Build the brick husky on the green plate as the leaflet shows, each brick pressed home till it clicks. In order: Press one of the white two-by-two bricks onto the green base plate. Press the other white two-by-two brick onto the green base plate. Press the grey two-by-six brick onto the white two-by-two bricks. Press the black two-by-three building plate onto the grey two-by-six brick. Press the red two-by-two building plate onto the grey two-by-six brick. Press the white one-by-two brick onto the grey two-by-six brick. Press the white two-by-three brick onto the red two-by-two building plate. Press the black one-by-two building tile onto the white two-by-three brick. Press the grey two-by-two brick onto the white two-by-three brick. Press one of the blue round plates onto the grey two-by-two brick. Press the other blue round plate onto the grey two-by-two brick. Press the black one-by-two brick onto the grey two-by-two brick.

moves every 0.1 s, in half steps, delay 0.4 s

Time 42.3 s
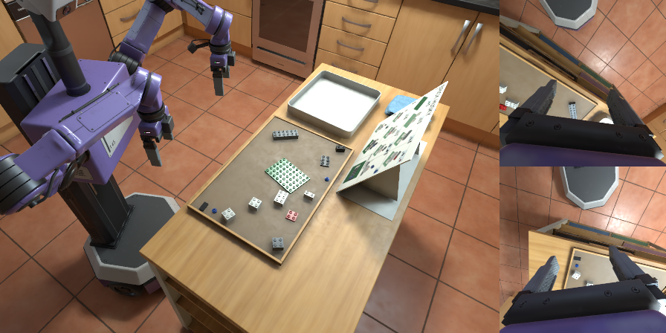C550 R438671407500600500515500599094e390620338 L477669482500600500516500599094e424620548

hold
B504500494
B515500479
B527499460
R507504495 L509504495 B537498447
L509504493 B539498444
B535498452
B524499466
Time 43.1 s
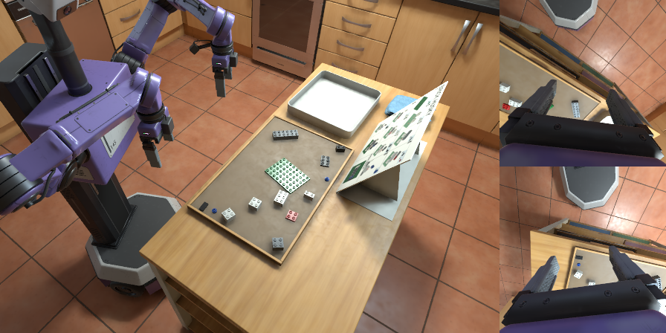C550 R439671402501600500521500598094e389620335 L483668476501600500521500598094e435620543

B510500485
R495496506 B501500491
L493496507 B498500482
L498498502 B499500465
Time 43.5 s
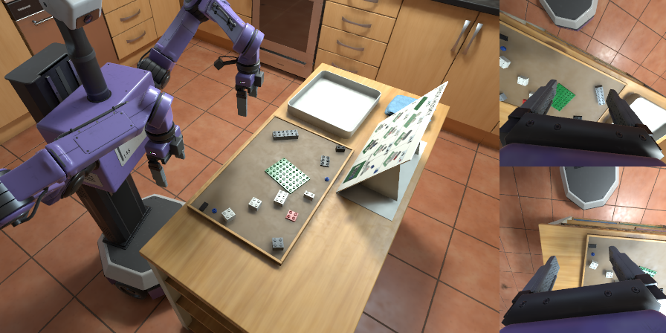C550 R447671387500600500534500594094e386620330 L500669454500600501534500594094e457620531

B500500451
R501502494 L501502494 B501500440
L498500496 B501500432
B500500427
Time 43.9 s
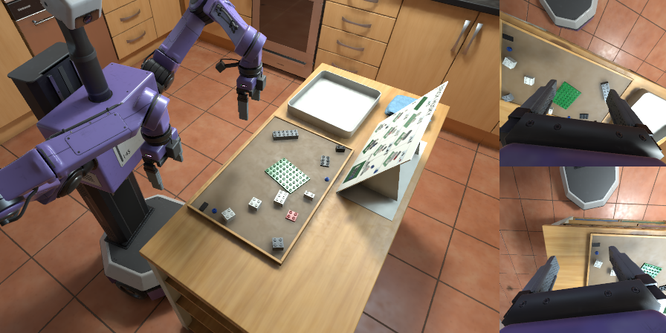C550 R444671385500600500538500593094e383620329 L500668450501600500538500592094e464620526

B500500423
R498500500 B500500422
B500500424
B500500430
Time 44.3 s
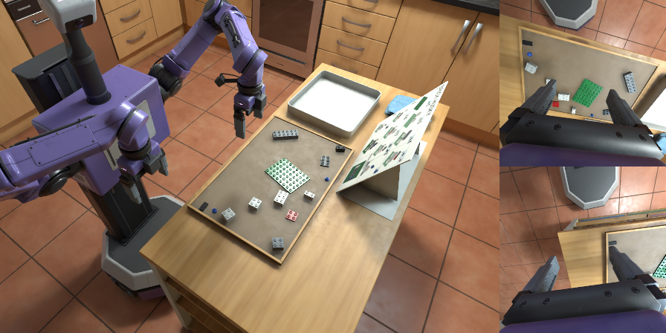C550 R433671374500600500554500584094e364620329 L499669427500600500554500584094e476620511

B500500437
B500500446
B500500457
L502500502 B500500470
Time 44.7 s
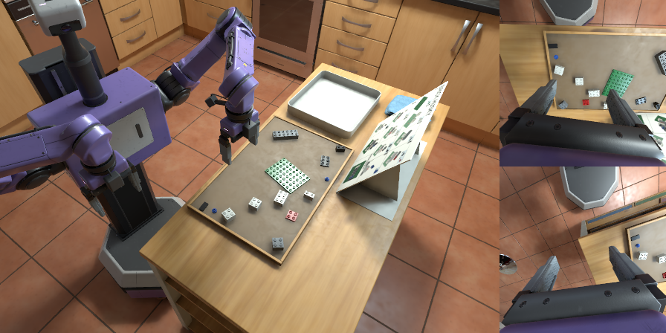C550 R415671363500600500571500570094e339620336 L492669401500600500571500570094e488620488

B500500485
R504498502 L504500504
hold
hold
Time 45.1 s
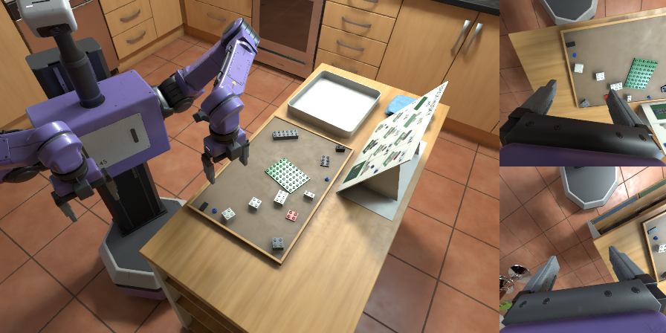C550 R402671359500600500581500559094e321620344 L484669385501600500581499559094e493620469

R500500500
hold
hold
hold
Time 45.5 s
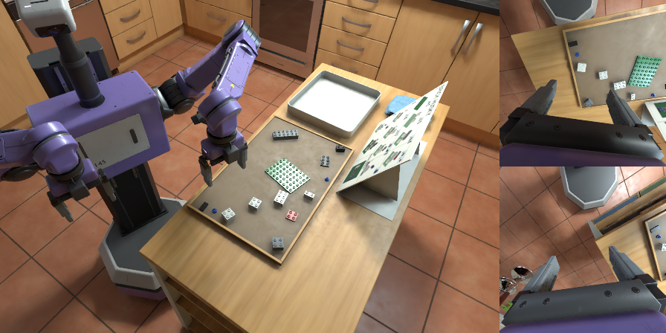C550 R402671359500600500582500558094e319620345 L483669384500600500582500557094e494620467

hold
R500496500
R500490500e500490500 L500502500e504494500
R500480500e500480500 Le506488501
R500472500e500470500 Le510480499
R500466500e500464500 Le512476499
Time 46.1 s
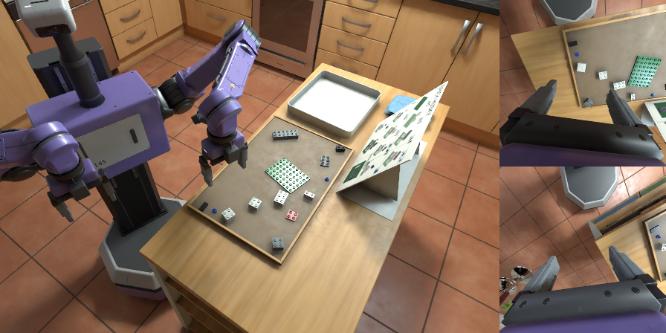C550 R402671359500600500581500558094e319620345 L483669384500600500582500558094e494620467

R500458500e500458500 Le512472499
R500452500e500452500 Le514468499
R500446500e500448500 Le514464497
R500444500e500444500 Le514464497
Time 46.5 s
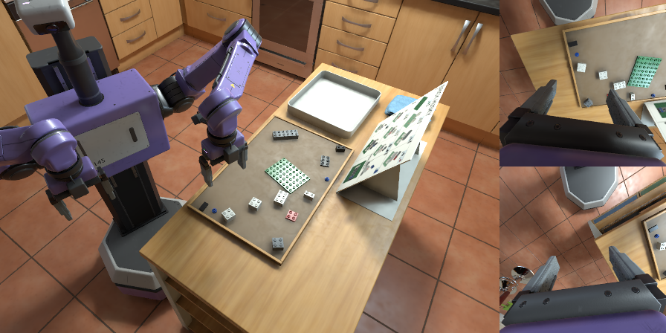C550 R402668359500600500582500558094e319617345 L483669384500600500582500558094e494618467

R500444500e500444500 Le514464497
R500444500e500444500 Le515464495
R500444500e500444500 Le515462495
R500448500e500446498 Le513464495
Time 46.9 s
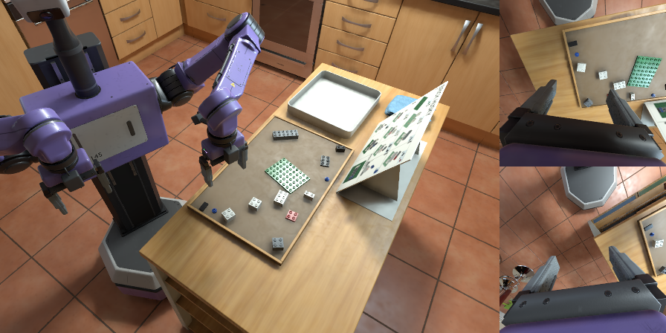C550 R402661359500600500582500558094e319610345 L483669384501600500582500558094e496614467

R500452502e500450498 Le513466495
R500458502e500458500 Le511472495
R500466500e500464500 L498498500e508476497
R500474500e500474500 Le506482499
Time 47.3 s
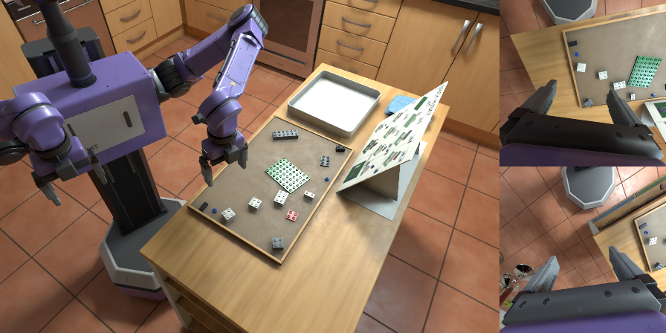C550 R402653359500600500582500558094e319602345 L483669384500600500582500558094e499608466

R500482500e500482500
hold
hold
hold
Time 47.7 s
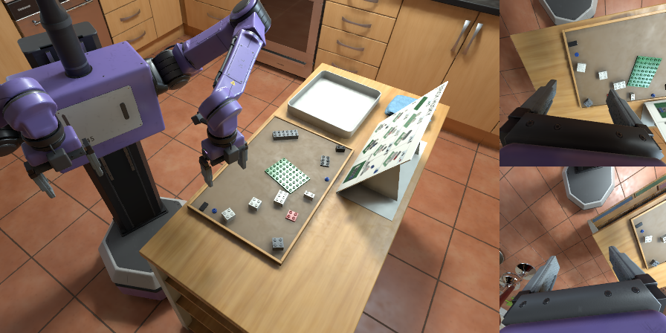C550 R402646359500600500582500558094e319594345 L483669384500600500582500558094e500603465

hold
L500520500500500500460
L500544500500498500460
L500580498500498500474
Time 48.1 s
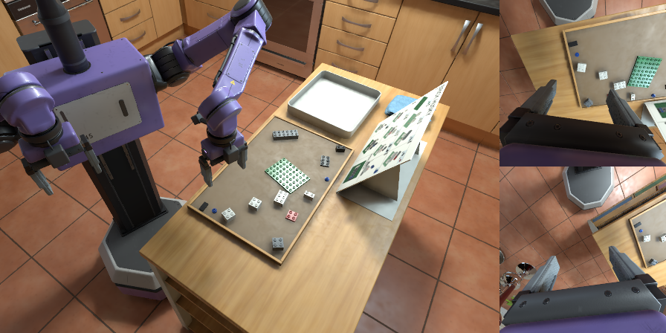C550 R402644359500600500582500558094e319592345 L483669384500600500582500558094e501601465

L500606496500496500500e518536476
L500626496e521544468
L500634496500496500500e522550462
L500632496e520548462
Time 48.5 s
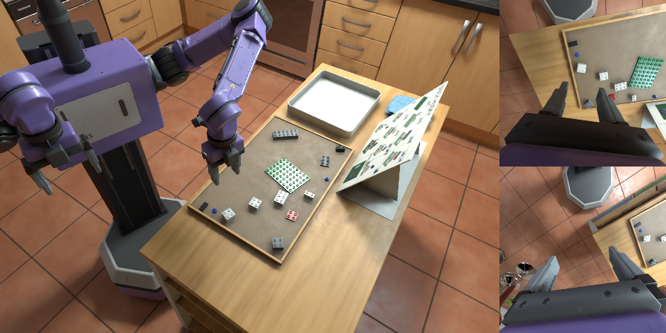C550 R402643359500600500582500558094e319592345 L483672384500600500582500558050e501602464

L500622496e516546461
L498600498498498502500
L498574498
L500544500
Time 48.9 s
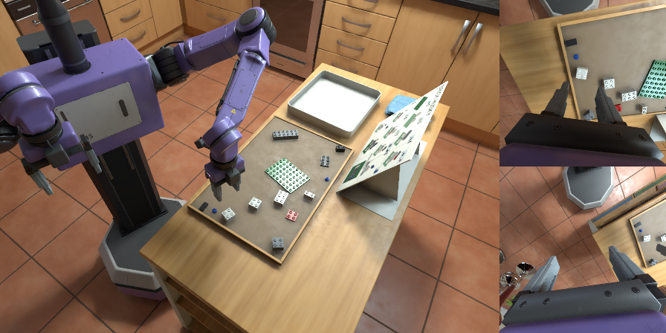C550 R402643359500600500582500558094e319592345 L483691383500600501580499559050e504608460

hold
hold
hold
hold
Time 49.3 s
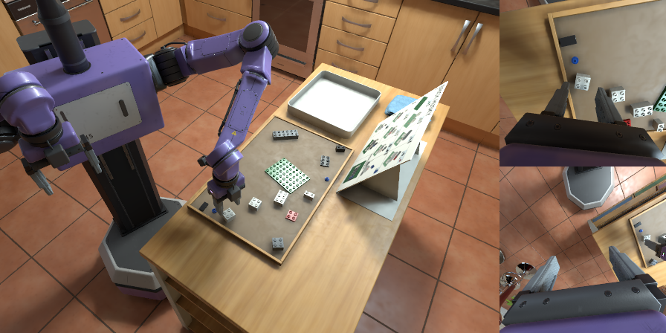C550 R402644359500600500582500558094e319592345 L483707382500600500580500560050e506614454

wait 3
L500510500
L498522500
L498536500
L500542498
L500538498
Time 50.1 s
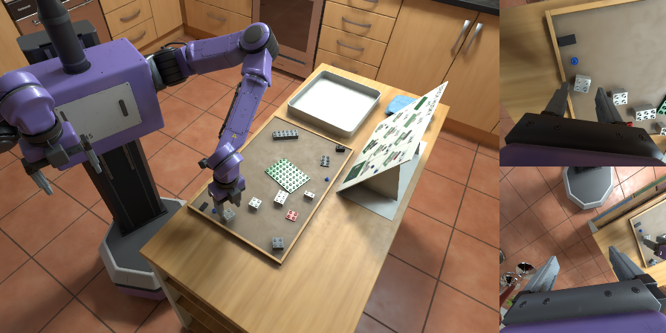C550 R402643359500600500582500558094e319592345 L483709382500600500580500560050e506615454

L500530500
L500518500500500498500
hold
hold
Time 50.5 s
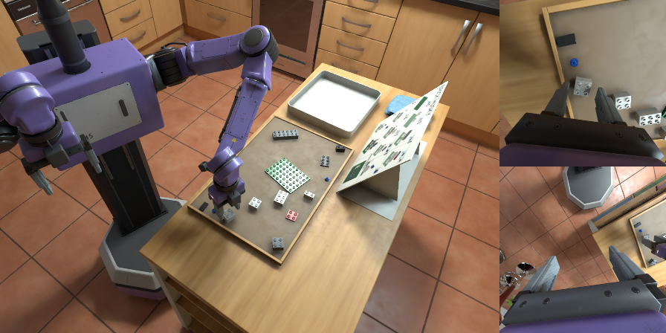C550 R402643359500600500582500558094e319592345 L483714382500600500580500560050e506617451

L498500500500500500500
hold
L498500500500500500472
L500500500e504506504
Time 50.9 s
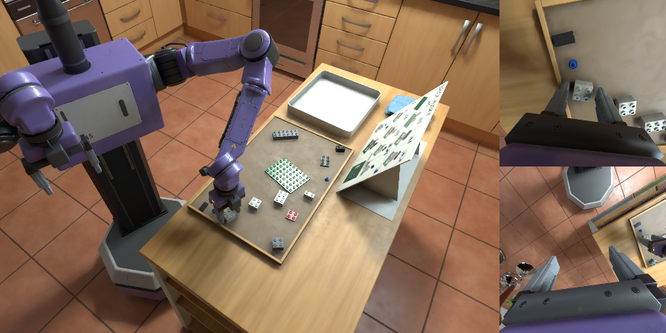C550 R402643359500600500582500558094e319592345 L483717382500600500580500560050e506618450

hold
hold
hold
hold
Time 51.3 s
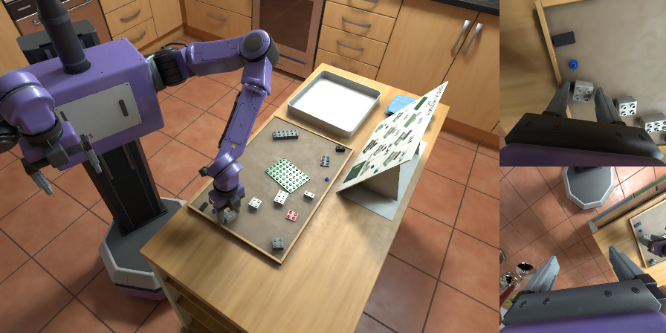C550 R402643359500600500582500558094e319592345 L483717382500600500580500560033e506618450

L502476502
L507454509
L526434527
L545432551e507486589
L567450575500498502500e513508618
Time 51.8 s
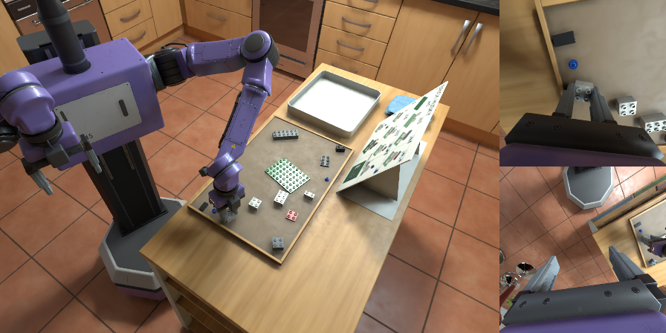C550 R402643359500600500582500558094e319592345 L483717382500600500580500560031e507619450

L583474593e511528632
L592494603502496500500e507546637
R500500500 L596504608
L596508608502496498500
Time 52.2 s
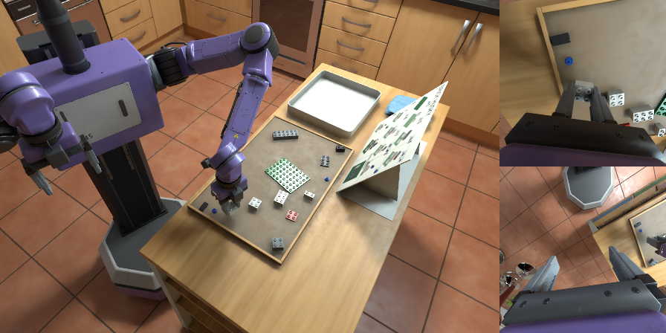C550 R402644359500600500582500558094e319592345 L486709385501600500580500560031e507616457

L596510608502496500500
L596512608
L596514608502498500500
L592518603502498500500
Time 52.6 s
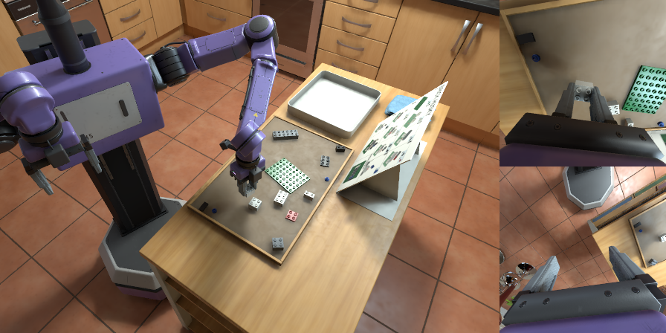C550 R402643359500600500581500558094e319592345 L500706400500600499579501562031e509621478

L583524595502498498500e457600570
L561530572e465570547
L541534548502498498500e477542526
L522526526e489522511
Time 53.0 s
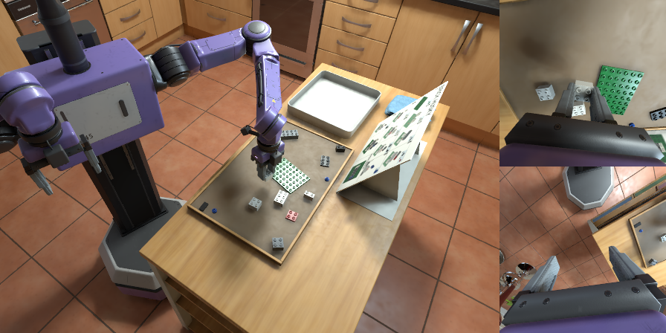C550 R402643359500600500582500558094e319592345 L515707416500600499578501563031e505636498

L511516511e496510504
Le500498500
hold
hold
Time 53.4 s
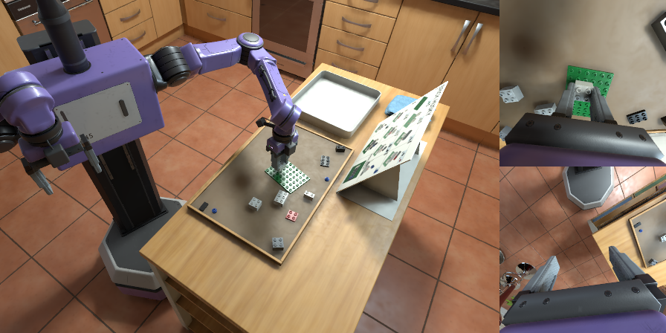C550 R402643359500600500582500558094e319592345 L526711428500600499577501564031e499649508

hold
hold
hold
hold
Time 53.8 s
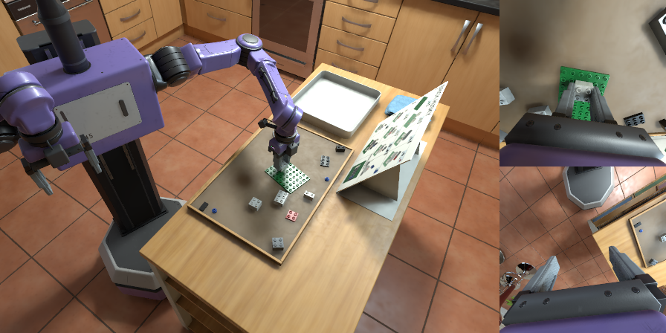C550 R402643359500600500582500558094e319592345 L528713430500600500577500564031e499650508

hold
L500502500
L498506502
L498510502
L498514500
L500516500
L500518500
L500520500
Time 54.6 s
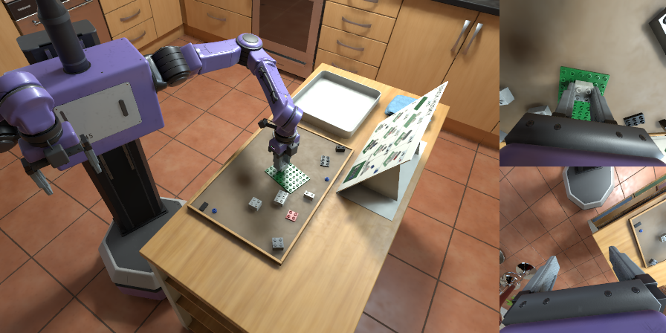C550 R402643359500600500582500558094e319592345 L528713430500600500577500564031e499650508

L500524500
L500522500
hold
hold
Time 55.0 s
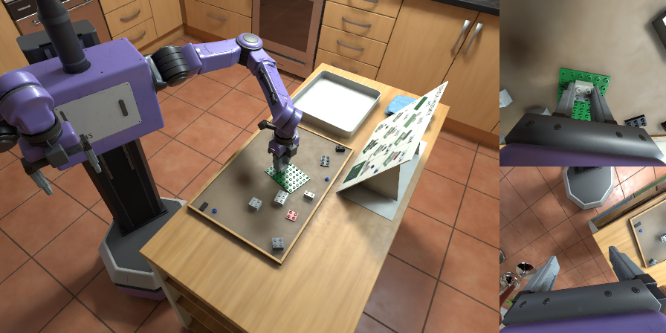C550 R401643359500600500582500558094e319592345 L527715430500600500577500564031e499650508

hold
L500510502
L500502502
L500500502
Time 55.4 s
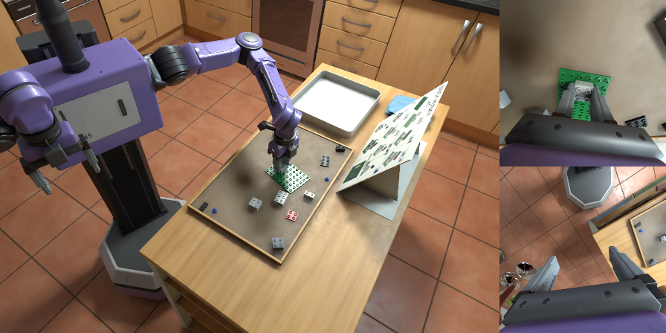C550 R401643359500600500581500558094e319592345 L527715430501600500577500564031e499649508

L500500500500500500513
hold
hold
hold
L500494500
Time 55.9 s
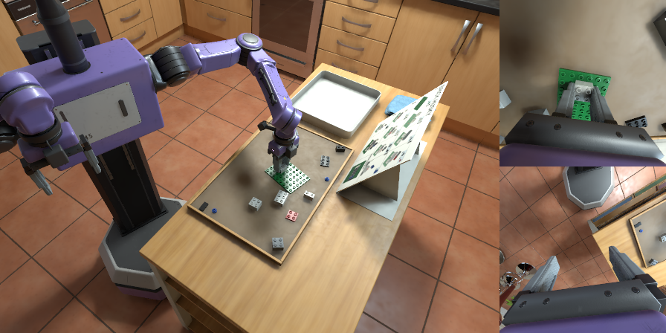C550 R402644359500600500582500558094e319592345 L527715430501600500577500564031e499650508

L498476496
L493454489500498502506
L477436464500490502500
L460428436500480500500
L443440406502474500500
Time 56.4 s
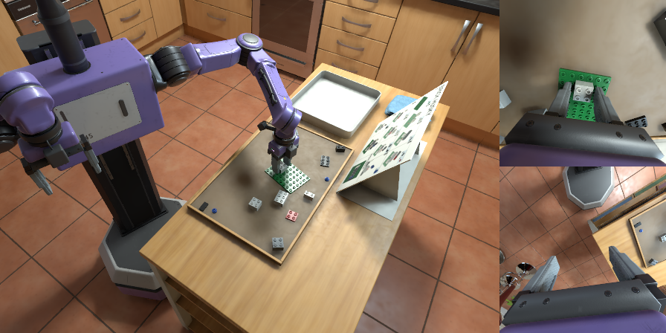C550 R402643359500600500582500558094e319592345 L527715430501600500577500564044e499650508

L431458387502470500500
L426478378500468500500
L422494376500468500500
L425510380498470502500
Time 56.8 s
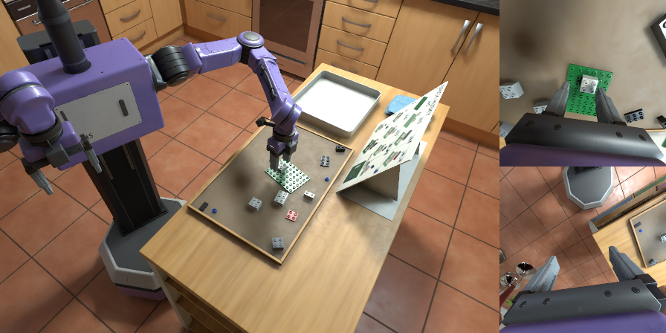C550 R402643359500600500582500558094e319592345 L525707426500600500574500567050e501646506

L430526391498472502500
L448538419
L467542449
L484532474
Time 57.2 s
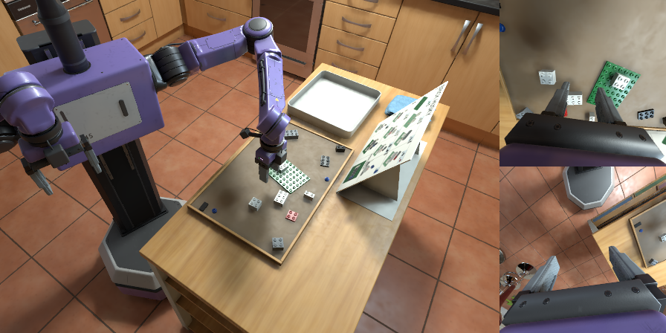C550 R402643359500600500582500558094e319592345 L514702408501600501562499579050e507626489

hold
hold
hold
hold
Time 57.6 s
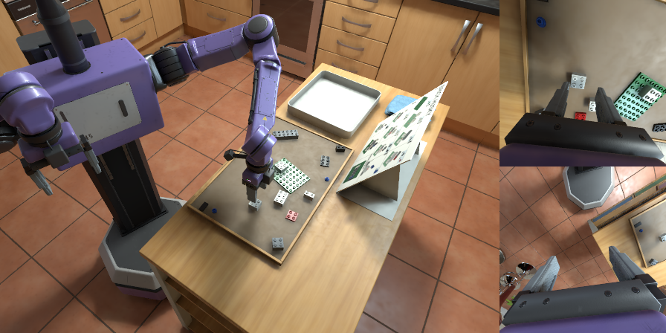C550 R402644359500600500582500558094e319592345 L505706394500600501552499585050e508618470

hold
hold
hold
L500512500
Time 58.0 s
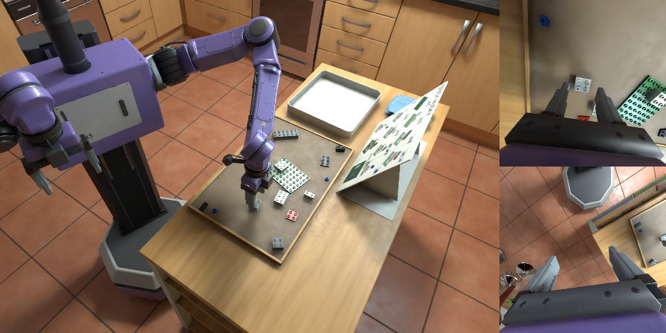C550 R402643359500600500582500558094e319592345 L504708392500600500552500586050e508618468

L500524500e505514494
L500536500
L500542500
L500538500
L498530500
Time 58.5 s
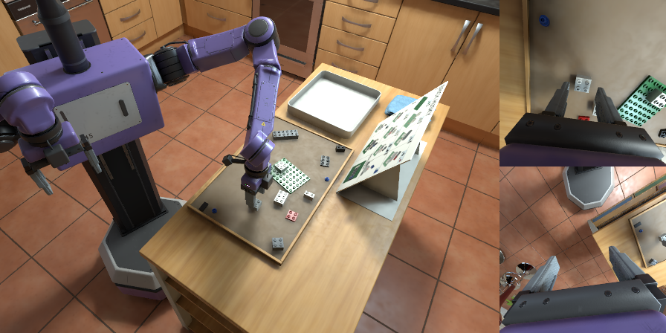C550 R402643359500600500582500558094e319592345 L504709392500600500552500585050e509618468

hold
L500508500
hold
hold
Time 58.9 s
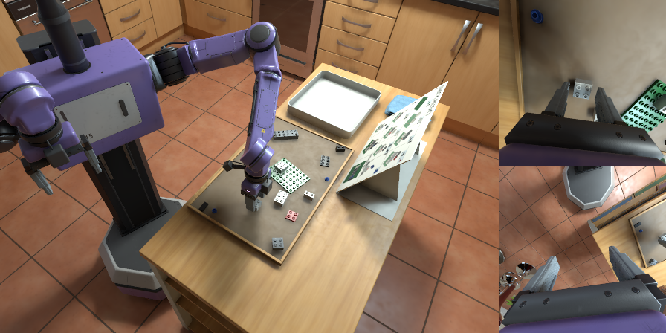C550 R402643359500600500582500558094e319592345 L504715392500600500552500585050e509620466

hold
L500500500500500500473
hold
hold
hold
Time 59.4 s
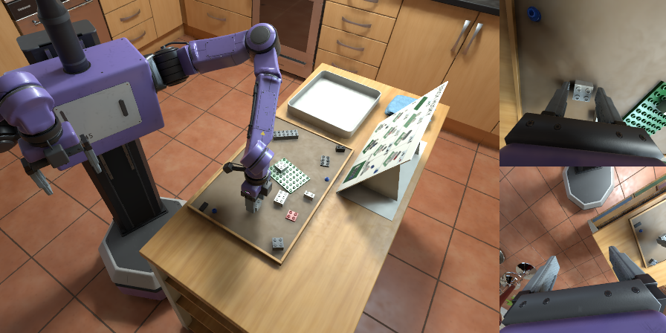C550 R402643359500600500582500558094e319592345 L504717392500600500552500585050e509621465

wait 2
L502476502
L507454507
L530432523500508500500e497494556
L556428544500516500500
L584444566500524500500
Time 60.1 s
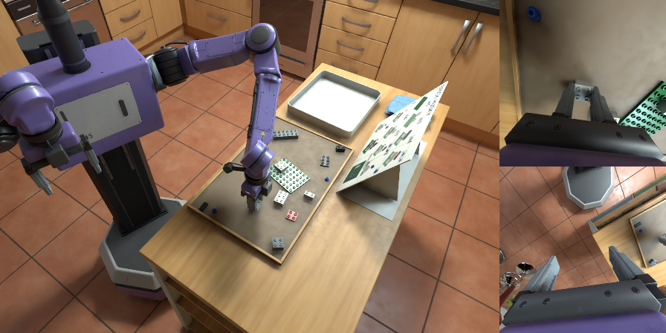C550 R402643359500600500582500558094e319592345 L504717392500600500552500585031e509621465

L603468580502530500500
L614488588502534500500
L616502590502534500500e490552577
L608520585502532498500e492556562
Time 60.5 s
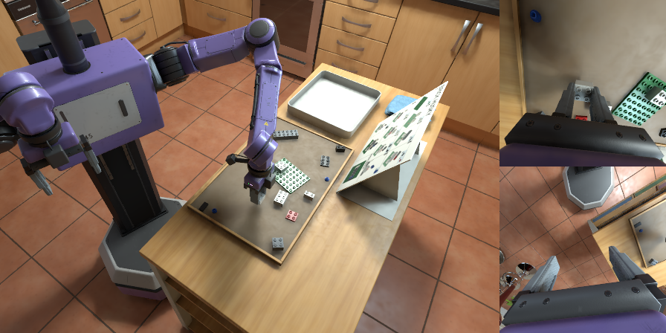C550 R401644359500600500582500558094e319592345 L508709395500600500555500584031e509620472

L595536576502528498500e494550544
L569548555e495532526
L543548534500510498500e499516508
L521534516e500506502
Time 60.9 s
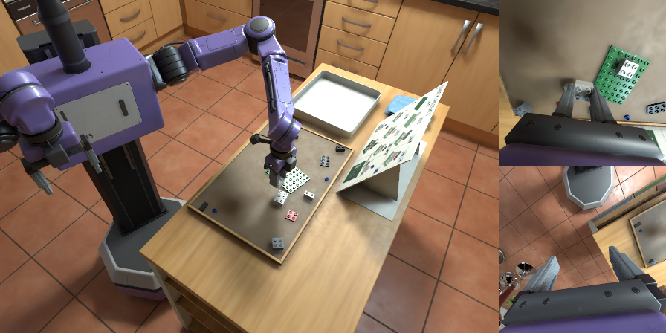C550 R402643359500600500582500558094e319592345 L524704407499600499568501574031e508626486

L508518505e500500500
Le500500500
L500502500
hold
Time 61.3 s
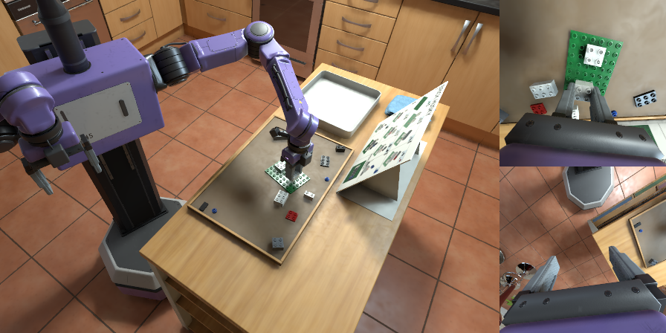C550 R402643359500600500582500558094e319592345 L537711417500600500576500565031e507632492

hold
hold
hold
hold
hold
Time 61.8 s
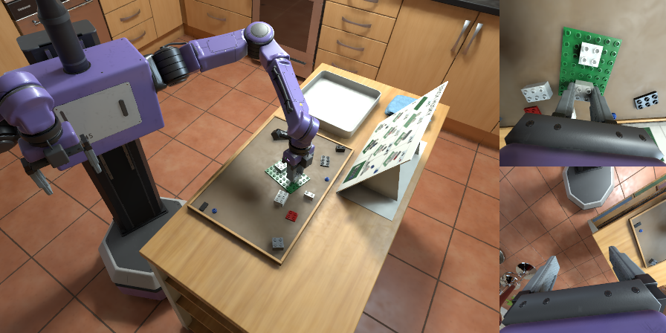C550 R402643359500600500582500558094e319592345 L538713417500600500576500565031e507632492

L500502500
L500506498
L500510498502500502500
L500512500
L500514500
L500516500500500500500
L500520500
L500524500
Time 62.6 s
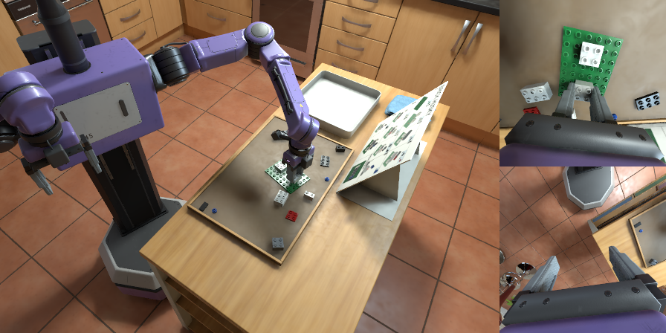C550 R402643359500600500582500558094e319592345 L538714417500600501576500565031e508632490

hold
hold
hold
hold
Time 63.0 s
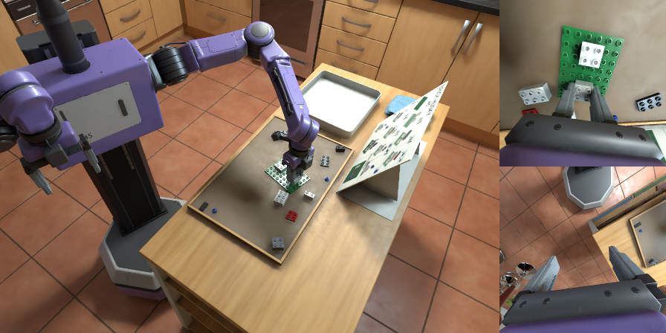C550 R401643359500600500581500558094e319592345 L538715417500600500576500565031e508632490

L500510502
L500502502
L500500502
L500500500500500502513
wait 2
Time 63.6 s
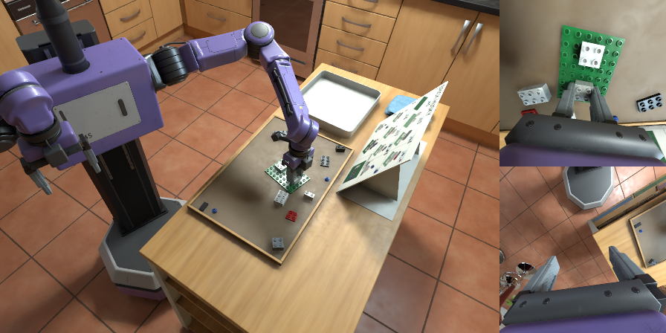C550 R401643359500600500581500558094e319592345 L538715417500600500576500565031e508632490

hold
L500496500
L500478504
L499458512500498500506
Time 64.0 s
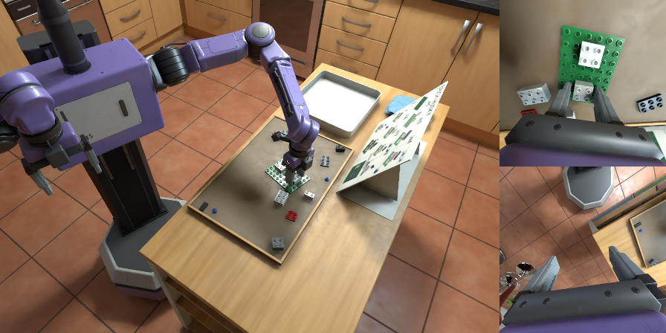C550 R402643359500600500582500558094e319592345 L538715417500600500576500565044e508632490

L496442540500484500500
L495438572500466500500
L492454604500448500500
L490476624500436500500e425638607
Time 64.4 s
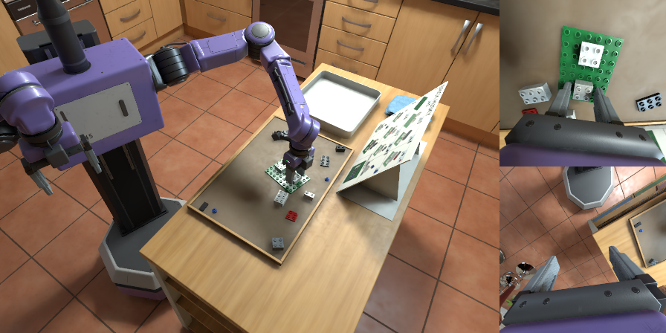C550 R402643359500600500582500558094e319592345 L538714417499600500576500565044e508632490

L491494636502428500500e412636594
L490502642502424500500e406612581
L492504646502422500500e400588573
L492506648502424500500e401566565
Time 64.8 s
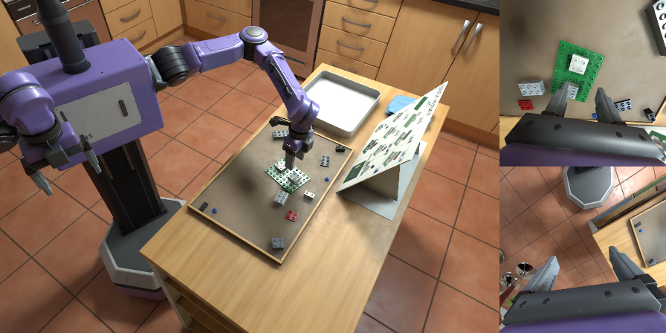C550 R402643359500600500581500558094e319592345 L537705428500600500564501577050e503641502

L492508642504426500500e406548557
L491512630504432500500
L492518602504450500500
L495520572504468500500
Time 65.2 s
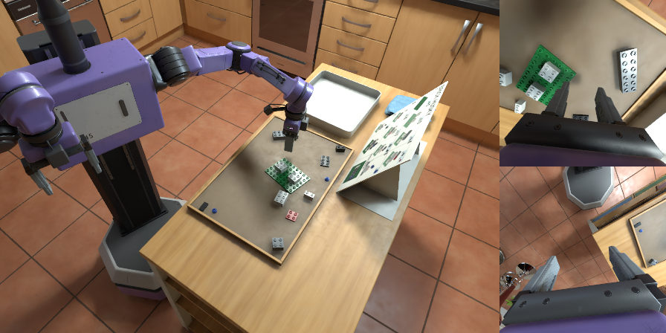C550 R402643359500600500582500558094e319592345 L536705449500600499529501596050e489660516

L496518540502484500500
L500510520502492500500
hold
L500502502
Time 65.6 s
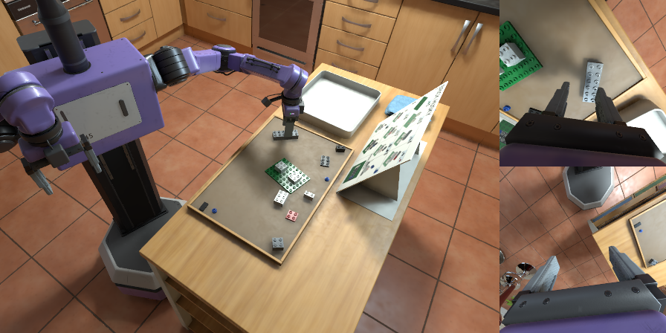C550 R402643359500600500582500558094e319592345 L535707468500600499496501600050e475667524

hold
hold
hold
hold
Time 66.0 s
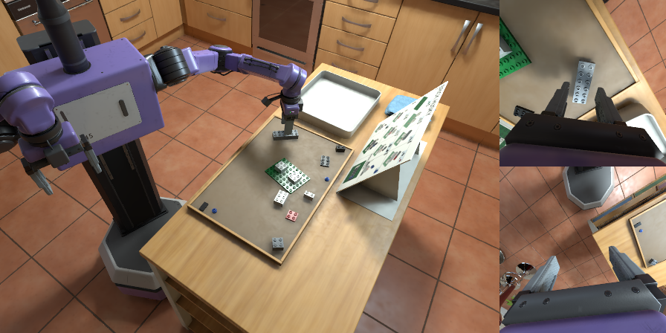C550 R402643359500600500582500558094e319592345 L535709472500600500491500600050e472669526

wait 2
L500510500
L500522500
L500536500e491524493
L500540500
L498538500
L498530500
hold
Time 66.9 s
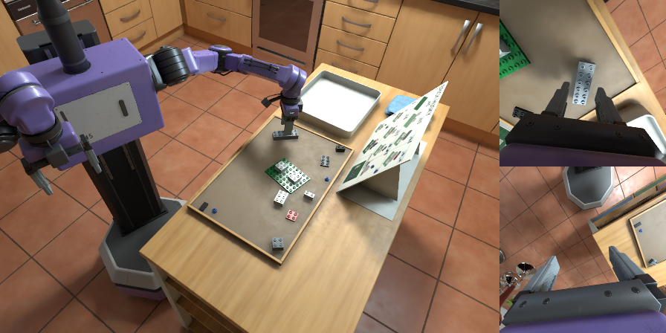C550 R402643359500600500582500558094e319592345 L535710472500600500491500600050e472669526

hold
hold
hold
L500500500500500500473
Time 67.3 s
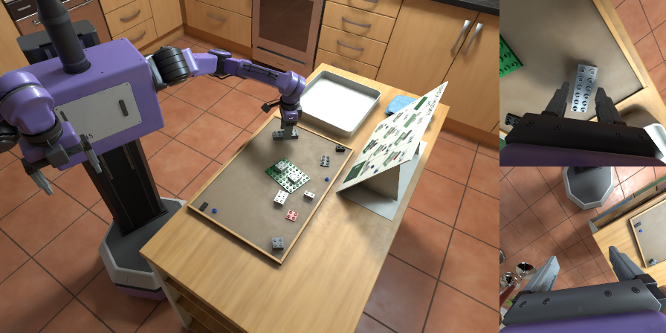C550 R402643359500600500582500558094e319592345 L535716472500600500491500600050e470672525

hold
hold
hold
hold
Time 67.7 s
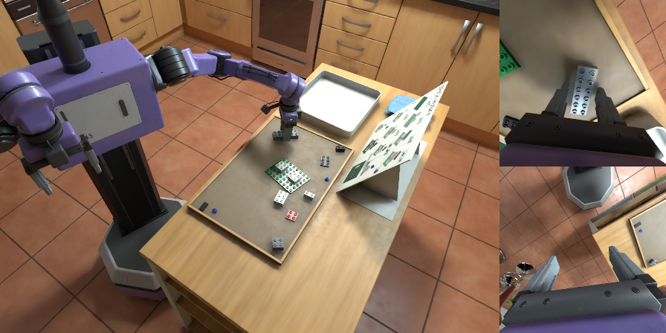C550 R402643359500600500582500558094e319592345 L534717472500600500491500600050e470673525

L500500500500500500490
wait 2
L501480494
L499462486500504500500
L500446460500520500500
L497446431500538500500e550472485
L497454403500556500500
L495468387498568500500
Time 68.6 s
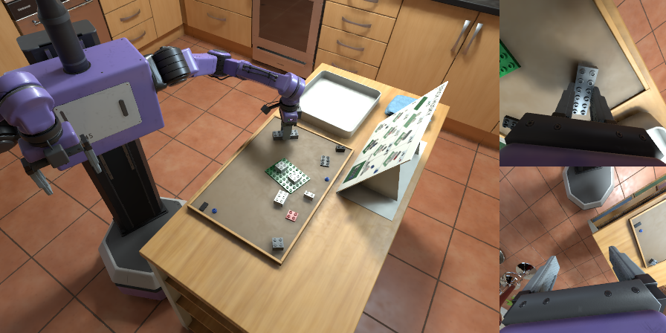C550 R402643359500600500582500558094e319592345 L534717472500600500491500600031e470672525

L496478379498574500500
L494484377498576500500
L494486375498576500500e584438442
L494490375498576500500e585422432
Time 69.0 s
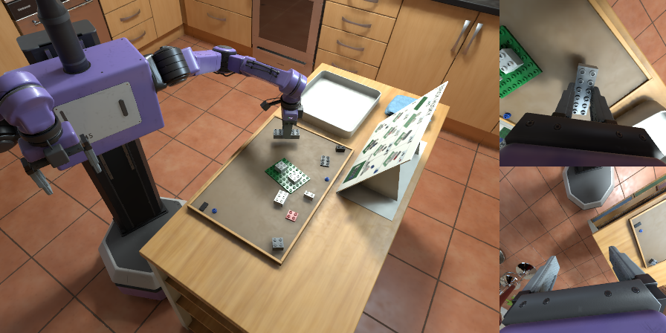C550 R402643359500600500582500558094e319592345 L534709463500600500506500600031e477668523

L496496381498572500500e579404429
L496504393498564500500
L500514422498546500500
L501520448
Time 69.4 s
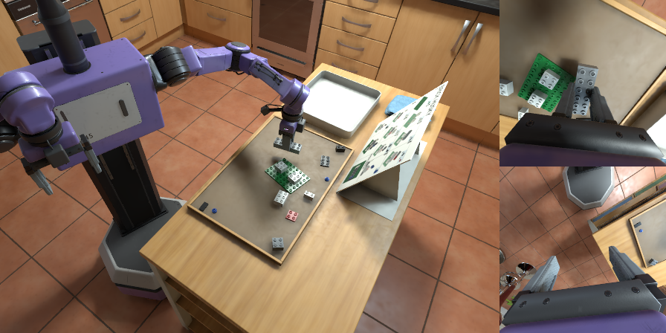C550 R402643359500600500582500558094e319592345 L533706444500600500545500589031e490660515

L501518474
L501512488
hold
hold
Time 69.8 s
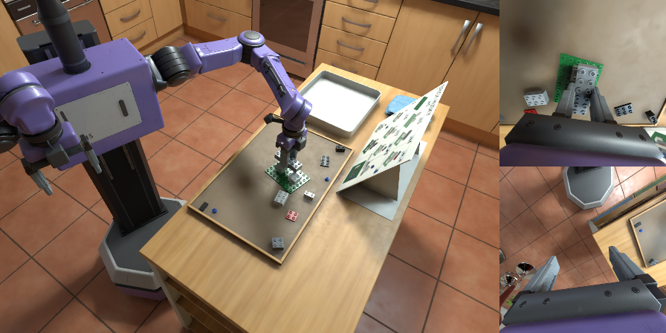C550 R402644359500600500582500558094e319592345 L533706426500600501575500566031e503641503

L500500500500500498500
hold
hold
hold
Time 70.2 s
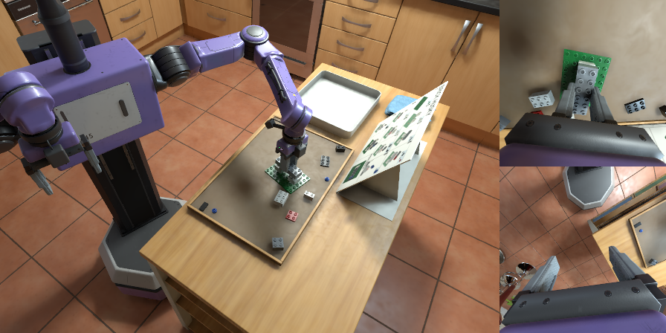C550 R402643359500600500581500558094e319592345 L533708424500600500576500564031e503640501

hold
hold
hold
L500504500
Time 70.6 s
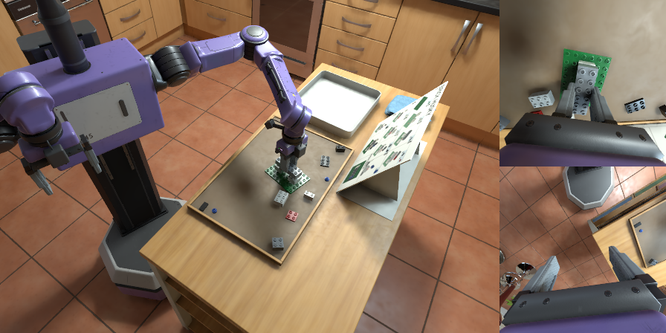C550 R402643359500600500582500558094e319592345 L533708424500600500576500564031e503640501

L500506500
L500510500
L498512500
L498516500
L498516500
L500520500
L500526500
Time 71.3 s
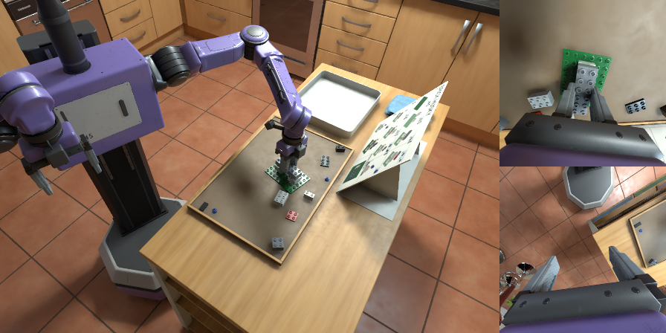C550 R402643359500600500582500558094e319592345 L533709424500600500577500564031e504640501

L500530500
L500534500
hold
hold
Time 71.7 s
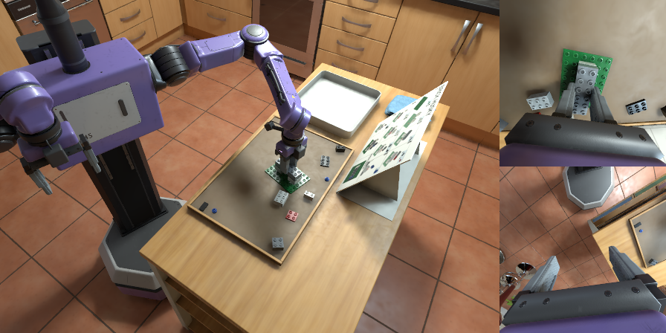C550 R401643359500600500581500558094e319592345 L533710424501600500577499564031e504639501

hold
hold
L500516500
L500504500
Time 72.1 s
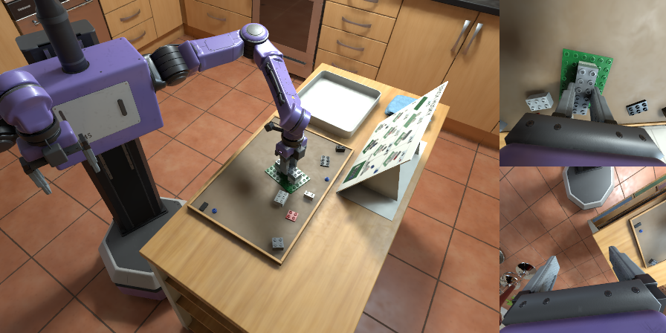C550 R401643359501600500581500558094e319592345 L533711424501600500577499564031e504638500

L500500500
L498500500500500502513
hold
hold
hold
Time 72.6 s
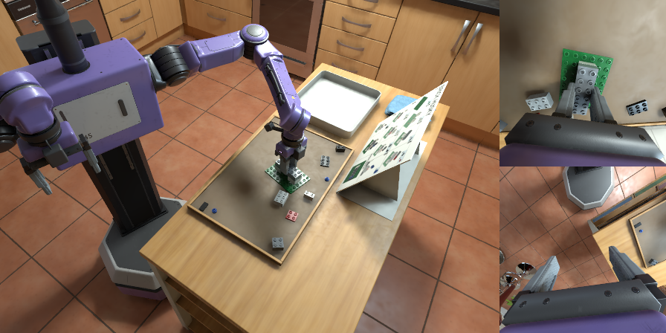C550 R401644359500600500582500558094e319592345 L533711424501600500577499564031e504639500

L500496500
L502480500
L504458500
L513432507500510500500
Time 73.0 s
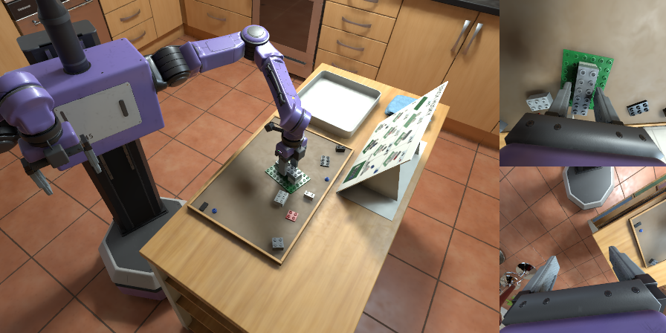C550 R402643359500600500582500558094e319592345 L532711423500600500577500564044e504639501

L529416513500520500507
L554428525500540500500
L577452536500556500500
L594486543500570500500
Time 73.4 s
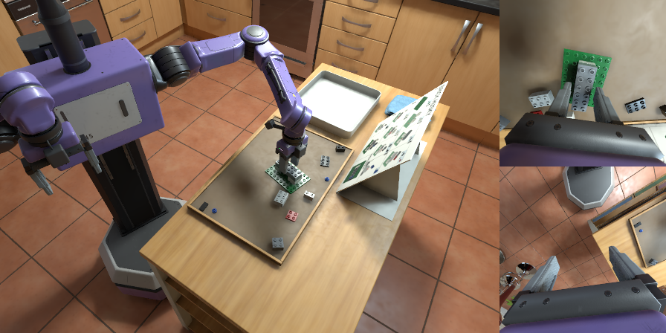C550 R402643359500600500582500558094e319592345 L533707424500600500577500564044e504639501

L602508546500576500500
L604526548500578500500
L602536548500578498500
L596546546500576498500
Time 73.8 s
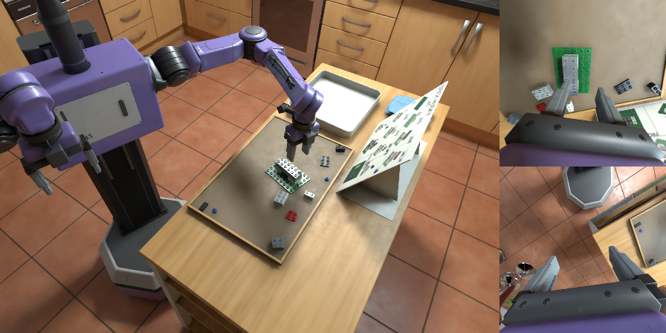C550 R402643359500600500582500558094e319592345 L541697427500600500588500547051e503640502

L586550541500570498500
L567548531500552498500
L546542521500534498500
L527528511
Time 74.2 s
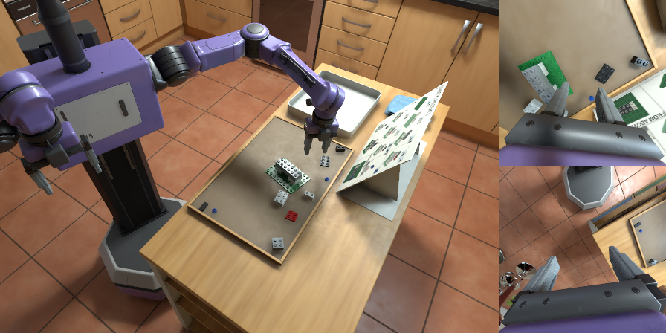C550 R402643359500600500582500558094e319592345 L557700435499600499600501507051e504637500

L512516505
L504506502500502498500
hold
hold
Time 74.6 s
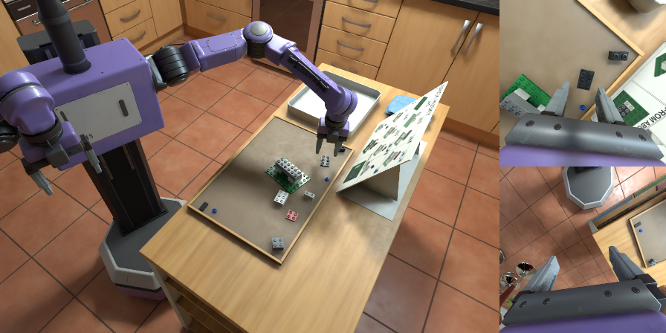C550 R402643359500600500582500558094e319592345 L567707439499600500598501479051e506633494

hold
hold
hold
hold
L500514500
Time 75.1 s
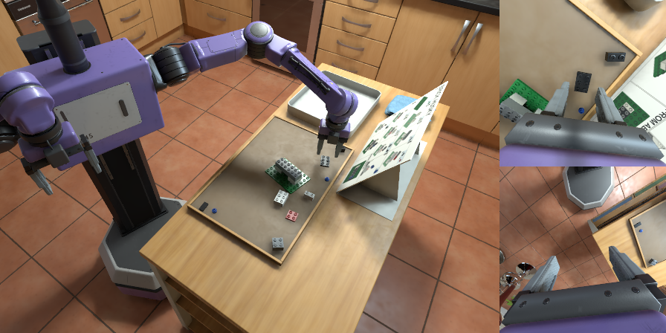C550 R402643359500600500582500558094e319592345 L568709440500600500597500477051e507633493

L500528500
L500544500
L500550498
L498546498
L498536500
L498522500
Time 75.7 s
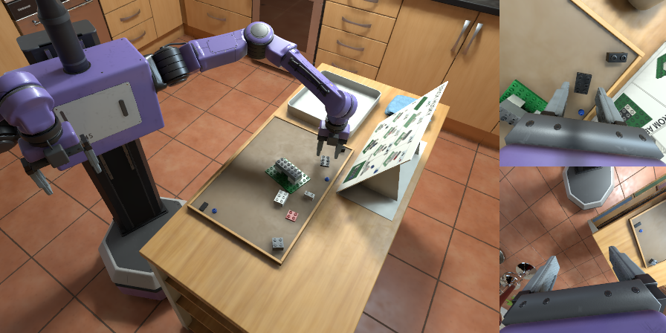C550 R402643359500600500582500558094e319592345 L568712440500600500597500477051e507633492

hold
hold
hold
hold
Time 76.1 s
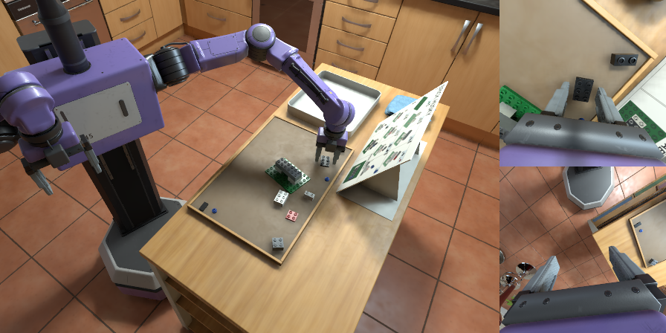C550 R402643359500600500582500558094e319592345 L568718439500600500597500477051e508633490

L500500500500502500472
hold
hold
hold
hold
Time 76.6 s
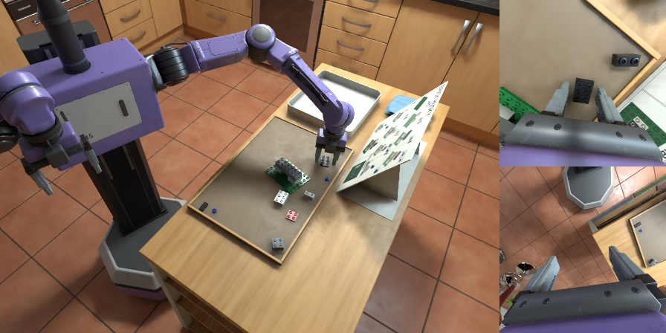C550 R402643359500600500582500558094e319592345 L568719439500600500597500477051e508633490

hold
L494476497
L486452495500494500500
L463432484500474500500
L438424476500448500500
L415430466502430500500
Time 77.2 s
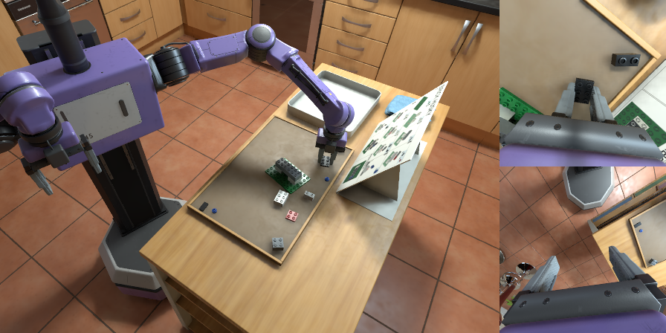C550 R402643359500600500582500558094e319592345 L568719439500600500597500477031e508633490

L400440458502418500500
L390454455502414502500
L386466455500414502500
L384482454500414502500
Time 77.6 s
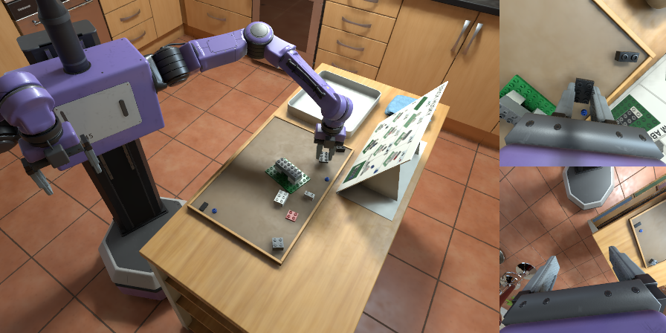C550 R402643359500600500582500558094e319592345 L564711438500600500599500487031e506634495

L390498457500420500500
L413516465500440500500
L440528478500462502500
L467526489
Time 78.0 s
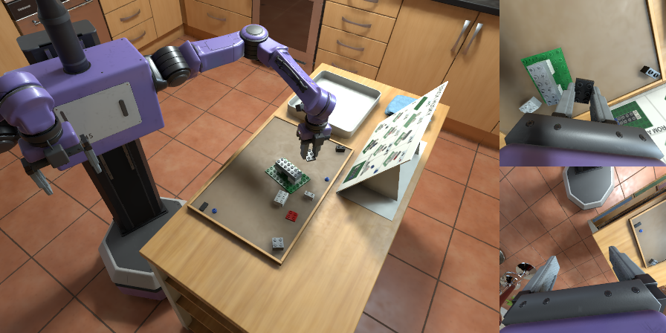C550 R402643359500600500582500558094e319592345 L548702431500600500595500531031e503640502

hold
hold
hold
hold
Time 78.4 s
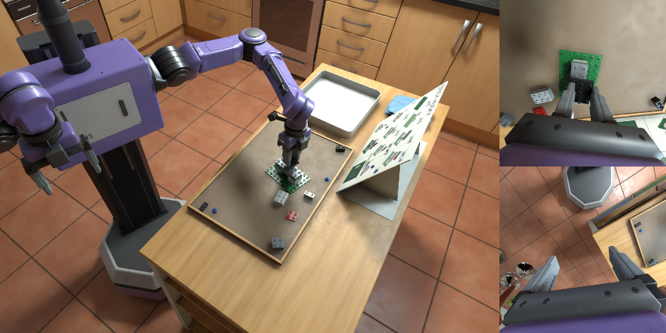C550 R402643359500600500582500558094e319592345 L533704425500600500577500563031e502643503

hold
hold
hold
hold
hold
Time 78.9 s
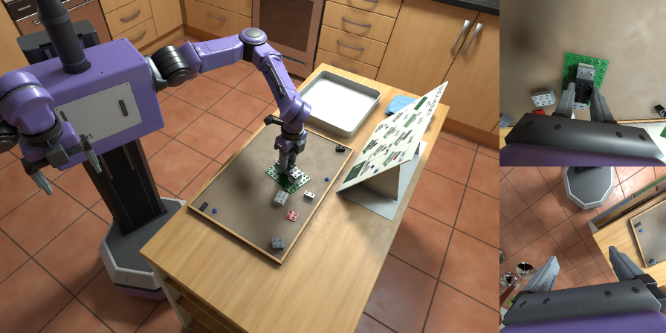C550 R402643359500600500582500558094e319592345 L532705425500600500576500565031e502643503

hold
L500504500
L500508500
L500510500
L500512500
L500514500
L500516500
L500518502
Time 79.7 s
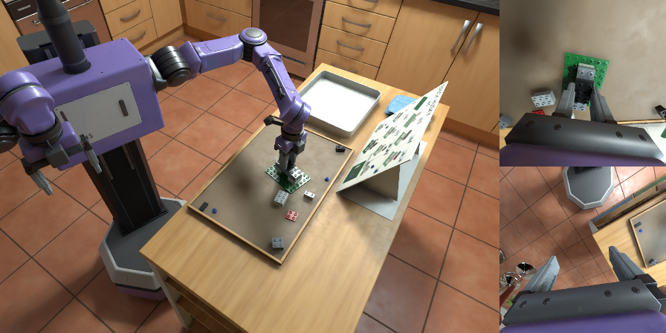C550 R402643359500600500582500558094e319592345 L532706425500600500576500565031e502643503

L500522502
L500526502
L500530502
hold
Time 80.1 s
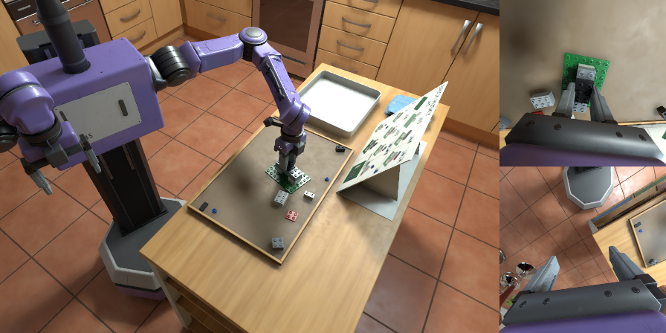C550 R401643359500600500581500558094e319592345 L532707425500600500576500565031e503642503

hold
hold
hold
L500514502
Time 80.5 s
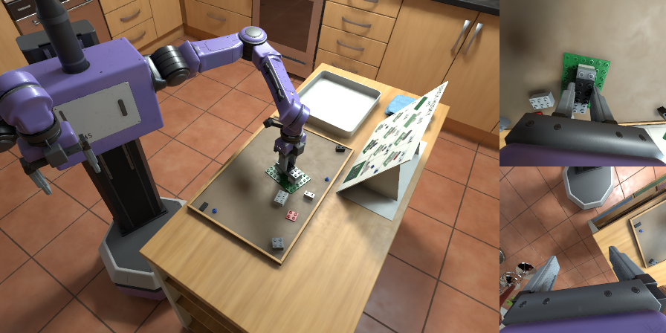C550 R401643359500600500581500558094e319592345 L532708425501600500576500565031e503642503

L500504502
L500500502
L500500500500500502513
hold
hold
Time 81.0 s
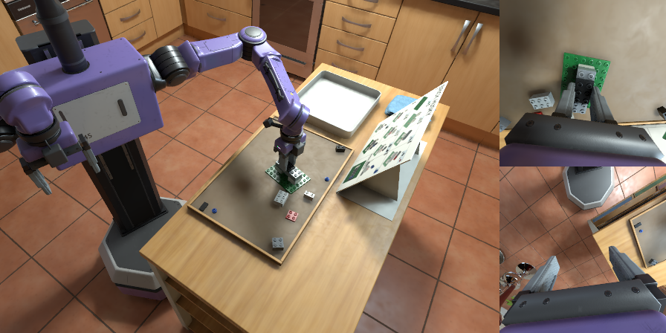C550 R401643359500600500582500558094e319592345 L532708425501600500576500565031e503642503

hold
L498496500
L498478498
L499460488500498500506
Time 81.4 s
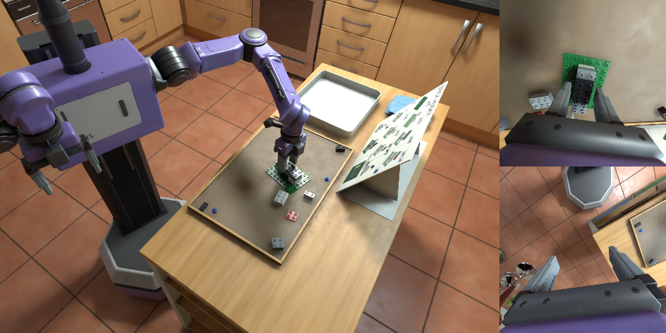C550 R402643359500600500582500558094e319592345 L532708425500600500576500565044e502643503

L502448458500490500500e520434458
L505452426502482500500e530390421
L509472392502472500500e534372381
L506498372500466500500
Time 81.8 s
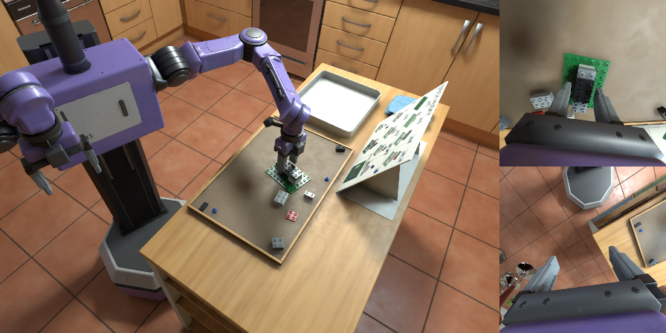C550 R402643359500600500582500558094e319592345 L532706425500600500576500565044e502643503

L508518360500462500500
L506528358498462500500
L505532364498464500500
L504534376498466500500e499496363
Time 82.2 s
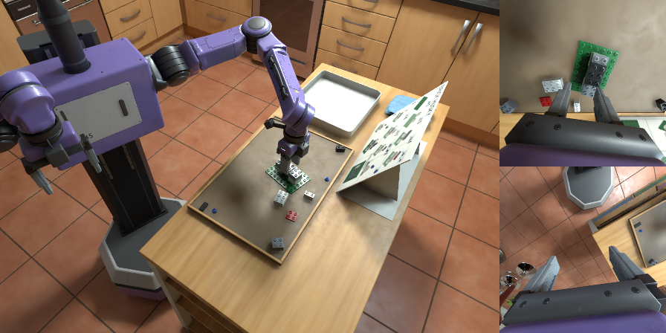C550 R402643359500600500581500558094e319592345 L532700414500600501569499572048e506629494

L503534404498474498500
L502532434
L502524464
L501514486498496500500
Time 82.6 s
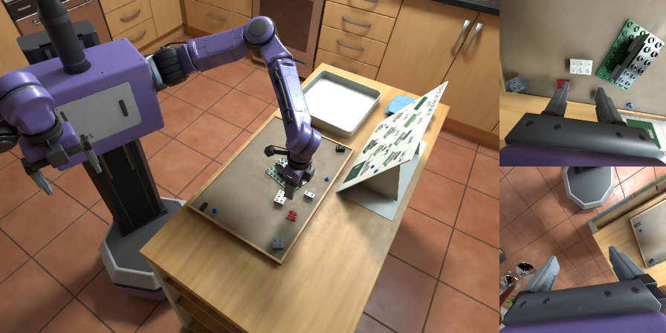C550 R402643359500600500582500558094e319592345 L533704393499600501554499584050e508618469

hold
hold
hold
hold
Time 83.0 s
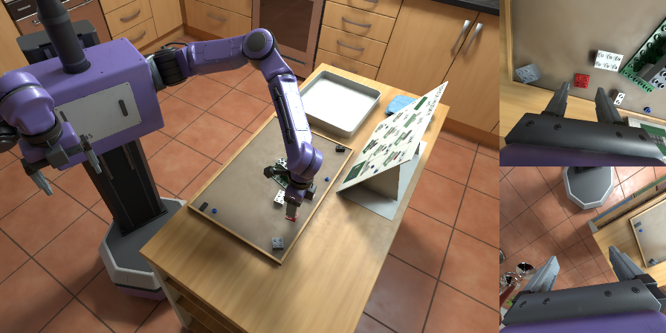C550 R402644359500600500582500558094e319592345 L533708382500600501546499589050e508619454

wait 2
L500514500
L500528500
L500544500
L500550498
L498546500
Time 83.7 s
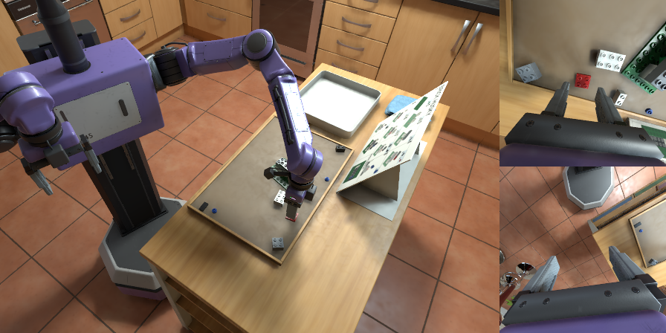C550 R402643359500600500582500558094e319592345 L534709382500600500545500589050e508620454

L500536500
L500522500
L500512500
hold
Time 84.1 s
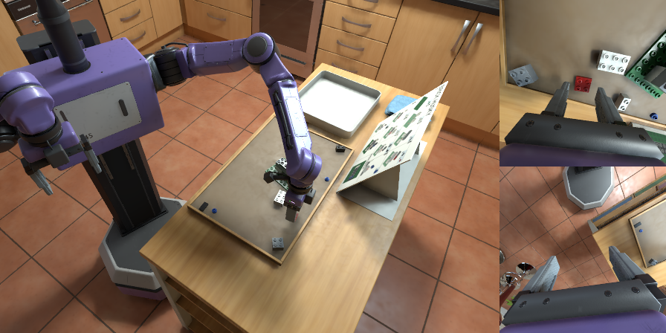C550 R402643359500600500582500558094e319592345 L533714382500600501545500589050e508622452

hold
hold
L500500500500502500473
hold
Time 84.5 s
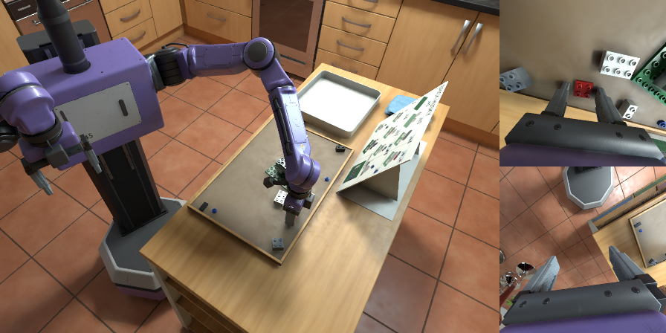C550 R402643359500600500582500558094e319592345 L534719382500600500545500589050e508623451

hold
hold
hold
hold
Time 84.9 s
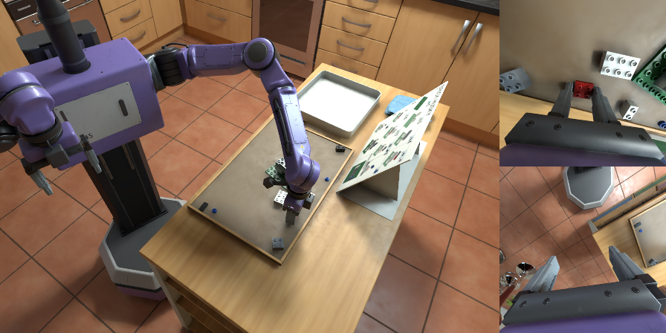C550 R402643359500600500582500558094e319592345 L533719382500600500545500589031e508624451

L500480504e501494514
L501458510e499482526
L503434528500510500500e501474550
L507420551500520500500e503472575
L510422579500530500500
L512432600500536500500
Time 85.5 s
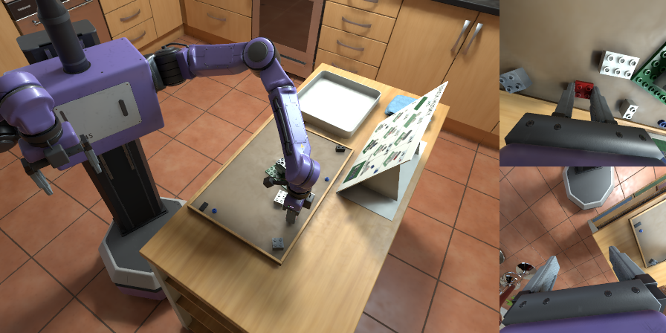C550 R402644359500600500582500558094e319592345 L533718382500600500546500589031e508624451

L515448616500538500500
L516464622500540500500
L515486618502538500500
L512506606502534500500
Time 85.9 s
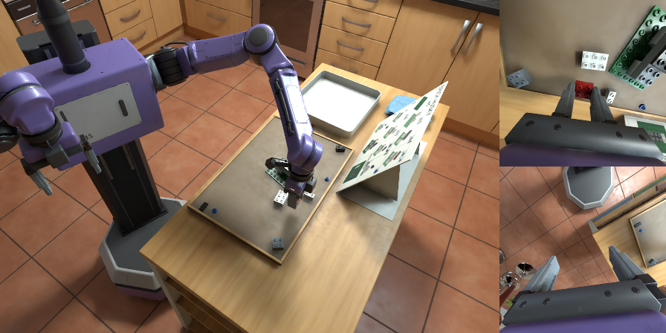C550 R402643359500600500582500558094e319592345 L535706390500600500555500584031e509620461

L509522577502524500500e488552577
L505528549e494542546
L502524524
hold
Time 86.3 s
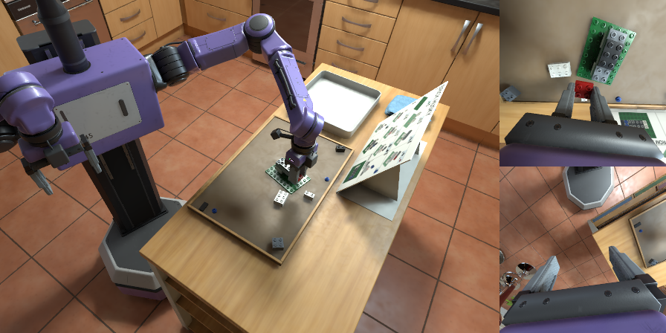C550 R402643359500600500581500558094e319592345 L538701408501600499571500571031e508622482

L500506504
hold
hold
hold
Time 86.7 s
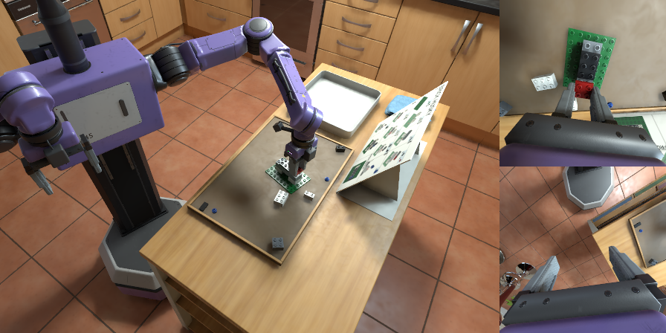C550 R402643359500600500582500558094e319592345 L539704416500600500576500565031e507629491

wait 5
L500502500
L500506498502500502500
L500510498
L500510498
L500510498500500500500
L500510500
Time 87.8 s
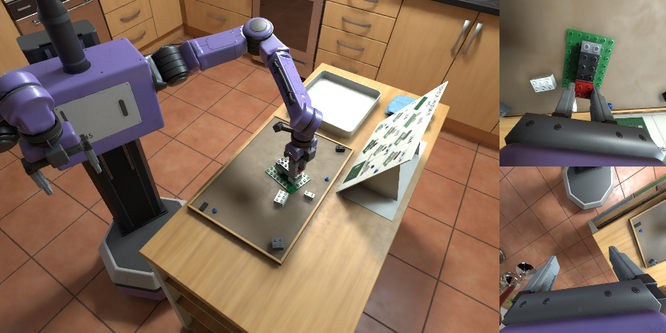C550 R402643359500600500582500558094e319592345 L539705417500600500576500565031e507629492

L500512500
L500516500
L500518500
L500522502
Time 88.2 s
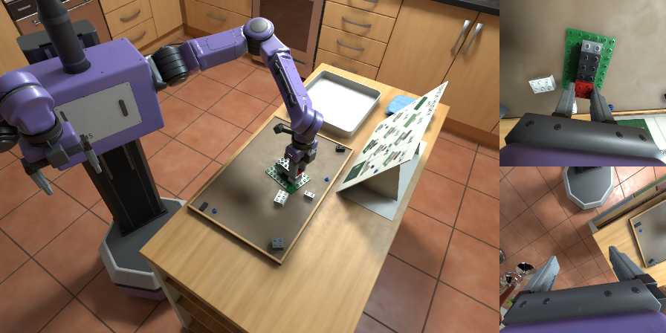C550 R402643359500600500582500558094e319592345 L539706416500600501576500565031e507629490

L500522502
hold
hold
hold
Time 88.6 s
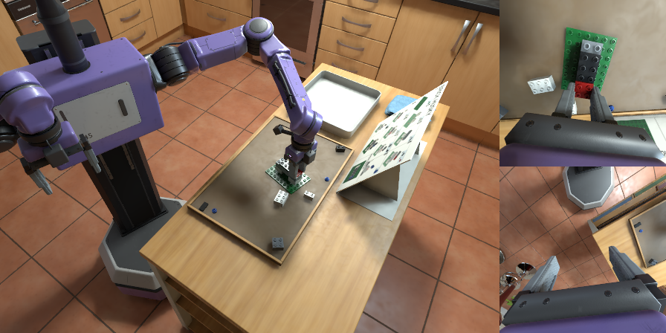C550 R401643359500600500581500558094e319592345 L539707416500600500576500565031e507629490

L500510502
L500502502
hold
L500500500500500502513
hold
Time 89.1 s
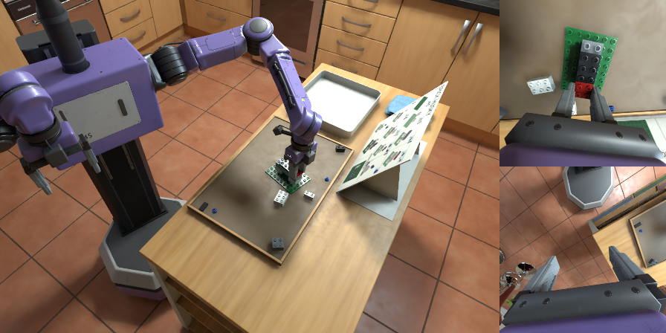C550 R401643359500600500581500558094e319592345 L539708416500600500576500565031e507629490

L500500500
L500498500500500500500
L500496500
L500478498
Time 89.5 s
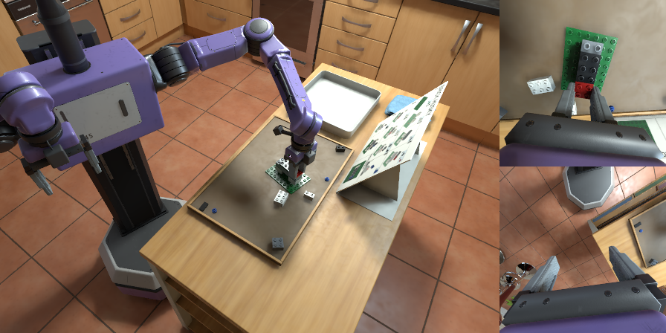C550 R402644359500600500582500558094e319592345 L539708416500600500576500565040e507629490

L503458494500504500500
L507448487500518500500
L512450481500538500506
L517460473500560500500
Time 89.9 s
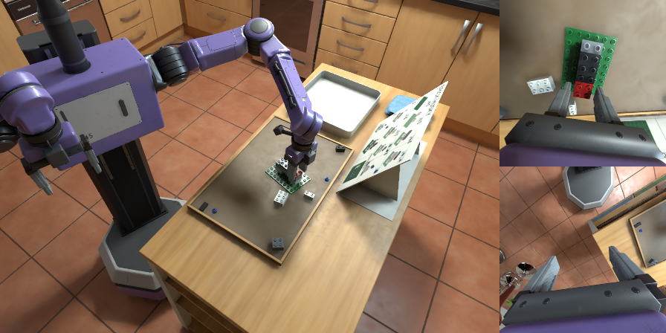C550 R402643359500600500582500558094e319592345 L539708416500600500576500565044e507629490

L519472468500574500500
L522484464500582500500e508488461
L522492462500586500500e510498459
L524500462500586500500e510500455
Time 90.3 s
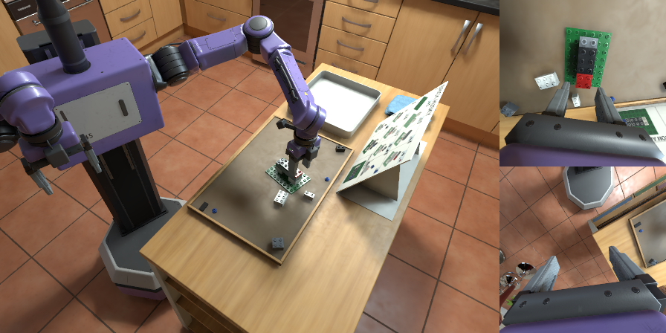C550 R402643359500600500582500558094e319592345 L540700414500600500583500556050e507627490

L524506462498588500500
L522514464498588500500
L521522466498586500500
L519532472498574500500
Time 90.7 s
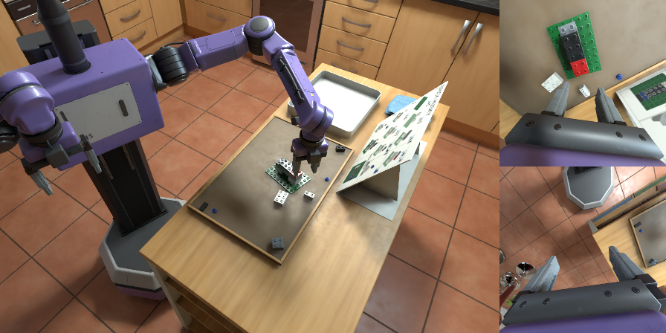C550 R402643359500600500582500558094e319592345 L543698409500600501599500515050e508624484

L516542475498560498500
L510548481500540498500
L507548489
L503536494
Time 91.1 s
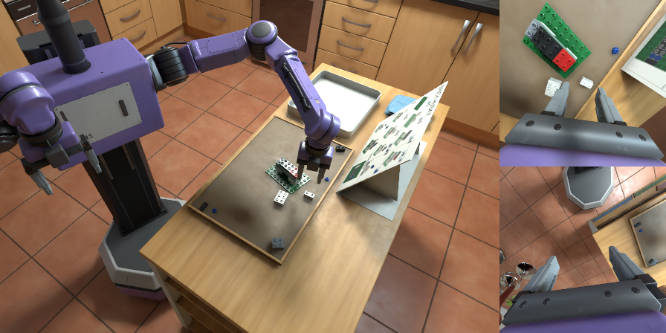C550 R402643359500600500582500558094e319592345 L547700403499600500595501469050e510625477

hold
L500508500
hold
hold
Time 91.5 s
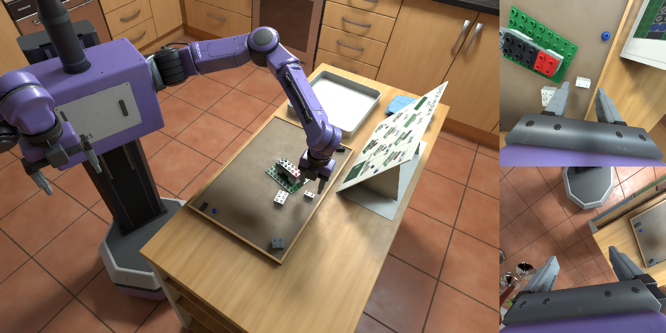C550 R402643359500600500582500558094e319592345 L548707400500600501586500449050e511627471

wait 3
L500512500
L500524500498502500500
L500536500
L500540500
L498538500
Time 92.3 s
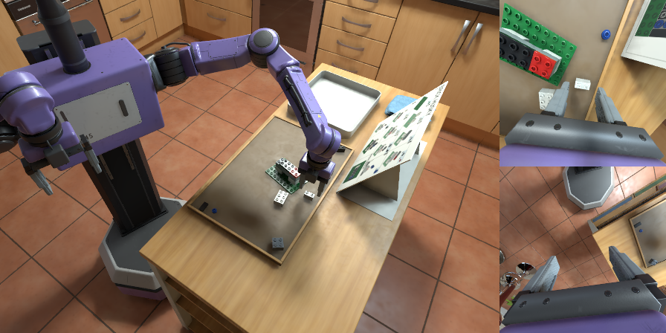C550 R402643359500600500582500558094e319592345 L548709400500600500586500449050e511627470

L498528500
L498518500
hold
hold
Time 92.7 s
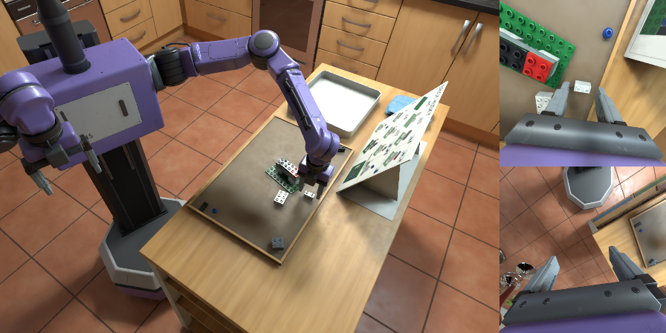C550 R402643359500600500582500558094e319592345 L549713400500600500586500448050e511629470

hold
L500500500500500500472
hold
hold
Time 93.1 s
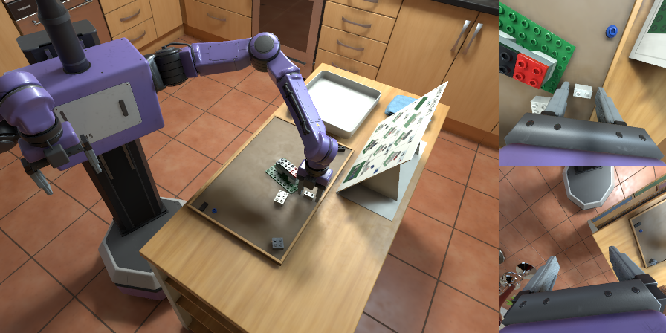C550 R402643359500600500582500558094e319592345 L548717400500600500585500448050e511630469

hold
hold
hold
L500476500e499498510
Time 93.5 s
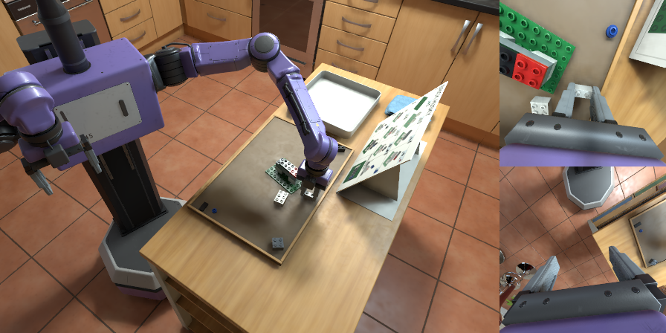C550 R402643359500600500582500558094e319592345 L548717400500600500585500448031e511630469

L498450500e498492516
L495420506500494500500
L489404513500486500500
L479410528500464502500
L468428543502444502500
L458454558502426502500
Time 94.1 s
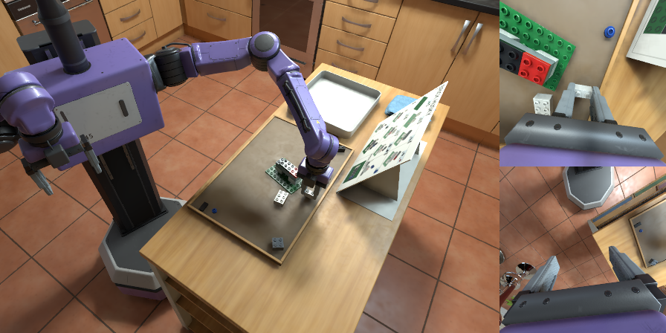C550 R402644359500600500582500558094e319592345 L548713400500600499585499448031e511629470

L451476566502418502500e484516585
L449490571502414502500
L447500573502412502500
L445504573502412502500
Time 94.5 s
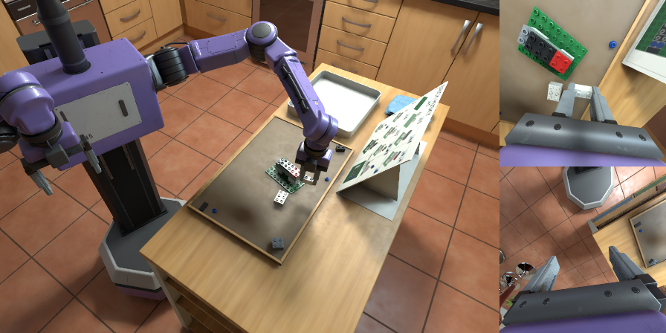C550 R402643359500600500582500558094e319592345 L545700405500600499594499466031e510625477

L445508573502412502500
L445512571502412500500
L447518567502416500500
L456526556502434500500
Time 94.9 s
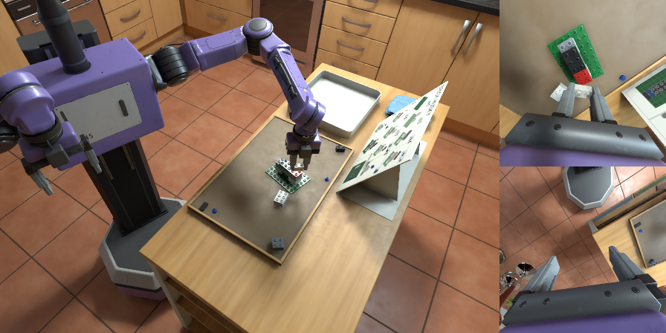C550 R402643359500600500581500558094e319592345 L538697416500600499599500511031e507629491

L468530541500458500500
L482526524
hold
hold
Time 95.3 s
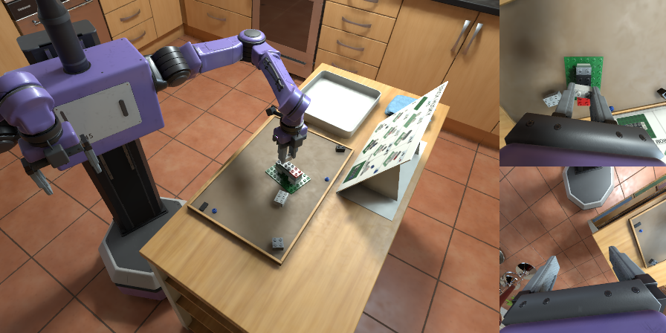C550 R402643359500600500582500558094e319592345 L530699427500600500584500554031e502644504

hold
hold
hold
hold
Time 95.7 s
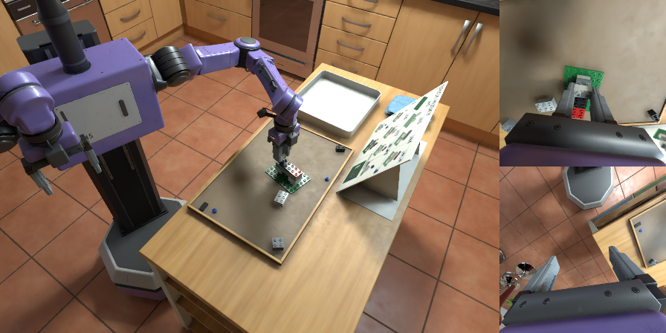C550 R402643359500600500582500558094e319592345 L527703431500600500577500564031e497653509

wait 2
L500502500
L500506502
L500508502
L500510502
L500510500
L500510500
L500512500
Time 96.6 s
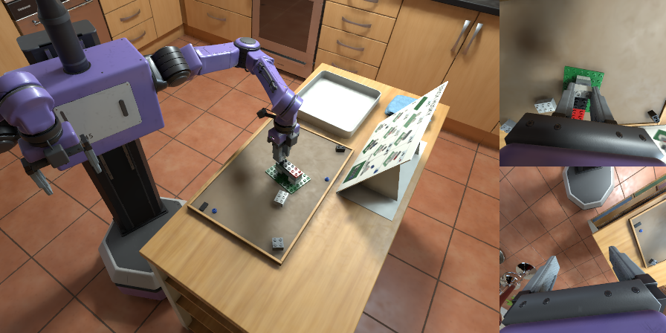C550 R402643359500600500582500558094e319592345 L527703431500600500577500564031e497653509

L500512500
L500514500
L500516500
hold
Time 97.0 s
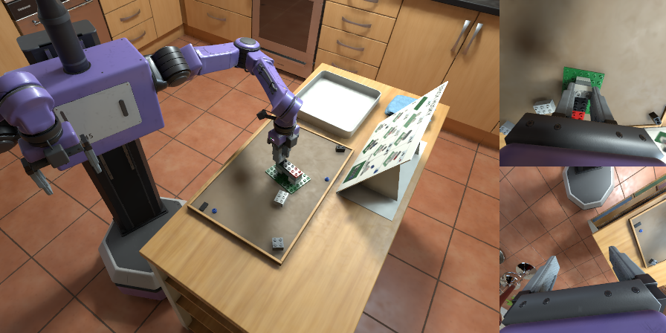C550 R402643359500600500582500558094e319592345 L527705431500600500577500564031e497654510

hold
hold
L500506500
L500502500
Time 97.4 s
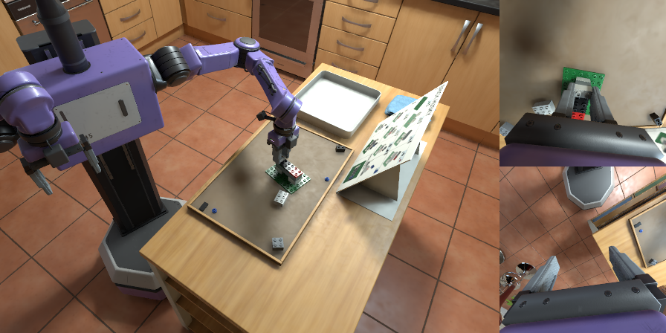C550 R401643359500600500582500558094e319592345 L527706431501600500576500564031e497654510

L500500500
L500500500500500502513
hold
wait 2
L500496500
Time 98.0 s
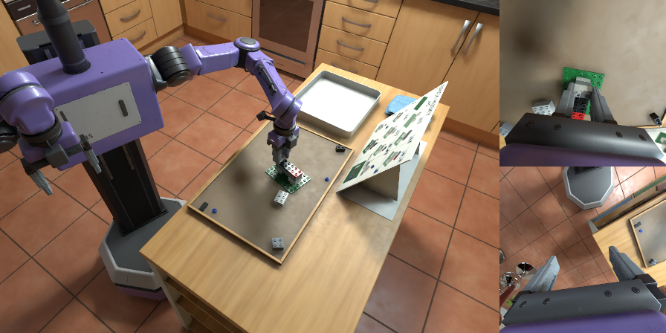C550 R402644359500600500582500558094e319592345 L527706431501600500576500564031e497654510

L500476498
L499454492500504500506
L499438474500520500500
L498438456500540500500
L498454436500562500500
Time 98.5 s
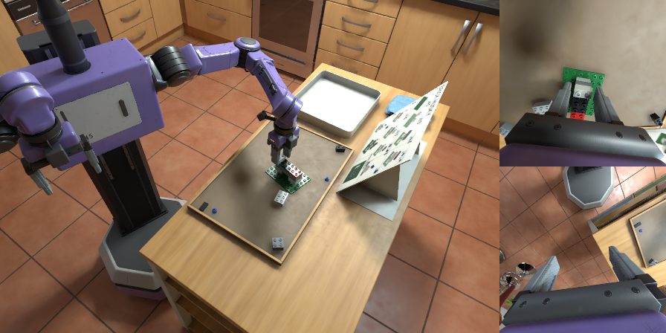C550 R402643359500600500582500558094e319592345 L527706431500600500577500564044e497653509

L498476421500574500500
L496498415500582500500
L496514413500586500500
L496528415498588500500
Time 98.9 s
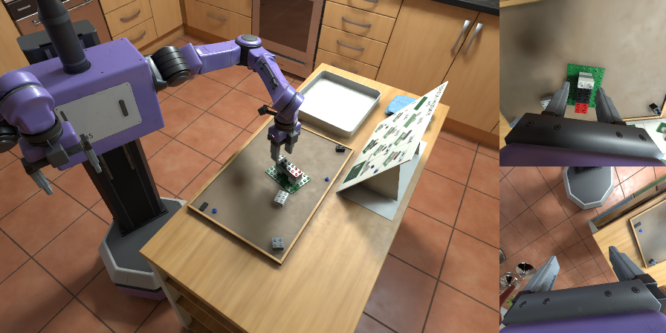C550 R402643359500600500582500558094e319592345 L526698428500600500582500558050e499649507

L498538417498588500500e523450414
L498548421498588500500e521472414
L497554427498584500500e518488417
L498554441498568500500
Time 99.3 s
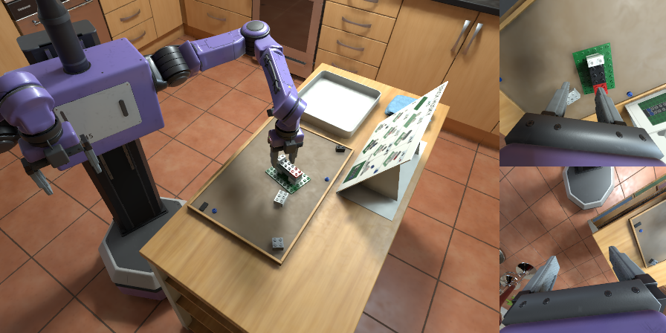C550 R402643359500600500582500558094e319592345 L526696416500600501598500520050e505632496

L498550458498548500500
L498534476498528500500
L499520488
hold
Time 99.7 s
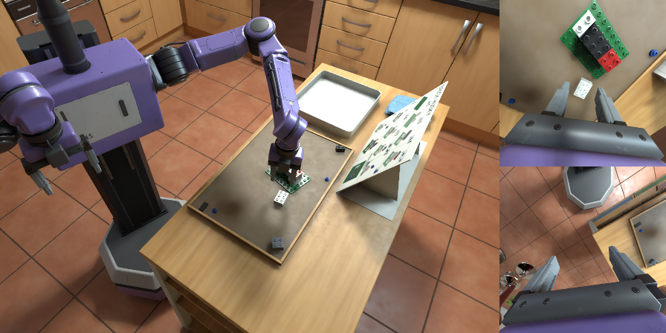C550 R402643359500600500582500558094e319592345 L526702403500600501596500474050e509625482

hold
hold
hold
hold
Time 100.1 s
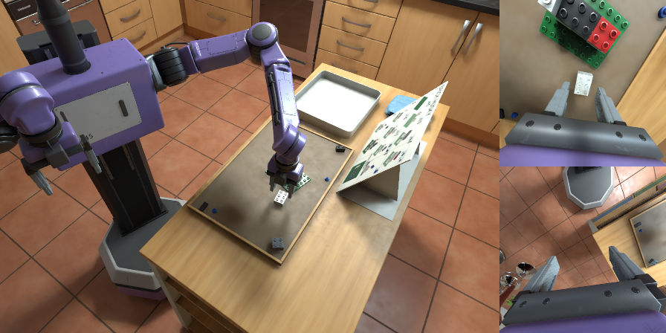C550 R402643359500600500582500558094e319592345 L525708398500600500589500454050e510625475

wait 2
L500510500
L500522500
L500536500
L500540500
L502538502
L500530502
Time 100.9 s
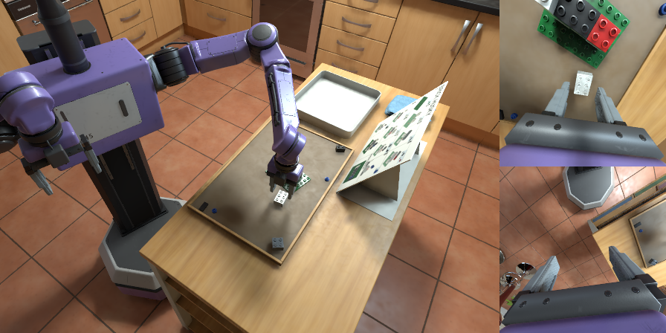C550 R402643359500600500582500558094e319592345 L525709398500600500588500453050e510625475

L500518500
hold
hold
L500500500
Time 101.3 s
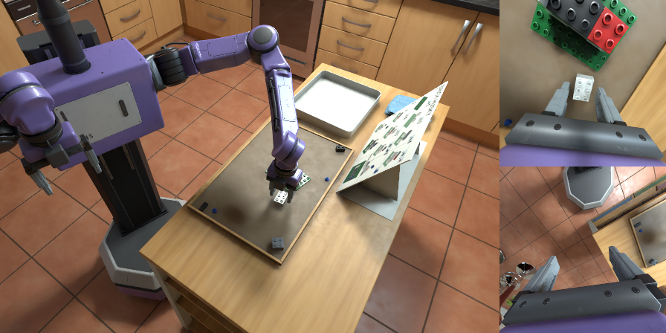C550 R402643359500600500582500558094e319592345 L525715398500600500588500453050e510627473

L500500500500500500473
hold
hold
hold
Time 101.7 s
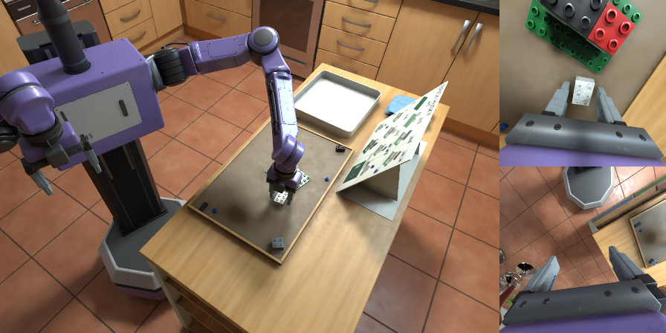C550 R402643359500600500582500558094e319592345 L525717398500600500588500453050e511627473

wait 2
L500476500
L500450500
L502424502e493484525
L503414506500494500500e493486529
L511422513500472500500
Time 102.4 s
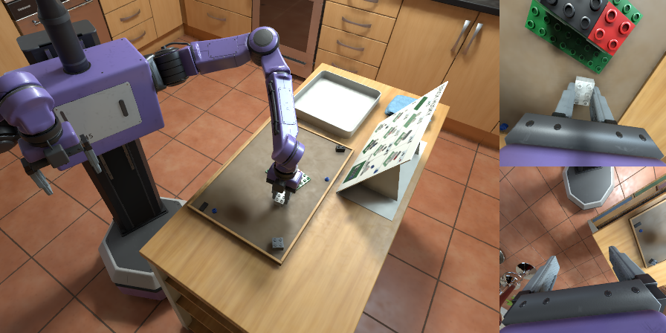C550 R402643359500600500582500558094e319592345 L525717398500600500588500453031e511627473

L516434520500448500500
L521452528502428500500
L527464535502420500500
L530478541502416500500
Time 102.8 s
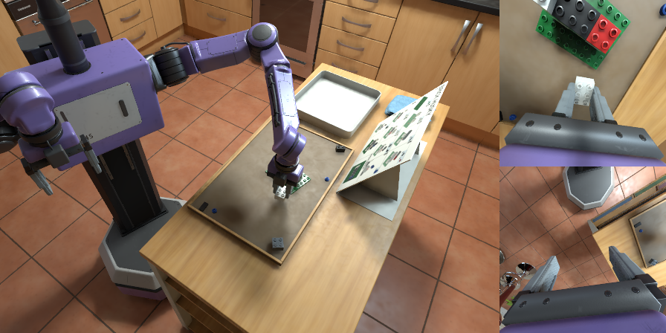C550 R402644359500600500582500558094e319592345 L526708398500600500589500454031e510625476

L534486544500414500500e495510536
L536494544500414500500
L536500546500414500500
L536508546500416500500
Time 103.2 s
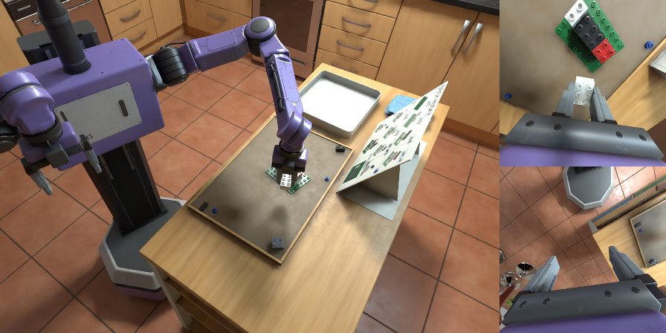C550 R402643359500600500582500558094e319592345 L529699402500600500599500484031e509623481

L534512544500418500500
L529522535500438500500
L522526526500460500500
L513522515
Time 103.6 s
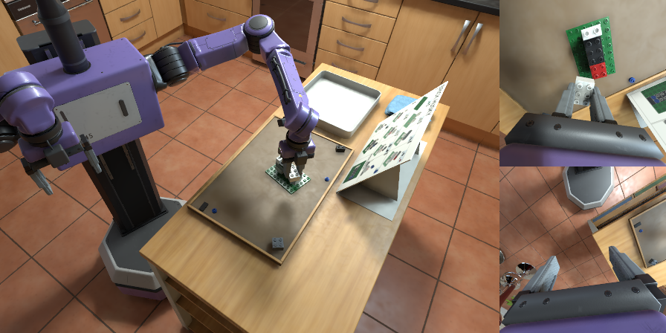C550 R402643359500600500582500558094e319592345 L534697408500600500595500530031e508624486

L505514509
hold
hold
hold
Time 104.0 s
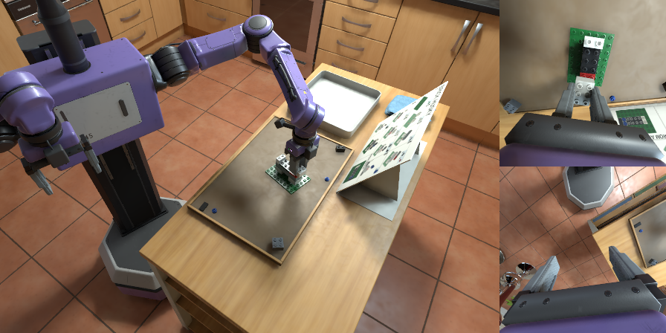C550 R402643359500600500582500558094e319592345 L539700414500600500578500562031e507626490

hold
hold
hold
hold
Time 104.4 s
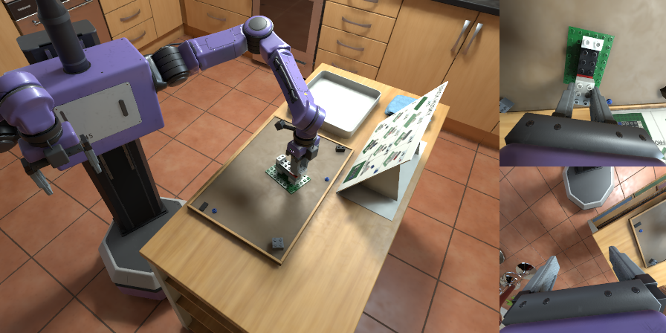C550 R402643359500600500582500558094e319592345 L540702415500600500576500565031e507627490

L500502500
L500506500
L500512500
L500514500
L500516500
L500516500
L500518500
L500524500
hold
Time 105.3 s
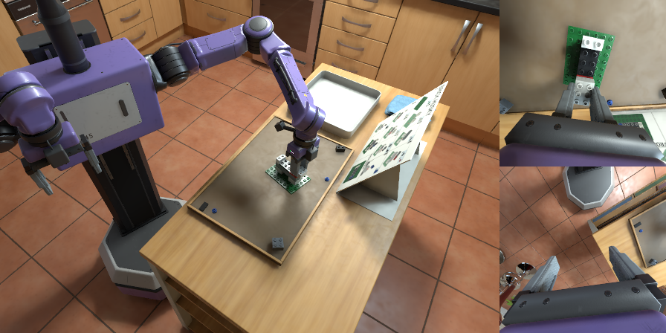C550 R402643359500600500582500558094e319592345 L540703415500600500576500565031e507627490

hold
hold
hold
L500510502
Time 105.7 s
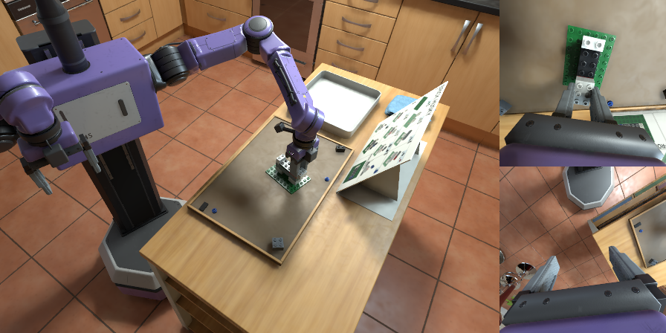C550 R401643359500600500581500558094e319592345 L540704415500600500576500565031e507627490

L500502502
L500500502
L500500500500500502513
hold
hold
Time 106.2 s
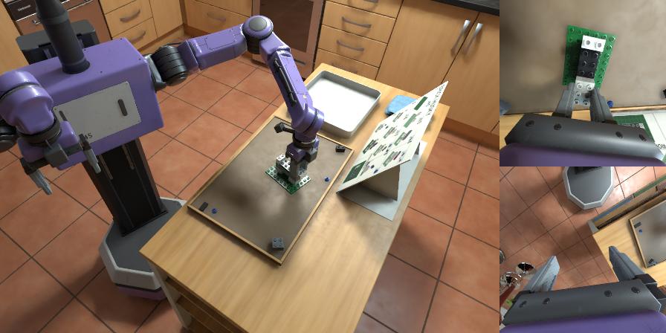C550 R401643359500600500581500558094e319592345 L540704415501600500576500565031e507627489

hold
L498494500
L498476500
L492452499500502500500
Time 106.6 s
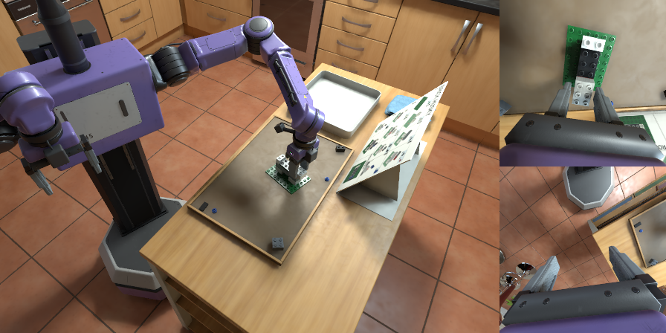C550 R402643359500600500582500558094e319592345 L540704415500600500576500565044e507627490

L467432491500510500500e495498514
L438426480500524500484
L402450470500540500500
L379482462500554500500
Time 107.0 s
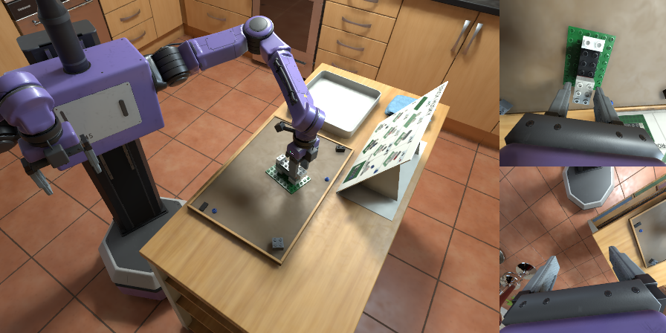C550 R402643359500600500582500558094e319592345 L539703415500600500576500565044e507627490

L365508459502564500500
L360522456500568500500
L357528458500570500500e508478461
L355532458500570502500e509474447
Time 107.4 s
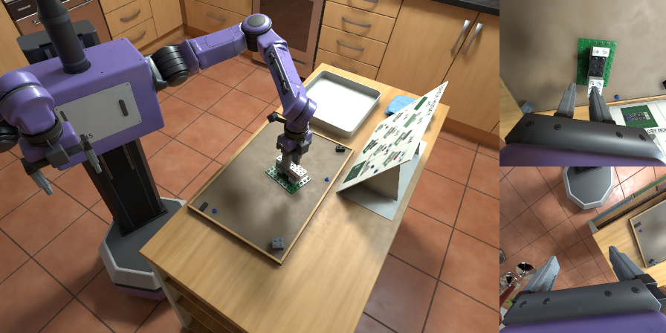C550 R402643359500600500582500558094e319592345 L530693412500600499584500554028e506626492

L355532458500570502500e509470431
L354532456500570502500e508466416
L354532456500570502500e506466402
L354534456500570502500e501468390
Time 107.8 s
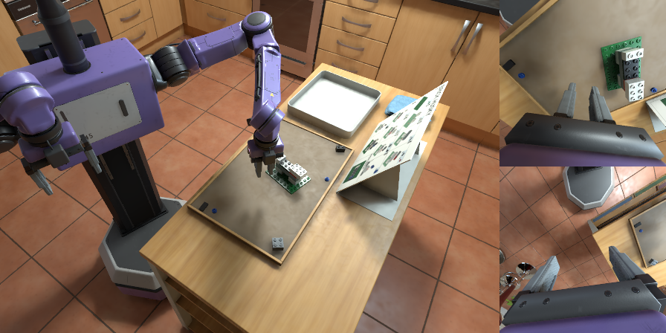C550 R402643359500600500582500558094e319592345 L508696406501600500598499521028e507623489

L359534458500568502500e497476385
L371536461500564502500e493486385
L398536470498548502500
L428536479498532502500
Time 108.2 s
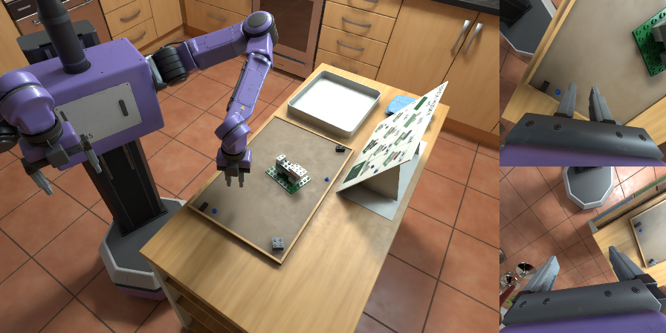C550 R402643359500600500582500558094e319592345 L486701399501600501599499484028e508618477

L459526488
L480516494500508502500
hold
hold
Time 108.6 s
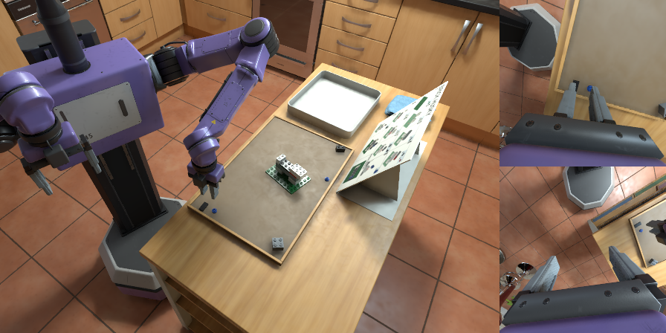C550 R402643359500600500582500558094e319592345 L467706393501600501589499454028e507614459

hold
hold
hold
hold
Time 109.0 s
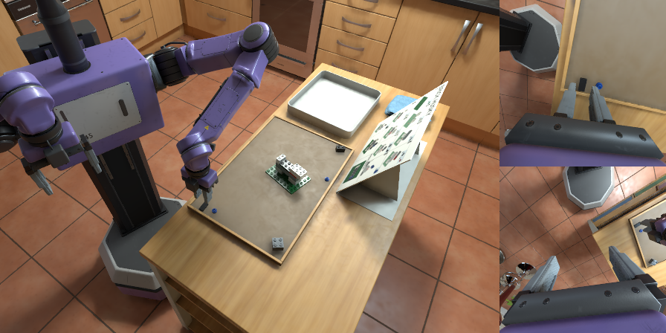C550 R402643359500600500582500558094e319592345 L464709392500600500586500449028e506615453

hold
L500514500
L500528500
L500544500
L502550500
L502546500
L500536500
L500522500
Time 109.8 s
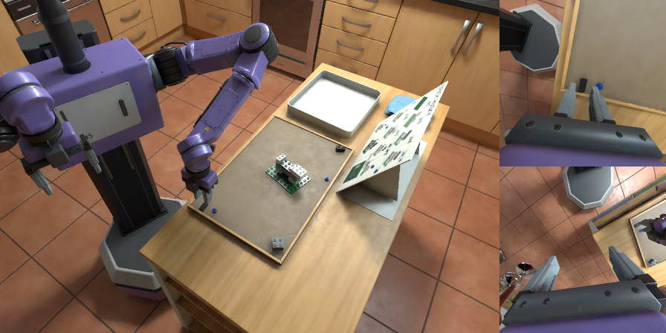C550 R402643359500600500582500558094e319592345 L464710392500600500586500449028e506616453

hold
hold
hold
L500500500500500500481
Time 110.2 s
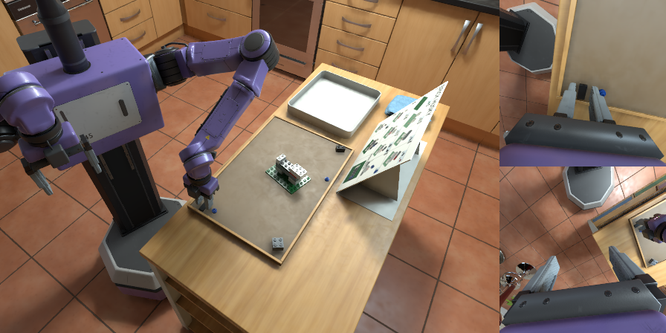C550 R402643359500600500582500558094e319592345 L464718392500600500586500449028e506619449

hold
hold
hold
hold
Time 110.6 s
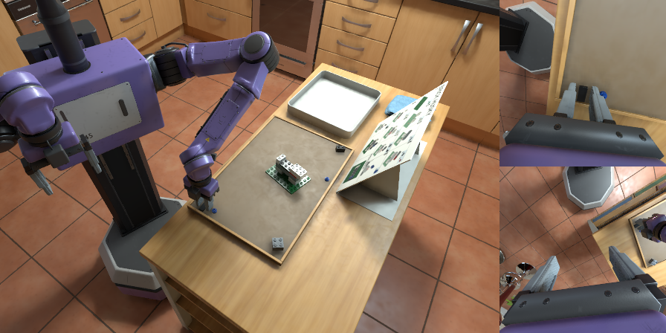C550 R402643359500600500582500558094e319592345 L464719392500600500586500449028e506619449

hold
L507494511e508506523
L512490521e510504537
L515494528
L514502525
L508508517
hold
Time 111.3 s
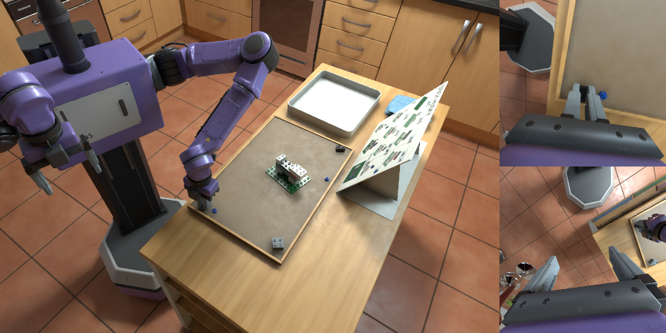C550 R402644359500600500582500558094e319592345 L464719392500600500586500449015e507619449

hold
hold
hold
hold
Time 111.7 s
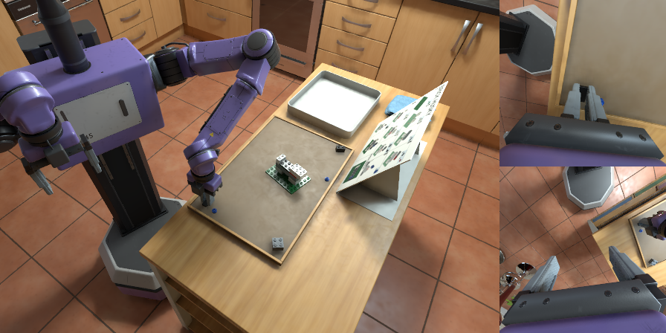C550 R402643359500600500582500558094e319592345 L466718396500600500586500449015e508620455

L500500500500500500511
hold
hold
hold
L500496500
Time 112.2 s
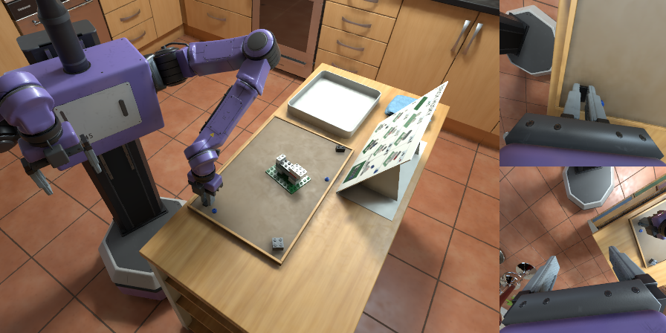C550 R402643359500600500582500558094e319592345 L466719397500600500586500449015e508620455

L500482500
L500468500500496500500
L500464500500480500500
L500470500500462500518
L500478500500442500500e493482505
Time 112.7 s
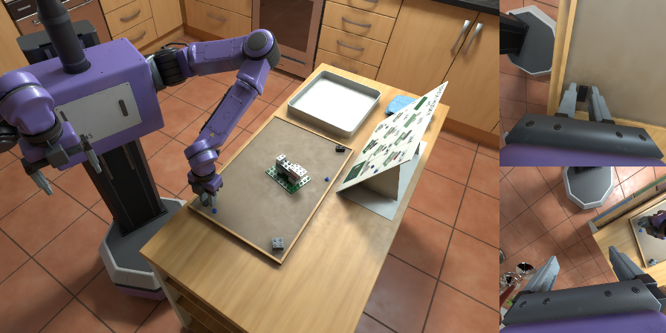C550 R402643359500600500582500558094e319592345 L466719397500600500586500449026e508620455

L500484500500428500500e494482503
L498488500500420500500e492480499
L498488498500418500500e490476495
L498488498500416500500e490474495
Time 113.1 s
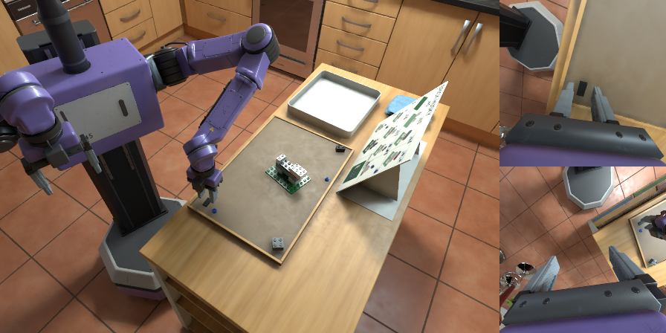C550 R402643359500600500582500558094e319592345 L466714397500600500591500459044e508617457

L500488498500416500500e488474497
L500488498500416500500e488474497
L500488498500416500500e486474497
L498488500500416500500e486472495
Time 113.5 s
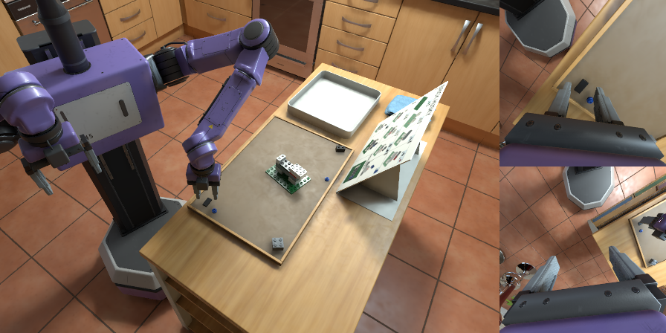C550 R402643359500600500582500558094e319592345 L466712396500600500600500500044e506614457

L498488498500416500500e484470494
L498488498500418500500e483470492
L498490498500420500500e483470492
L498496496500438500500e487478489
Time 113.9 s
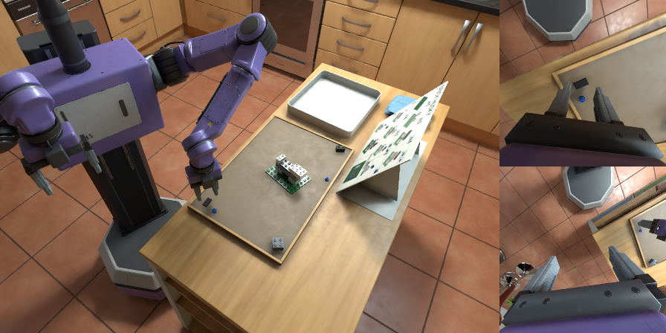C550 R402643359500600500582500558094e319592345 L466710396500600500590500544044e504610456

L498504496500458500500
L498506498500478500500
hold
hold
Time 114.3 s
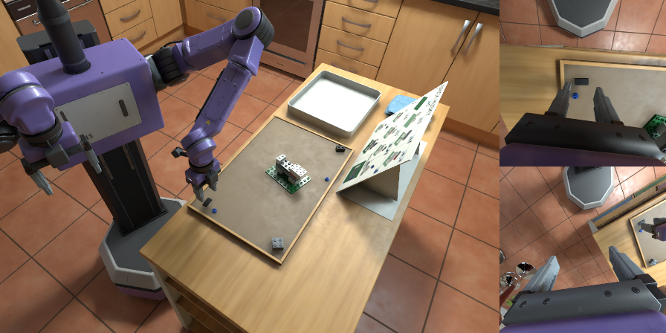C550 R402643359500600500582500558094e319592345 L466708396500600500562500578044e502605455

L500500500
hold
hold
hold
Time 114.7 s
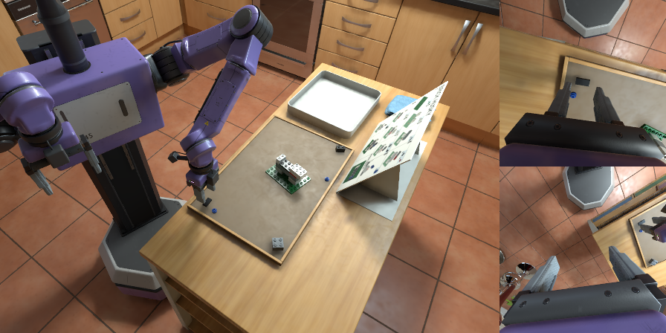C550 R402643359500600500582500558094e319592345 L466709395500600500551500586044e501604453

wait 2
L500514500
L498528500
L498544500
L498550500e505524470
L500546500e505524474
L500536500e506522482
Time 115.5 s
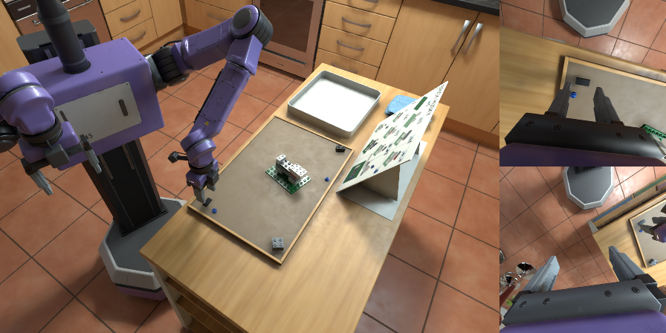C550 R402643359500600500582500558094e319592345 L466709395500600500551500586044e501604453

L500522502
hold
hold
hold
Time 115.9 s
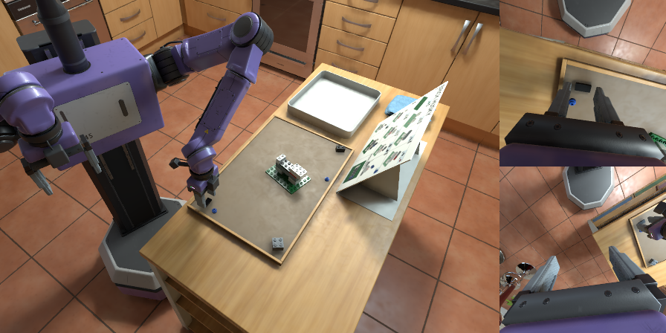C550 R402644359500600500582500558094e319592345 L465716395500600500551500586044e501607449

hold
L500500500500500500479
hold
hold
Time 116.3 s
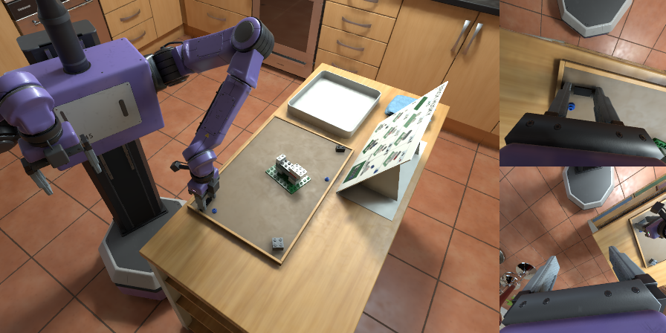C550 R402643359500600500582500558094e319592345 L465719395500600500551500586044e502609447

hold
hold
hold
L500474500
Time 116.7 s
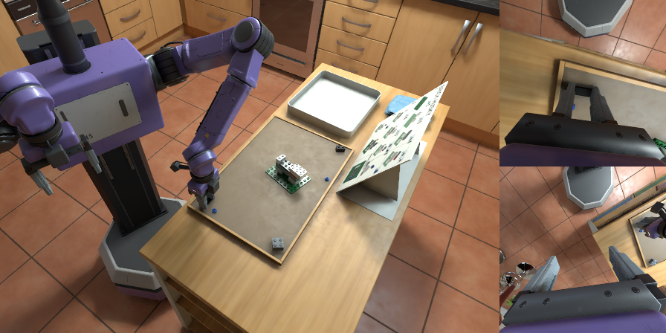C550 R402643359500600500582500558094e319592345 L466719395500600500551500586031e502609447

L504448500
L524416504500504500500e499470568
L547400511500506500500e505476597
L582408520502512500500e513496618
L612428527502514500500e516518622
L634450531502518500500e517538616
L645464534502518500500e516548606
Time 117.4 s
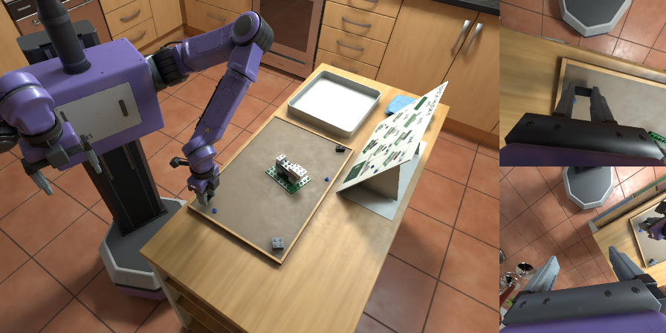C550 R402644359500600500582500558094e319592345 L466713395500600499551500586031e501605452

L649472537502520500500e511552594
L651476537502520498500e508552581
L651480537500520498500
L653486537500518498500
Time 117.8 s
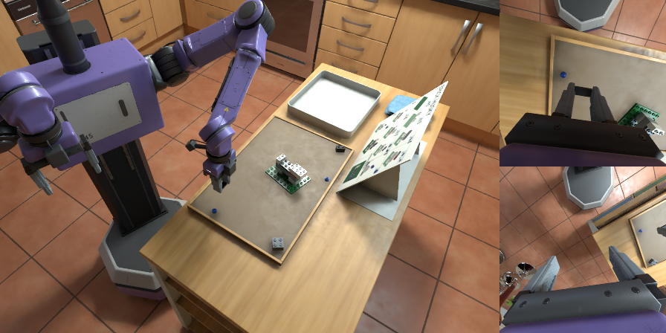C550 R402643359500600500581500558094e319592345 L481700399500600499557501582031e504607470

L655490537502518498500
L655498537502518498500
L649504537502518498500e508526503
L637514534500518498500
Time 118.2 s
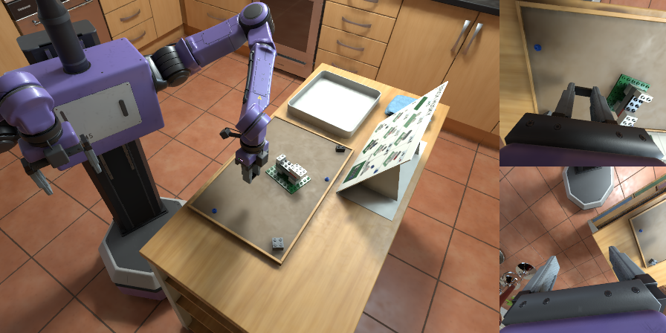C550 R402643359500600500582500558094e319592345 L504695404499600499565501576031e505615484

L606522528
L572530519500508498500
L539524510
hold
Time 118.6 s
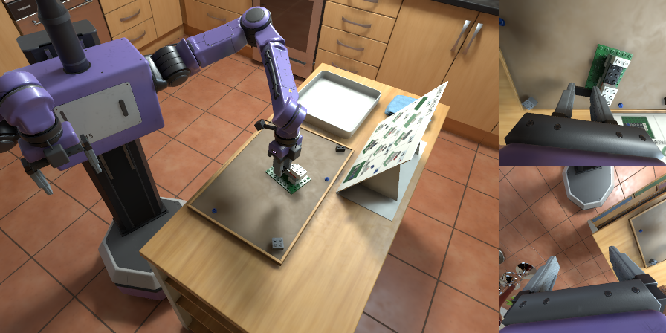C550 R402643359500600500582500558094e319592345 L528694409499600500572501569031e506620488

L506506503
hold
hold
hold
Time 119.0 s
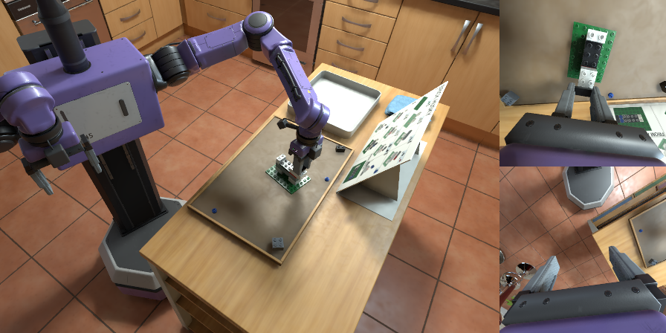C550 R402643359500600500582500558094e319592345 L541698412500600500576501565031e507622486

hold
hold
L500500500
hold
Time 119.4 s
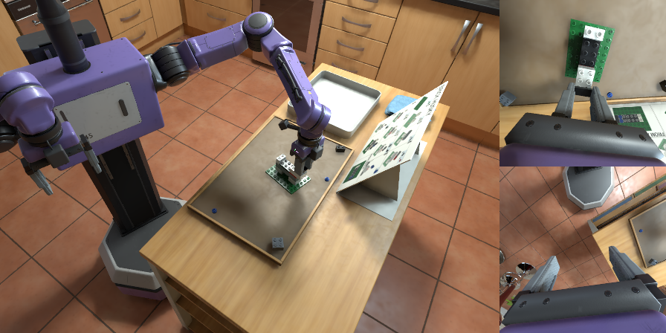C550 R402643359500600500582500558094e319592345 L542699412500600500576500565031e507622486

hold
L500504498
L500506498
L500510498
L500512500
L500514500
L500514500
hold
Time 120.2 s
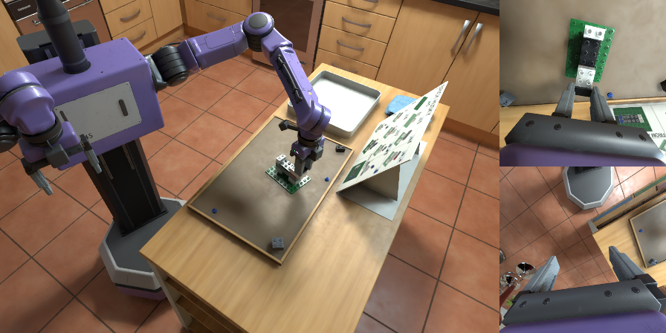C550 R402643359500600500582500558094e319592345 L542699412500600500576500565031e507622486

hold
hold
hold
L500502500
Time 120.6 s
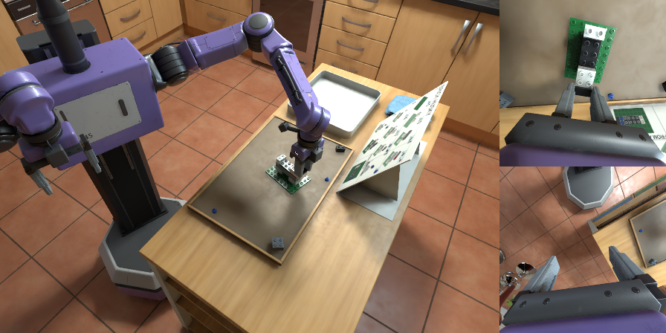C550 R401643359500600500582500558094e319592345 L542701412500600500576500565031e508623485

hold
L500500500
L500500500500500500513
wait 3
L498496500
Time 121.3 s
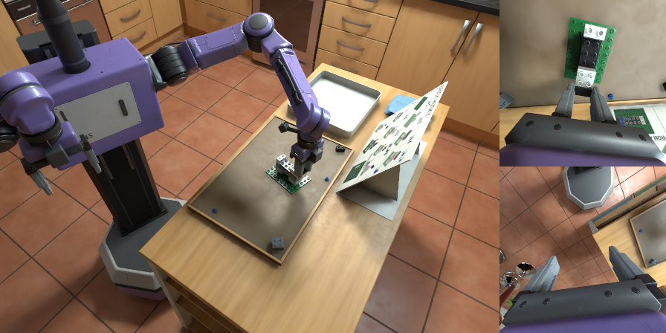C550 R402643359500600500582500558094e319592345 L542701412500600500576500565034e508623485

L496476496
L493456485500502500506
L482450454500512500500
L468460418500524500500e502464434
L457486389500538500500e505468404
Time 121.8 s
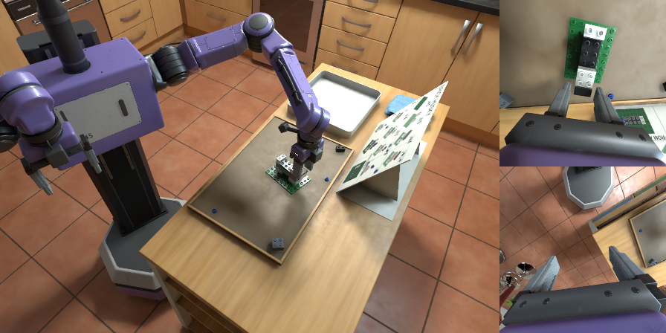C550 R402643359500600500582500558094e319592345 L542701412500600500576500565044e508623485

L448510370500546500500e505480384
L445528362500550500500e502492374
L443538360500552500500e497502369
L443540360498552500500e493516369
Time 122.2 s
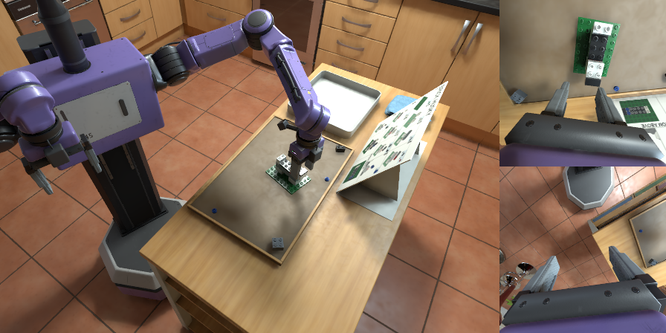C550 R402643359500600500581500558094e319592345 L539694405500600500581500559050e507619481

L443542362498552500500e487526370
L445542366498550502500
L450544377498546502500
L461544404498536500500
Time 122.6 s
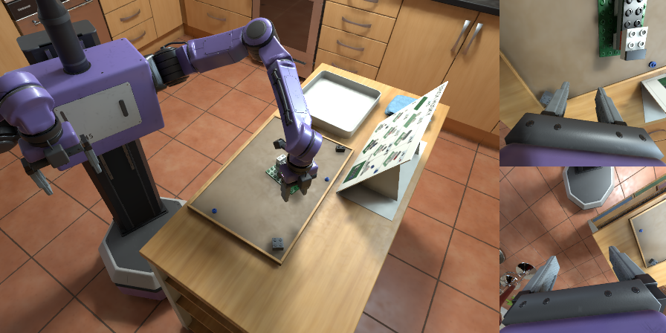C550 R402643359500600500582500558094e319592345 L531698384500600501593499536050e508616462

L472540433498524500500
L486528462
hold
hold
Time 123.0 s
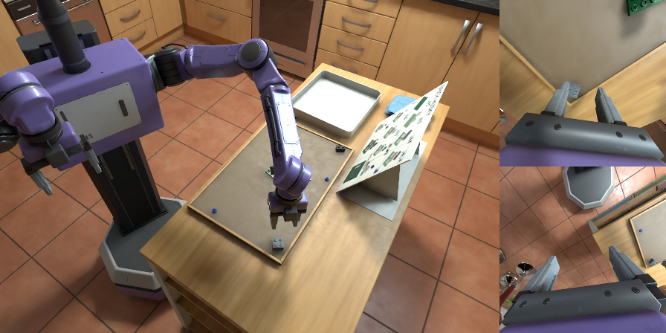C550 R402643359500600500582500558094e319592345 L523704364500600501599500510050e505620442

hold
hold
hold
hold
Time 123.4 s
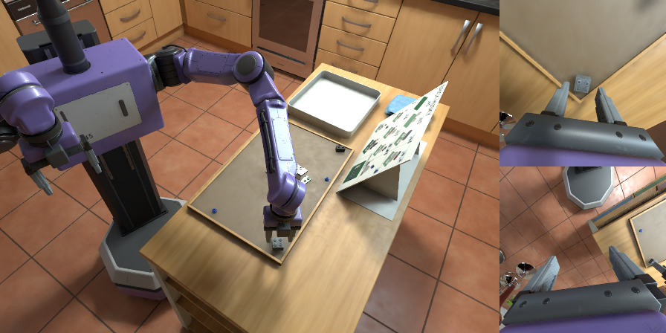C550 R402643359500600500582500558094e319592345 L520709357500600500600500503050e502624434

hold
L500510502
L498522500500502500500
L498536500
L498542500
L500538500
L500530502
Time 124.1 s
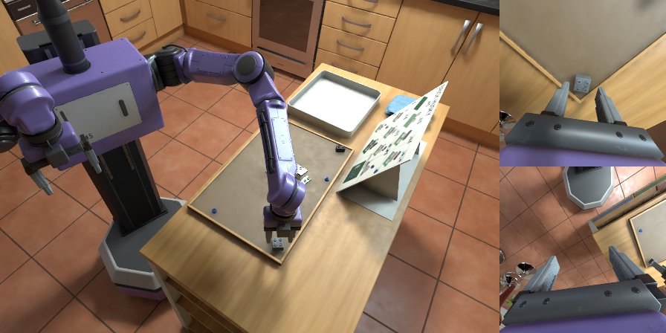C550 R402643359500600500582500558094e319592345 L520709357500600500600500503050e502625434

L500518502
hold
hold
hold
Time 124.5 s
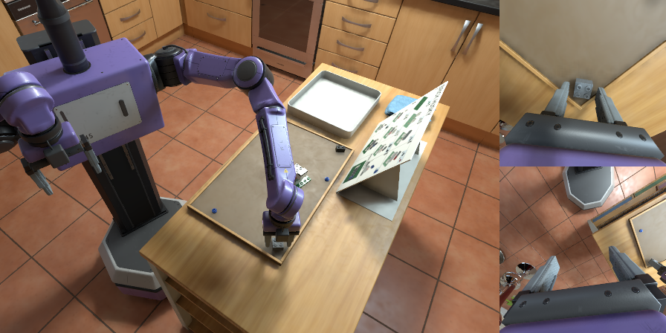C550 R402643359500600500582500558094e319592345 L520715357500600500600500502050e502627433

L500500500500500500472
hold
hold
hold
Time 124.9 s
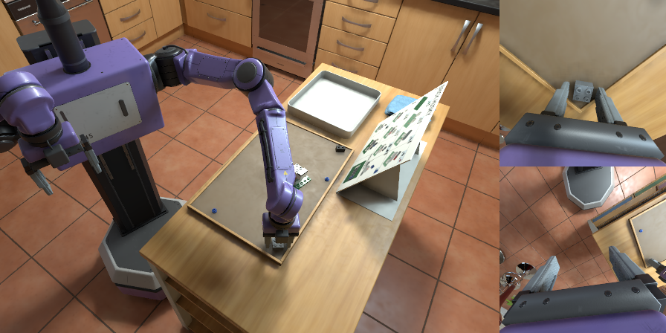C550 R402643359500600500582500558094e319592345 L520717357500600500600500502050e502628432

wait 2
L502478504e505494513
L505456513500498500500
L512434537500488500500
L520424566500476500500
L527428595500466500500
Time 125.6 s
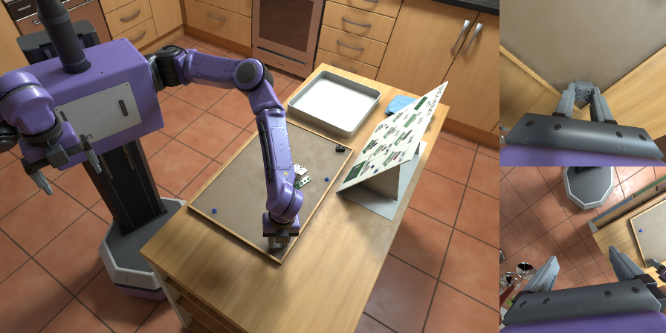C550 R402643359500600500582500558094e319592345 L520717357500600500600500502031e502628432

L533438614500460500500
L536446626502458500500e520466625
L537450630502456502500
L537452632502456502500
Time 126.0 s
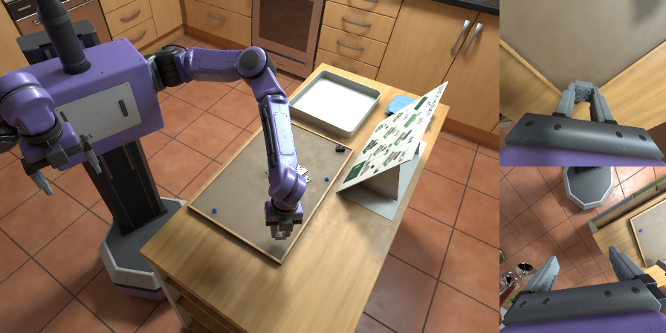C550 R402644359500600500582500558094e319592345 L522707363500600500600500509031e504623438

L537456632502454502500
L537462632502454500500
L537472632502456500500e492524628
L536488628502458500500e490542622
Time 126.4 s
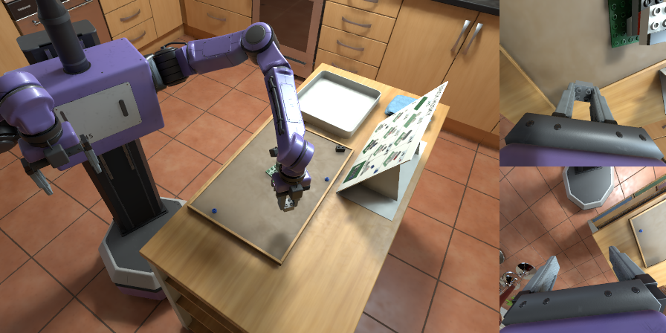C550 R402643359500600500582500558094e319592345 L528698382501600499595500531031e507617457

L533506616502462502500e489556607
L524522587502472502500
L515530556
L507524529
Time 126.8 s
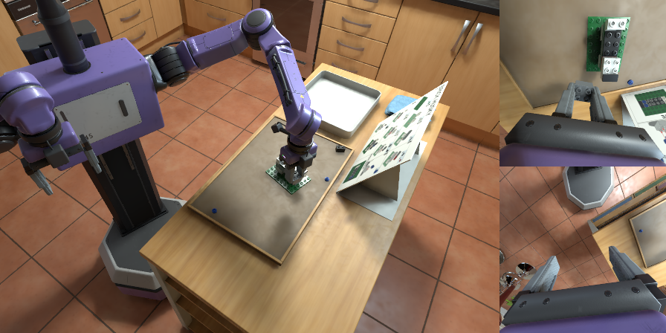C550 R402643359500600500582500558094e319592345 L534692403501600499585500553031e507616477

hold
hold
L500502502
hold
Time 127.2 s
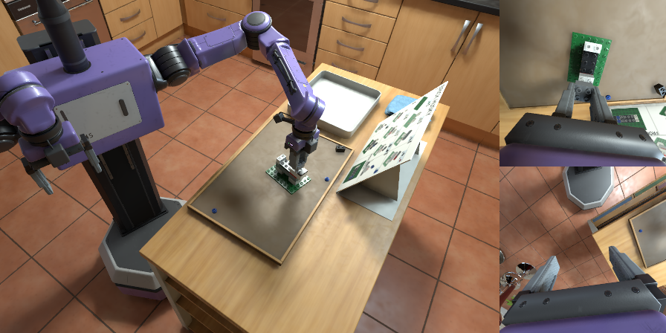C550 R402643359500600500582500558094e319592345 L538695416500600500576500564031e506624492

hold
hold
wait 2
L500500500
hold
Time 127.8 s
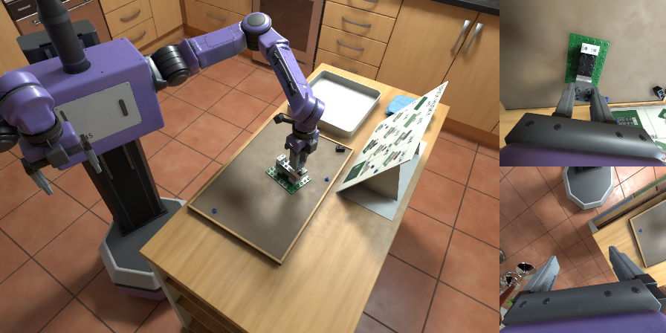C550 R402643359500600500582500558094e319592345 L538696417500600500576500565031e506626493

hold
L500502500
L500506500
L500508500
L500510500
L500510500
L500510500
L500514500
L500516500
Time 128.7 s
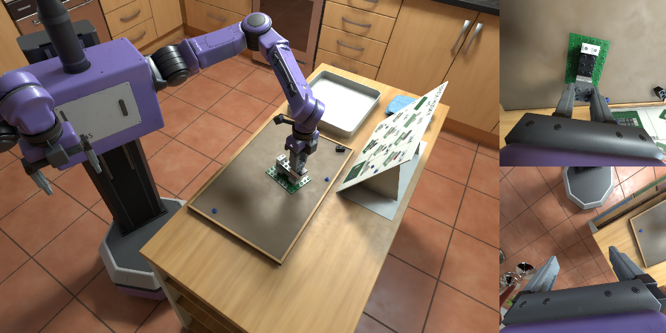C550 R402643359500600500582500558094e319592345 L538697417500600500576500565031e506626492

L500520500
L500524500
L500524500
hold
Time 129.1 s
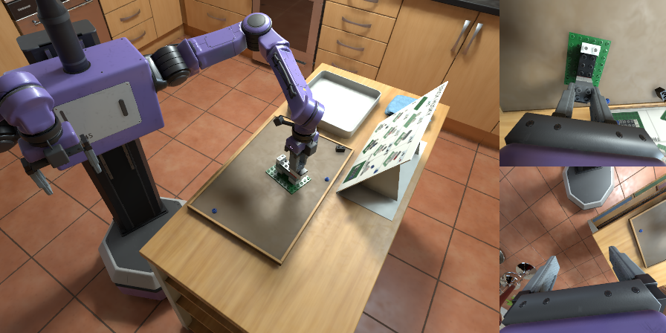C550 R402643359500600500582500558094e319592345 L538699417500600500576500565031e506626492

hold
hold
L500510502
L500502502
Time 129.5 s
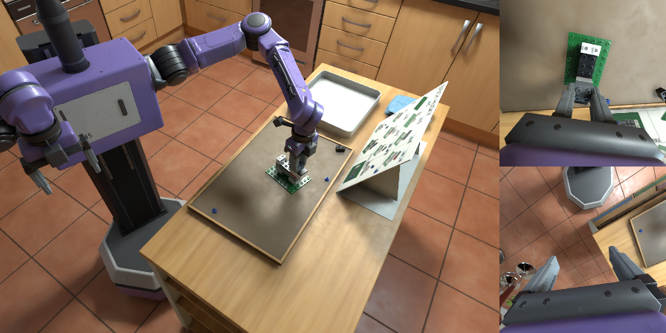C550 R401643359500600500581500558094e319592345 L538699417500600500576500565031e506625492

hold
L500500500500500500513
hold
hold
hold
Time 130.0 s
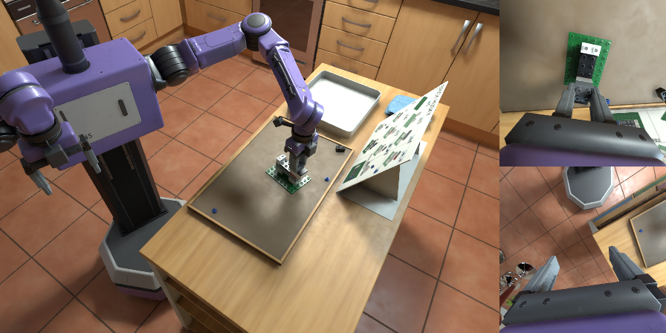C550 R401644359500600500582500558094e319592345 L538699417500600500576500565031e506626492

L500496500
L502476500
L508454501500504502500
L520442500500518500500
L532442501500538500474
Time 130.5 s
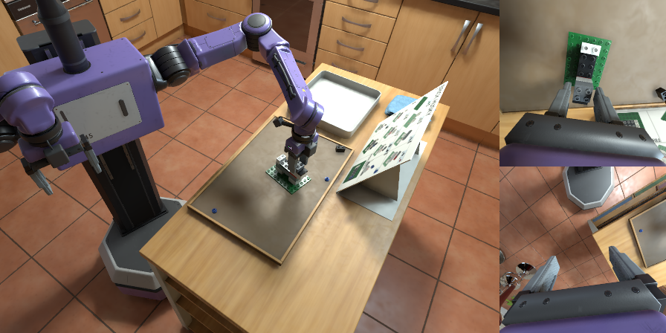C550 R402643359500600500582500558094e319592345 L538699417500600500576499565044e506626492

L544456502500560500500
L554470501500574500500e506496480
L560488502500584500500e509500475
L562502502500586500500e511504471
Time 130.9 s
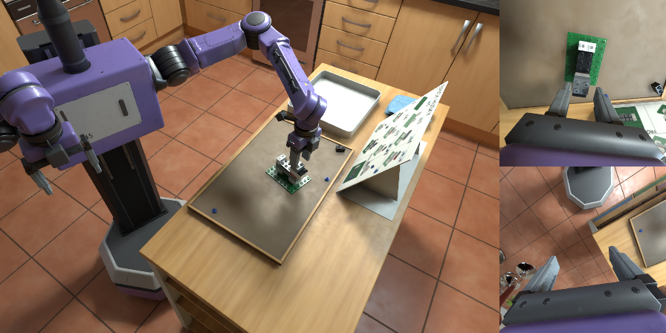C550 R402643359500600500582500558094e319592345 L540693417500600500579500561044e506625492

L562512502500588498500
L558522502500588498500
L554532501500588498500
L548540503500588500500
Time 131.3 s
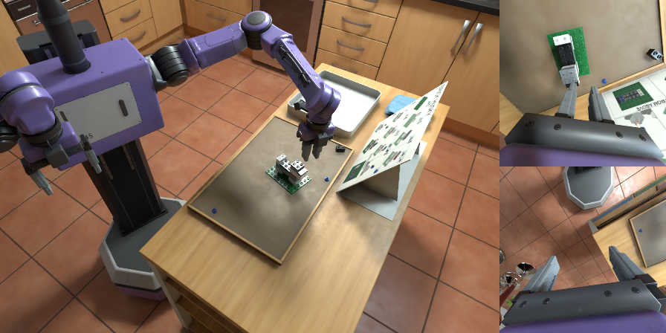C550 R402643359500600500582500558094e319592345 L548689417500600500596500527018e506623490

L542548502500588500500
L536552502498588500500
L532558501498586498500
L526560503498580498500
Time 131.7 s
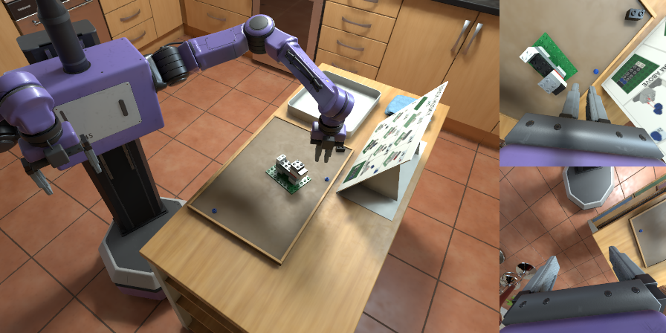C550 R402643359500600500582500558094e319592345 L557692417500600500598500480018e508624485

L518558502500558498500
L512552501
L506538501
Le502514498
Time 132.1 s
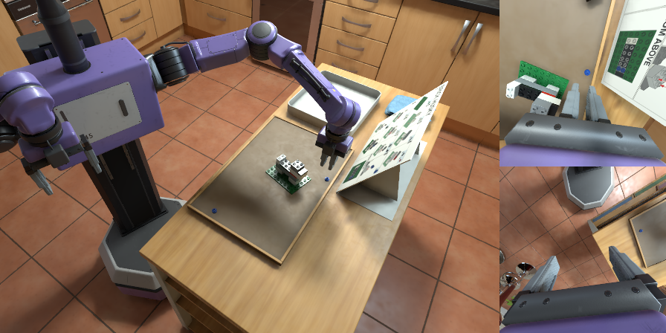C550 R402643359500600500582500558094e319592345 L563700418500600500578500438018e510626480

hold
L500502500498500500500
hold
hold
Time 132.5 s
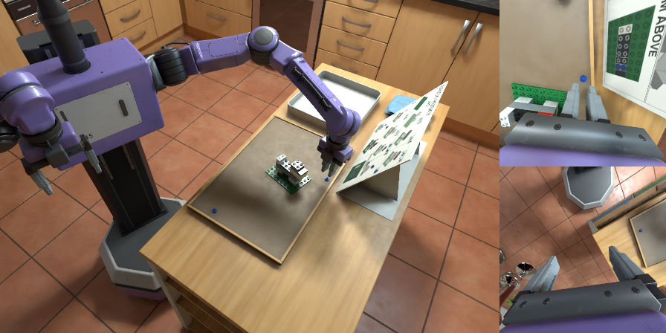C550 R402643359500600500582500558094e319592345 L565708418500600500565500424018e510629477

hold
hold
hold
hold
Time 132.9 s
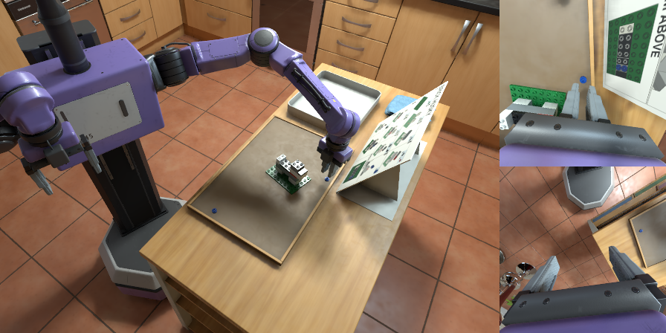C550 R402643359500600500582500558094e319592345 L565709418500600500565500424018e511630477

L500510500
L500524500
L498538500
L498544498
L498540500
L500530500
L500518500
hold
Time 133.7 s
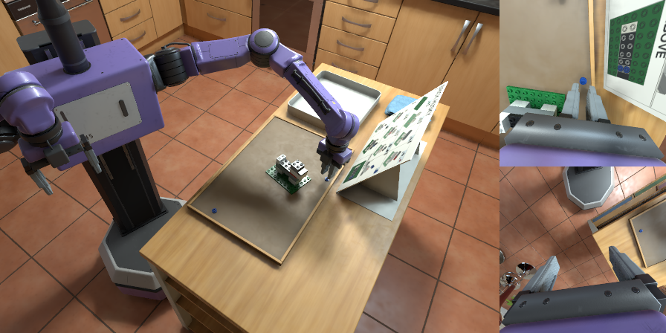C550 R402643359500600500582500558094e319592345 L565712418500600500565500424018e511631476

hold
hold
L500500500500500500483
hold
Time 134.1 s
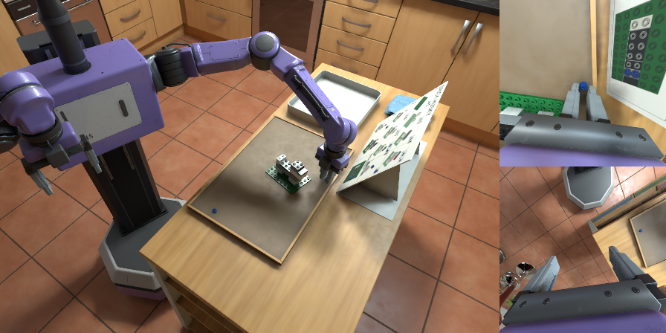C550 R402643359500600500582500558094e319592345 L565717417500600500564500424018e511632475

hold
hold
hold
hold
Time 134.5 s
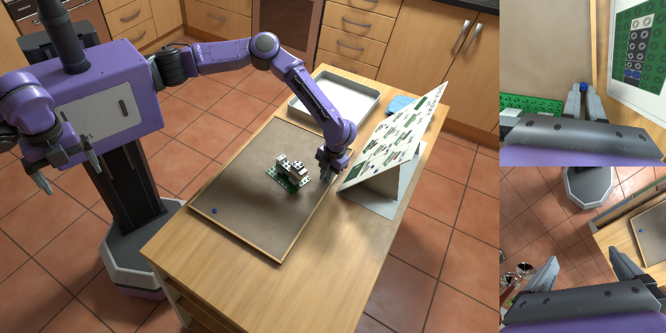C550 R402643359500600500582500558094e319592345 L565717417500600500565500424008e511632475

L498478500
L498454500
L496428500
L492416499502496500500
L488422499502478500500
L486436499502454502500
L482450498500434502500e494484518
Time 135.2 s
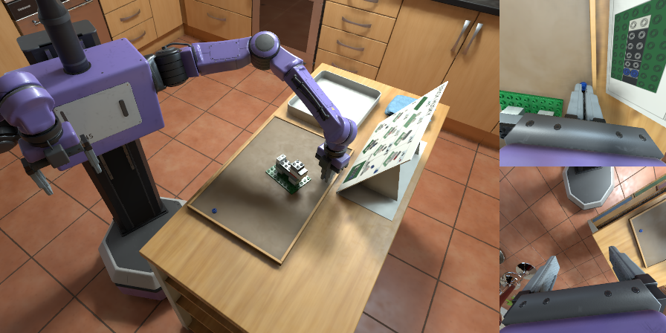C550 R402643359500600500582500558094e319592345 L565715417500600499565499424008e511632476

L478458498500424502500e494486518
L472462497500420500500e494488520
L468466495500418500500
L464470496500416500500
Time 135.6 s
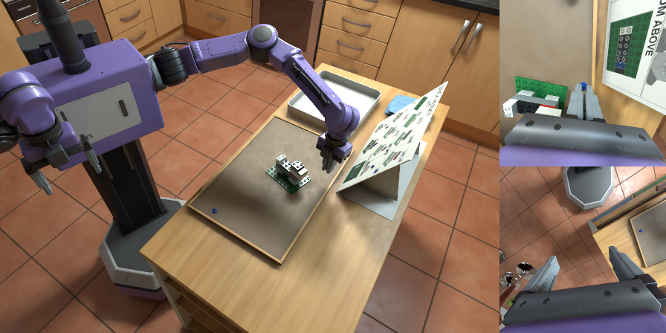C550 R402643359500600500582500558094e319592345 L563703417501600500571500430008e510628479

L462472494500416500500
L460476496500416502500
L458480496500416502500
L456482496500416502500e492490519
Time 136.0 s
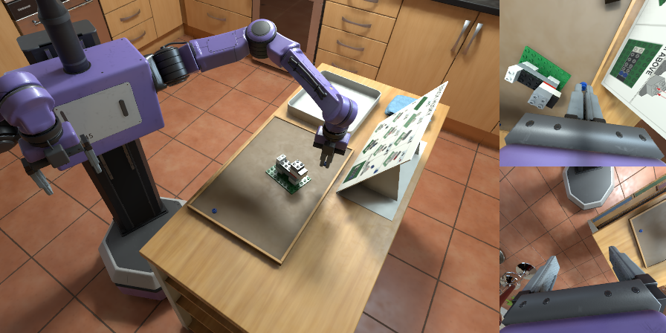C550 R402644359500600500582500558094e319592345 L560697417500600500594500465008e509626482

L454484496502416502500e492492519
L454488496502416502500
L456494496502420500500
L460504494500440500500
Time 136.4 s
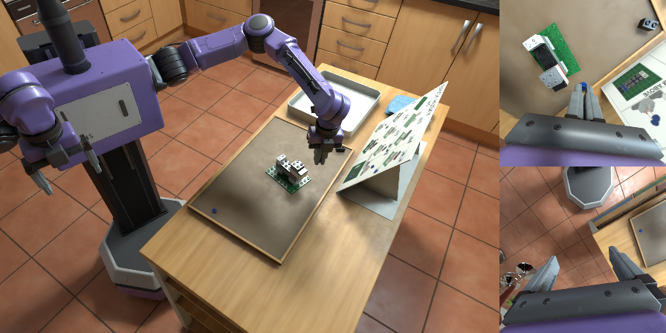C550 R402643359500600500582500558094e319592345 L554693416500600500600500509008e508623485

L468512495500462500500
L478514498
hold
hold
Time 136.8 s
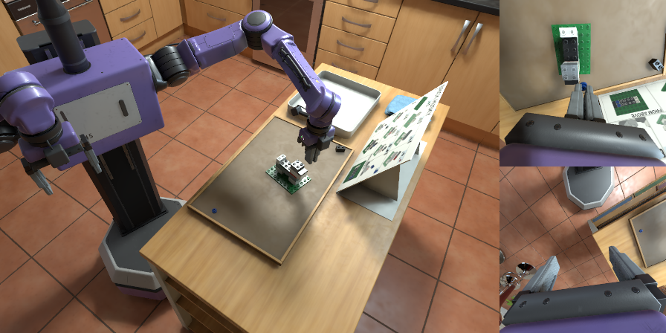C550 R402643359500600500582500558094e319592345 L547691416500600500586500552008e506622488

hold
hold
hold
hold
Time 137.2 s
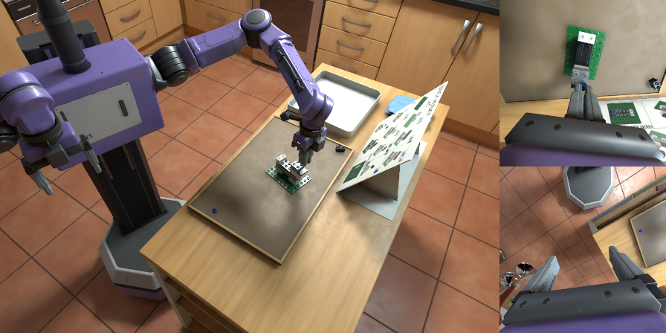C550 R402643359500600500582500558094e319592345 L543692415500600500576500565008e506621489

hold
L500502500
L500506500
L500510500
L500512500
L500516500
L500516502
L500514502
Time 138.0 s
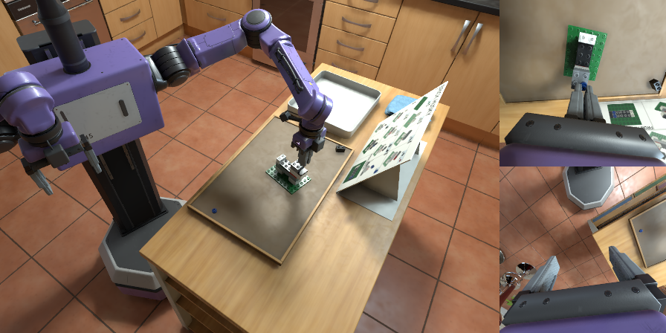C550 R402643359500600500582500558094e319592345 L542693415500600500576500565008e506622489

hold
hold
hold
L500504502
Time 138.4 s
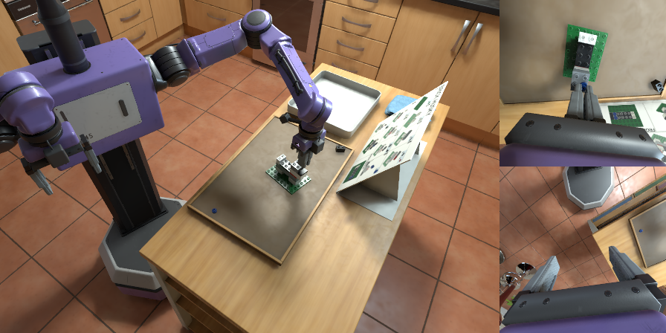C550 R402643359500600500582500558094e319592345 L543695415500600500576500565008e506622488

L500502502
L500500502
L500500500500500500514
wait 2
L500498500
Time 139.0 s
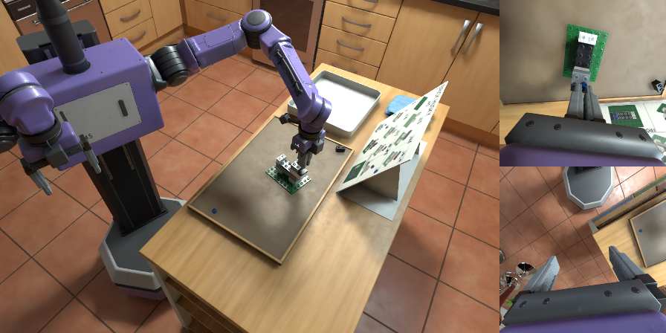C550 R401644359500600500582500558094e319592345 L542695415500600500576500565008e506622489

L498496500
L492482497
L479468492500504500508
L448468479500520500500e498494502
L417480464500540500500e498494500
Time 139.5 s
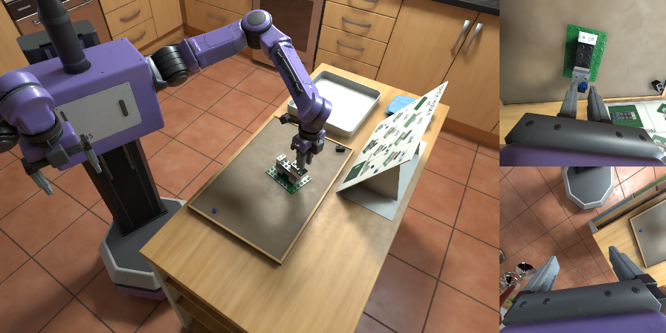C550 R402643359500600500582500558094e319592345 L542695415500600500576500565022e506622489

L390500453500556500500e501494490
L378516450500564500500e504492478
L373526447500568502500
L371532447500570502500
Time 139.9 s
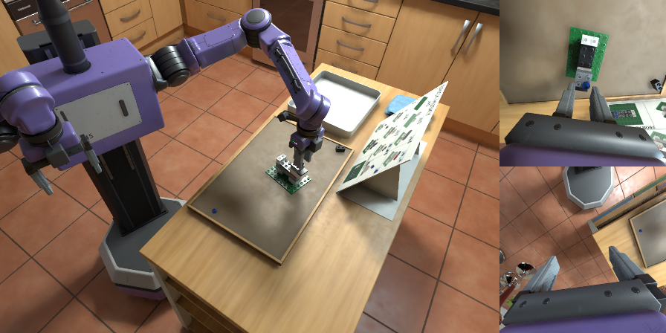C550 R402643359500600500582500558094e319592345 L540692414500600500577500563030e506621489

L371532447500570502500
L371532447500572502500e506480436
L371532447500570502500e507484428
L371534447498572502500
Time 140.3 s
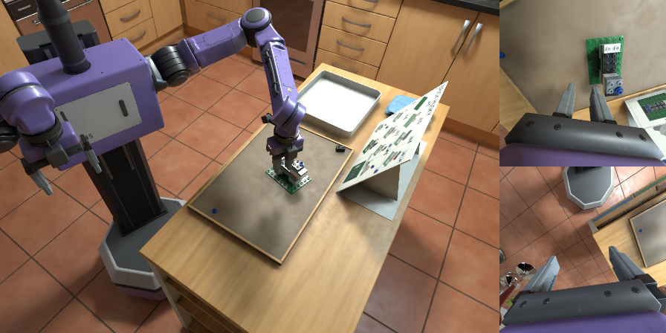C550 R402643359500600500582500558094e319592345 L522693407501600500593499536030e506620487

L371534447498570502500
L371534445498570502500
L377534448500568502500
L388536453500562502500e492500401
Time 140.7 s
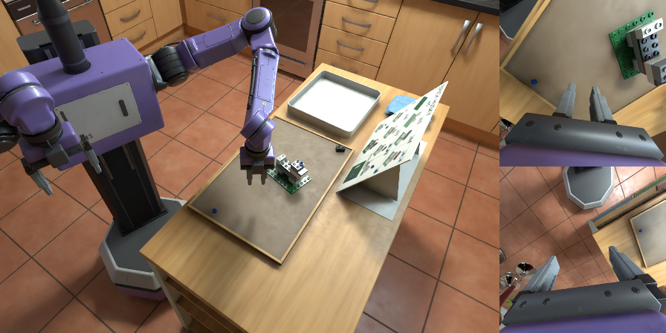C550 R402644359500600500582500558094e319592345 L502698398501600501600499499030e507616477

L413536463498546502500
L440534476498530502500
L467524487
hold
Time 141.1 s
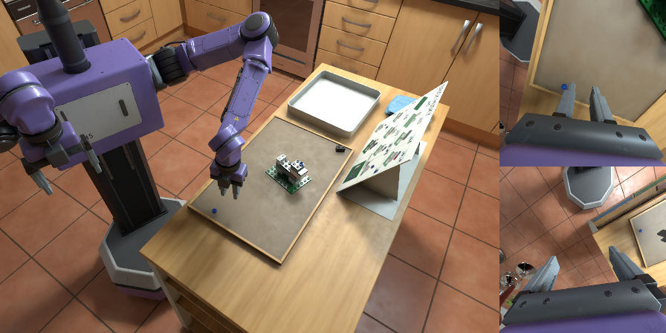C550 R402643359500600500582500558094e319592345 L483703390501600501593500462030e506613462

hold
hold
hold
hold
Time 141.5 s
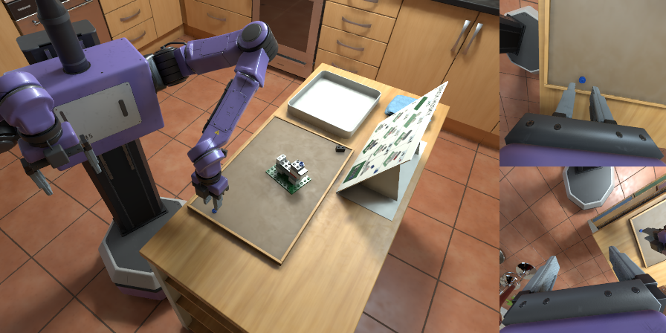C550 R402643359500600500582500558094e319592345 L471708386500600500583500444030e505614452

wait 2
L500512500
L500524500
L502538500
L502542500
L502540500
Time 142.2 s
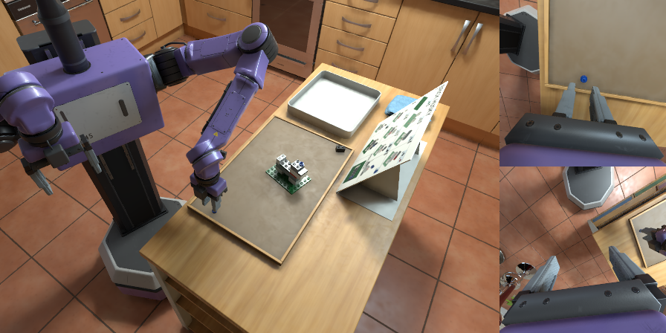C550 R402643359500600500582500558094e319592345 L471709385500600500582500443030e505614451

L500530500
L500520500
hold
hold
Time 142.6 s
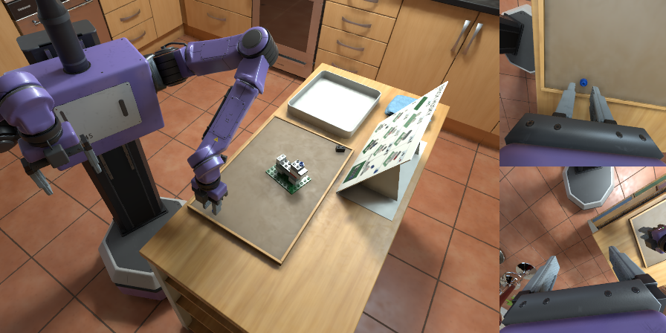C550 R402643359500600500582500558094e319592345 L471714385500600500582500443030e505616449

L500500500
hold
L500498500500500500470
hold
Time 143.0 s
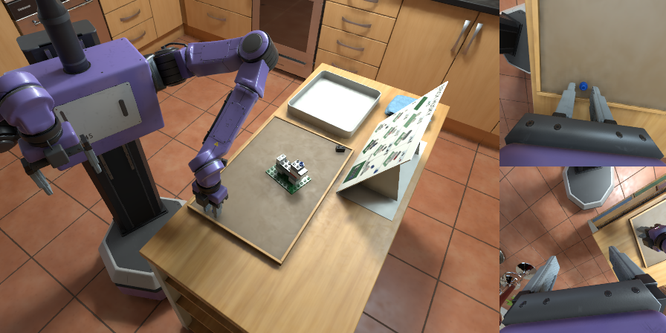C550 R402643359500600500582500558094e319592345 L471717385500600500582500443030e506617447

L500500500
hold
hold
hold
L506476503e502496516
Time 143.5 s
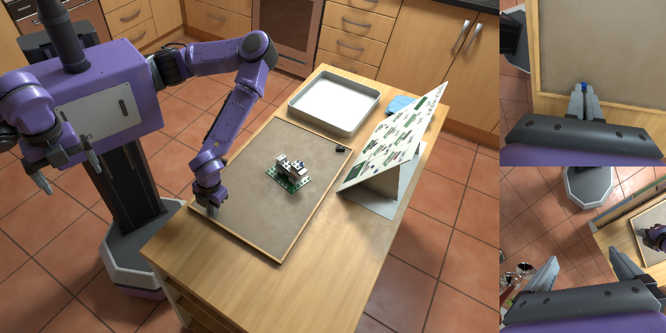C550 R402643359500600500582500558094e319592345 L471717385500600500582500443008e506617447

L517452508e504488537
L546432519500504500500e511488571
L577426534500510500500
L606434547500514500500
L623444554500516500500
L633452559502516500500e507530617
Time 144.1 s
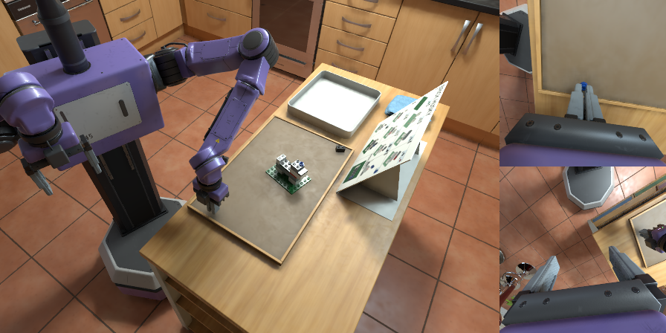C550 R402644359500600500582500558094e319592345 L472713386500600500582500443008e506617449

L637456560502516498500e502538607
L639456560502516498500e499544596
L639458560502516498500e494538582
L639458560502516498500e493538570
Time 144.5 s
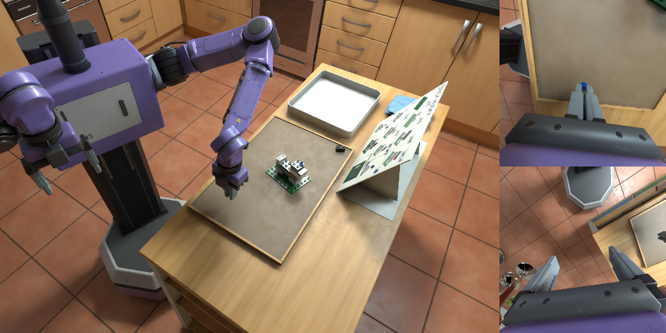C550 R402643359500600500582500558094e319592345 L488703392499600499578500438008e508617466

L639458560502516498500e490528557
L635464559500516498500e492524541
L627472555500514498500e493518531
L600490544500510500500e499518514
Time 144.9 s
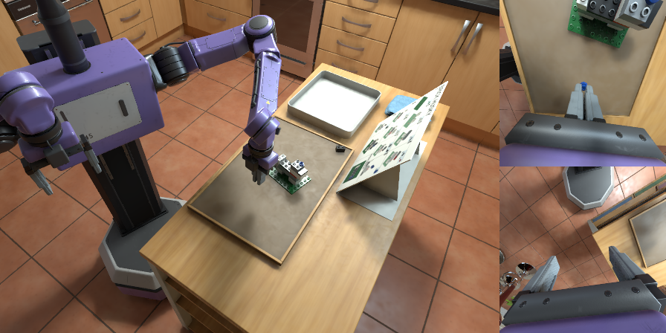C550 R402643359500600500582500558094e319592345 L512695402500600499572500430008e508624485

L569508531
L538514518502504498500
L519510508
hold
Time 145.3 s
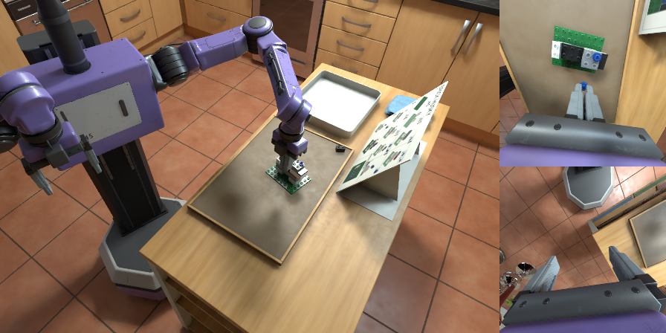C550 R402643359500600500582500558094e319592345 L530690410500600499566500425008e507627490

hold
hold
hold
hold
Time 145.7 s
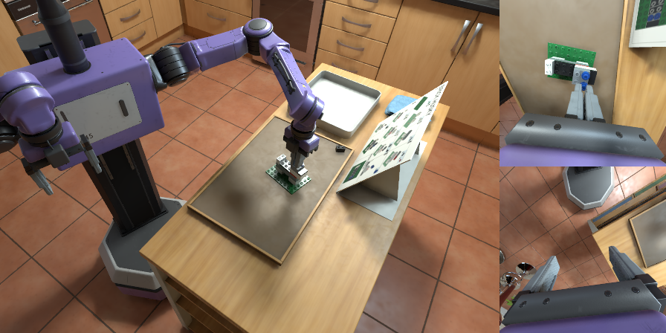C550 R402643359500600500582500558094e319592345 L537692413500600500565500424008e507629491

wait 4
L500502498
L498506498
L498508498
L500510500
L500510500
L500512500
L500514500
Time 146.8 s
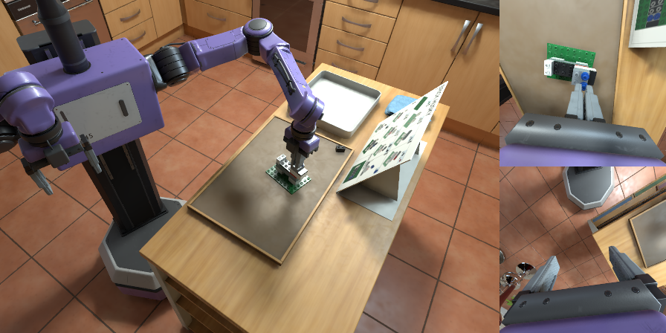C550 R402643359500600500582500558094e319592345 L537693413500600500565500424008e507629491

L500516500
hold
hold
hold
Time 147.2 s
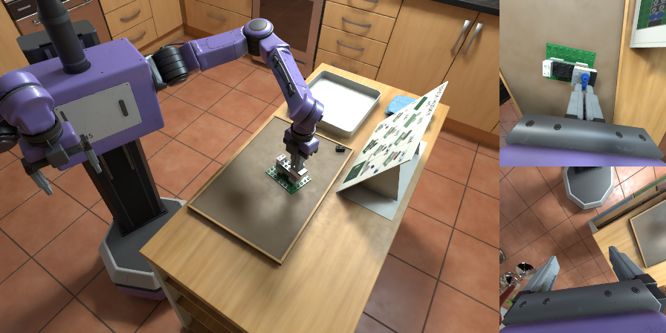C550 R402643359500600500582500558094e319592345 L537694413500600500565500424008e507629491

hold
L500504500
L500502500
L500500500
L500500500500500500514
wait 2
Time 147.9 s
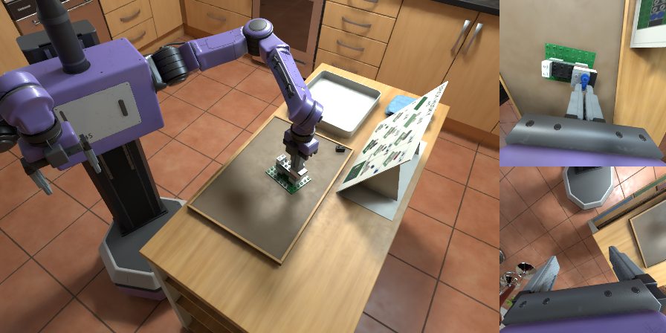C550 R401643359500600500582500558094e319592345 L537695413501600500565500424008e507629490

hold
L500496502
L504480504
L511462511500498500528
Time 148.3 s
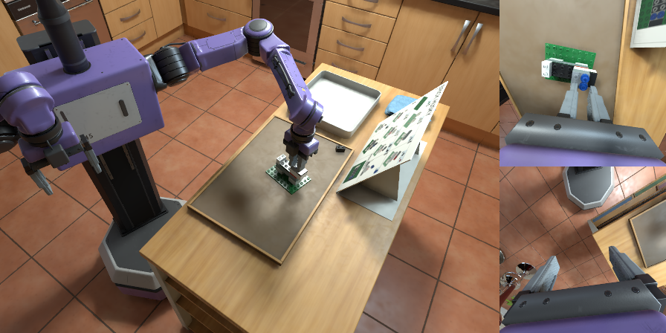C550 R402643359500600500582500558094e319592345 L537695413501600500565500424022e507629490

L535456532500486500500
L561462554500470500500
L583484574500458502500
L596504584500452502500
L600524588500450500500
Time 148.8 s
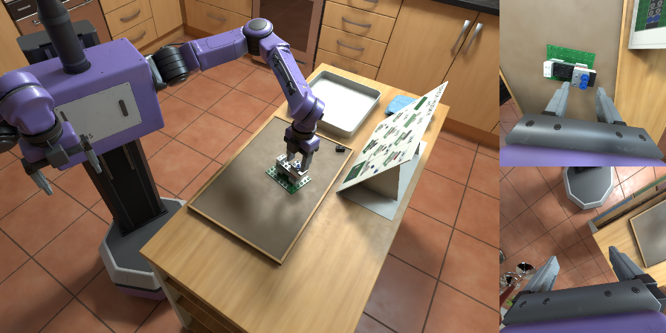C550 R402643359500600500582500558094e319592345 L538692413501600500565500424050e507629491

L600538588500448500500
L600546586502446498500
L600550588502446500500
L600552586502448498500
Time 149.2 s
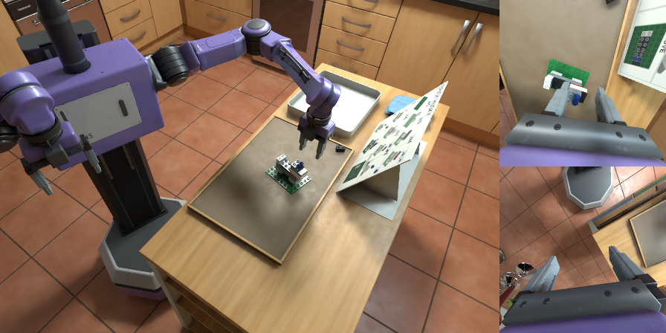C550 R402643359500600500582500558094e319592345 L550689424500600500580500440050e506631495

L598552586500448498500
L593554581500450498500
L583552572500456498500
L565548555500466498500
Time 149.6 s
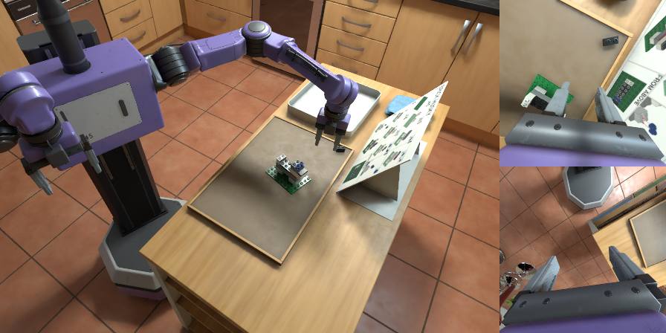C550 R402643359500600500582500558094e319592345 L566696437499600500594501465050e506633496

L545540535
L524526518500490498500
hold
L504504502500498498500
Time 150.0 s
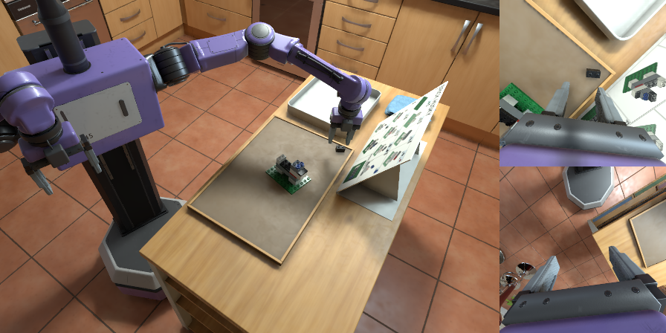C550 R402643359500600500582500558094e319592345 L580704450499600500599501490050e508632490

hold
hold
hold
hold
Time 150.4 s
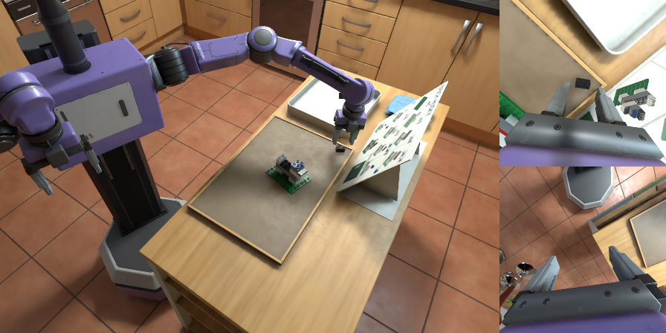C550 R402643359500600500582500558094e319592345 L584709453499600500600501497050e509633485

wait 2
L498512500
L498524500
L498536500
L500542500
L500538500
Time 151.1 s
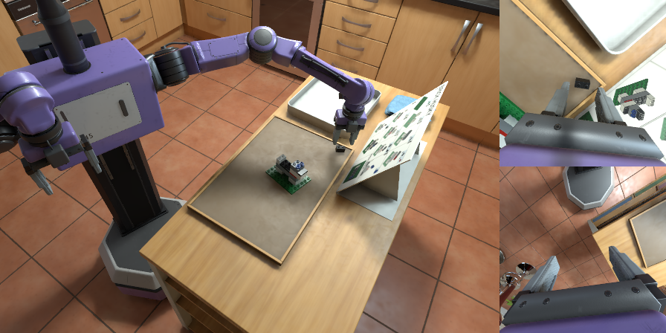C550 R402643359500600500582500558094e319592345 L584709453500600500600500497050e509633485

L500530500
hold
hold
hold
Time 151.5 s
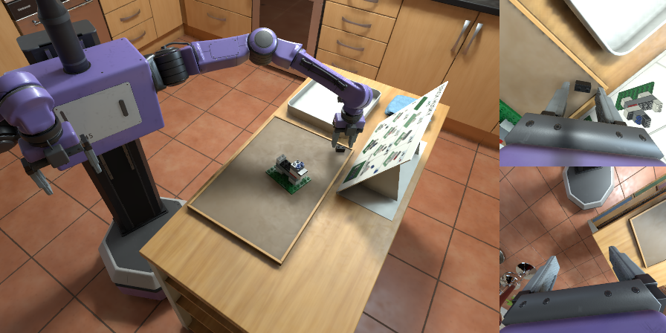C550 R402643359500600500582500558094e319592345 L584713453500600500600500497050e510634484

hold
L500500500500500500473
hold
hold
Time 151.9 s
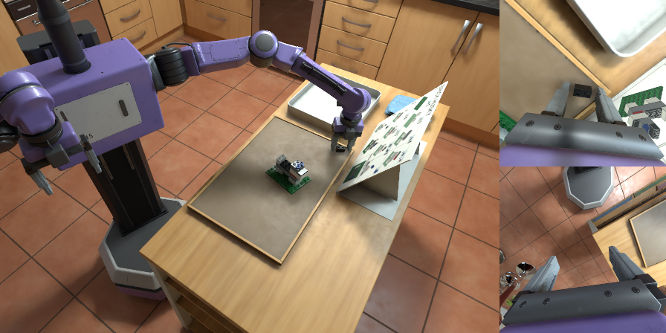C550 R402643359500600500582500558094e319592345 L584717453500600500600500497050e510635483

hold
hold
hold
L496480498500500500490
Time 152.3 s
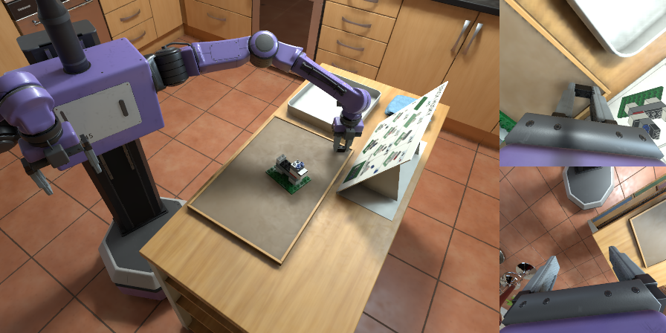C550 R402643359500600500582500558094e319592345 L584717453500600500600500497031e510635483

L489458493500498500500e493494527
L470432479500488500500
L449420463500476500500
L429418447500464500500
L414422435500458500500
L405430428500454502500
L399434424500452502500
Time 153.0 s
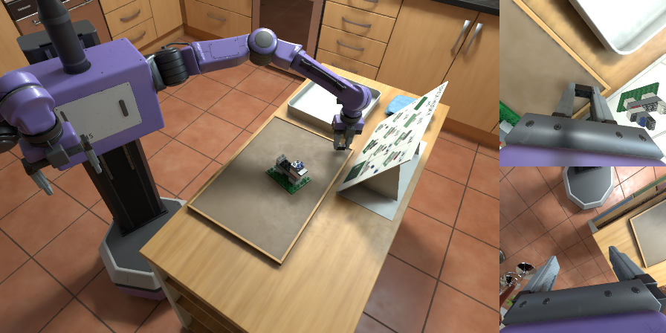C550 R402644359500600500582500558094e319592345 L583712452500600500600500498031e509634486

L397436424502452502500
L395440423502452502500
L393448421500452502500
L391462419500452502500
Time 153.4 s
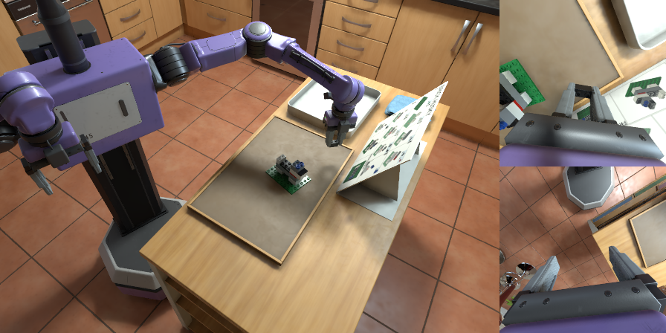C550 R402643359500600500582500558094e319592345 L569699442501600500598499522031e505634497

L395482423500454502500
L402502430500458502500
L427518449500470502500
L453528467
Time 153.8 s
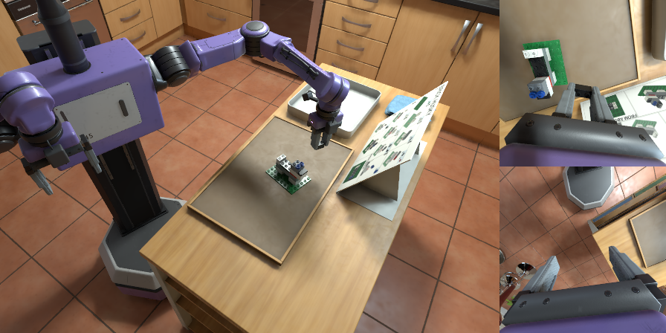C550 R402643359500600500582500558094e319592345 L555690431501600500590499543031e504634499

L475524484
L489516493
hold
hold
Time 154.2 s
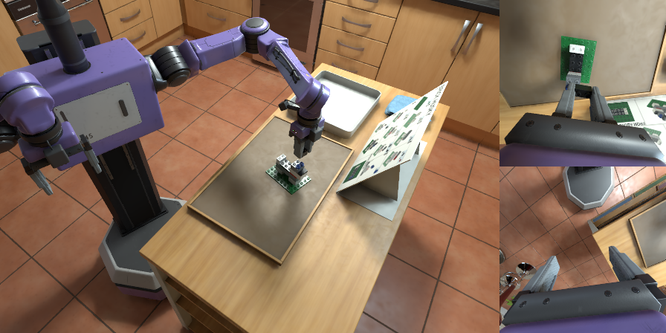C550 R402643359500600500582500558094e319592345 L540689420501600500578499562031e505631497

hold
hold
hold
hold
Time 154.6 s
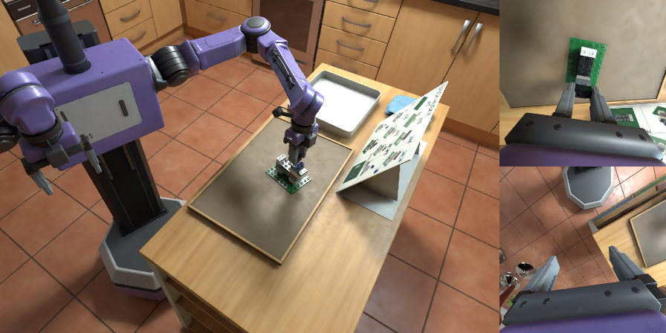C550 R402643359500600500582500558094e319592345 L537692418500600500576500565031e505630496

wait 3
L500502500
L502504500
L502508500
L500510500e502510498
L500510500
L500510500
L500510500
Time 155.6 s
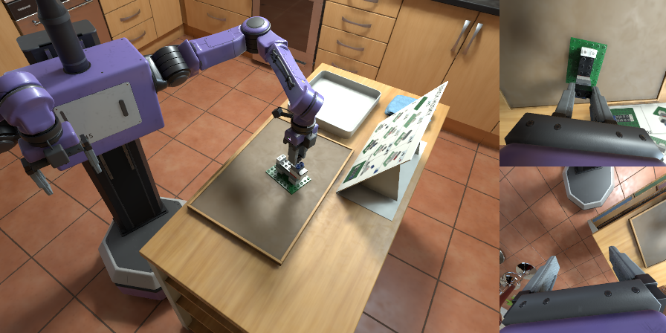C550 R402643359500600500582500558094e319592345 L537692418500600500576500565031e505630496

L500512502
L500514502
L500516502
L500514500
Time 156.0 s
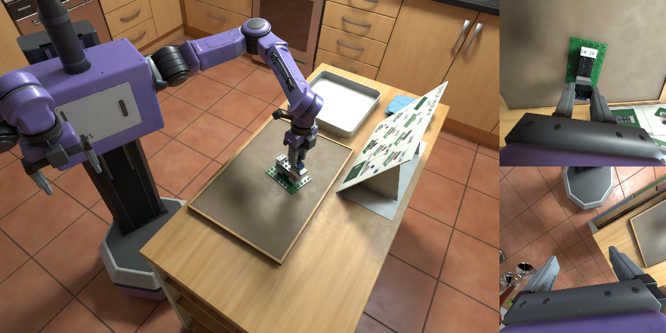C550 R402643359500600500582500558094e319592345 L537694418500600500576500565031e506631496

hold
L500512500
hold
hold
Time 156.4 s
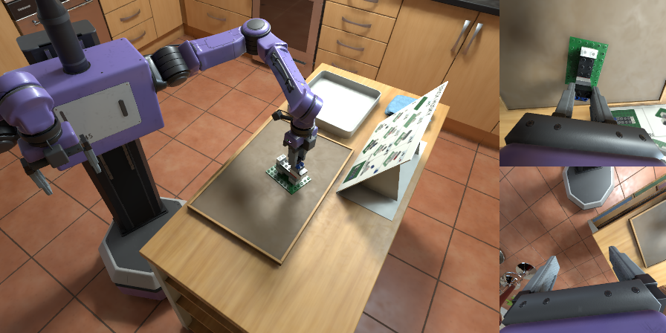C550 R401643359500600500582500558094e319592345 L537694418501600500576500565031e506631496

L500506502
L500502502
hold
L500500502500500502513
hold
L500500500500500500500
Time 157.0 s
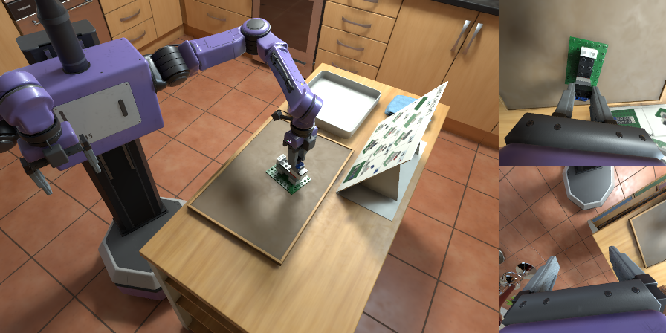C550 R401643359500600500581500558094e319592345 L537694418501600500576500565031e506631495

hold
L498496498
L498476500
L496450502
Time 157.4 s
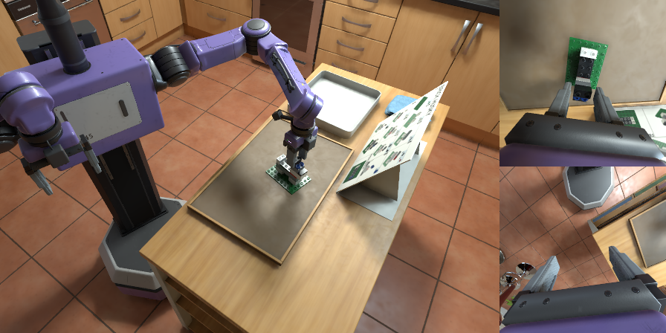C550 R402643359500600500582500558094e319592345 L537695418500600500576500565044e506631496

L483418508
L464396517
L439394528
L424404537
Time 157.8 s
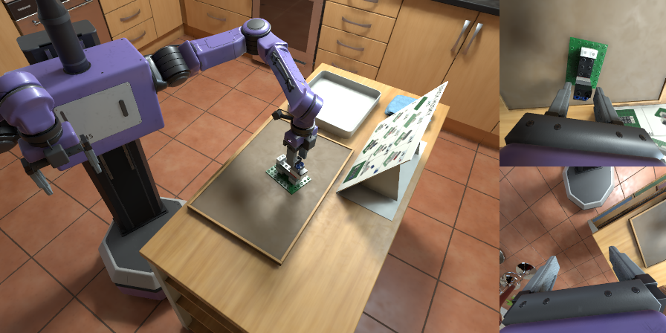C550 R402643359500600500582500558094e319592345 L537693418500600500576500565044e506631496

L424426539
L439448532
L460470522
hold
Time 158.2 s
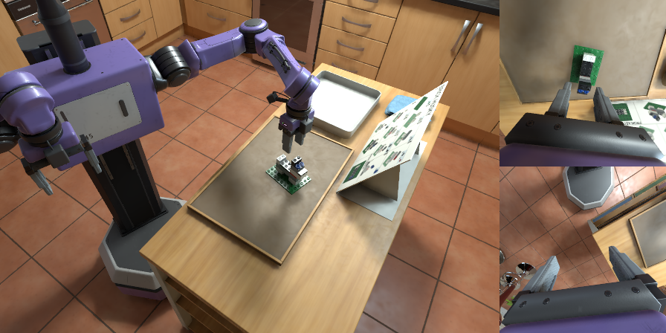C550 R402643359500600500582500558094e319592345 L531678421500600500576500565044e504632499

hold
hold
hold
L500500500
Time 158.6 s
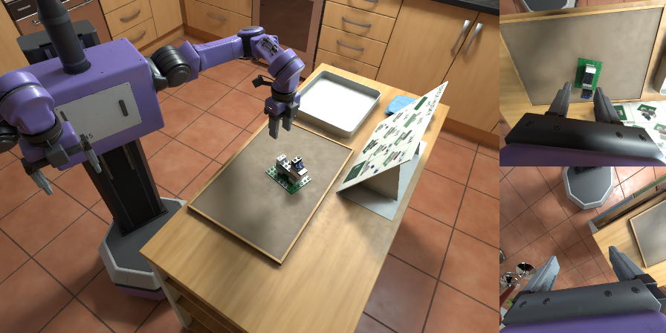C550 R402643359500600500582500558094e319592345 L522670426501600499576500565044e502640503

hold
hold
hold
hold
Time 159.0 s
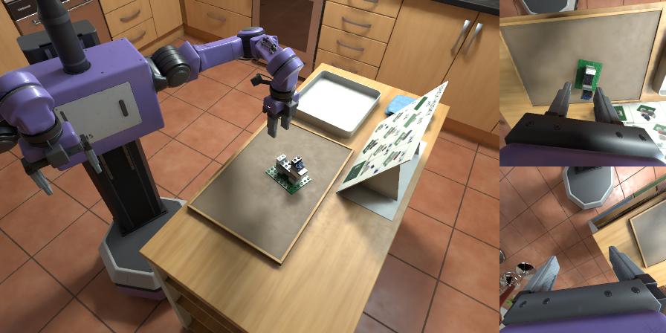C550 R402643359500600500582500558094e319592345 L522669426501600500576500565044e502641504

hold
hold
hold
hold
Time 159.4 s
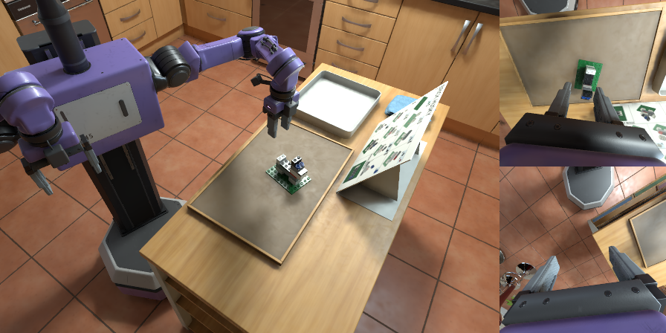C550 R402643359500600500582500558094e319592345 L522670426500600500576500565044e502641504

done
